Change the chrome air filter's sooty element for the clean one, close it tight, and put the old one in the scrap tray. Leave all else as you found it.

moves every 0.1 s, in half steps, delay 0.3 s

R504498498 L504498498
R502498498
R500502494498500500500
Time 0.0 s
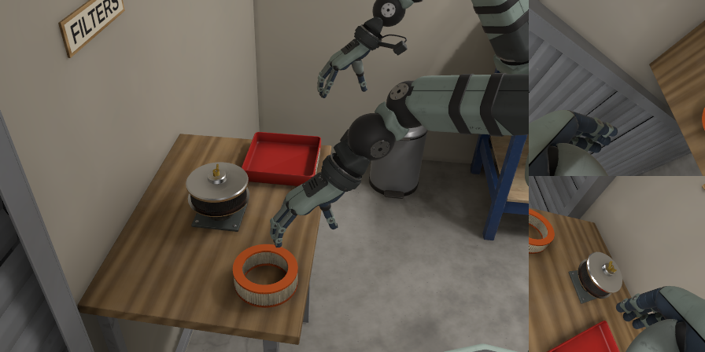C537 R540641526501600499402501480080t513490603i518589604m503590605r489590602e589554489 L510646414500600500598500521081t513510603i518411604m503411605r489410602e590572384

R497508488494502500500
R492514481490504499500e497502510
R488518471488504497500e497502514
R485522463484506497500e496504518
R480524453480506498500e494506523
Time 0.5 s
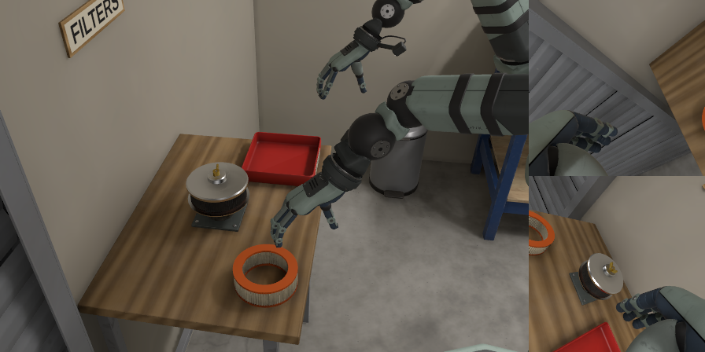C537 R540642525501600497402500481080t513490603i518589604m503590605r489590602e589554489 L510646414500600499598500521081t513510603i518411604m503411605r489410602e590572384

R477526444476508496500e494508525
R474526434474508496500e494508529
R474524424469508495500e495508531
R473518414467510495500e495510533
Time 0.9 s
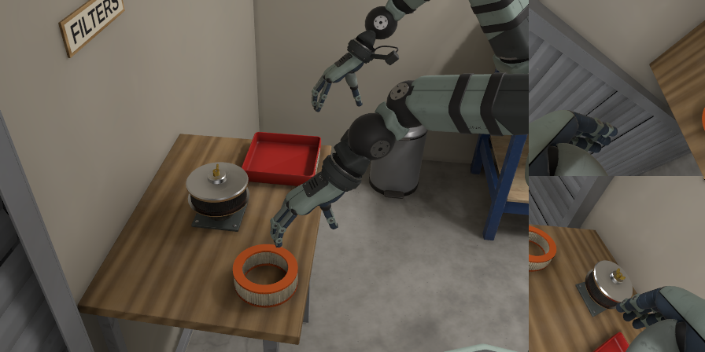C537 R536646519502599487401500484080t513490603i518589604m503590605r489590602e589554493 L510646414500600499598500521081t513510603i518411604m503411605r489410602e590572384

R470512404465510495500e495512535
R471502396465508495500e497512536
R473492392463508495500e497514536
R479484389465506495500e495514537
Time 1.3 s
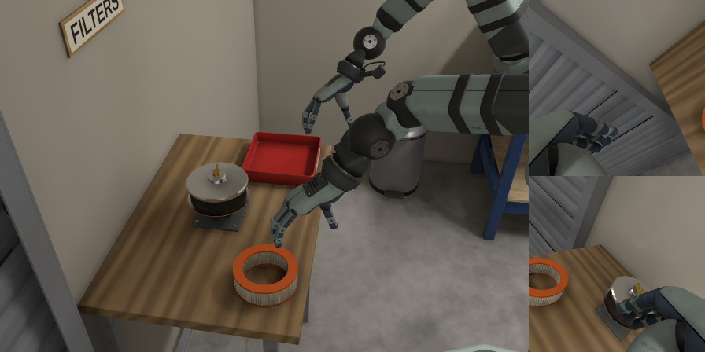C537 R529652501505593463400502491080t513490603i518589604m503590605r489590602e588556499 L510646414500600499598500520081t513510603i518411604m503411605r489410602e590572384

R483480391474500496500e495516539
R487478397484492499500e493520539
R493482410494486502500e491524535
R496488424507478507500e487526533
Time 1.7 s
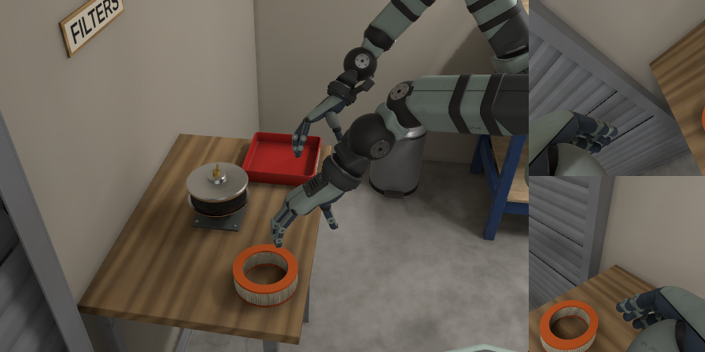C537 R523651477506580440400505496080t513490603i518589604m503590605r489590602e588559507 L510646414500600499598500520081t513510603i518411604m503411605r489410602e590572384

R499494440519472514500e485528533
R502496456528468518500e485530531
R504492470534466519500e486530529
R504486482534466519500e488532529
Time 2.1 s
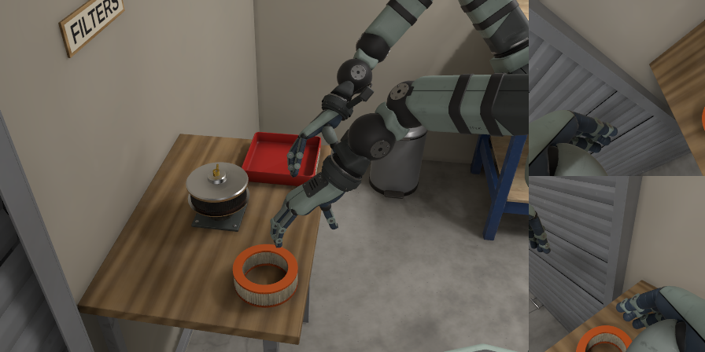C537 R520648458511577437401503486080t513490603i518589604m503590605r489590602e587563515 L510646414500600500598500520081t513510603i518411604m503411605r489410602e590572384

R503478494532468519500e490530527
R504474504530470518500e492530525
R503466510527472516500e492528525
R505464518525476514500e494526523
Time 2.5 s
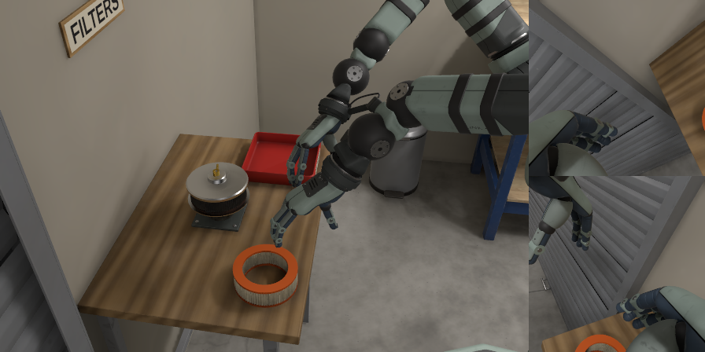C537 R520646452513590459408496462080t513490603i518589604m503590605r489590602e584569522 L510646414500600499598500520081t513510603i518411604m503411605r489410602e590572384

R508462523523478512500e498522520
R510464525521482510500e499520518
R510464527517484509500e499520516
R510468527515486507500e499518516
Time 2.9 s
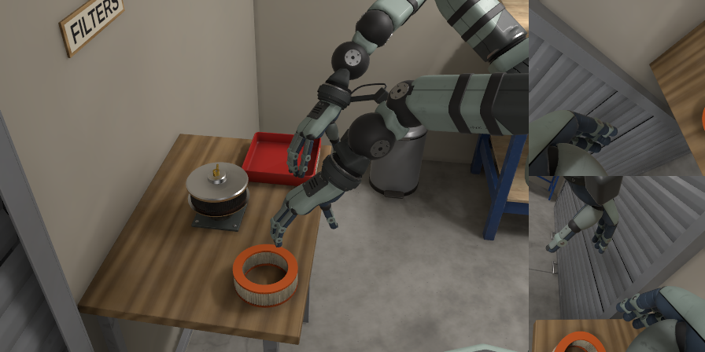C537 R520641454508597478417495444080t513490603i518589604m503590605r489590602e584575528 L510646414500600499598500520081t513510603i518411604m503411605r489410602e590572384

R512472527512488505500e499516514
R512476523508490503500e501512510
R510480519506492503500e501510508
R507482515506494503500e500506504
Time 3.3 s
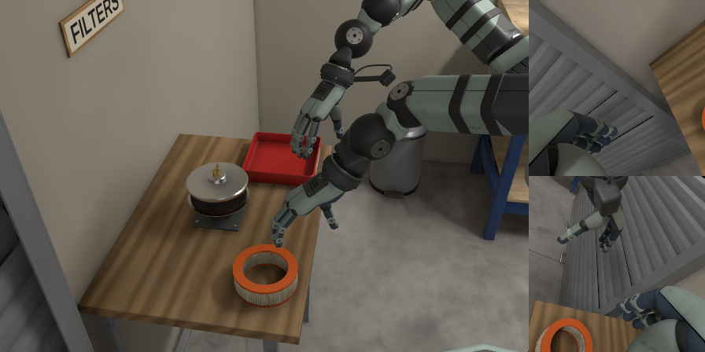C537 R522633461502600494426497432080t513490603i518589604m503590605r489590602e584579532 L510646414500600499598500520081t513510603i518411604m503411605r489410602e590572384

R507488509e498504502
hold
hold
R504500498
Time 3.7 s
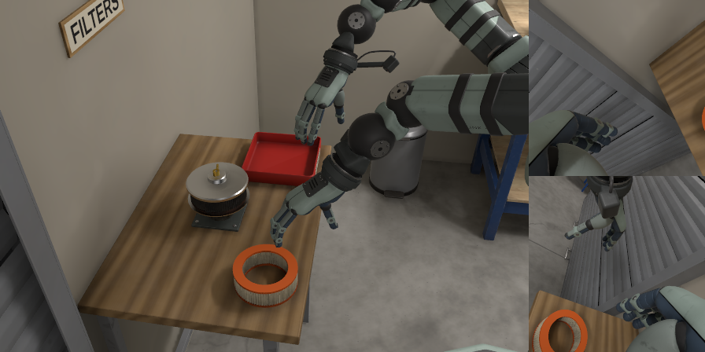C537 R523629466500600499431499428080t513490603i518589604m503590605r489590602e585581535 L510646414500600499598500520081t513510603i518411604m503411605r489410602e590572384

hold
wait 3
R506496498
hold
hold
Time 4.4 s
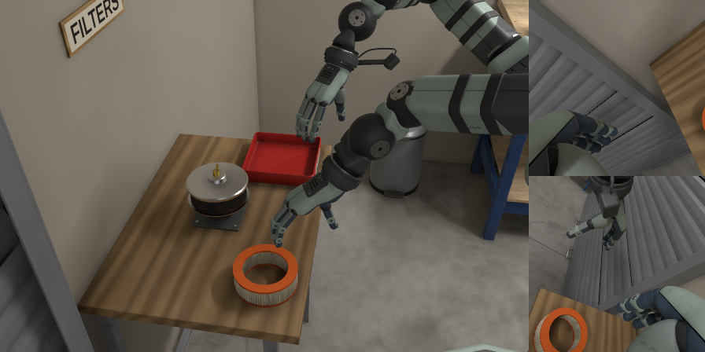C537 R524629467500600500431500428080t513490603i518589604m503590605r489590602e585582535 L510646414500600499598500520081t513510603i518411604m503411605r489410602e590572384

R504498498
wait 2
B504497497
B511490490
B519482482
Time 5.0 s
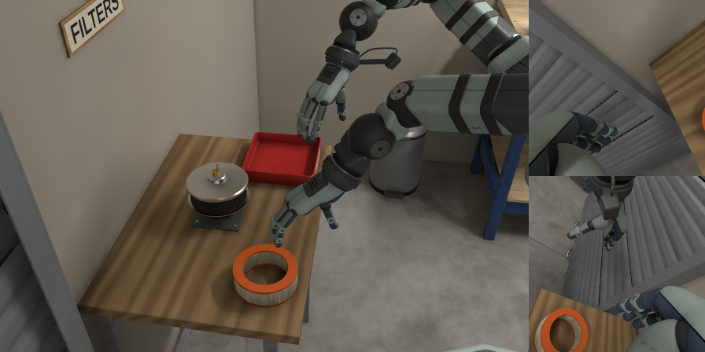C537 R524628467500600500431500428080t513490603i518589604m503590605r489590602e585581535 L510646414500600499598500520081t513510603i518411604m503411605r489410602e590572384

L495504506 B527475475
B534469469
B540463464
B544458460
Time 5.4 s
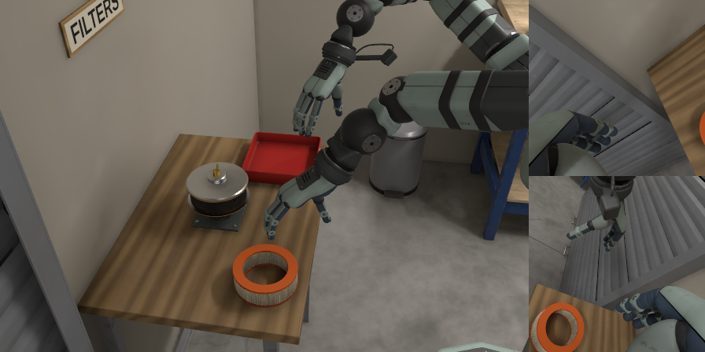C537 R521627472500600500429500429080t513490603i518589604m503590605r489590602e583581540 L506645419499600500598501518081t513510603i518411604m503411605r489410602e583572389

B547456457
B548454455
B548454455
B547455457
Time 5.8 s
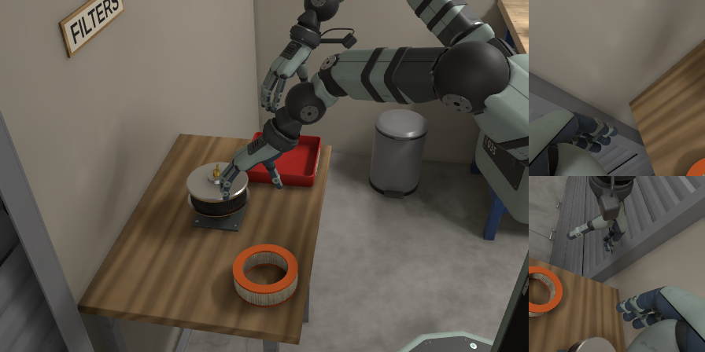C537 R505628499500600500422500437080t513490603i518589604m503590605r489590602e575582559 L485646448500600500600500507081t513510603i518411604m503411605r489410602e560572409

B544458459
B540462463
B535468468
B529474474
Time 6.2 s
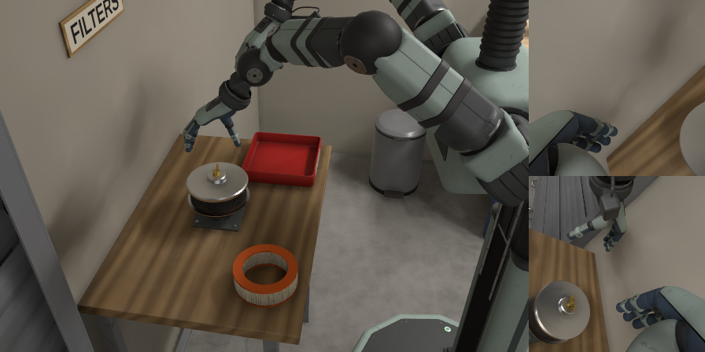C537 R493628530500600500415500447080t513490603i518589604m503590605r489590602e569582584 L466646482500600499600500496081t513510603i518411604m503411605r489410602e533572438

B521481480
B513488488
hold
hold
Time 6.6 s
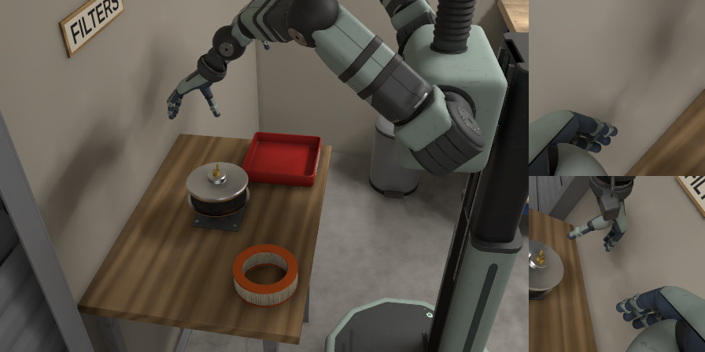C537 R484628562500600499410500457080t513490603i518589604m503590605r489590602e566581603 L452646517500600499599500484081t513510603i518411604m503411605r489410602e516572460

hold
hold
hold
hold
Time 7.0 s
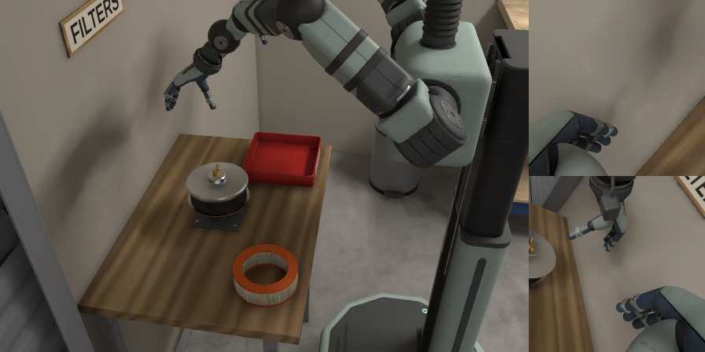C537 R483628567500600500409500459080t513490603i518589604m503590605r489590602e566581607 L450646523500600499598500482081t513510603i518411604m503411605r489410602e513572465

L500500500
hold
hold
hold
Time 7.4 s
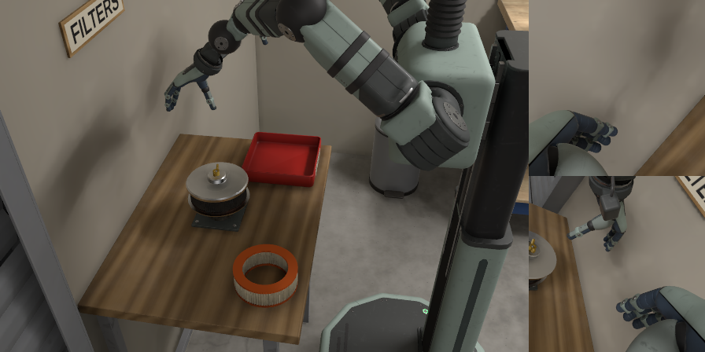C537 R483628567500600500409500459080t513490603i518589604m503590605r489590602e565582607 L450646523500600499598500482081t513510603i518411604m503411605r489410602e513572466

hold
Li499500500m500507500r500502500
Li497500500m500525495r500521501
Li496500500m501545478r501546487
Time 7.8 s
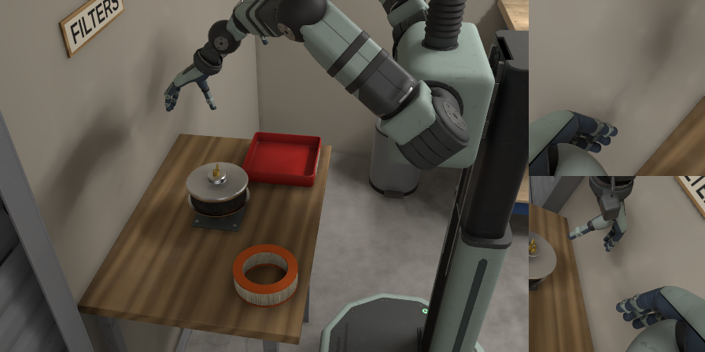C537 R483628567500600500409500459080t513490603i518589604m503590605r489590602e565581607 L450646523500600500598500482081t513510603i518411604m503411605r489410602e513572466

Li496500500m502545461r502551466
Lm501528463r502536454
Lm500510478
Lm501502494
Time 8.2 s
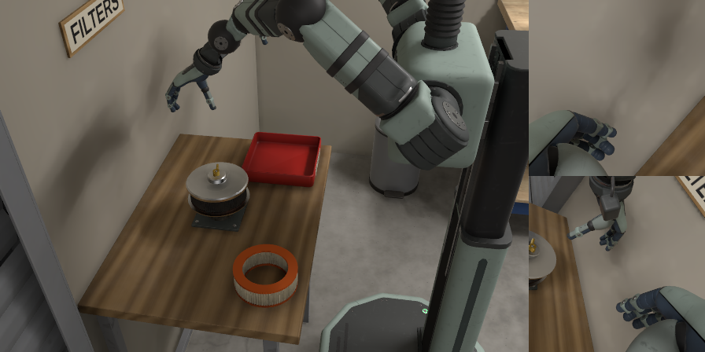C537 R483628567500600500409500459080t513490603i518589604m503590605r489590602e565581607 L450646523500600499598500482075t513510603i515411604m504435600r490431602e513572466

Lm500500497r500500495
L504500496500506500500t500498501i500502501
L507504489500528500500t500495501i500506501m500500498
L508506481500550500500t500492501i500509501
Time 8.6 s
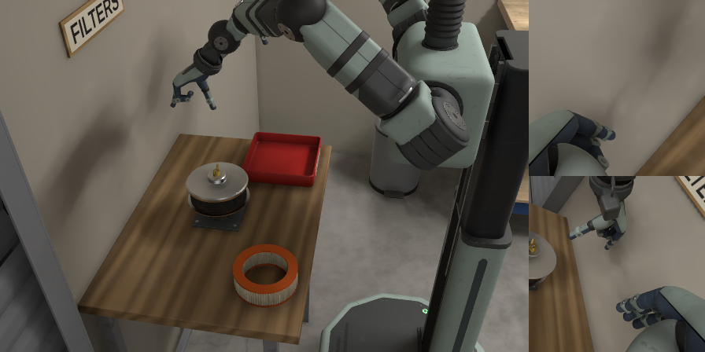C537 R483628567500600500409500459080t513490603i518589604m503590605r489590602e565581607 L450646523500600500598500482060t513511603i513412604m505463565r492467557e513572466

L512508475502566500500t500489501i500510500
L514510475502576500500t500490501i500510500
L514512477502580500500i500510500
L512514479500580500500t500494499i500511500
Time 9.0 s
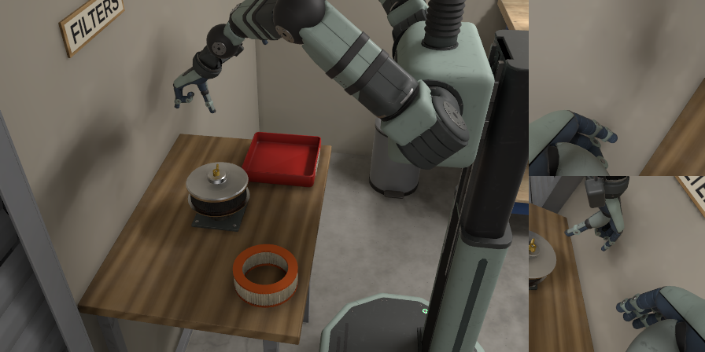C537 R483628568500600500409500459080t513490603i518589604m503590605r489590602e565581607 L451647522500600499595500469056t513508604i513417605m505463563r491467556e511571459

L512514481500580500500t500493499i500511500
L514514479500580500500t500492499i500507500
L514516477502580500500t500491500i500505500
L514518475502580500500t500491500i500504500
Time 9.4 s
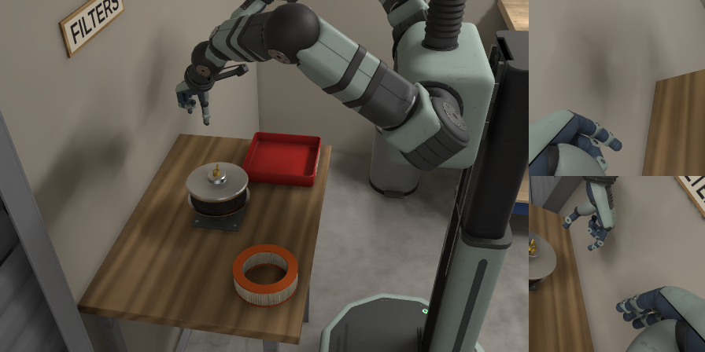C537 R483628567500600500409500459080t513490603i518589604m503590605r489590602e565582608 L454650517500600500559500419037t513496605i513431606m505463563r491467556e507573444

L516522473500580500500t500497500i500506499r500500499
L518524474500580502500t501484497i502519495m500500498r500500498
L516526475500578500500t500499500i499500500m500500499r500499500
L516526475500578500500t499498500i499496501m500500501
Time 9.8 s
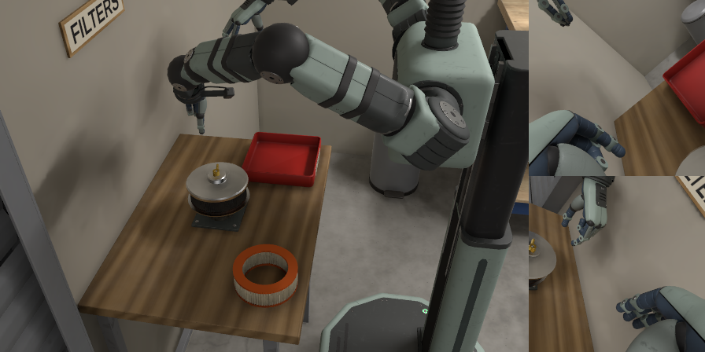C537 R483628567500600500409500459080t513490603i518589604m503590605r489590602e565582608 L456654513501600500503500400023t513486605i513439605m505463563r491467556e503579441

L516526477500580500500m500500501r500500501
L516526477500578500500
L514526479500570500500
L512520481498556500500i500499500
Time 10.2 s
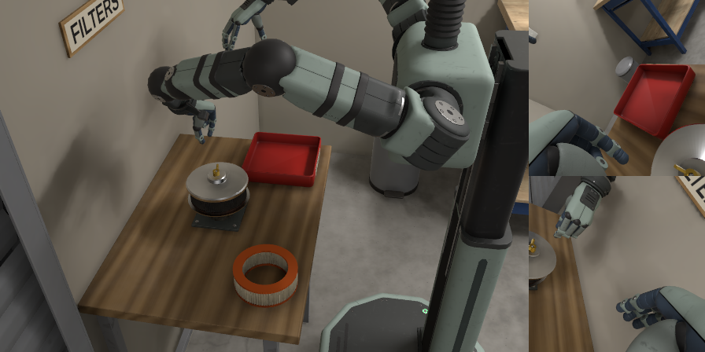C537 R483628567500600500409500459080t513490603i518589604m503590605r489590602e565582608 L459659508500600500447500415013t513480604i513445605m505463562r491466555e499587446

L509510487498532500500
hold
hold
hold
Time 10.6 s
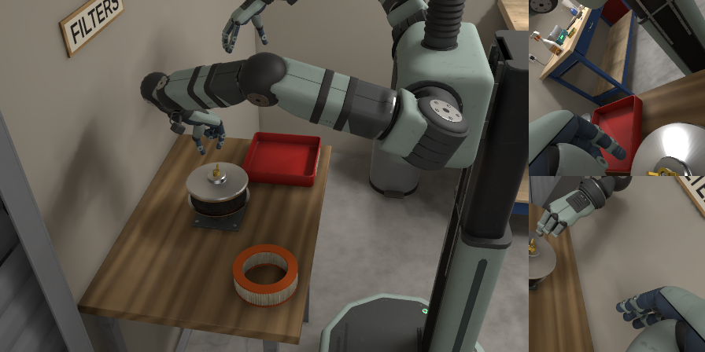C537 R483628567500600500409500459080t513490603i518589604m503590605r489590602e565582608 L462665504500600500412500452016t512481604i513441605m505463562r491466556e496596455

hold
hold
L504498498
L506498496
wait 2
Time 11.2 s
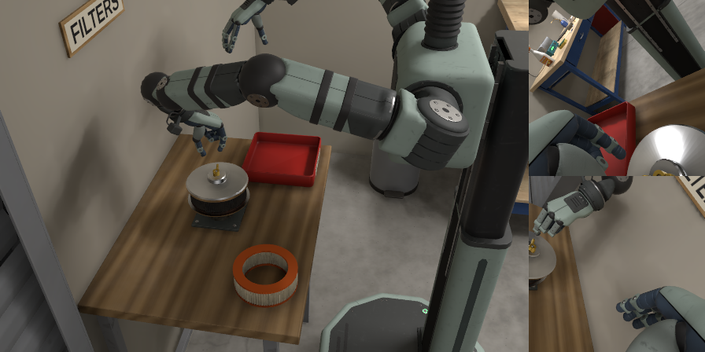C537 R483628567500600500409500459080t513490603i518589604m503590605r489590602e565582608 L462665503500600499410500456016t512481604i513440605m505463562r491466556e496597456

hold
L504516500t500498500i500502500
L504532504t500496499i500504499
L506544505t500499500i500501500
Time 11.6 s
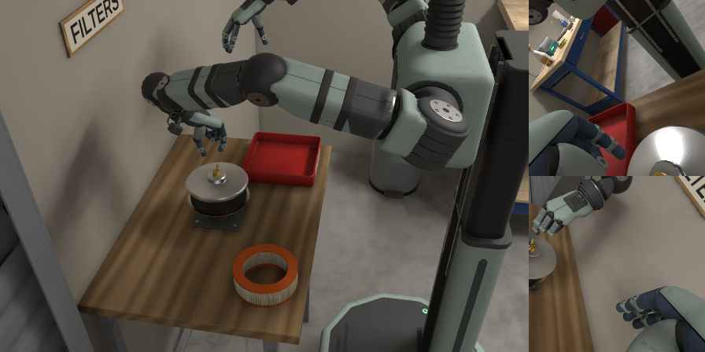C537 R483628567500600500409500459080t513490603i518589604m503590605r489590602e565582608 L462665503500600499410500456016t512481604i513440605m505463562r491466556e496596455

L506548503t500496499i500504499
L504540500t501492498i501508498m500500498r500500498
L502530500t500499500i500501500m500500501r501500500
L504522498t500498500i500502500m500499500r500500499
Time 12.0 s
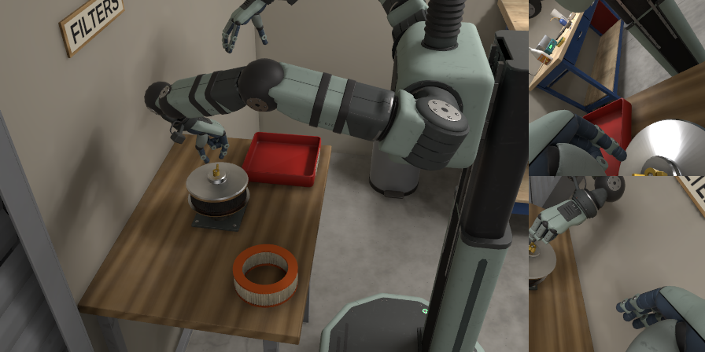C537 R483628567500600500409500459080t513490603i518589604m503590605r489590602e565582608 L463672504500600499410500456013t512479604i513443605m505463562r491466556e496600457

L504518498500494500500t501494499i501506499m500500498r500500499
L502510498502464500500t500502501i500499501m500500501r500500501
L502504496502430500500i499497501m500500501r500500501
L504500496500412500500t500505501i499495501e502448432
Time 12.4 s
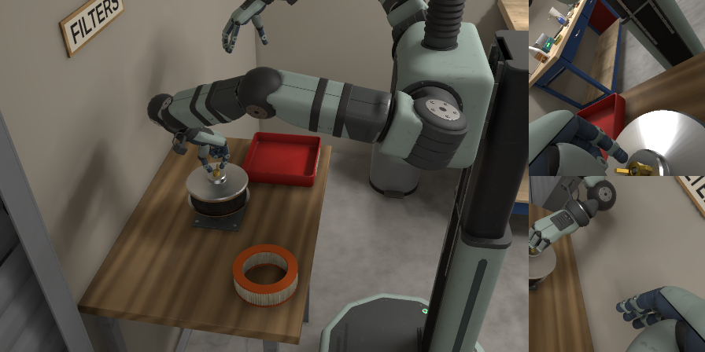C537 R483628567500600500409500459080t513490603i518589604m503590605r489590602e565582608 L463678505500600499410500456008t513475603i513446605m505463562r492466555e495604458

L504498498500408500500
L502496498500408502500t500501500
L502498500500410502500
L500498500500408500500t505499501
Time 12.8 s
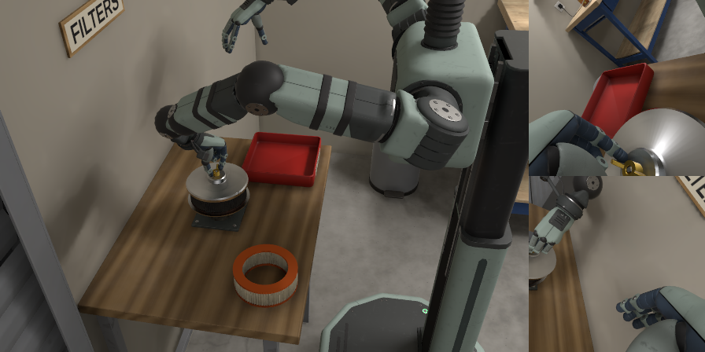C537 R483628567500600500409500459080t513490603i518589604m503590605r489590602e565581608 L463680505501600500444500417011t512477604i513445605m505463563r492466555e495597449

L498498498502408500500t508499501
L500498498502408502500t508498501i498500500
L502498500500414502500t506499500
L502498500500446500500
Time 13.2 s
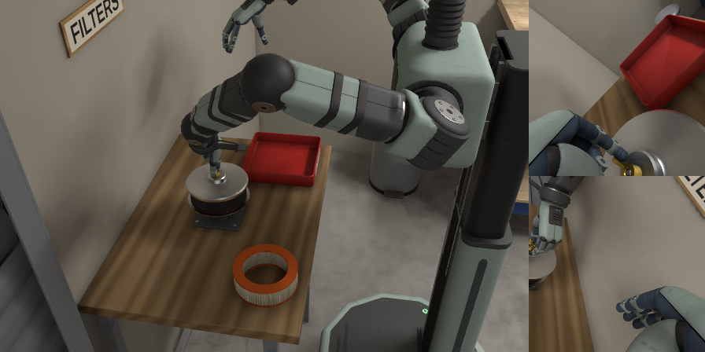C537 R483628567500600500409500459080t513490603i518589604m503590605r489590602e566581608 L463680505501600500508499400012t509478604i513444605m505463563r492466555e498589437

L502498502500480500500t504499500
Li500501500
Li501500500
Li501500500
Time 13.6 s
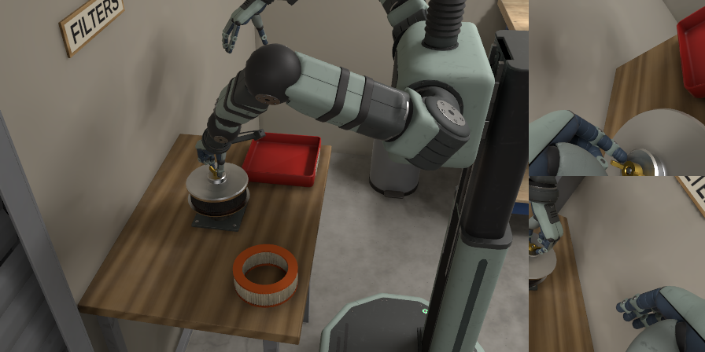C537 R483628567500600500409500459080t513490603i518589604m503590605r489590602e565581608 L463680504500600500554500416011t513477605i512444605m505463563r492466555e500584436

L504498498502500502500t502500499i500499500
L504498498506500505500t501504499i499496500
L502498496513500507500t501508499i499492500
L502500496515500509500t501513499i500490500
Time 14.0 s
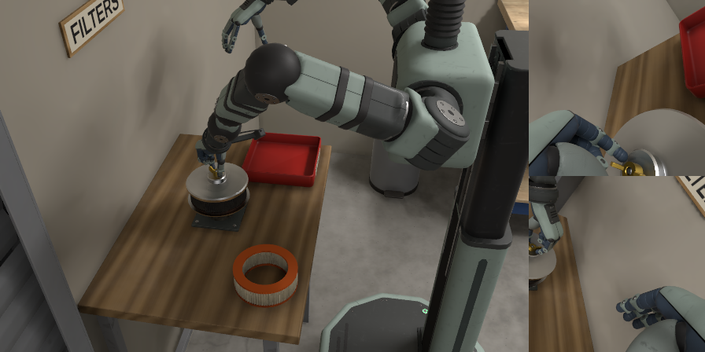C537 R483628567500600500409500459080t513490603i518589604m503590605r489590602e565581608 L463680504500600500554500416011t514478605i513444605m505463563r492466555e500584436

L503502494515500511500t500512500i500492500
L501502494517500511500t498506500i500495500
L501502492517500511500t498501501
L499502490
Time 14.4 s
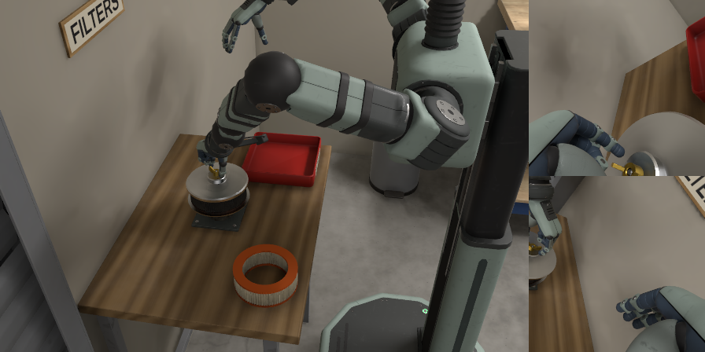C537 R483628567500600500409500459080t513490603i518589604m503590605r489590602e565581608 L463680504495599509554510416024t515486604i513436605m505463563r492466555e500586432

L501502484e500512480
L500502478
L502502472
L503500464500504500500
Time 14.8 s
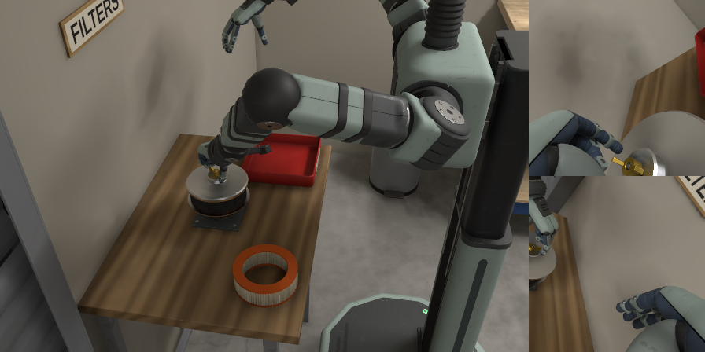C537 R483628567500600500409500459080t513490603i518589604m503590605r489590602e565581608 L463681503489598517553521418029t513490605i512433605m505463563r492466555e499589426

L509500461500508500500
L521500466500510500500i500504500
L532498477500510500500
L540498495500508500500i501505500
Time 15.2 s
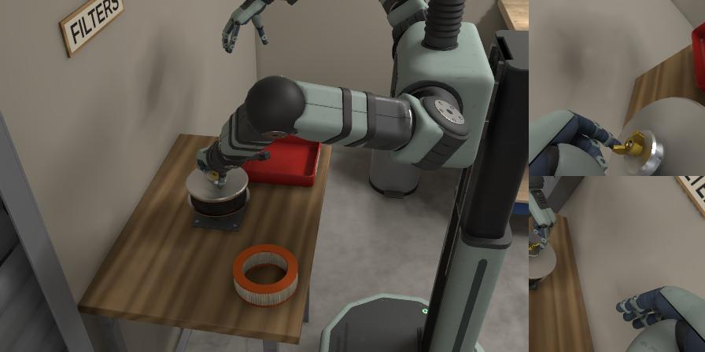C537 R483628567500600500409500459080t513490603i518589604m503590605r489590602e565582608 L463681497489598518552521417031t513489605i512429605m505463563r492466555e500590421

L537498515500508500500i501506500
L525498532500510500500
L505498540500512500500i501503500
L485498533500510500500i501500500
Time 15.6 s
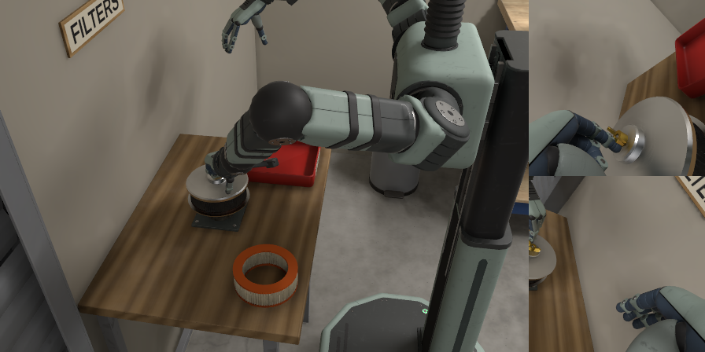C537 R483628567500600500409500459080t513490603i518589604m503590605r489590602e565582608 L469681494490598518546521414030t513490605i512432605m505463563r492466555e502590416

L470498523500508500500i501498500
L464498505500508500500i500496500
L465498491500508500500i500494500
L470498476500508502500i499494500
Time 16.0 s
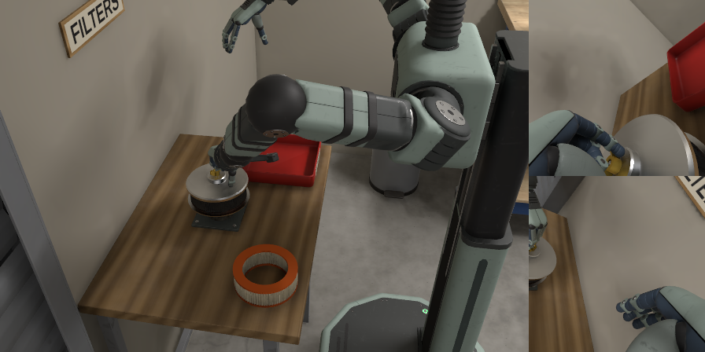C537 R483628567500600500409500459080t513490603i518589604m503590605r489590602e565582608 L469681501492598519540520410026t513490605i513438605m505463563r492466555e500590421

L477498466500508502500i499495500
L493500460500508500500i498498500
L511500461500508500500
L528498472500510500500i499503500
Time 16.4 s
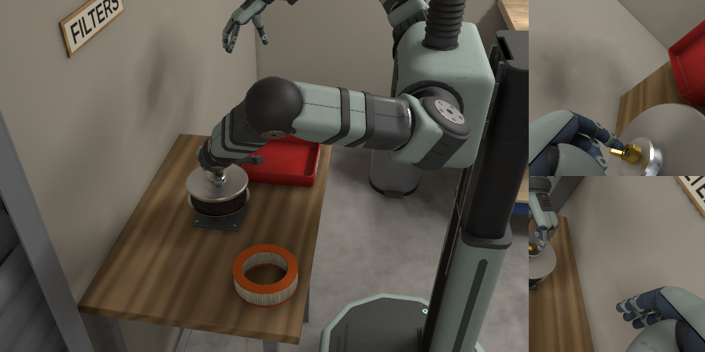C537 R483628567500600500409500459080t513490603i518589604m503590605r489590602e565582608 L462681499493598519533521408030t513489605i514431605m505463563r492466555e499591422

L537498485500510500500i500505500
L539500507500510500500i500506500
L532498525500510500500i501507500
L517498537500510500500i502506500
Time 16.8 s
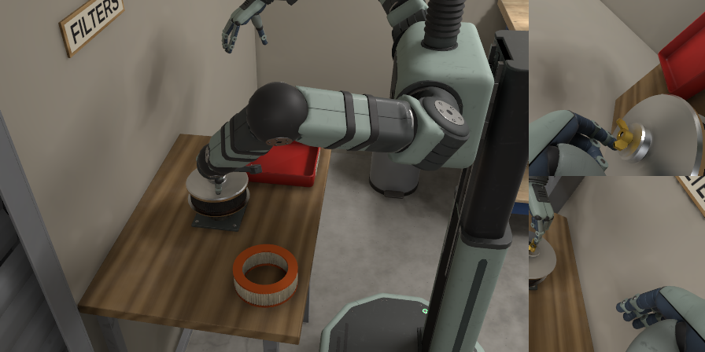C537 R483628567500600500409500459080t513490603i518589604m503590605r489590602e565582608 L465681493494598520527521406032t513489605i511427605m505463563r492466555e501591417

L497498540500510500500
L479498532500510500500i501499500
L465500519500508500500i501497501e486524519
L462498499500508500500i500495501e491522507
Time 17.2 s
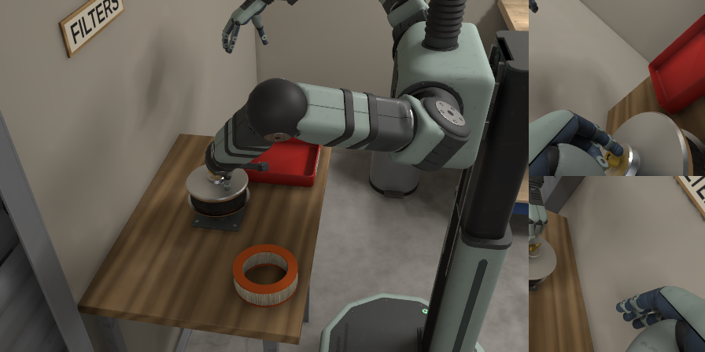C537 R483628567500600500409500459080t513490603i518589604m503590605r489590602e565582608 L469680498496598520521521404027t513490605i512437605m505463563r492466555e501590419

L464498481500508500500i500494501e494516500
L475498468500508500500i499495500e498510494
L489500459500508500500
L507498459500508502500
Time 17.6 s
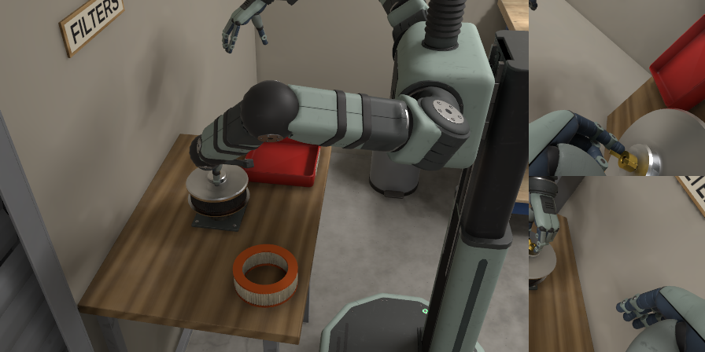C537 R483628567500600500409500459080t513490603i518589604m503590605r489590602e565582607 L462680501498598520514520403028t513489605i514434606m505463563r492466555e498594423

L521498466500508502500i499503499
L535498481500510500500i499505500
L542498499500510498500i500506500
L536498519500510500500i501506500
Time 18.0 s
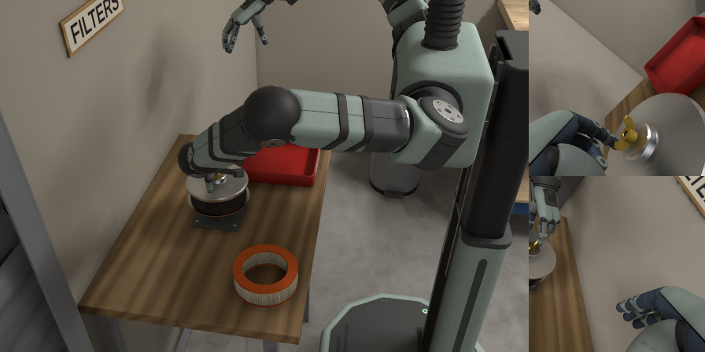C537 R483628567500600500409500459080t513490603i518589604m503590605r489590602e565582608 L460680495498598520509521403031t513489605i513427605m505463563r492466555e499594420

L523500534500510500500
L503498540500510500500
L485498537500510500500i501498500
L470498525500510500500
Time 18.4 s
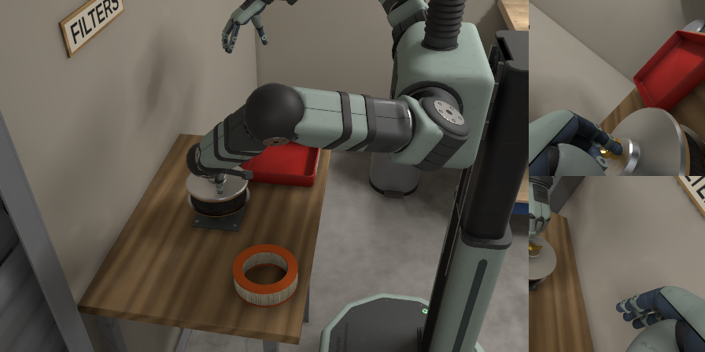C537 R483628567500600500409500459080t513490603i518589604m503590605r489590602e565582608 L467680495500598520501520402028t513490605i512435605m505463563r492466555e500592419

L462498507500508500500i500495501
L463498489500508500500i500495501
L468498475502508500500i499496500
L483498463502508502500
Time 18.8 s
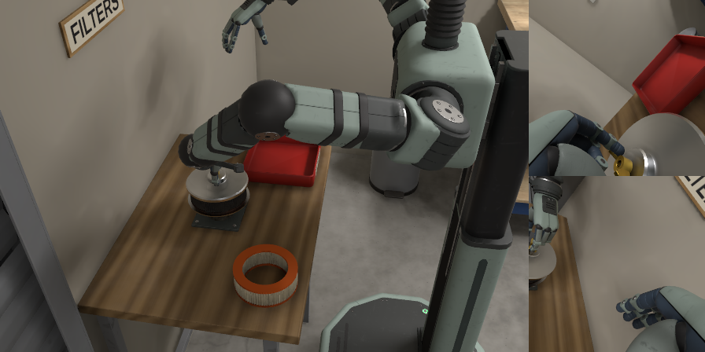C537 R483628567500600500409500459080t513490603i518589604m503590605r489590602e565581608 L463680501502598520494520402027t513489605i514436605m505463563r492466555e497594426

L499500458500508502500
L517498464500508500500i499503500
L532498475500508500500i500505500
L540498493500510500500i500506500
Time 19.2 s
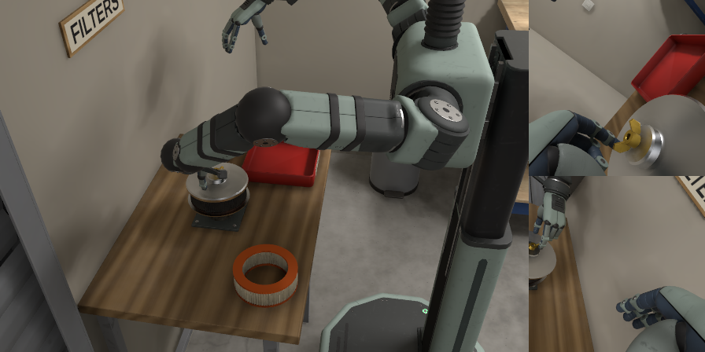C537 R483628567500600500409500459080t513490603i518589604m503590605r489590602e565582608 L458680497503598521488521403031t513489605i513428605m505463563r492466555e496598426

L539498511500510500500i501506500
L527500530500510500500
L509498539500510500500
L491498539500510500500i501498501
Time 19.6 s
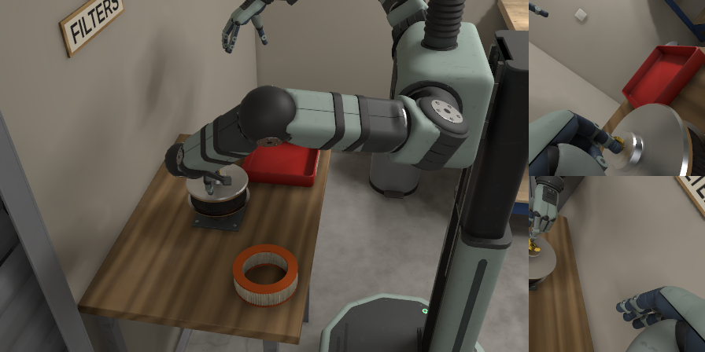C537 R483628567500600500409500459080t513490603i518589604m503590605r489590602e566582608 L464680493504598521482521404029t513490605i512433605m505463563r492466555e498595423

L476500530500508500500i501496501
L467498513500508500500i500495501
L466498499500508500500i500495500
L479498494i499498500
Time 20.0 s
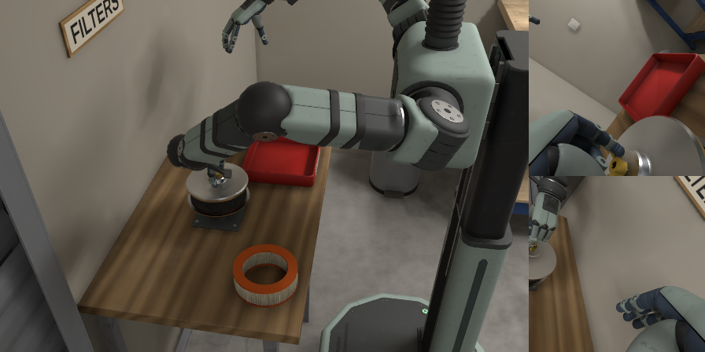C537 R483628567500600500409500459080t513490603i518589604m503590605r489590602e565581608 L465680499505598520476521405027t513490605i513437605m505463563r492466555e496596428

L494498495
hold
hold
hold
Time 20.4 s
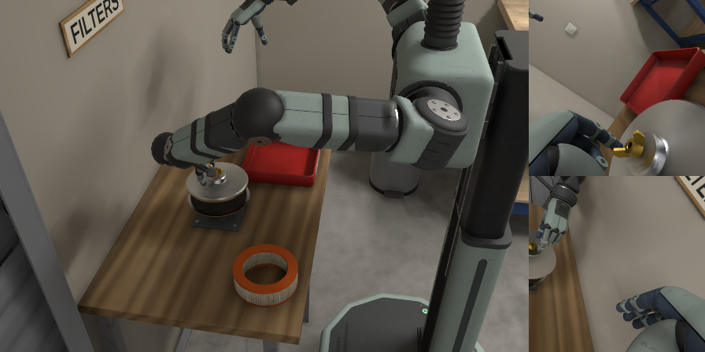C537 R483628567500600500409500459080t513490603i518589604m503590605r489590602e565582608 L458680501507598520471521407029t513489605i513432606m505463563r492466555e494601433

L507500507488500503500t499498500i500501500
L513500515477500508500t499495500i500505500
L518496519473502510500
L519494512475500508500t500495500i500505500
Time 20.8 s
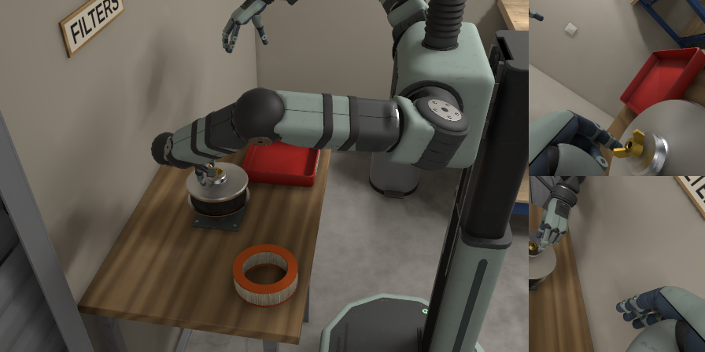C537 R483628567500600500409500459080t513490603i518589604m503590605r489590602e566582608 L458680501507598519471520406029t513489605i512432606m505463563r492466555e494601432

L518496504484500505500t500495500i500505500
L516498501t500497499i500505499
L510500499t501492498i501510498m500500498r500500498
L506498500t500498500i500504500m500501500r499500500
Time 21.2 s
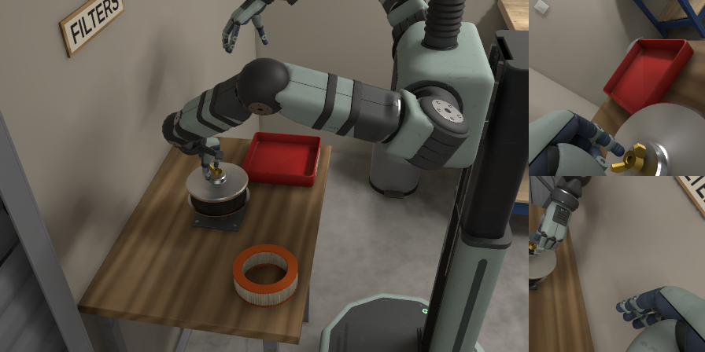C537 R483628567500600500409500459080t513490603i518589604m503590605r489590602e566581608 L461680504501600501470501405022t512484605i512437606m505463563r492466555e496592441

L502498502t500501500i500501500r500500501
Lt500497500i500503500m499500500r500500501
Lt500500501i499500500m500499500
Lt500496500i500502500
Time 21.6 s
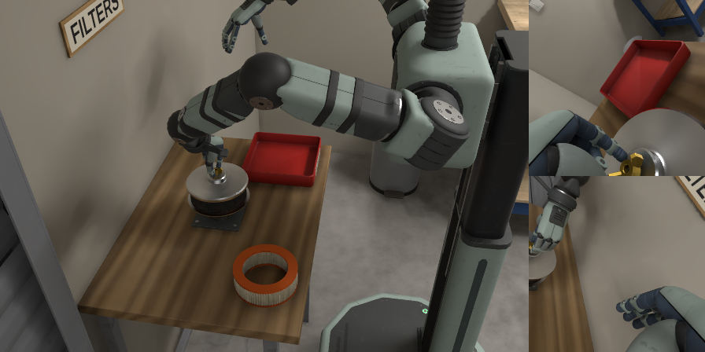C537 R483628567500600500409500459080t513490603i518589604m503590605r489590602e565581608 L463680504500600500469500405013t513479604i513444605m505464562r491466555e497590442

Lt500499500
Lt500494499i501506499m500500499r500500499
Lt500499500i500499500m500500501r500499500
Lt500496499i500503499m500501500r500500499
Lt500501500i500499500m500500501r500500501
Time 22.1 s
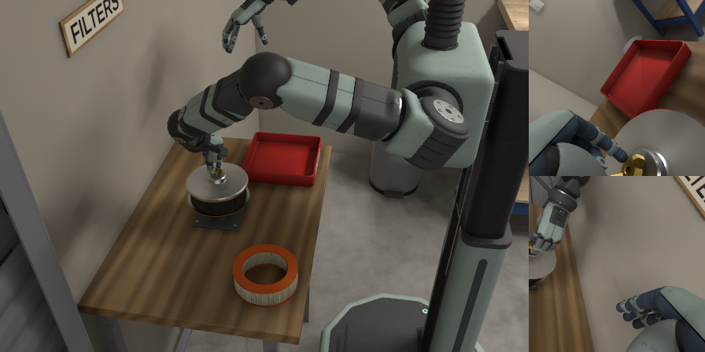C537 R483628567500600500409500459080t513490603i518589604m503590605r489590602e565582608 L463680505500600500469500405011t513478605i513445605m505463562r492466556e497591443

L504498498500498500500t500498500i500502500r500501500
L504498498500494500500t500494499i500505499m500500498r500500499
L502498498500488500500t501490497i501509497m500500497r500500497
L502498498500486500500
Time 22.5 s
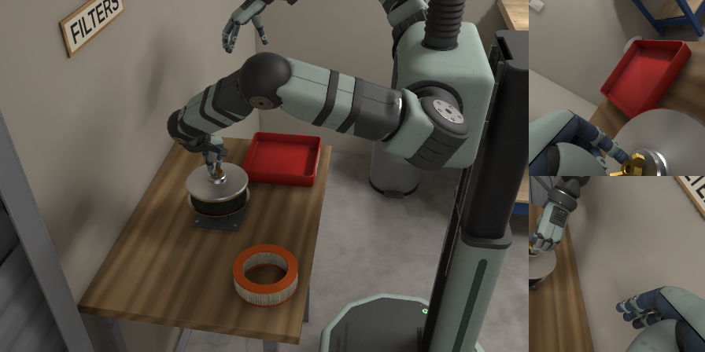C537 R483628567500600500409500459080t513490603i518589604m503590605r489590602e565582608 L463680505500600500469500405007t513475604i513447605m505464562r492466555e497591443

L502498498500486500500t501491497i501509497m500500497r500500498
L502492498500486500500i501508498r500500498
L504484498500488500500m500500497r500500498e503494486
L502476498500490500500r500500498
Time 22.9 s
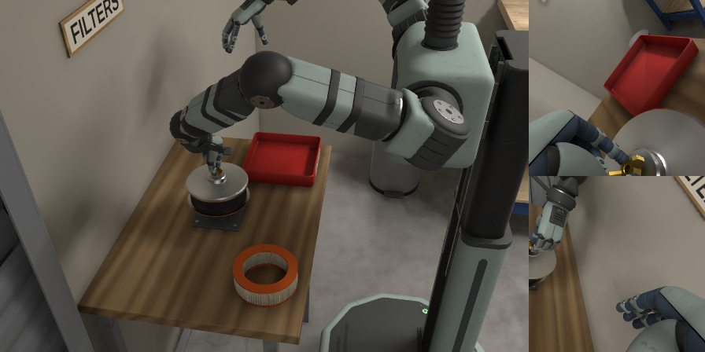C537 R483628567500600500409500459080t513490603i518589604m503590605r489590602e565582608 L463680504500600500476500403004t513473604i513449604m505463560r492466553e497589442

L502470498500494500500m500500497r500500498
L502466498
L504468498i502509497m500500498r500499498
L504480498m500500498r500499498
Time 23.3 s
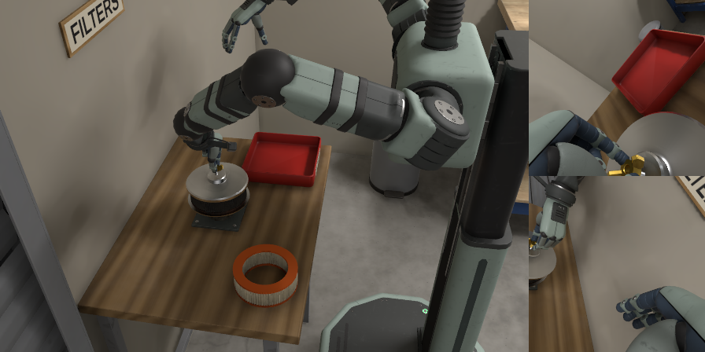C537 R483628567500600500409500459080t513490603i518589604m503590605r489590602e565582608 L463677504500600500485500401004t513472603i513449605m506463557r492466551e498587439

hold
L502498498
Lm500499499r500499499
R501502494t500502501i500498501m500498500r500498500 L500498496
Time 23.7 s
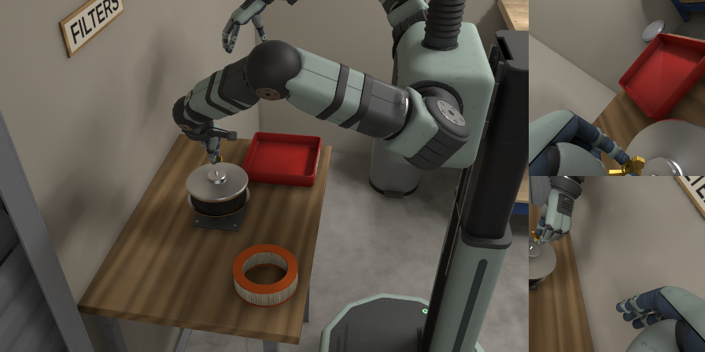C537 R483628567500600500409500459080t513490603i518589604m503590605r489590602e565582608 L463671504500600500486500401003t513472603i514449605m506463555r492465549e500584438

R496514478500498500500t500505501i500495501m500495500r500495500 L490496477
R490528457500494500500t500508501i500492501m500492500r500492500 L478492454500498500500
R483544435500492500500t500510500i500490500m500490500r500490500 L464490429
R479554419500490500500t500506500i500495500m500489500r500490500 L455488411502498500500
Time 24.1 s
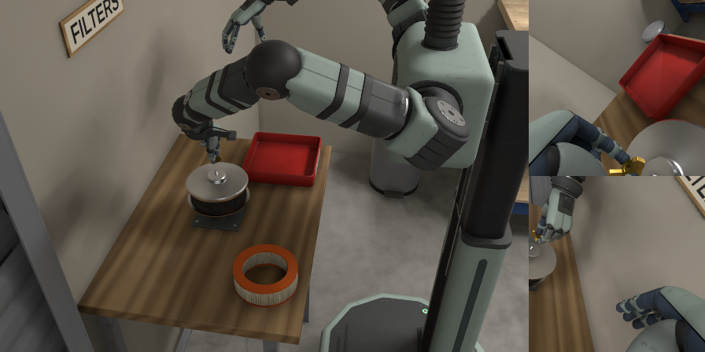C537 R483629567500600500409500459080t513491604i518588605m503589605r489589602e565582608 L463671504500600500486500401004t513472603i514450605m506462553r492464547e500584438

R477560414500490500500t500505500i500496500m500495500r500495500 L450488406
R477560416500490500500t500502500i500499500m500499500r500496500 L452488406500498500500
R479558417500490502500t500512500i500493500m500499500 L452490406
R479558417500490502500t500502500i500499500r500499500e430518458 L452492406500498500500
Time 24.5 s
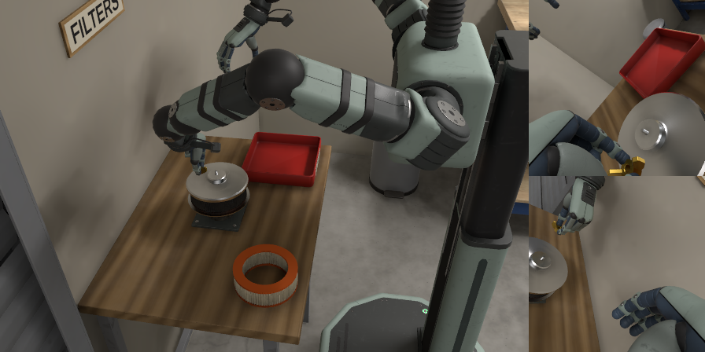C537 R478639553500600500412500453065t513500604i518578605m503577605r490577602e557581604 L454669488501600500488500401004t513472603i514450605m506462553r492464547e501584431

R479558417500490500500t500504500i500498500e428524454 L452496406
R477558416500488500500t500497500m500499500 L454498409500498500500
R477556416500490502500m500499500 L462498425
R479554417498490502500 L473498446498498502500
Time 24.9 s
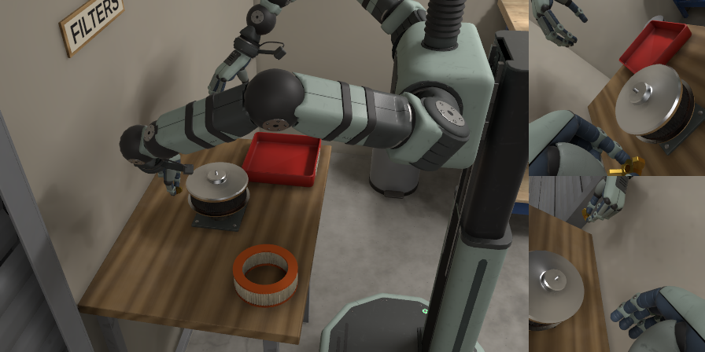C537 R474650537500600500415500447055t513507604i518574605m503576605r490575602e543583596 L445667471501600500489500401004t513472603i514450605m506462553r492464547e500588423

R479552417498490500500 L488498473
R479550419500492500500
R482540433500494500500 L504496502500500500500
R488528453 Lt502491498
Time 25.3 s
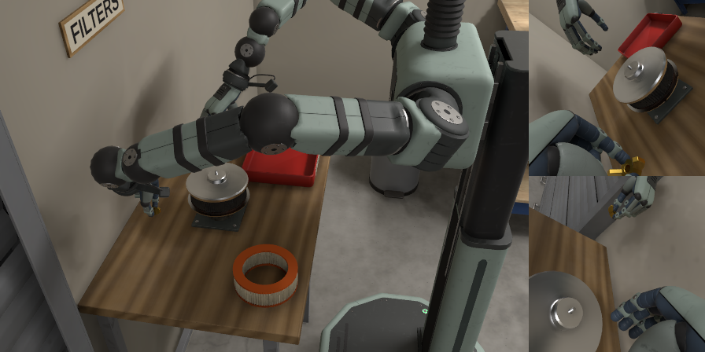C537 R467664517500600500420500440057t513505605i518574605m503575605r490575602e529588584 L435667454500600500490500400004t513472603i514450605m506462553r492464547e499596419

R496514476498498502500
R501502494
hold
hold
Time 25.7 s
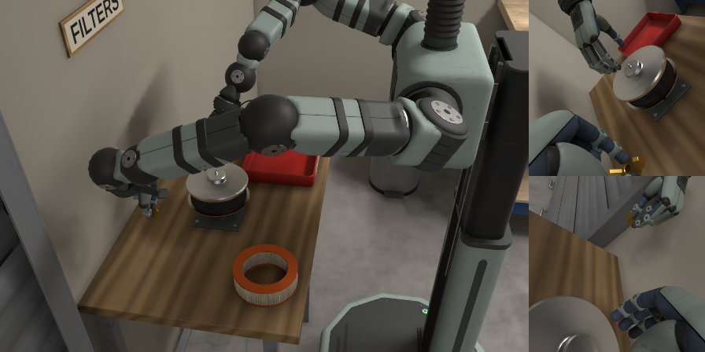C537 R464672503501600500422501437057t513505605i518574605m503575605r490575602e520593571 L435667453500600500490500400004t513472604i514450605m506462553r492464547e499596419

hold
hold
R502498504
R502498506 L504498506
L504498506
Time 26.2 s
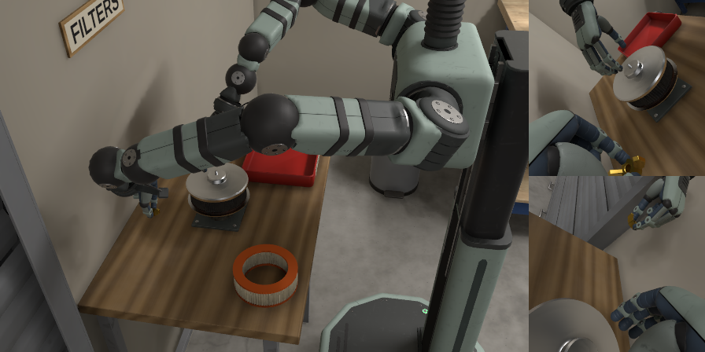C537 R464672503500600500422500437057t513505605i518574605m503575605r490575602e520593570 L435667454500600500490500400004t514472604i514449605m506462553r492464547e499596419

hold
hold
hold
R502512502t500501500i500499500m500499500r500499500e494518500
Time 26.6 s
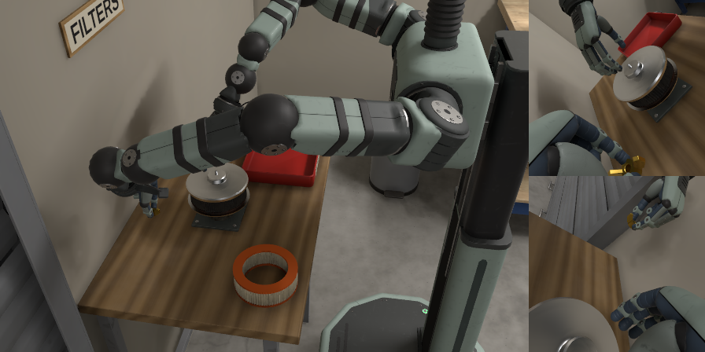C537 R464672504500600500422500437057t513505605i518574605m503575605r490575602e520593571 L435667454500600500490500400004t514472604i514449605m506462553r492464547e499596419

R502526504
R502536506
R502540506t500501500i500499500m500498500r500499500
R502536502t500505500i500495500m500495500r500495500
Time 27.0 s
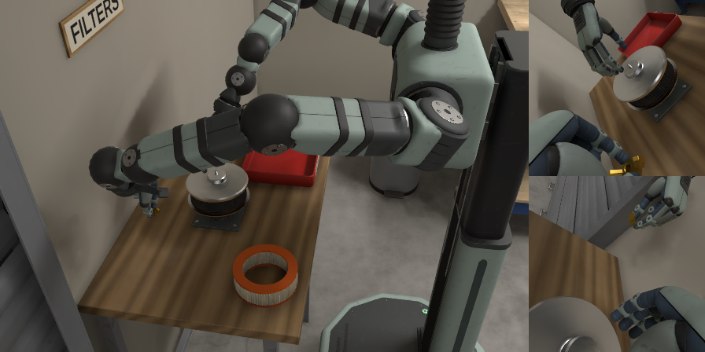C537 R464674504500600500423500437057t513505605i518574605m503574605r490575602e520595571 L435667454500600500490500400004t514472604i514449605m506462553r492464547e499596419

R502528502t500508500i500492500m500492500r500492500
R502514502t500511500i500489500m500490500r500489500
R504506500t500511500i500489500m500489500r500489500
Rt500501500i500500499m500501500r500495500
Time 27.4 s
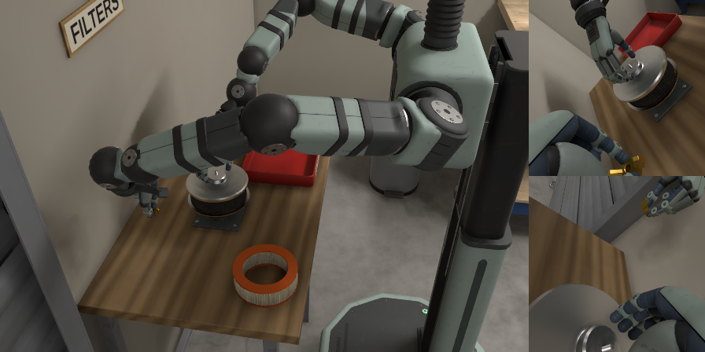C537 R463682504500600500422500437051t513507605i518571605m503571605r490572602e518599571 L435667454500600500490500400004t514472604i514449605m506462553r492464547e499596419

R502502502t500508499i500499499m500500499r500499500
Rt501517497i500495499m500498499
R502500502t501519496i500492499m500495498
Rt501520496i500489499m500492499
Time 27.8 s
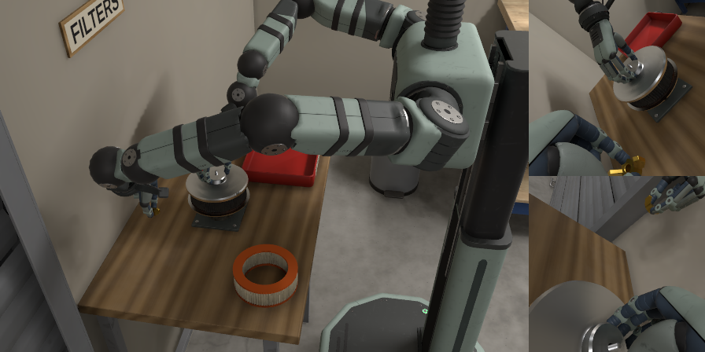C537 R464684504500600500422500437041t513512605i518565605m503566606r490562602e518601571 L435667454500600500490500400004t514472604i514449605m506462553r492464547e499596419

Ri499488498m500491498r500496500
Rt500519496
R502494500
R502486502t500518496i500490498
R502466502t500514498i500492499m501494499r500497499
R502448502500500500500t500516497i500491499
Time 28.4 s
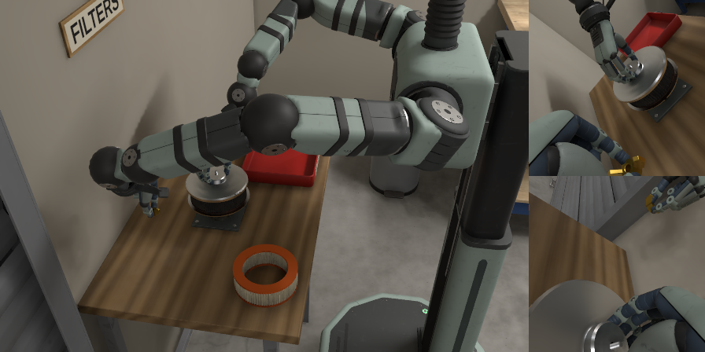C537 R464684504500600500422500437037t513514604i517564605m503565605r490560602e518601571 L435667454500600500490500400004t514472604i514449605m506462553r492464547e499596419

R500432506t500518496i499490498m501493498
R497430518t500521495i499489498e515470513
R486458547
R474492578
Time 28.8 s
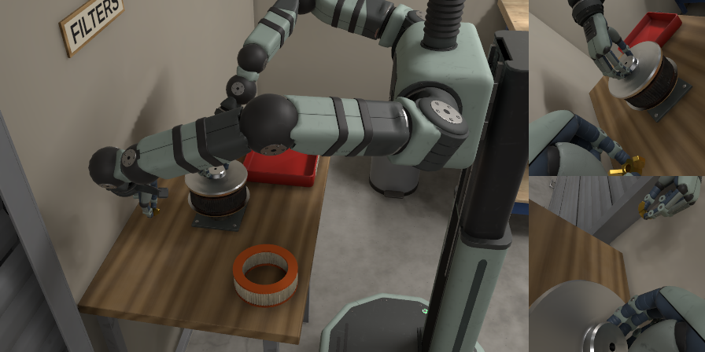C537 R463678504500600500422500437038t513514605i518563605m503565605r489559602e519597571 L435667454500600500490500400004t514472604i514449605m506462553r492464547e499596419

R468510597
R468516599
R470518597
R470520595
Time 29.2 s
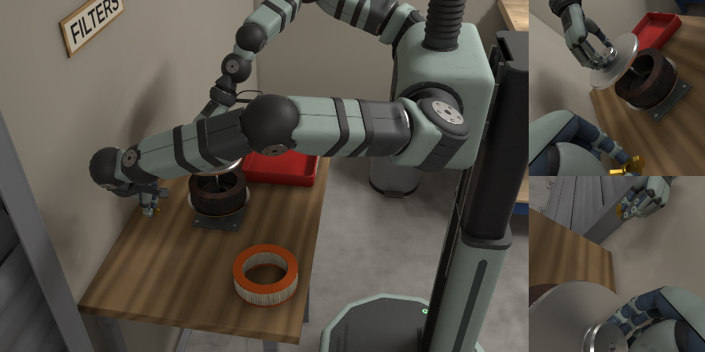C537 R461669511500600500422500437037t513514604i518563605m503565605r489559602e523593577 L435667454500600500490500400004t514472604i514449605m506462553r492464547e499596419

R471530589
R474546578
R484570551e488558505
R492590525
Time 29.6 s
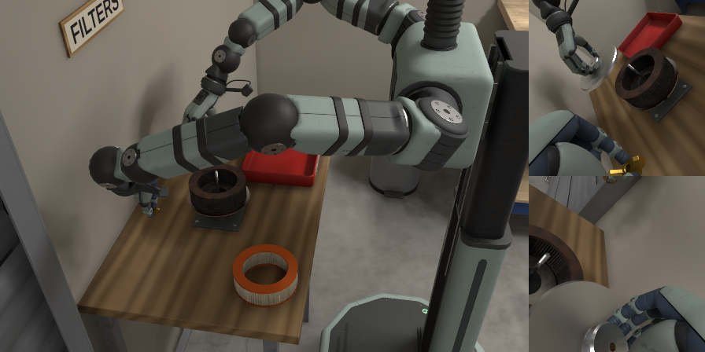C537 R453674535500600500423500437037t513514604i518563605m503565605r489559602e526597585 L435667454500600500490500400004t514472604i514449605m506462553r492464547e499596419

R499598506
R502594500
R504576498
R504554500
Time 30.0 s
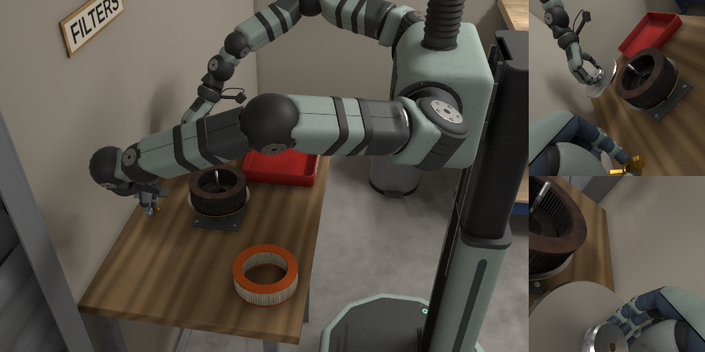C537 R449689547500600500423500437037t513514604i518563605m503565605r489559602e525607587 L435667454500600500490500400004t514472604i514449605m506462553r492464547e499596419

R502534500
R504524500t500515497i500492499m501494499r500498500
R502512500t500505500i500497500m500498500r500499500
R502504500t500499500i500501500m500501500r500501500
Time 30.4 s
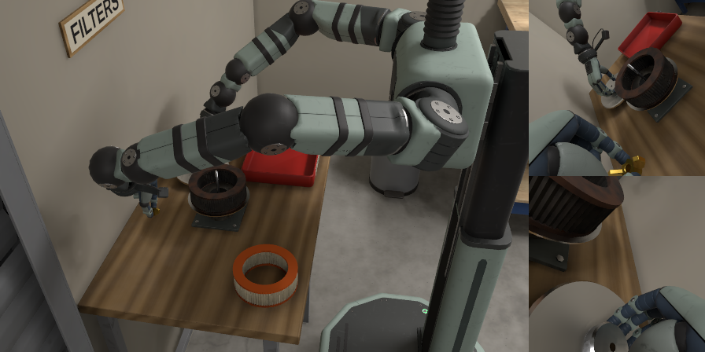C537 R449706547500600500422500437037t513514604i518563605m503565605r489559602e522618584 L435667454500600500490500400004t514472604i514449605m506462553r492464547e499596419

hold
Ri500501500m500501500r500502500
Rt500500499i500501500m500501500
Rt500498500i500503500m500503500r500503500
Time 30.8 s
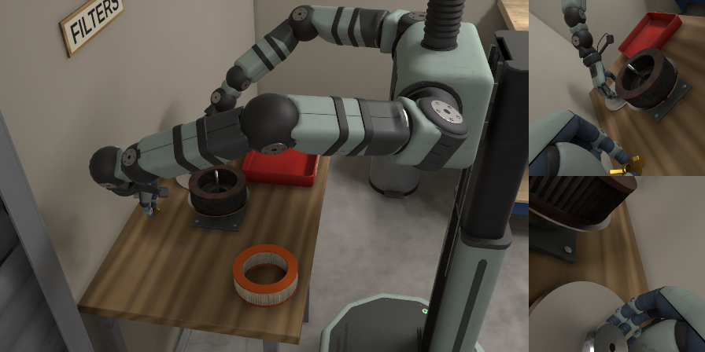C537 R449709547500600500422500437040t513512605i518564605m503566605r489560602e522621583 L435667454500600500490500400004t514472604i514449605m506462553r492464547e499596419

Rt500493500i500508500m500507500r500508500
Rt500493500m500507500r500512500
Rt500495500m500504500
Rt500499500
Rm500499500
hold
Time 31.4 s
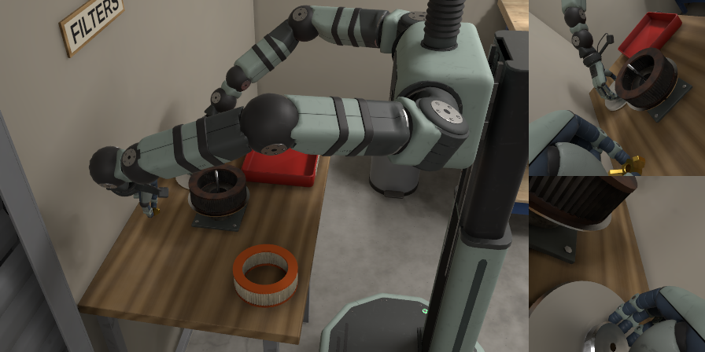C537 R449710547500600500422500437052t513507604i518571606m503572605r489567602e522621583 L435667454500600500490500400004t514472604i514449605m506462553r492464547e499596419

R504496500
R504494500
R502484502
R502470502t500501500
R504450500t500504500i500496500m500496500r500496500
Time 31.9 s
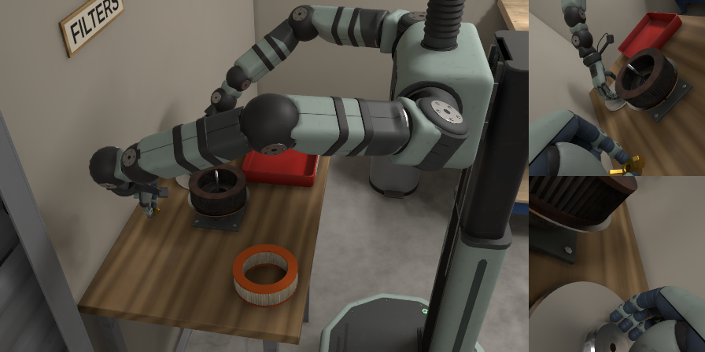C537 R449709546500600500423500437054t513506604i518573605m503573605r489573602e522620583 L435667454500600500490500400004t514472604i514449605m506462553r492464547e499596419

R504432500t500505500i500495500m500495500r500495500
R504416500t500505500m500495500e511456513
R504406500t500501500i499500500m501500500r500496500
R511406491t500506500i500497500m500498500
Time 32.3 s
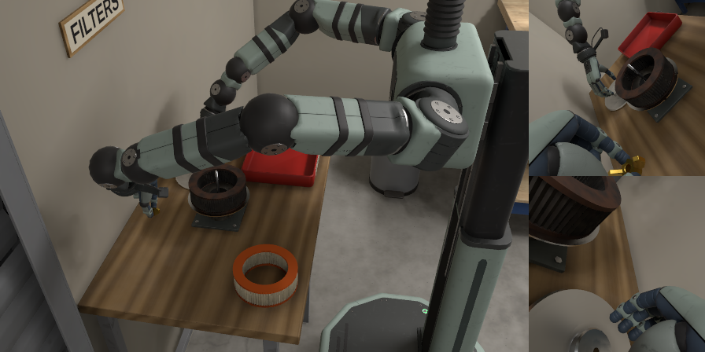C537 R449702546500600500422500437050t513508604i518571605m503571605r489571602e522616584 L435667454500600500490500400004t514472604i514449605m506462553r492464547e499596419

R524410476t500501500i500498500
R541434457t500503500
R553462437t500510498i500494499m500496499
R560486429t499500500i500499500m500499500
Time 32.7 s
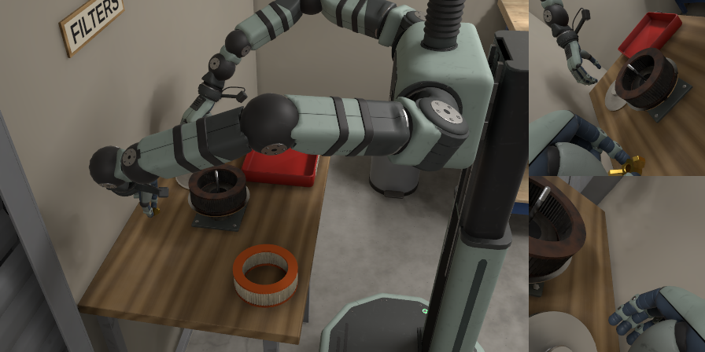C537 R449685546500600500422500437045t513511604i517569605m503568605r489567602e526605587 L435667454500600500490500400004t514472604i514449605m506462553r492464547e499596419

R564496424t500498500e495494490
R564502424
R564504424
R557502433
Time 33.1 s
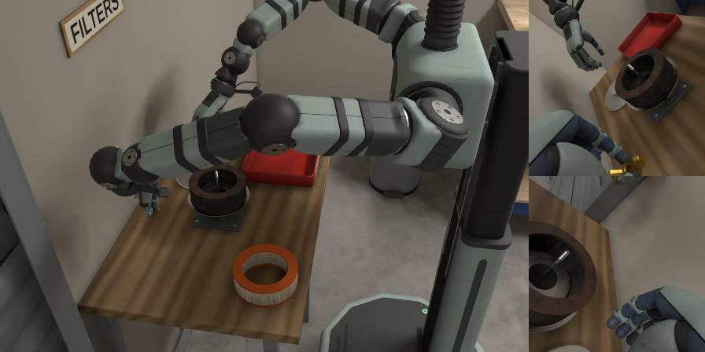C537 R461675531500600500422500437035t512517604i518564605m503565605r489567602e528596588 L435667454500600500490500400004t514472604i514449605m506462553r492464547e499596419

R548502448
R531500467
R513500487
hold
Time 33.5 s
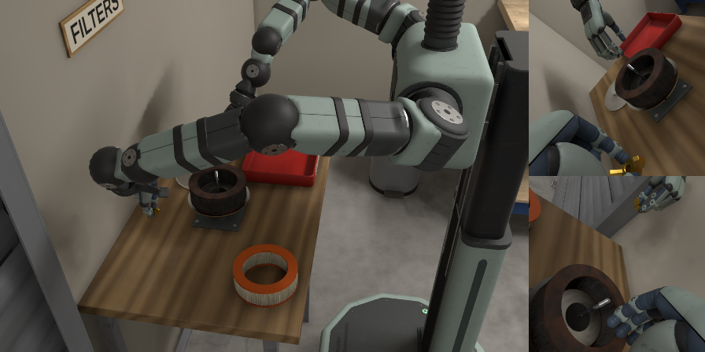C537 R473676516500600500422500437040t513513604i518565605m503566605r489567602e527595584 L435667454500600500490500400004t514472604i514449605m506462553r492464547e499596419

hold
R502500502i500499500m500499500
R502516502t500501500r500499500
R502534500t500502500i500498500m500498500r500498500
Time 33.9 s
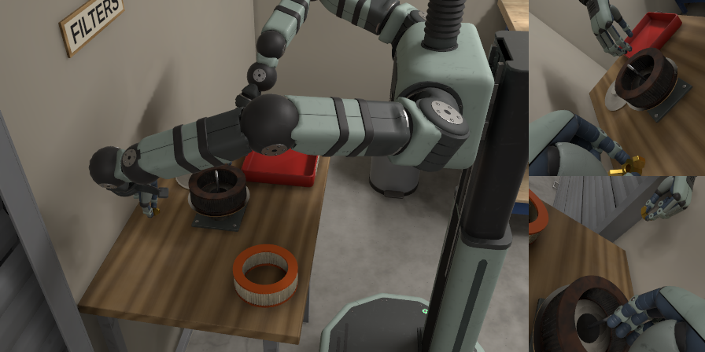C537 R476676513500600500422500437040t513513604i518565605m503566605r489567602e526594582 L435667454500600500490500400004t514472604i514449605m506462553r492464547e499596419

R504546500t500505500i500495500m500495500r500495500
R502550502i500495500m500495500r500495500
R502546502t500504500i500495500m500495500r500495500e488542499
R502536502t500504500i500495500m500495500r500495500e490534497
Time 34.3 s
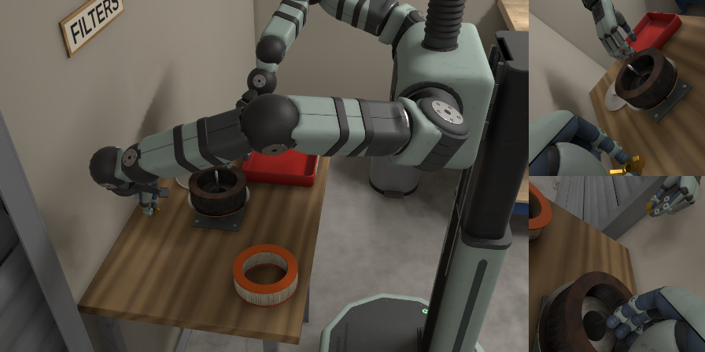C537 R476681513500600500422500437037t513514604i518564605m503564605r489565602e525596582 L435667454500600500490500400004t514472604i514449605m506462553r492464547e499596419

R502520502i500494500m500495500r500495500e496518500
R502508500t500504500i500494500m500495500r500495500
Rt500504500i500494500m500495500r500495500
R504502500t500504500i500494500m500495500r500495500
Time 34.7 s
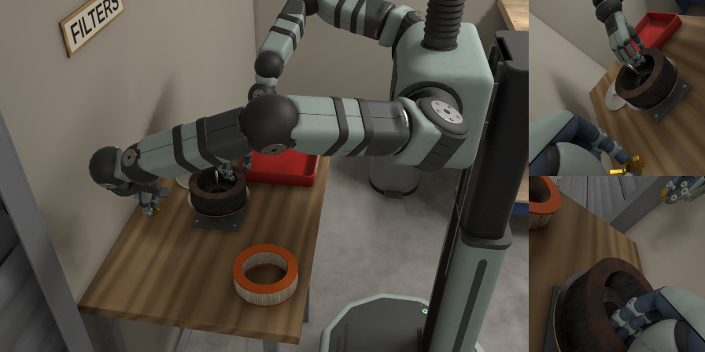C537 R476689513500600500422500437028t513518604i518559605m503559605r489560602e522603582 L435667454500600500490500400004t514472604i514449605m506462553r492464547e499596419

Rt500499500i500499500m500495500r500494500
Rm500495500r501500500
Rt500507498i500495498m500499499r501498499
R504500504t501514496i500491497m500498498r500497499
Rt501519495i499488496m501496497
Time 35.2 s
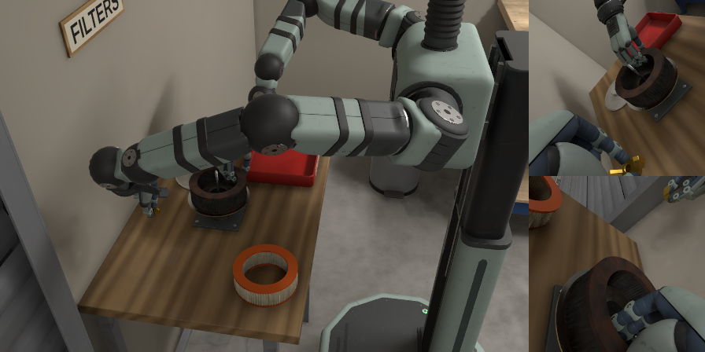C537 R475691513500600500422500437018t513521605i518553606m503552606r489554603e522604582 L435667454500600500490500400004t514472604i514449605m506462553r492464547e499596419

R502494504t501517496r500497499
R502486504t501516496r501496499
R504464504498500502500m500495498
R504442504495500506500i500488496
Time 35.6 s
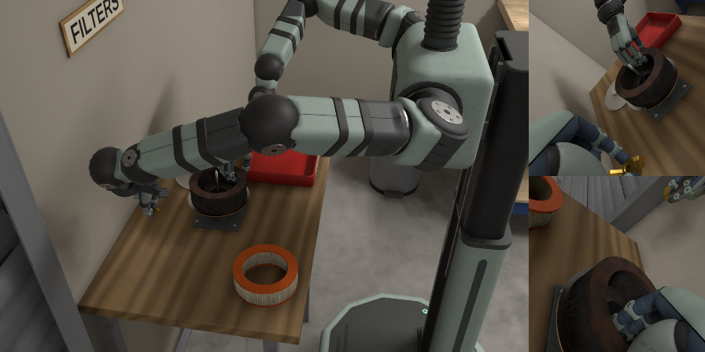C537 R476691513500600500423500437016t513523604i518552605m503551605r489554603e522604582 L435667454500600500490500400004t514472604i514449605m506462553r492464547e499596419

R504420502493500511500
R506410503491500511500
R515414517493500509500
R527428536493500509500e550476550
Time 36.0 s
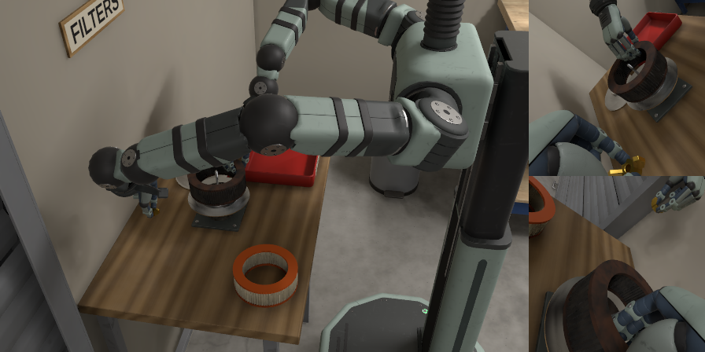C537 R476682513497600498423497437015t513523604i517552606m504551605r490553603e524600583 L435667454500600500490500400004t514472604i514449605m506462553r492464547e499596419

R545458560e564496569
R561488581e575512576
R566510589e581524576
R565522585e584536571
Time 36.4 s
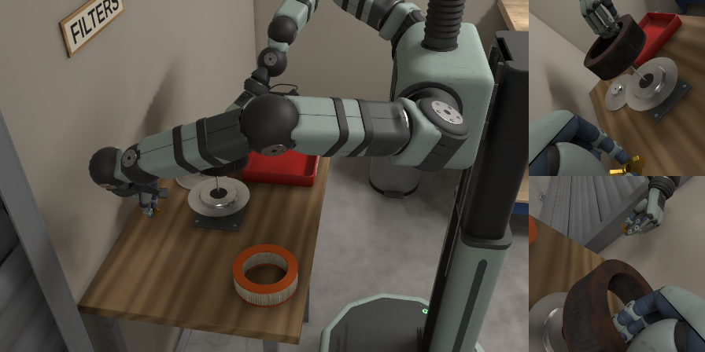C537 R478667517491599493423489437015t513523604i517552606m503551605r490553603e533592591 L435667454500600500490500400004t514472604i514449605m506462553r492464547e499596419

R563536581e586548563
R561546577
R558550575
R556552576
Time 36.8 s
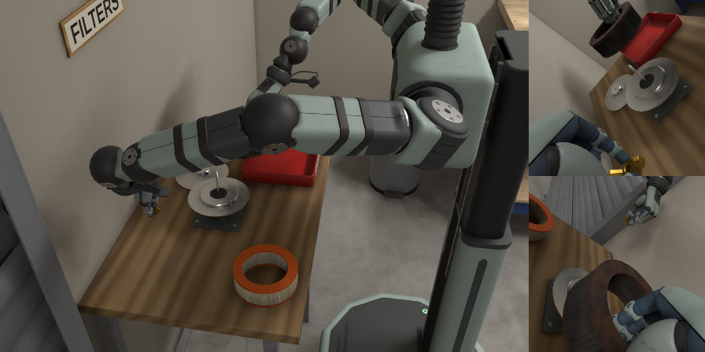C537 R493669536490599492423487437015t513523604i517552606m503551605r490552602e551596608 L435667454500600500490500400004t514472604i514449605m506462553r492464547e499596419

R556554576
R556552574
R549544562
R538534545
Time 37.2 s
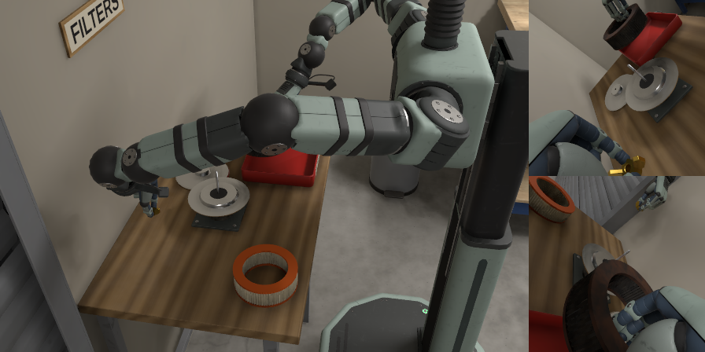C537 R505680553491599492423488437015t513523604i517552606m503551605r490552602e572608618 L435667454500600500490500400004t514472604i514449605m506462553r492464547e498596419

R520518524
R507504507m500496499
hold
R500498498
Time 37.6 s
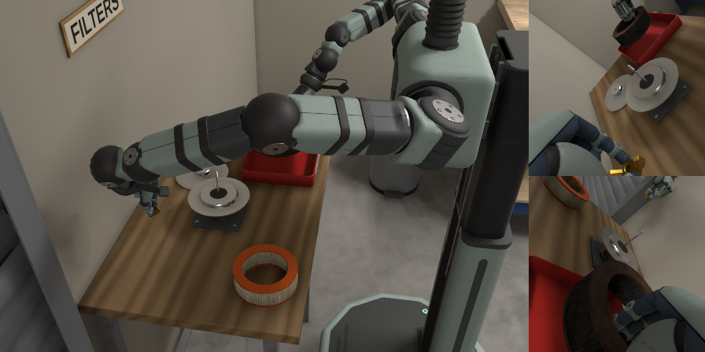C537 R515689564491599492423487437015t513523604i517552606m503551605r490552602e591619620 L435667454500600500490500400004t514472604i514449605m506462553r492464547e498596419

hold
R502500500
R504512498504500498500
R503528494506500496500
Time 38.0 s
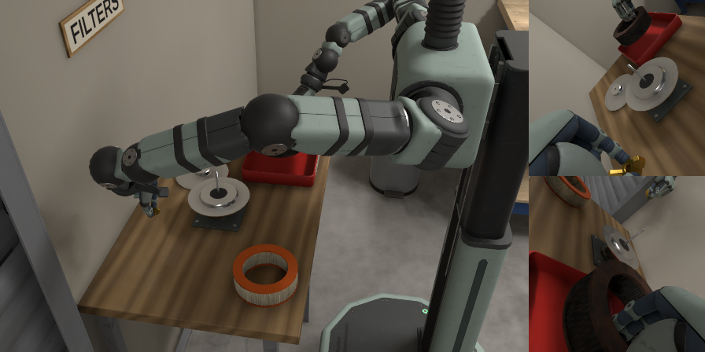C537 R514689565491599492423488437015t513523604i517552606m503551605r490552602e592619620 L435667454500600500490500400004t514472604i514449605m506462553r492464547e498597419

R501542494508500495500
R501546494508500495500
R501540494506500496500
R502530498
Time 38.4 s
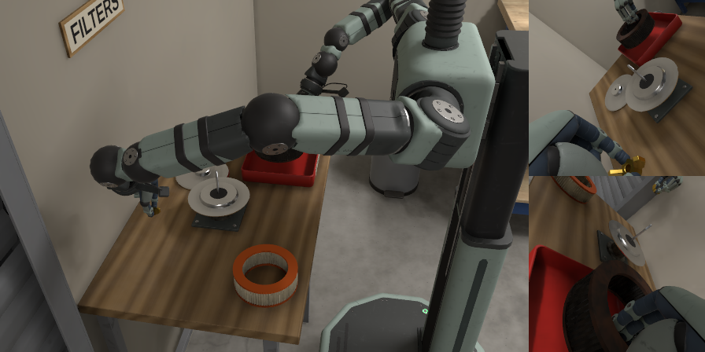C537 R515694564493600495423491437015t513523604i517552606m503551605r490552602e589618620 L435667454500600500490500400004t514472604i514449605m506462553r492464547e498596419

R502522500
R504520500t500512497i500491497m500497499r500497499
R504514498t500504499i500497499m500499500r500499500
Rt500499500i500501500m500501500r500501500
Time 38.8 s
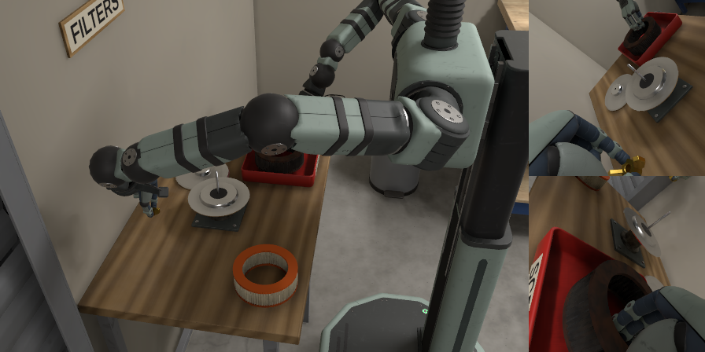C537 R515702564496600498423496437015t513523604i517552606m503551605r490552602e581617620 L435667454500600500490500400004t514472604i514449605m506462553r492464547e498596419

hold
R502500500i500501500m500501500r500501500
Rt500499500i500501500m500501500r500502500
Rt500497500i500503500m500503500r500503500
Rt500493500i500509500m500509500r500508500
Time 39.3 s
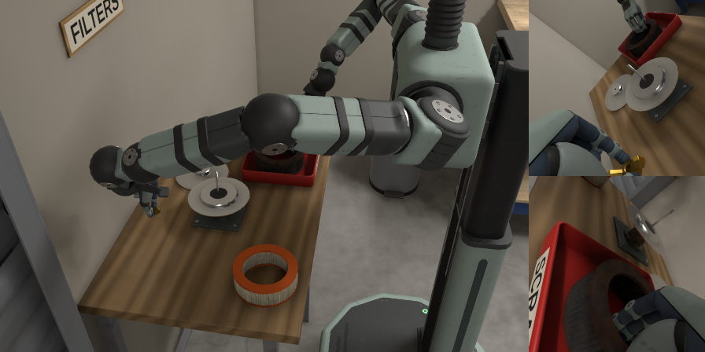C537 R515705564496600498423496437018t513522604i518553606m503552606r490553603e579617620 L435667454500600500490500400004t514472604i514449605m506462553r492464547e498596419

Rt500492500i500510500m500511500r500509500
R502498498t499495500i500507500
Rt499499500
hold
Rt500501500
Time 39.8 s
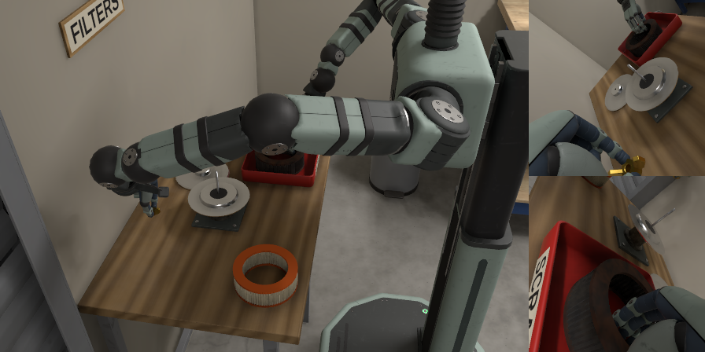C537 R515705564496600498423496437031t513516604i518561606m503559606r490560603e579617620 L435667454500600500490500400004t514472604i514449605m506462553r492464547e498596419

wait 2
R502498498
R502496498
hold
R502492500
R502478500
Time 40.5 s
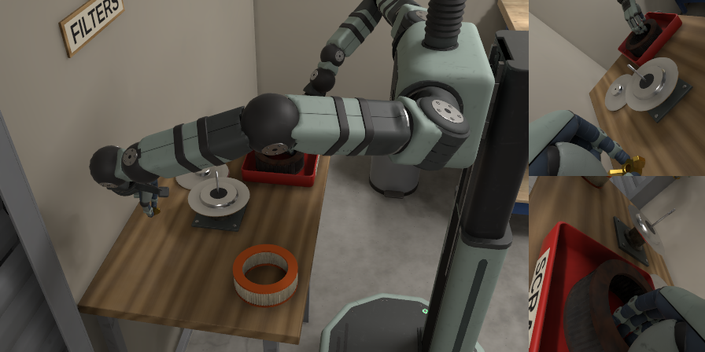C537 R515705564496600498423496437036t513515604i518564606m503564606r490564603e579617620 L435667454500600500490500400004t514472604i514449605m506462553r492464547e498596419

R502460500t500499500i500501499m500501499r500501499
R502440498t500498500i500502499m500502499r500502499
R501430490m500502500
R499442458i500501500
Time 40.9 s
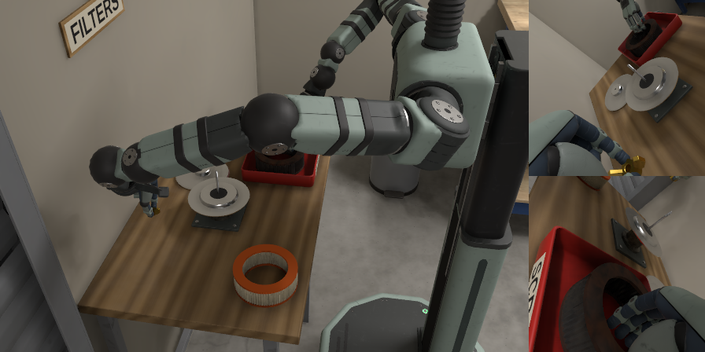C537 R515701564496600498423495437036t513515604i518564606m503564606r490564603e580617620 L435667454500600500490500400004t514472604i514449605m506462553r492464547e498596419

R496466422e421468490
R492488400502500498500e384462481
R491500394e362468463
R491504392e359472447
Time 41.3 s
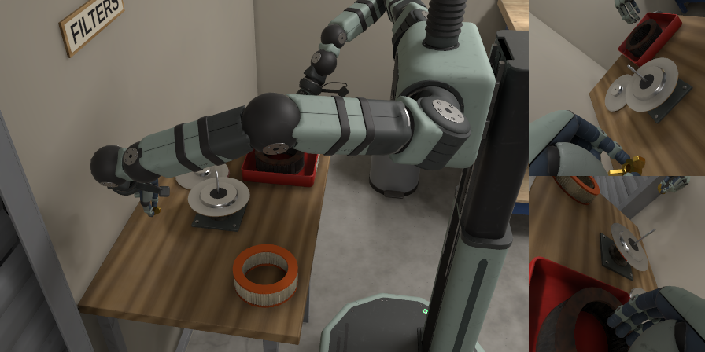C537 R515690560495600498423495437040t513513604i518566605m503566605r490566602e583615620 L435667454500600500490500400004t514472604i514449605m506462553r492464547e498596419

R493504392e362480431
R495502392500500498500e366482413
R495502392e375482396
R493504394e390480383
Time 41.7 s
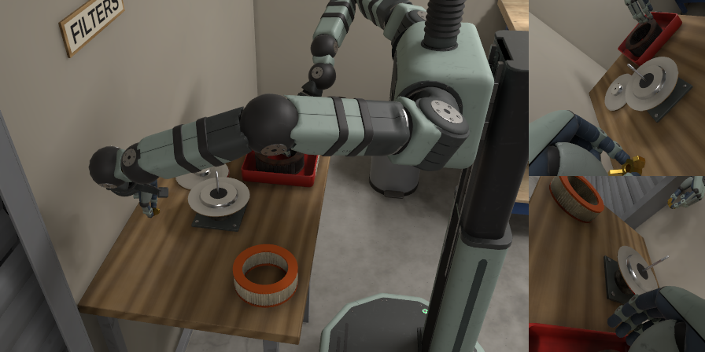C537 R512689536497600499423497437040t513513604i518566605m503566605r490566602e556607613 L435667454500600500490500400004t514472604i514449605m506462553r492464547e498597419

R493504394e407482373
R495504394e425486368 Lt502492498
R495502394500500498500e443490372
R495502394e458500375
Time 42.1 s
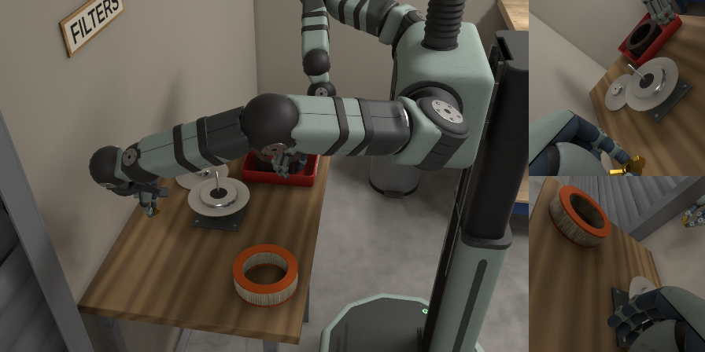C537 R510690513498600499423498437040t513513604i518566605m503566605r490566602e529603591 L435667454500600500490500400004t514472604i514449605m506462553r492464547e499596419

R495504396
R493504396
R494504398500500500500
R496504398
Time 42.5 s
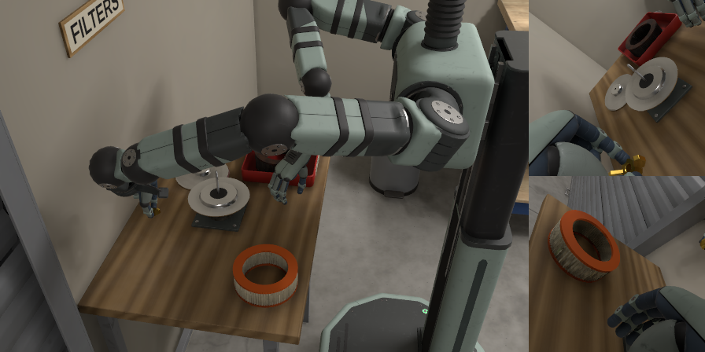C537 R508691490499600500423499437040t513513604i518566605m503566605r490566602e515601563 L435667454500600500490500400004t515473604i514450605m506462553r492464547e499596419

R496502400500500498500e505520409
R495502410e508522425 Lt501491497i501510497
R496502428e506532445
R499500458e502528474
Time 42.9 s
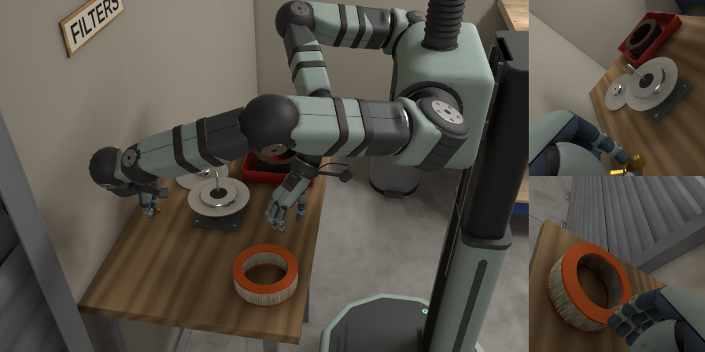C537 R506692468500600500423500437040t513513604i518566605m503566605r490566602e513603540 L435667454500600500490500400004t515473604i514450605m506462553r492464547e499596419

Re500514494
hold
hold
hold
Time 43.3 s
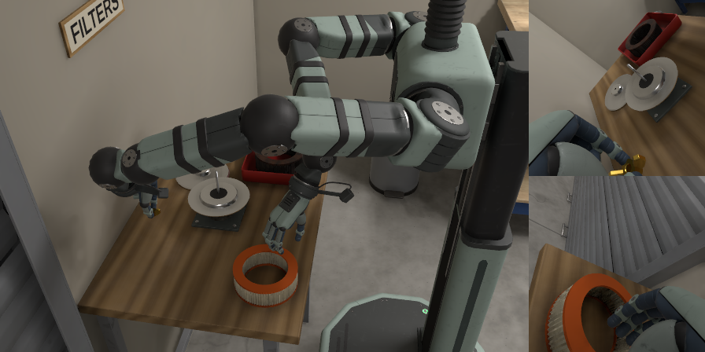C537 R505693455500600500423500437040t513513604i518566605m503566605r490566602e514608527 L435667454500600500490500400004t515473604i514450605m506462553r492464547e498596419

hold
Lt500491497
R502498504
hold
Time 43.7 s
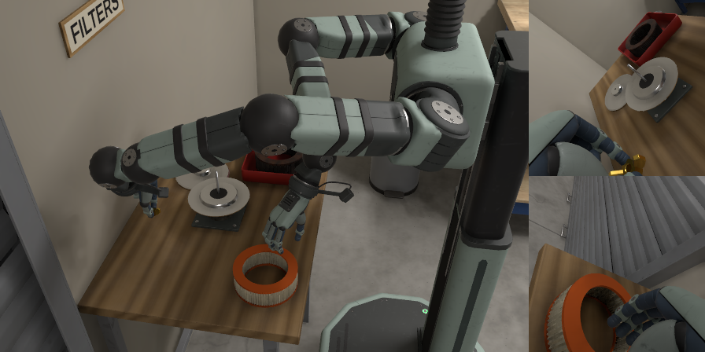C537 R505693455500600500423500437040t513513604i518566605m503566605r490566602e514608528 L435667454500600500490500400004t515473604i514450605m506462553r492464547e498596419

hold
hold
R502514502t500501500i500499500m500499500r500499500e496522504
R502528500t500502500m500498500e495542506
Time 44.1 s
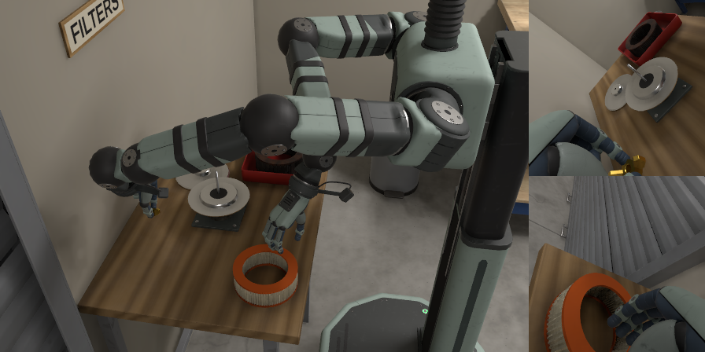C537 R505693455500600500423500437040t513513604i518566605m503566605r490566602e514608528 L435667454500600500490500400004t514473604i514450605m506462553r492464547e498596419

R502538502t500505500i500495500m500495500r500495500e497546506
R500540502t500505500m500495500e495548506
R502538502t500505500i500495500m500495500r500496500e499548508
R502530502t500504500i500496500m500495500r500496500e500538506
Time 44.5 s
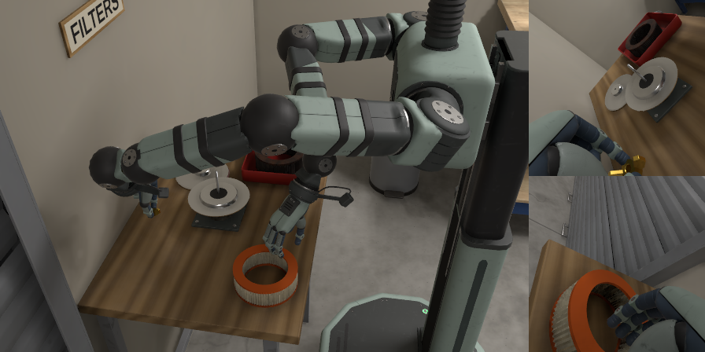C537 R505697455500600500423500437038t513514604i518565605m503565605r490565602e514612528 L435667454500600500490500400004t514473604i514450605m506462553r492464547e498596419

R502518502t500504500i500496500m500495500r500496500
R502508500t500504500i500496500m500495500r500496500
Rt500504500i500496500m500494500r500496500
R504500502t500504500i500496500m500494500r500496500e499510506
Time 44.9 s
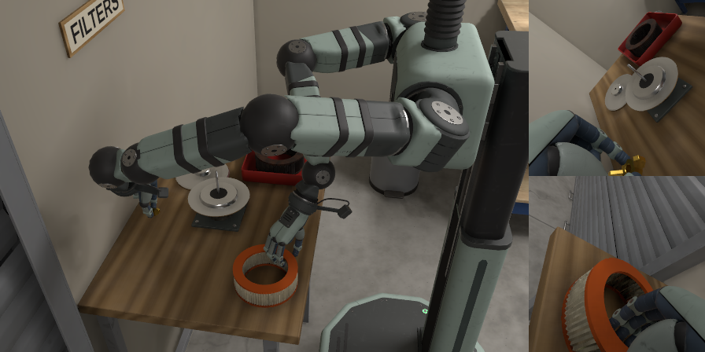C537 R504705455500600500423500437026t513520605i518559605m503558605r490560602e513621530 L435667454500600500490500400004t514473604i514450605m506462553r492464547e499596419

Rt500504500i500495500m500494500r499496500e501516508
Rt500499500i500497500m500499500r500496500 Lt499491497
Rt500506498i500498499m500498499r500494500
Rt501514496i500495498m500497498r500499500
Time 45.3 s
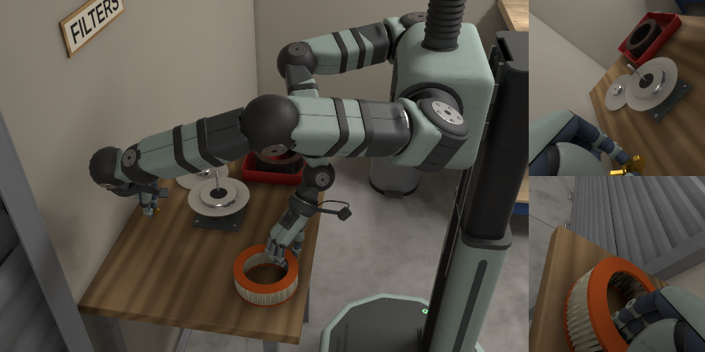C537 R504705455500600500423500437018t513523605i518555605m503553606r490555602e514623530 L435667454500600500490500400004t514473604i514450605m506462553r492464547e499596419

Rt501519494i500493498m500496498r500499500
R502494502i500493498r500497499
R502486502i499492498m501495498r500497499
R502466502498500502500i499491497 Lt502491498
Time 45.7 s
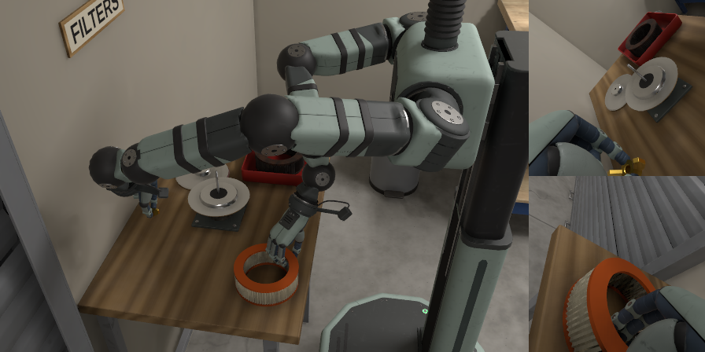C537 R505705455500600500423500437016t513524604i518553605m503551605r489553603e513624530 L435667454500600500490500400004t512473604i514450605m506462553r492464547e499596419

R500444504
R497422512496500504500r501496499
R492408525494500504500
R482412548494500504500e493448561
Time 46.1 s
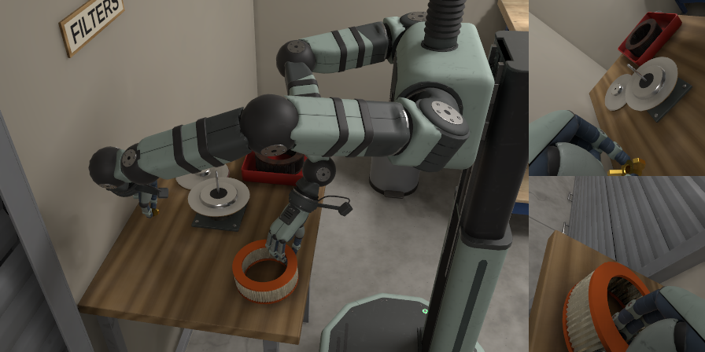C537 R504701455499600500423499436015t514525604i517554605m504552605r489553603e513622531 L435667454500600500490500400004t513473604i514450605m506462553r492464547e498596419

R469426567497500506500e497458581
R464438579497500506500e502466592
R461442584496500504500e508474600
R461446584496500504500e517476603
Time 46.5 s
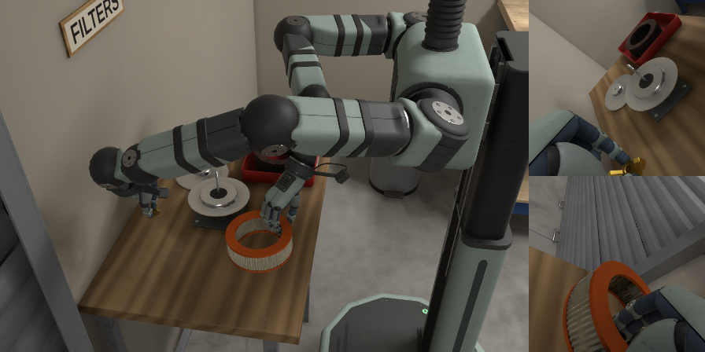C537 R501683462496600496423495437015t514525604i517554605m504551605r490553603e512611539 L435667454500600500490500400004t513473604i514450605m506462553r492464547e499596419

R463450583496500504500e524480600
R461456586496500504500e530490598
R457466592498500504500
R456480594t499516495r500496498
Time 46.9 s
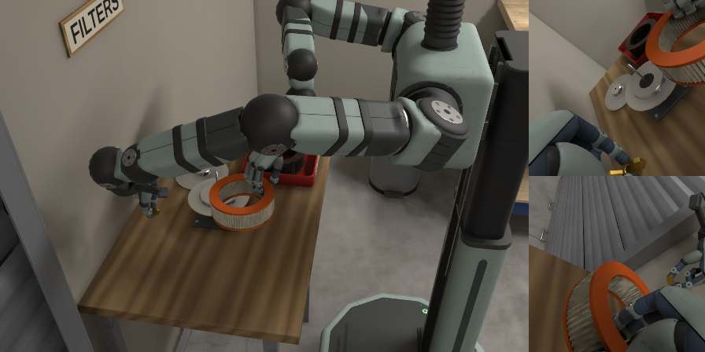C537 R492671480493600494423490437015t514525604i517554605m504551605r490553603e514604560 L435667454500600500490500400004t513473604i514450605m506462553r492464547e499596419

R456494594
R457510590
R462526579e533538557
R478552550
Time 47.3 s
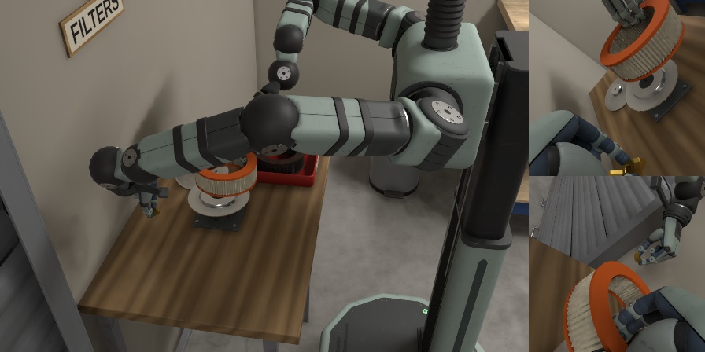C537 R483666499491599493423488437015t514525604i517554605m504551605r490553602e522603580 L435667454500600500490500400004t513473604i514450605m506462553r492464547e499596419

R492572521
R498570504
R502554500
R504530500
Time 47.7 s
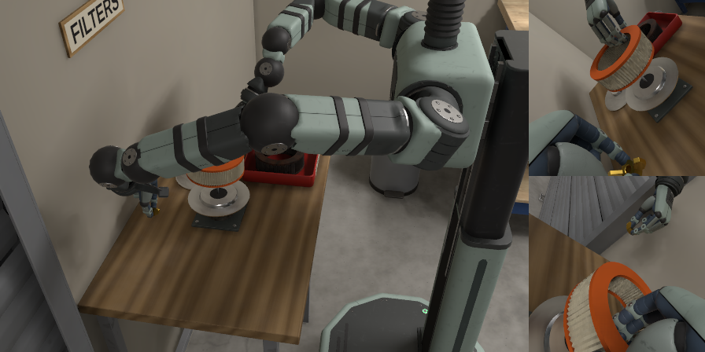C537 R476672513491599492423488437015t514525604i517554605m504551605r490553602e528609592 L435667454500600500490500400004t513473604i514450605m506462553r492464547e499596419

hold
R502498500t498515495r500497499
hold
hold
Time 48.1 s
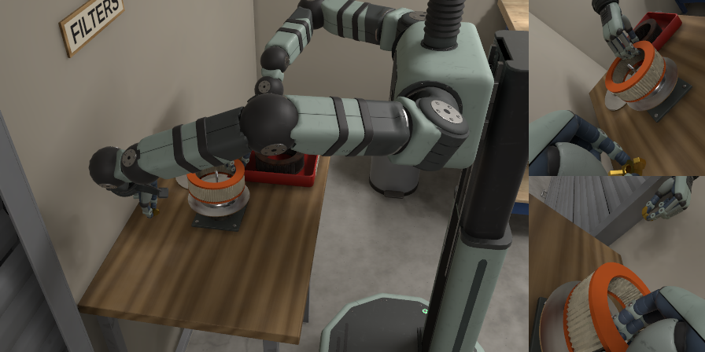C537 R476684513491599493423488437015t514525604i517554605m504551605r490553602e528616592 L435667454500600500490500400004t513473604i514450605m506462553r492464547e499596419

hold
R504506496502500496500
R505516492503500492500
R503520492
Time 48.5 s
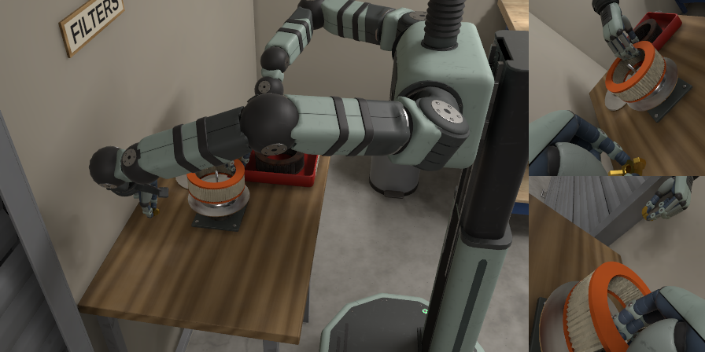C537 R476684513491599493423488437015t513525604i517554605m504551605r489553602e528616592 L435667454500600500490500400004t513473604i514450605m506462553r492464547e499596419

R504520496502500498500
R504518500
R502516502 Lt502490497
R502508502498500500500
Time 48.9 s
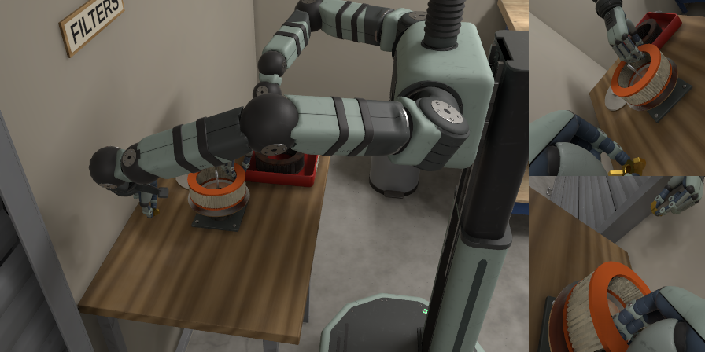C537 R476687512495600494423492437015t513525604i517554605m504551605r489553602e526617590 L435667454500600500490500400004t513473604i514450605m506462553r492464547e499596419

hold
hold
R502498500t498512497i500493498m500497499r501497499
Rt499504499i500498499m500499499r500499500
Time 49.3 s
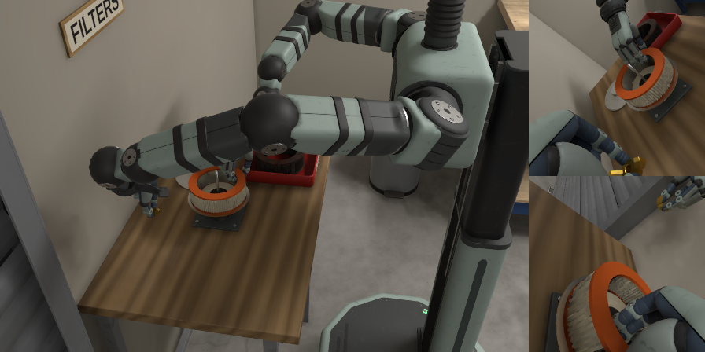C537 R476691512495600494423493437015t513525604i517554605m504551605r489553602e526619589 L435667454500600500490500400004t514473604i514450605m506462553r492464547e499596419

Rt500499500i500501500m500501500r500501500
hold
Rt500499500i500501500m500501500r500501500
R502498500i500501500m500501500r500502500
R502496500t500497500i500503500m500503500r500503500
R502492500t500493500i500506500m500509500r500507500
R502480502t500491500i500506500m500509500r500507500e500494502
R502464502t500495500r500506500e500488504
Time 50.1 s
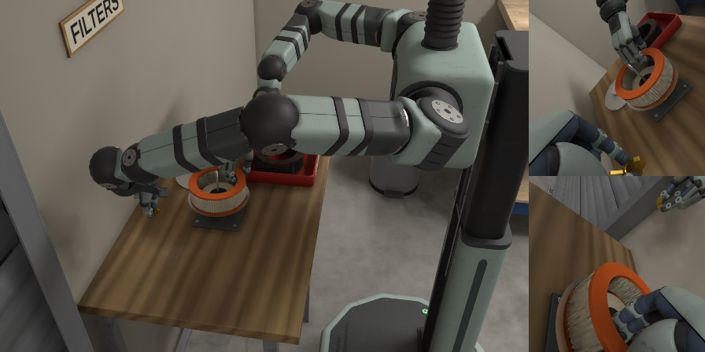C537 R476690512495600494423493437019t513523604i517556605m504553605r489555602e526619589 L435667454500600500490500400004t514473604i514450605m506462553r492464547e499596419

R502446502i501502500
R499436506t500501500
R480452530502500498500t500497500i501504500m500504500r500504500
R458472556504500498500t500494500i500507500m500507500r500507500
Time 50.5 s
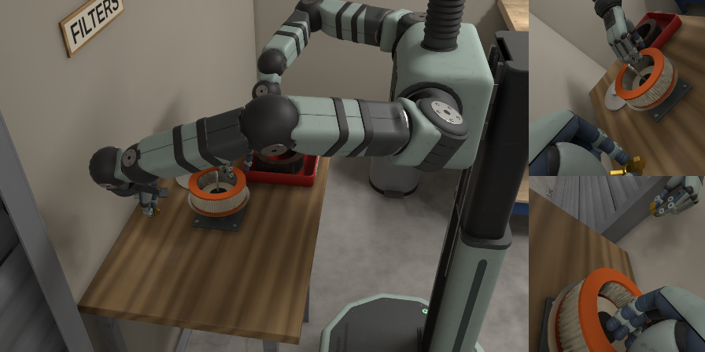C537 R476685512495600494423493437034t513515604i517562605m504562605r489562602e526617590 L435667454500600500490500400004t514473604i514450605m506462553r492464547e499596419

R446492573504500498500t500490500i500510500m500510500r500510500
R440502577504500498500t500491500i500509500m500509500r500509500e507506509
R440508577504500496500
R442512575
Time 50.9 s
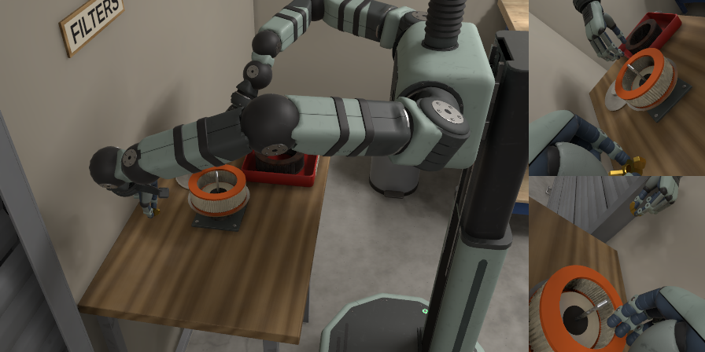C537 R470676520496600496423495437042t513512604i518567605m504567606r489567602e528610592 L435667454500600500490500400004t514473604i514450605m506462553r492464547e499596419

R444520571504500498500
R449536566504500498500
R462558549
R475576532502502500500
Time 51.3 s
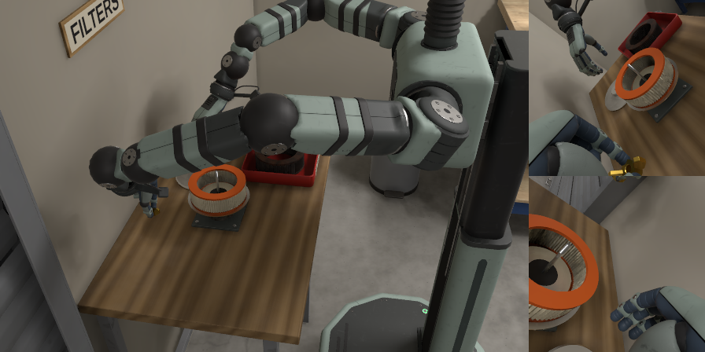C537 R458678534499600498423498436056t513505604i518574605m504574605r489575602e529611593 L435667454500600500490500400004t514473604i514450605m506462553r492464547e499596419

R489570517
R499550506e493540489
R504526500e500526494
hold
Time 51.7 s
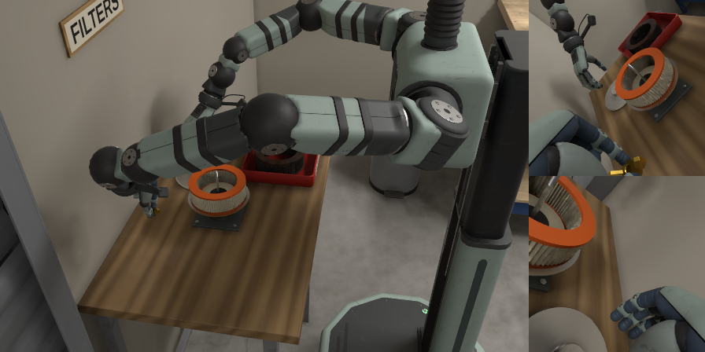C537 R449692546501600500423500437057t513505604i518574605m504574605r489575602e526616590 L435667454500600500490500400004t514473604i514450605m506462553r492464547e499596419

hold
hold
R500512500i500499500m500499500r500499500
R500526500
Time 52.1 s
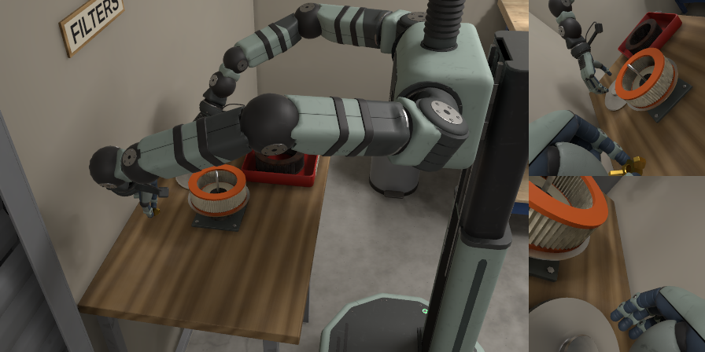C537 R449697546500600500422500437057t513505604i518574605m504574605r489575602e525621589 L435667454500600500490500400004t514473604i514450605m506462553r492464547e499596419

R500538502
R500540502t500503500i500498500m500498500r500499500
R502538500t500506500i500495500m500495500r500495500
R502528500t500509500i500492500m500492500r500492500
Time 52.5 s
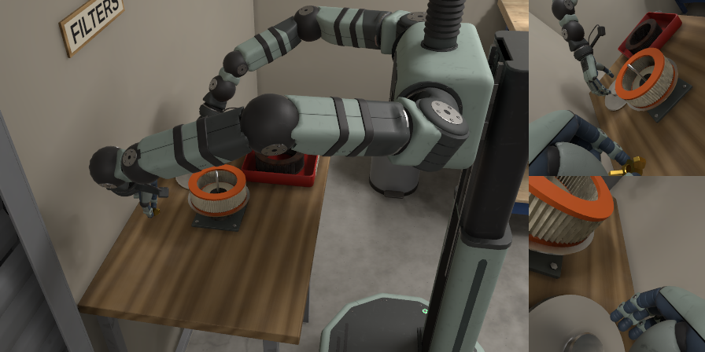C537 R449701546500600500422500437056t513504604i518573605m504574605r489574602e525623588 L435667454500600500490500400004t514473604i514450605m506462553r492464547e499596419

R504516502t500511500i500490500m500490500r500490500
R504506500t500511500i500489500m500489500r500489500
R502502500t500504500i500499500m500499500r500495500
Rt500511498i500497499m500498498
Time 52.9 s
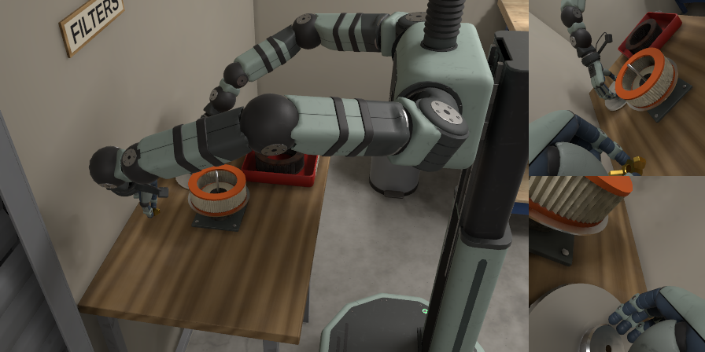C537 R448709546501600500422501437044t513511604i518568605m504568606r489568602e524627586 L435667454500600500490500400004t514473604i514450605m506462553r492464547e499596419

Rt501519496i499494498m500497498
Ri499492498m500495498
R502500500t501519496i499489498m500491498r500498500
Rt500512498i500491499m500492499r500497500
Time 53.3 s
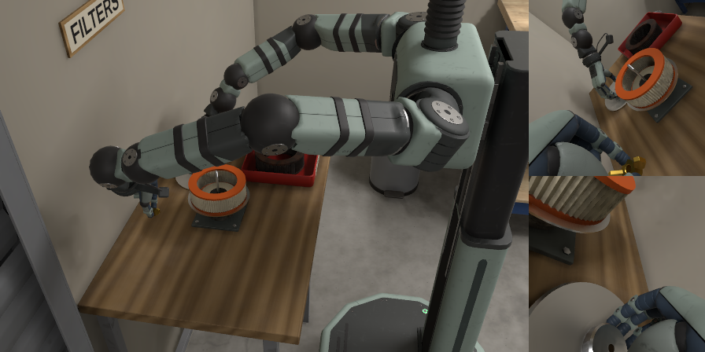C537 R448709546500600500422500437038t513514605i518564605m504566605r489562602e524628586 L435667454500600500490500400004t514473604i514450605m506462553r492464547e499596419

hold
R504496500t500513498i500492499
R504488502t500516497i499491499r501497499
R502466502i499492499
R502442500t500517496i499491498
R504418500t500520496i500490498m501492498
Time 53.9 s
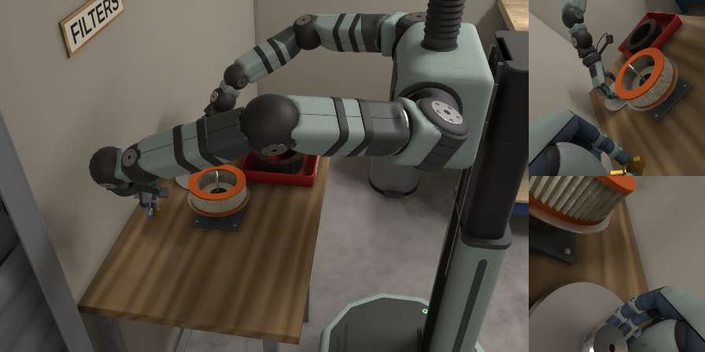C537 R449709546501600500422501437037t513514604i518563605m503565605r489560603e524628585 L435667454500600500490500400004t514473604i514450605m506462553r492464547e499596419

R504402500t500521495e505452512
R504396498r500498500e505450510
R505400492e504454506
R513414469e502458498
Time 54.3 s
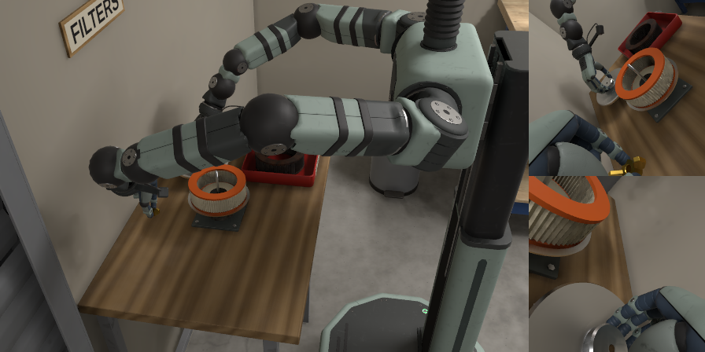C537 R449696546500600500422500437037t513514604i518562605m503565605r490559602e525621588 L435667454500600500490500400004t514473604i514450605m506462553r492464547e499596419

R523430444
R532452423
R535470413
R536482407
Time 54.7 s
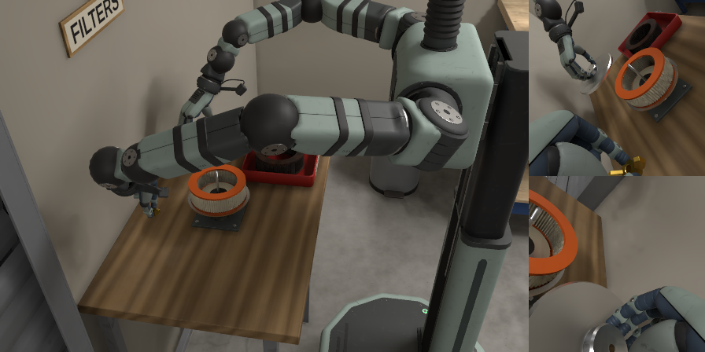C537 R450677542500600500422500437036t513515604i518562605m504565605r490560603e527611590 L435667454500600500490500400004t514473604i514450605m506462553r492464547e499596419

R536486407
R537492409e474500458
R535498413e474506456 Lt500490497
R530502429
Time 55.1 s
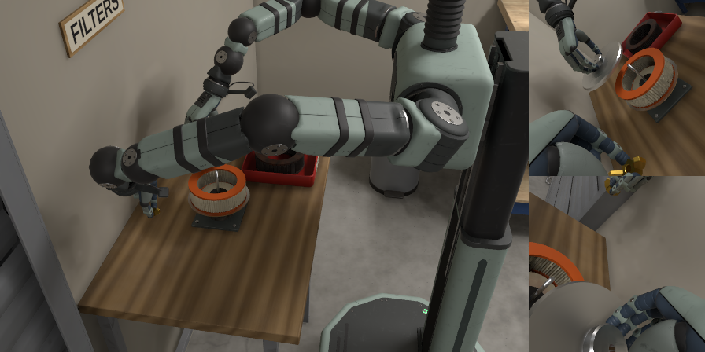C537 R457671523500600500422500437036t513515604i518562605m504565605r490560603e524606586 L435667454500600500490500400004t514473604i514450605m506462553r492464547e499596419

R522504452
R512500477
R505498494
Rt502520495i499490498r500497499
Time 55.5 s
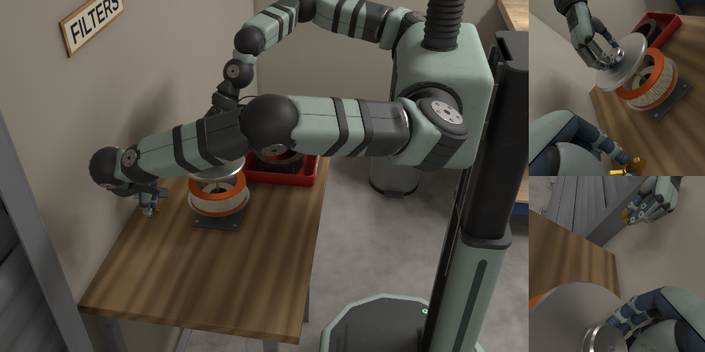C537 R463671506501600500422500437036t513515604i518562605m504565605r490560603e520606577 L435667454500600500490500400004t513473604i514450605m506462553r492464547e499596419

hold
R504500502
R504508500502500502500
R504518500504500504500
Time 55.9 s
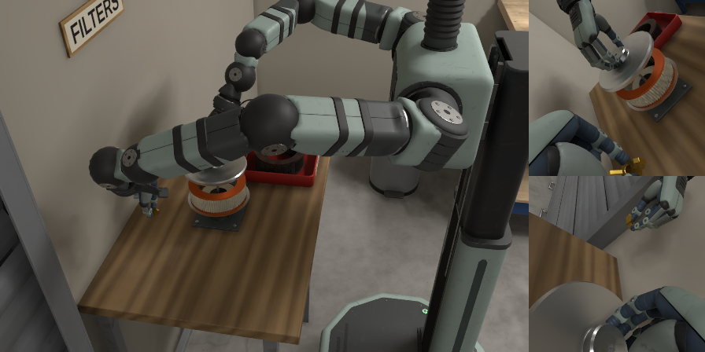C537 R464671504500600500422500437036t513515604i518562605m504565605r489560602e519606575 L435667454500600500490500400004t513473604i514450605m506462553r492464547e499596419

R504524500
R504526500
R504530502
R502532502
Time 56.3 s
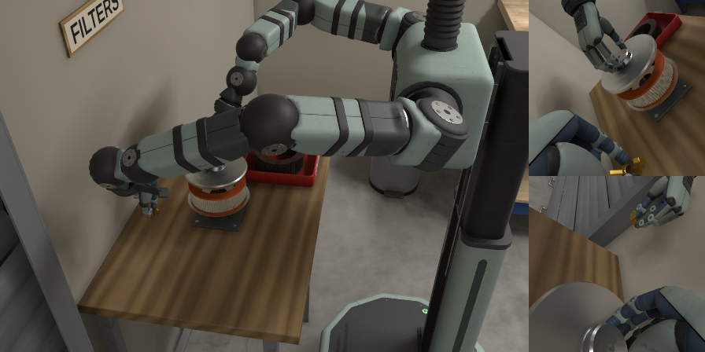C537 R464674504499600502422500437036t514515604i518562605m504565605r489559602e518606575 L435667454500600500490500400004t513473604i514450605m506462553r492464547e499596419

R504530500
R504522500t500520496
R504510500
hold
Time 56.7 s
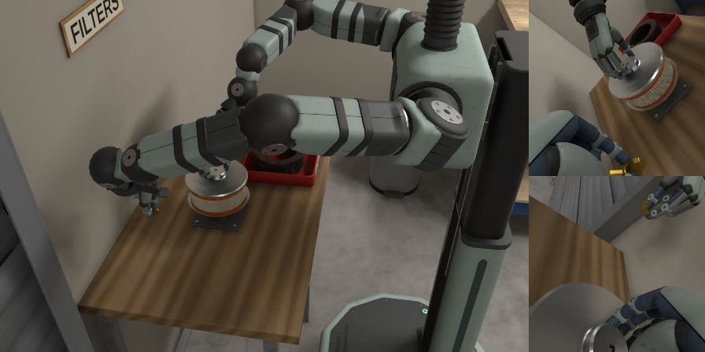C537 R464681504499600502422501437036t514515604i518562605m503565605r489559602e518610574 L435667454500600500490500400004t513473604i514450605m506462553r492464547e499596419

hold
hold
R502498500t500510498i500495499m500496499r500499500
Rt501500500i500500501m500499500r500499500
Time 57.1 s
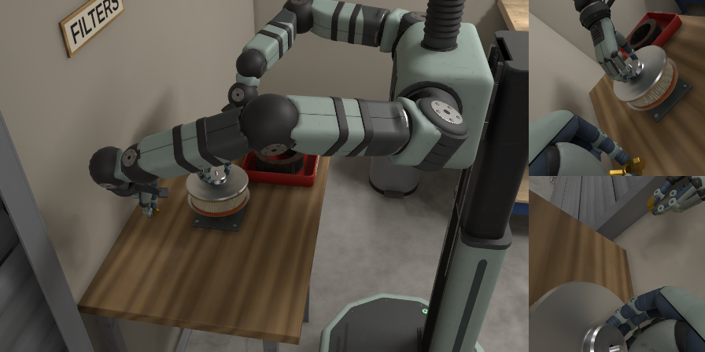C537 R464684504499600502422500437036t513515604i518562605m503565605r489559602e517612574 L435667454500600500490500400004t513473604i514450605m506462553r492464547e499596419

Rt500499500i500501500m500501500r500501500 Lt502490497
Ri500501500
Rt500500499i500501500m500502500r500502500
Rt500499500i500502500r500502500
R502496502t500496500i500505500m500505500r500505500
R502492502t500492500i500509500m500508500r500512500
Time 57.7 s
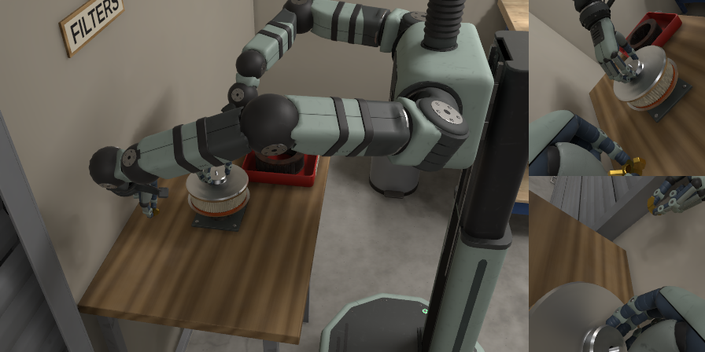C537 R464683504499600502422500437040t513512605i518563605m503566605r489560602e517612574 L435667454500600500490500400004t513473604i514450605m506462553r492464547e499596419

R502478502t500494500m500506500e500498500
R504462502t499500500i500501500m500499500r500504500
R504440504t499500500i500502500m500500499r500503500
R507424509t500496500i500505500m500504500r500505500 L506496505
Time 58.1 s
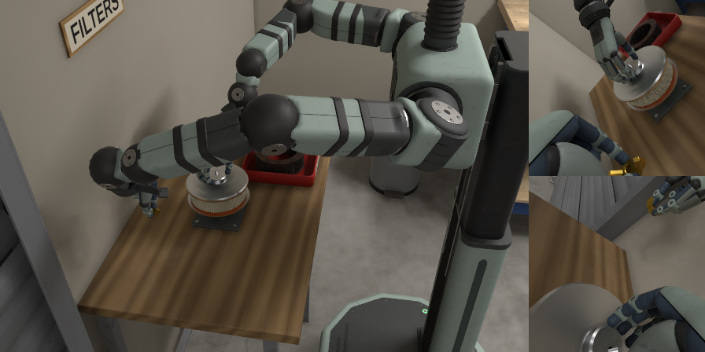C537 R464683504499600502422500437048t513509604i518568606m503570606r489565602e517611574 L435667454500600500490500400004t513473604i514450605m506462553r492464547e499596419

R515428537t500492500i500509500m500509500r500509500 L516496523
R526442566t500489500i500511500m500511500r500511500 L528494546
R533458588t500489500m500511500r500510500e544486571 L542492573
R536470595t500490499i500510499m500510500r501508500e550496574 L550490590
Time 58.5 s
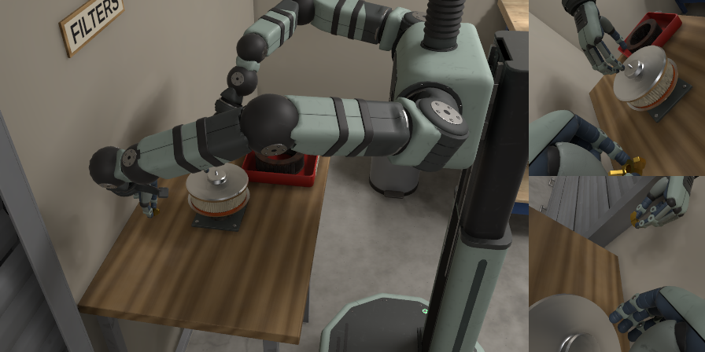C537 R464671504499600502422500437054t512506604i518573606m503573605r489573603e519605575 L435667454500600500490500400004t513473604i514450605m506462553r492464547e499596419

R536476597r500507499e558496573 L554492596
R536474595t500497499e562498567 L554496596
R536474593 L554500594
R536474591r500501500 L554506592500502500500
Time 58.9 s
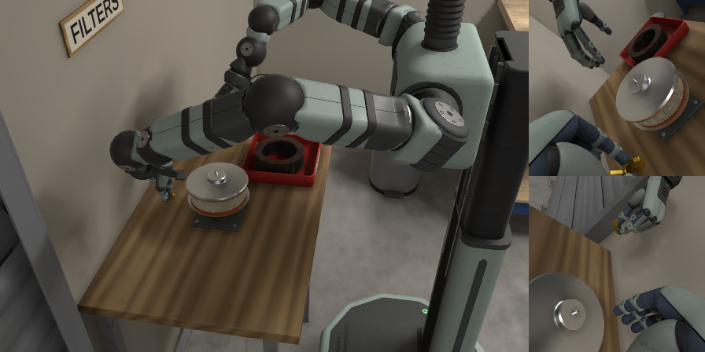C537 R470662521499600502422500437080t512493604i518585605m503586605r489585603e528601590 L443666468500600500490500400004t513473604i514450605m506462553r492464547e501588422

R536476593 L554514590500504500500e493500539
R534476592 L551520586500504500500
R529480578 L542520571502504500500
R523482558 L530514552
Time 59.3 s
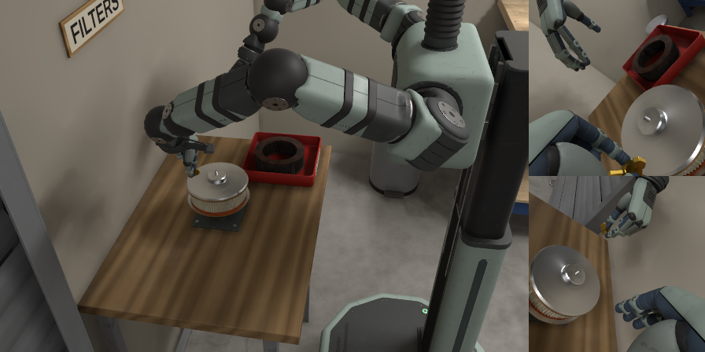C537 R478656541499600502422500437080t512490603i518588605m503589605r489590602e543600604 L454666488500600500490500401004t513473604i514450605m506462553r492464547e502583430

R515490531 L516508525
hold
L502500496
hold
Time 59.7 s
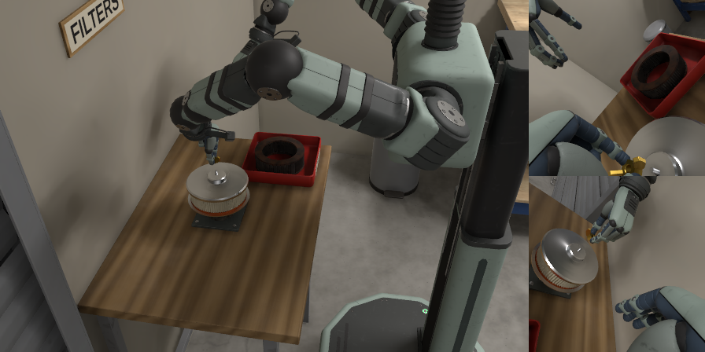C537 R484652558499600501422500437080t512490603i518588605m503589605r489590602e557601612 L463670504500600500487500401004t513473604i514450605m506462553r492464547e500583437

hold
hold
R502498498
L502496496
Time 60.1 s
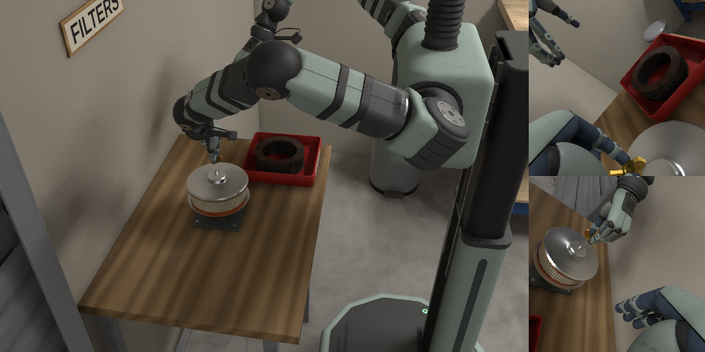C537 R484652559499600502422500437080t512490603i518588605m503589605r489590602e558601613 L463671505500600500487500401004t513473604i514450605m506462553r492464547e500584438

hold
hold
L502500498
hold
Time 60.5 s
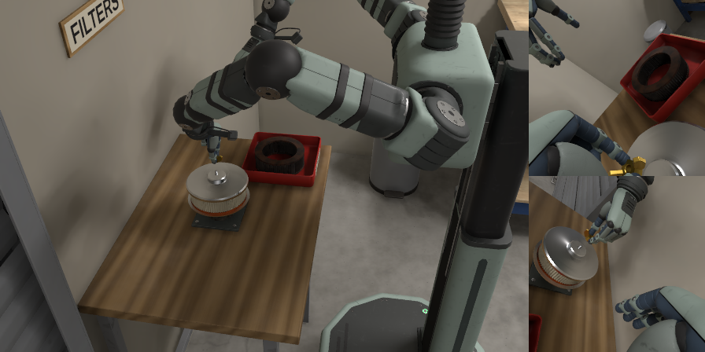C537 R484652559499600502422500437080t512490603i518588605m503589605r489590602e558601612 L463671505500600500487500401004t513473604i514450605m506462553r492464547e500583438

L502508498
L502522498
L502532498
L502530498
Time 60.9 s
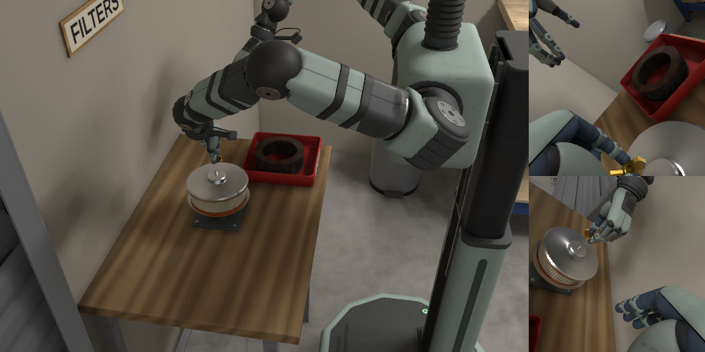C537 R484652559499600502422500437080t512490603i518588605m503589605r489590602e558601612 L463671505500600500487500401004t513473604i514450605m506462553r492464547e500584438

L502524498
L502518498
L502514498
hold
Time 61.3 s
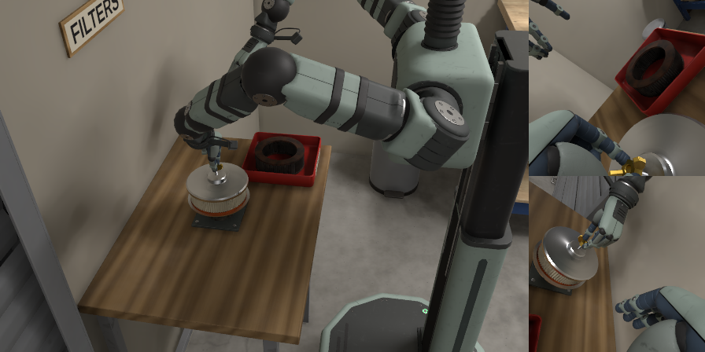C537 R484652559499600502422500437080t512490603i518588605m503589605r489590602e558601612 L463677505500600500487500401004t513473604i514450605m506462553r492464547e499587439

hold
hold
R502498498 L504496498508500499500t501493498i500507498
L504494496514500499500t500497499i500502499
L502494496518502499500t501500500i500499500
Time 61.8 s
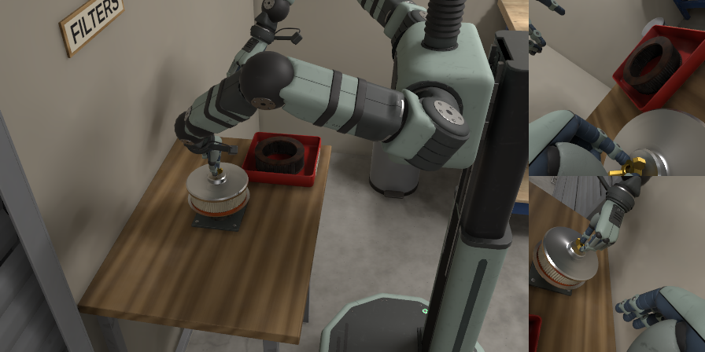C537 R484652559499600502422500437080t512490603i518588605m503589605r489590602e558601612 L463680504500600500487500401004t513473604i514450605m506462553r492464547e498589439

L502496496520502496500t500501500
L504500496520500496500i500499500
L503502494518500499500t500501500i500499500
L507502489t500503500i500497500
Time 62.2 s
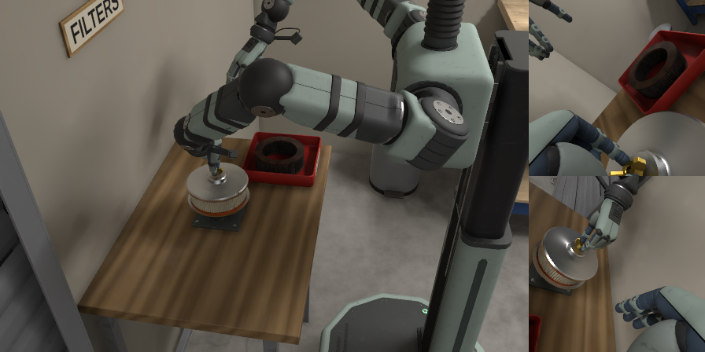C537 R484652559499600502422500437080t512490603i518588605m503589605r489590602e558601612 L463679504501600507487507401005t513473604i513449605m506462553r492464547e497591435

L509502487504500500500t500507500i500493500m500501502r500501502
L512502481t500510500i500489500m500501506r500501504
L514502475500498500500t500511500i500485500m500502506r500502505
L515500467500492500500t500509500i500490500m500501506r500501505
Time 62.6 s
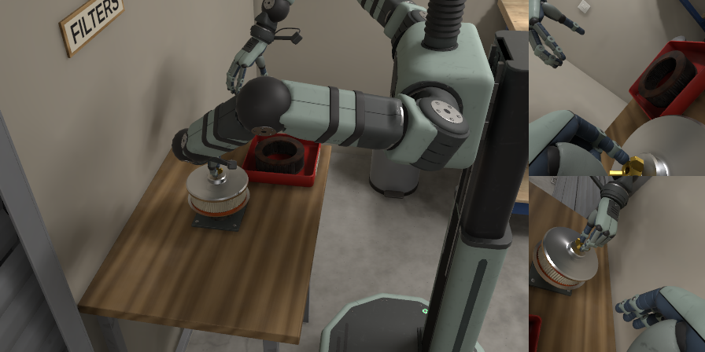C537 R484652559499600502422500437080t512490603i518588605m503589605r489590602e558601612 L463679504503598520487520403007t513475604i513448605m506462553r492464547e496595430

L513500461500486500500m500500504r500501504
L501500462500484500500r500500503
L485498467500484500500t500501500m500499502
L472500480500482500500i499504500
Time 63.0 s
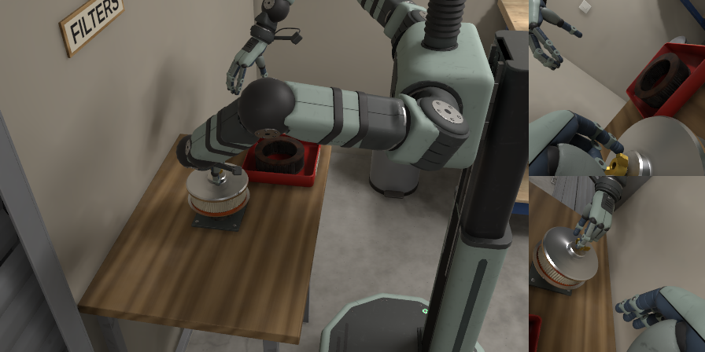C537 R484652559499600502422500437080t512490603i518588605m503589605r489590602e558601612 L466680499503598520489521403025t513486605i513433605m506464559r492466552e498593426

L466500497500482500500
L473498516500482500500i498505500
L487498533500482500500
L505500538500482500500
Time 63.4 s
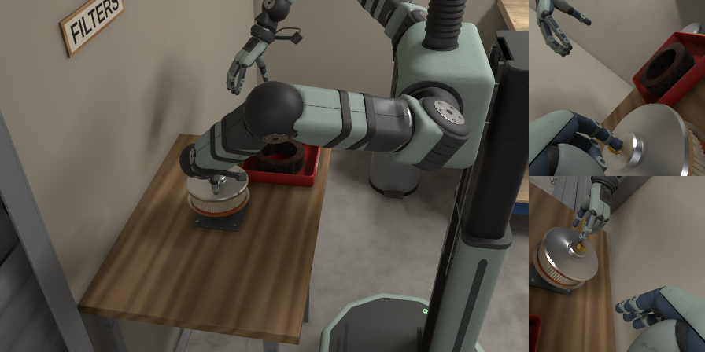C537 R484652559499600502422500437080t512490603i518588605m503589605r489590602e558601612 L464680493500598521501521402030t513489604i514429605m506463562r492466555e499592421

L521500534500482500500i499497500e499498508
L532498523500482502500
L539498511500484502500i500495500
L542498497500484500500i501496500
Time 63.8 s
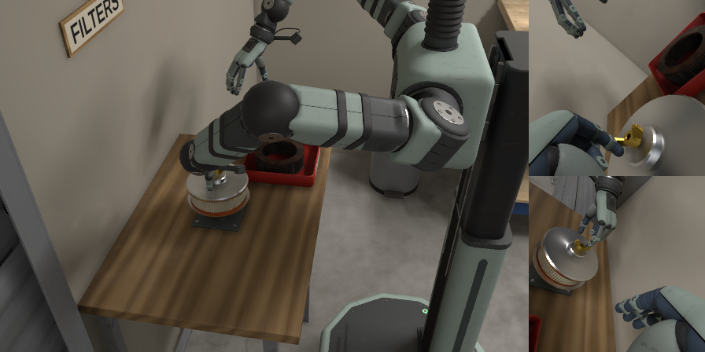C537 R484652559499600502422500437080t512490603i518588605m503589605r489590602e558601612 L460680498498598521514521403027t513489605i512437605m506463562r492466555e499593423

L541500485500484500500i501497500
L530500471500484500500
L513500463500484498500i502502501
L491500465500484500500i502504501
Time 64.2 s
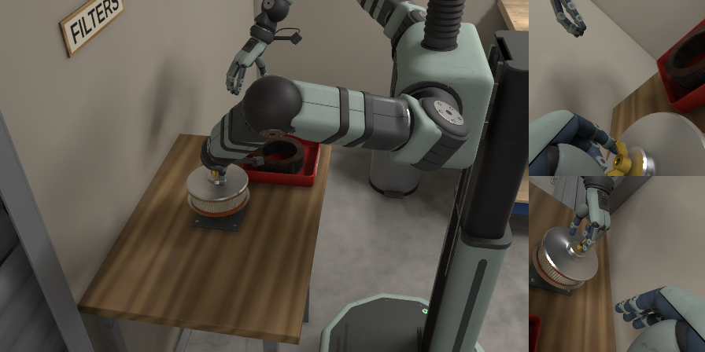C537 R484652559499600502422500437080t512490603i518588605m503589605r489590602e558601612 L466680501494598520527521406029t513489605i511431605m506463562r492466555e500590422

L476500472500482500500i501506500
L465500491500482500500i500507500
L463500509500482500500i499506499
L474500528500482500500
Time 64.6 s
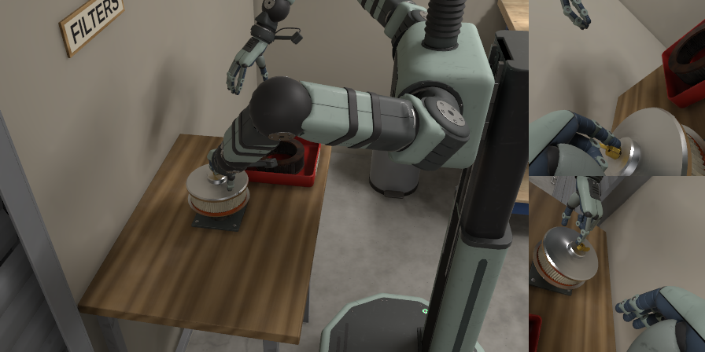C537 R484652559499600502422500437080t512490603i518588605m503589605r489590602e558601612 L469680495492598519537521410031t513489605i514427606m506463562r492466555e502589417

L491500539500482500500i498499500
L513500539500482500500i498497500
L529500534500482500500i498496500
L540498521500482500500i499496500
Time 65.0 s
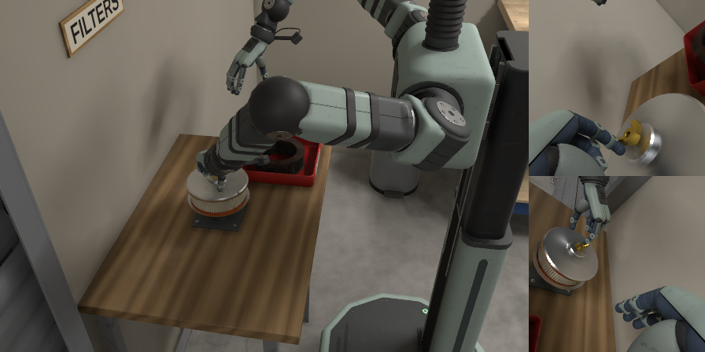C537 R484652559499600502422500437080t512490603i518588605m503589605r489590602e558601612 L463680496490598518549521415027t513489605i514437605m506463562r492466555e501589420

L545498506500484500500i500496500
L541498491500484500500e502494500
L534500475500484500500
L517500464500484500500i502502501
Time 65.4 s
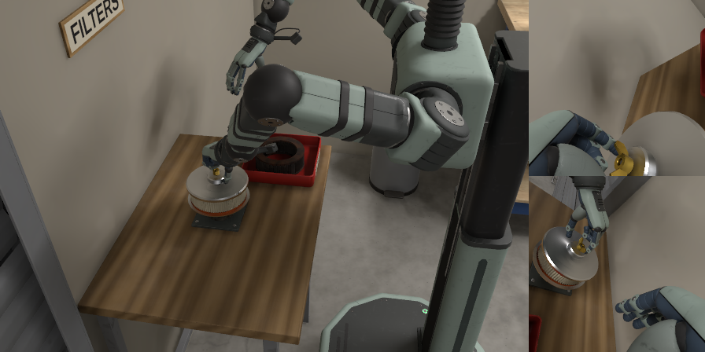C537 R484652559499600502422500437080t512490603i518588605m503589605r489590602e558601612 L466681502488598517560521423028t513489605i511433605m506463562r492466555e500588426

L501500462500484500500i502504501
L481500469500482500500i501506500
L466500483498482500500i499506500
L460500503498482500500i499504500
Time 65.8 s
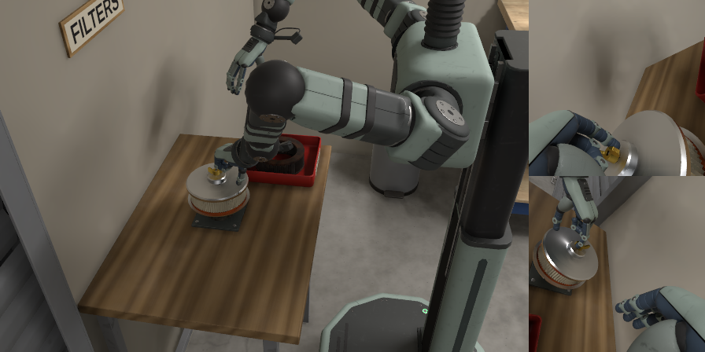C537 R484652559499600502422500437080t512490603i518588605m503589605r489590602e558601612 L472680499486598515569521431031t513489605i512428605m506463562r492466555e501586425

L468500523500482500500i498501500
L485500535500482500500i498499500
L501500540500482500500i498496500
L519500539500482500500i499495500
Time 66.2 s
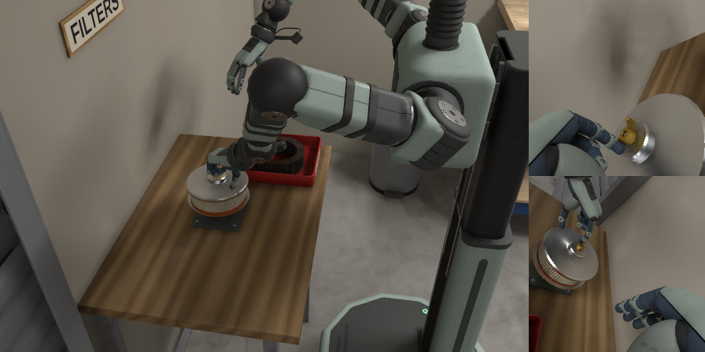C537 R484652559499600502422500437080t512490603i518588605m503589605r489590602e558601612 L468680495484598513576521439028t513489605i514435606m506463562r492466555e501585427

L533500529500482500500
L543500514500482500500i501497499
L544500498500482500500
L537500483500484500500e502500528
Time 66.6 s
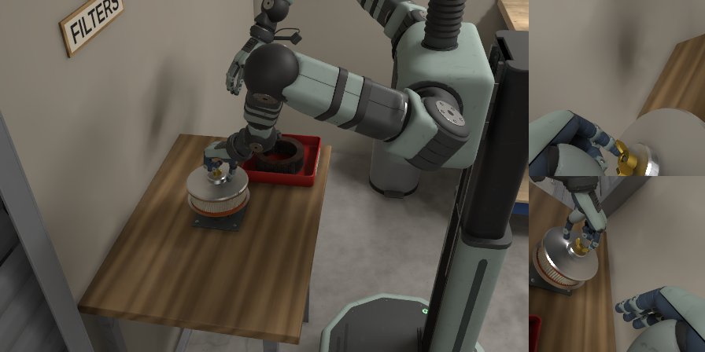C537 R484652559499600502422500437080t512490603i518588605m503589605r489590602e558601612 L466681503482598511585521451028t513489605i511434606m506463562r492466555e500585440

L526498470500484500500e501500514
L507500463500482500500i501505500
L487500465498482500500i501506500
L470500476498482498500i500506500
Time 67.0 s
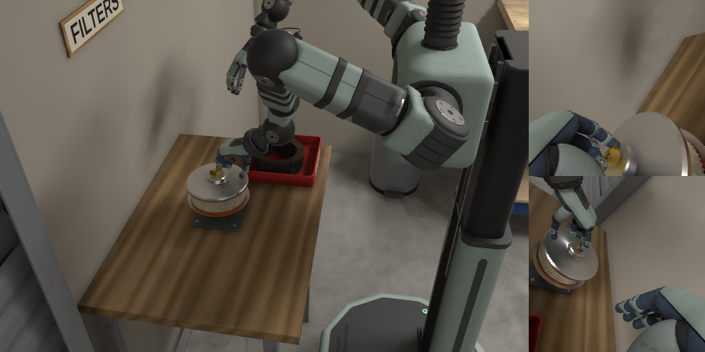C537 R484652559499600501422500437080t512490603i518588605m503589605r489590602e558601612 L473681504481598509590521462031t513489605i512428605m506463562r492466555e501584449

L461500493500482500500i499503501
L465502515500482500500i498500501
L476502530500482500500i498497501
L493502541500482500500i498495500
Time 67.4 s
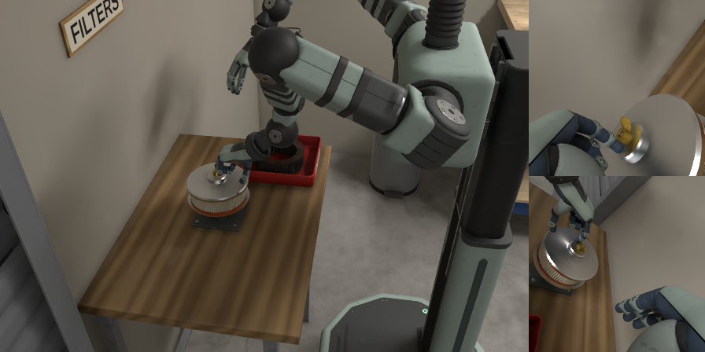C537 R485652559499600502422500437080t512490603i518588605m503589605r489590602e558601612 L471681498480598506594521473028t513489605i514435605m506463562r492466555e501584450

L509500541500482500500i499495500
L525498534500482500500i500496500
L536498523500482500500
L541500507500484500500
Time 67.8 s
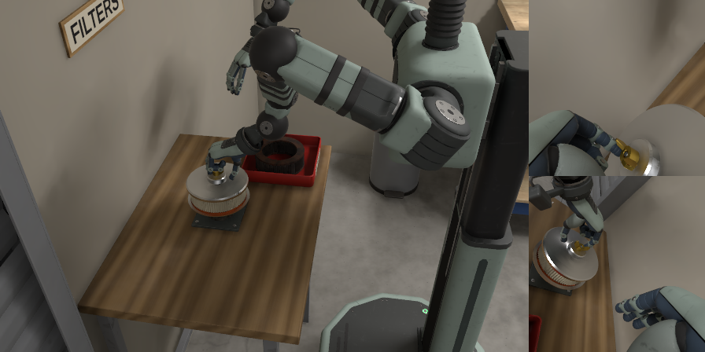C537 R484652559499600502422500437080t512490603i518588605m503589605r489590602e558601612 L466681503479598503597521486027t513489605i512435606m506463562r492466555e501586459

L539500491500484500500i502503500e517500533
L528500476500484500500i502505500e518490525
L513500467500484500500i501506500e511490511
L500500470500488500500i500506499
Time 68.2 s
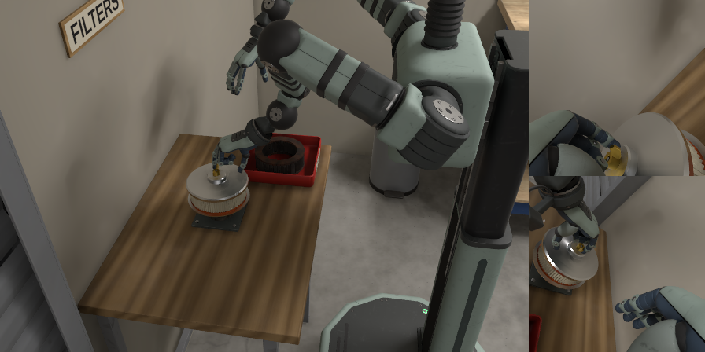C537 R484652559499600502422500437080t512490603i518588605m503589605r489590602e558601612 L470681508479598501598521497031t513489605i511428605m506463562r492466555e505588470

L492498479500494498500t500498500i499501500
L487482487501498494500i498501500
L483468493501500488500t500496500i498502500
L470468498501500482500t500490499i499507499m500500498r500500499
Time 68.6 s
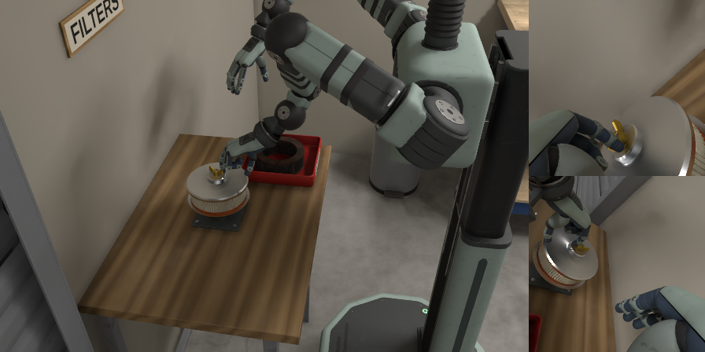C537 R484652559499600501422500437080t512490603i518588605m503589605r489590602e558601612 L474681504479598498597521509028t513489605i515434605m506463562r492466555e507586474

L456478504502500478500t500488498i500509498m500500497r500500497
L454492508504502480500t501483497i501512497
L463504509503502482500t501489498i501509498m500500497
L480512506501500488500t500505501i499495502m499500503r500500503
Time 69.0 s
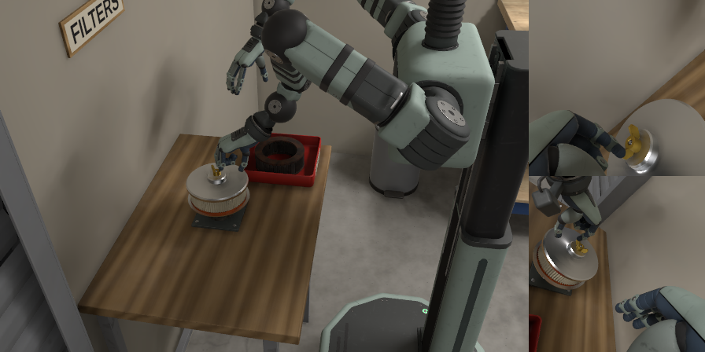C537 R484652559499600502422500437080t512490603i518588605m503589605r489590602e557601612 L471677503487599498599513510020t513485604i513441605m506463562r492466555e506582466

L496514500502500496500t499506502i498494503
L504514498t499505502i499494502
L502510496t500496499i500504499m501500500r500499500
Lt500499500i500501500m501500500r500500501
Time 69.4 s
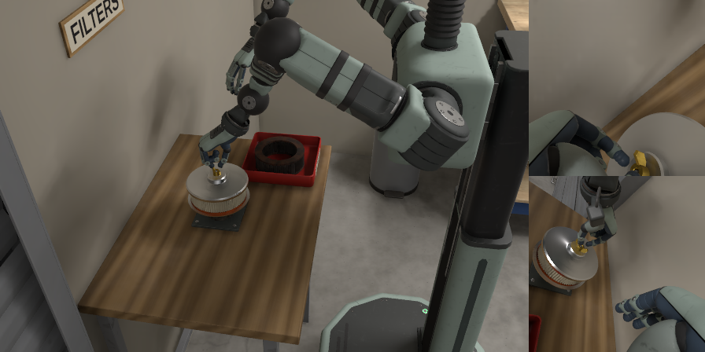C537 R484652559499600502422500437080t512490603i518588605m503589605r489590602e558601612 L463677504500600500600500510003t514472602i514450603m506463559r492466553e503584461

Lt500496500i500502500r500501500
Lt501492498i501507498m500500498r500500499
Lt501485496i502513496m499500497r500500497
L504498498500506500500t500503501i500498501m499500501r500499500
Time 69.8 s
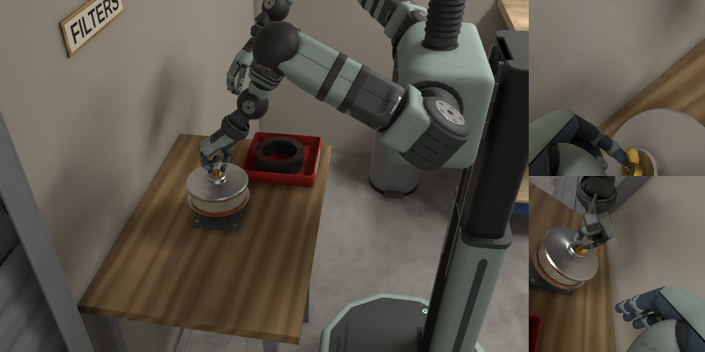C537 R484652559499600502422500437080t512490603i518588605m503589605r489590602e558601612 L463679504500600500600500509008t513476604i513446605m505463562r492466555e502585461

L502498498500538500500t499503501i499497501r500500501
L502500498500572500500t500499500i500503499m500500501r500500501
L502498496502588502500t500492498i501509497m500500497r500500498
L502498496502590502500t500502500i500499500m500500501r500500501
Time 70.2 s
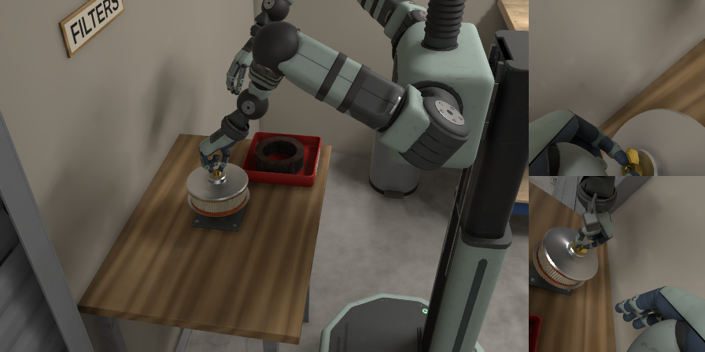C537 R484652559499600502422500437080t512490603i518588605m503589605r489590602e558601612 L463679504500600500600500508003t513471603i513448605m505463560r492466554e502585460

L500498498500590500500m500500501r500500501
L500496500500592500500t498504501i499498501e490522433
L502496500502592502500t497503501i500499501
L502498500502592502500
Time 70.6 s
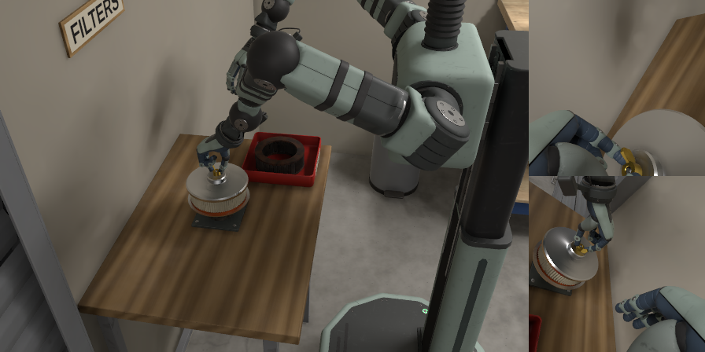C537 R484652559499600502422500437080t512490603i518588605m503589605r489590602e558601612 L463680504500600500588500452005t514473604i513447605m505463560r492466554e500583443

L502498498500592500500t496502500
L502498498500592500500
L502498498500592502500t495501500
L502498498500592502500
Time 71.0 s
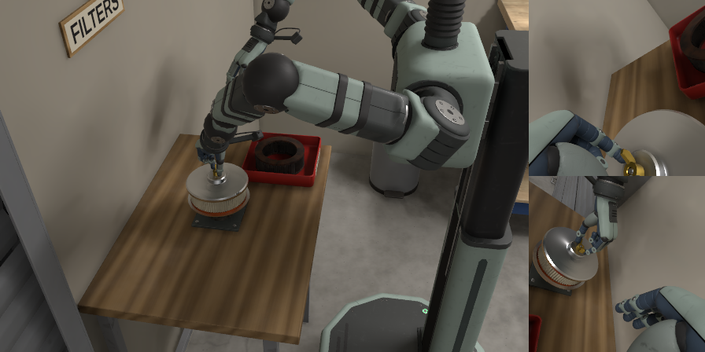C537 R484652559499600502422500437080t512490603i518588605m503589605r489590602e558601612 L463680504500600500539500408010t515476605i512445606m505463562r492466555e499587433

L502498498500590500500t494501500i501502499
L504498498500590500500t493501500
L504500498500592500500t491501499
L504498498500592500500t490501499i501504499
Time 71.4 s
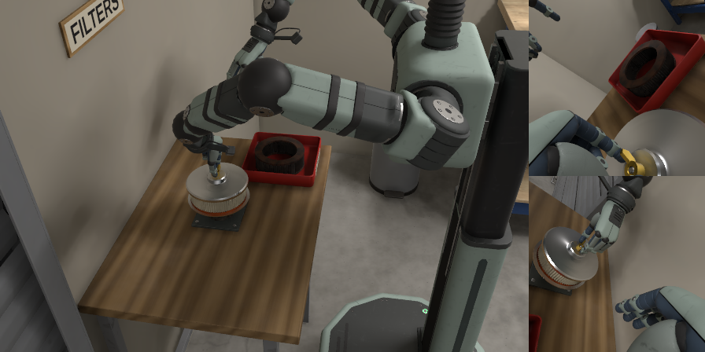C537 R484652559499600502422500437080t512490603i518588605m503589605r489590602e558601612 L463680504500600500482500402010t516476605i512444606m505463562r492466555e497591439

L504498496500590500500t489501499
L504498496498586500500t487501499
L504498496498568500500t486501499i501506498
L506498496500546500500t485501499
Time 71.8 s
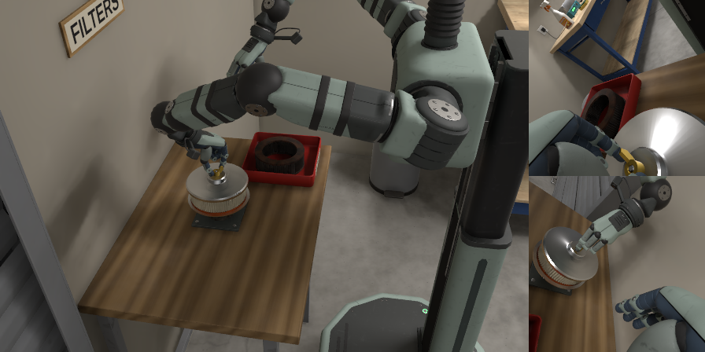C537 R484652559499600502422500437080t512490603i518588605m503589605r489590602e558601612 L463680505500600500419500441010t518476605i512443606m505463562r492466555e495601454

L503498494500534500500t484501499i502507498
L503498494500532500500t483501499
L503498494500532500500t482502499i502508499
L503498494500532500500t481502499
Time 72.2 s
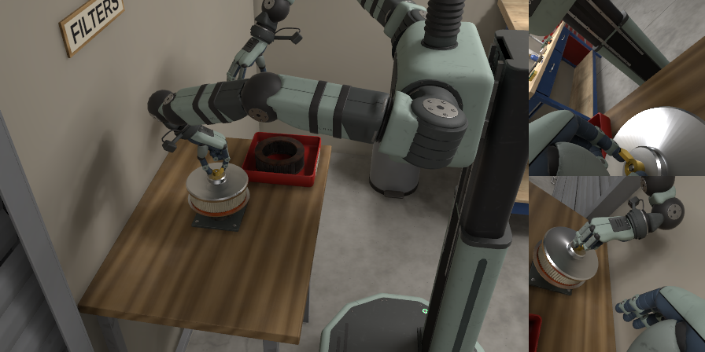C537 R484652559499600502422500437080t512490603i518588605m503589605r489590602e558601612 L463680505500600500401500485010t519476604i512443605m505463562r492466555e496610465

L503498494498534500500t479502498i502509498
L503498494500534500500t478502498i502510498
L503498494500534500500t478502498i502510498e510520523
L503498494500534500500t477501497
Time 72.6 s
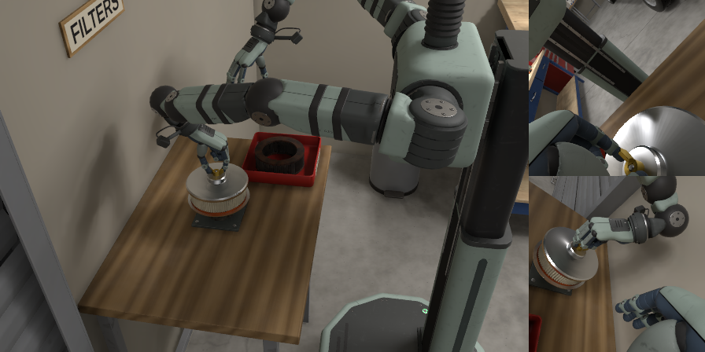C537 R484652559499600502422500437080t512490603i518588605m503589605r489590602e558600612 L463680505500600500400500507010t519475604i512442606m505463562r492466555e498616470

L503498494500534500500t476501497i502511498
L504498496500488500500t476501497
Li502512497
Lt477501496
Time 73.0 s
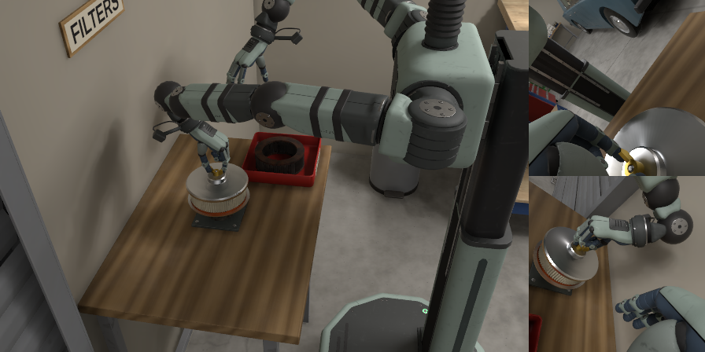C537 R484652559499600502422500437080t512490603i518588605m503589605r489590602e558601612 L463679505500600500404500526010t517476605i512443606m505463562r492466555e500620474

R502500500 Li503512497
Lt479500496i503512497
L504498500502494502500i503513496
L504498498502480504500
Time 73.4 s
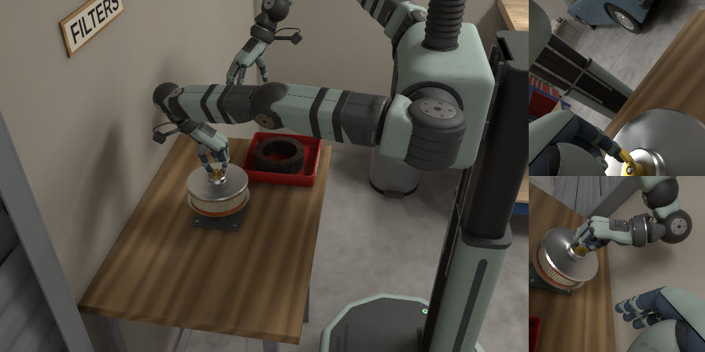C537 R484652559499600502422500437080t512490603i518588605m503589605r489590602e558601612 L463679504501600500403501523010t513477605i512444606m505463562r492466555e499619473

L504498500502462504500
L502498500502448502500t481499496
L502496502502444500500t483503496i502507497
L502494504502452502500t485506497i501503498
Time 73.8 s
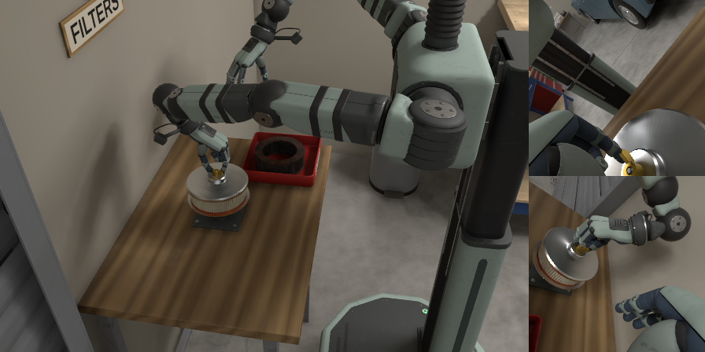C537 R484652559499600502422500437080t512490603i518588605m503589605r489590602e558601612 L463680504500600500401500516010t512477604i512445605m505463562r492466555e498616471

L500492504502464502500t488506497i501501498
L502494502500476500500t496504499i500499500
L504494498500480500500t511501502i499494501
L504486498500480500500t515499503i498492502
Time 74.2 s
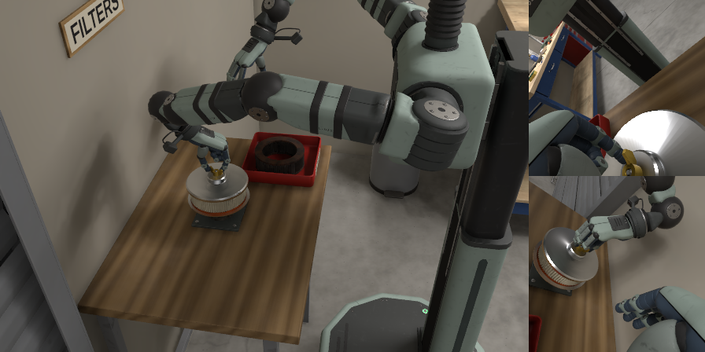C537 R484652559499600502422500437080t512490603i518588605m503589605r489590602e558601612 L463680504499600500402499479013t500481603i514448604m505463562r492466555e496608463

L504472496500482500500t515501503i498490502
L504456496t509504501i499489501
L504440496t505508500i500488500
L503430492t502511500i500488500
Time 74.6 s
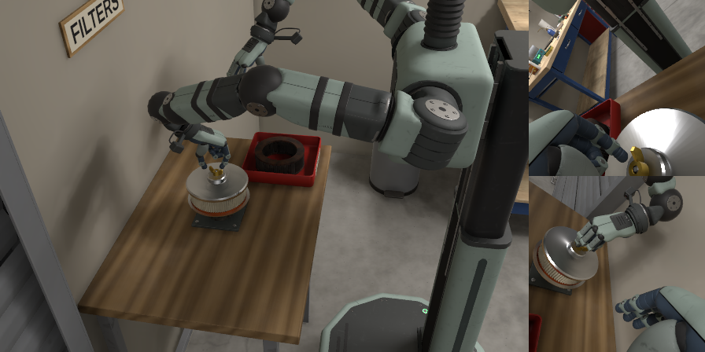C537 R484652559499600501422500437080t512490603i518588605m503589605r489590602e558601613 L463678505499600500407499463018t503484603i514444604m505463562r492466555e496604460

L500436480500492500500t501512500i500488500
L497454468500476500500t500512500i500489500
L496468456500464500500
L496474450502462500500
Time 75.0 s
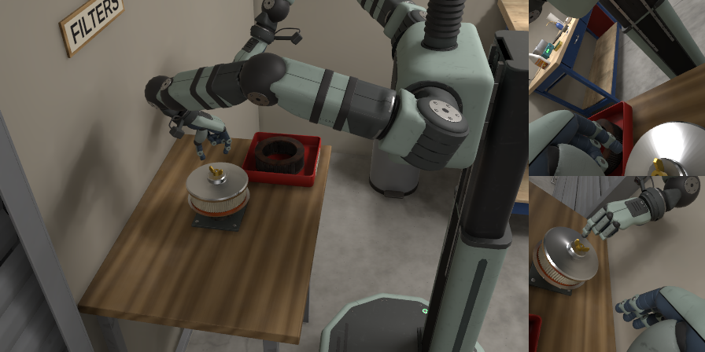C537 R484652559499600502422500437080t512490603i518588605m503589605r489590602e558601612 L463666504499600500409499459031t512490604i513430605m505463562r492466555e497596457

L496478448502462500500
L496478448500462500500
L496478450500462500500
L496478450500462500500
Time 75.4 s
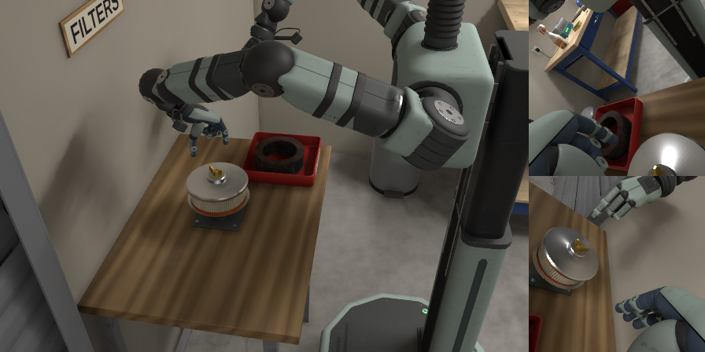C537 R484652559499600502422500437080t512490603i518588605m503589605r489590602e558601612 L462658496499600500420499440048t512502604i513420605m505463562r492466555e499587446

L496480450500464500500
L494480452500466500500
L497484464500474500500
hold
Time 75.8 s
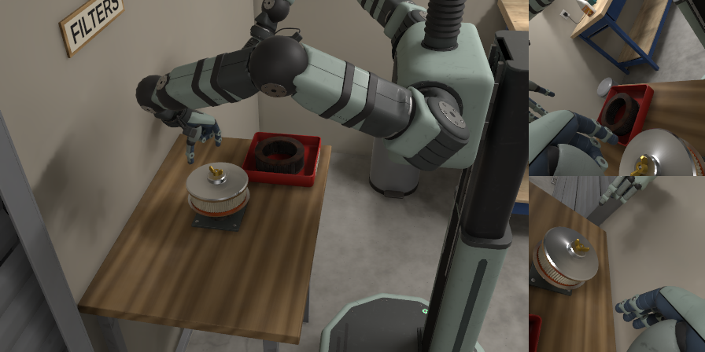C537 R484652559499600502422500437080t512490603i518588605m503589605r489590602e558601612 L460654486499600500440499420048t512502604i513420605m505463562r492466555e503580433

L502498496
L502500500500500500500
hold
hold
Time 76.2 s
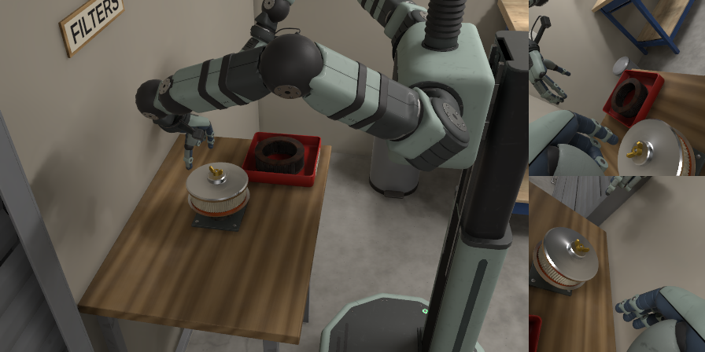C537 R484652559499600502422500437080t512490603i518588605m503589605r489590602e558601612 L459651479499600500456499410048t512502604i513420605m505463562r492466555e506576426

hold
hold
hold
hold
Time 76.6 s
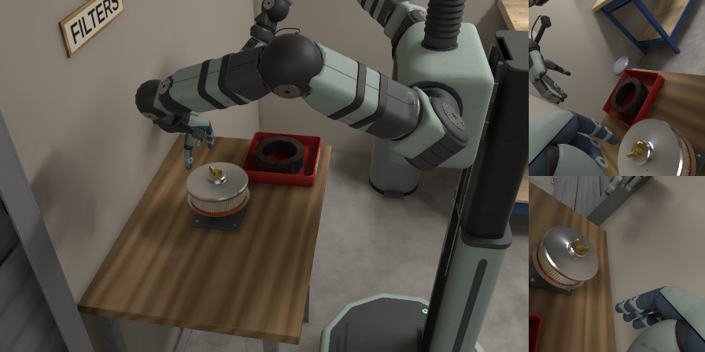C537 R484652559499600502422500437080t512490603i518588605m503589605r489590602e558601612 L459651479499600500456499410048t512502604i513420605m505463562r492466555e506576426

hold
hold
hold
hold
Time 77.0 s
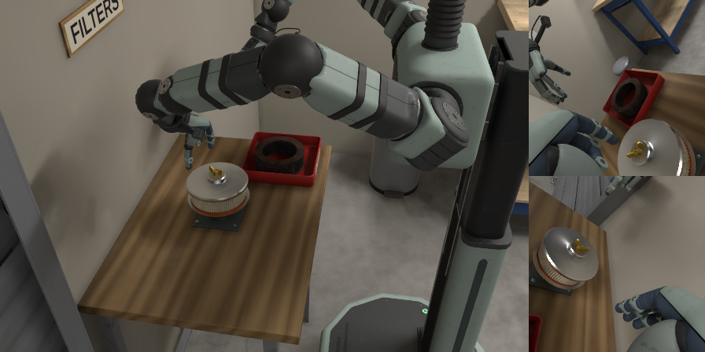C537 R484652559499600502422500437080t512490603i518588605m503589605r489590602e558601612 L459651479499600500456499410048t512502604i513420605m505463562r492466555e506576426

hold
hold
hold
hold
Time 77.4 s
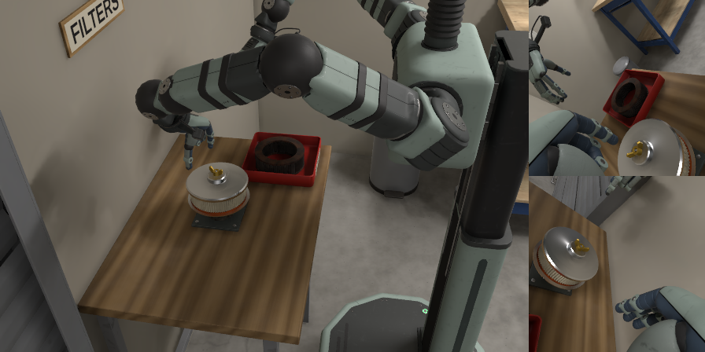C537 R484652559499600502422500437080t512490603i518588605m503589605r489590602e558601612 L459651479499600500456499410048t512502604i513420605m505463562r492466555e506576426

done
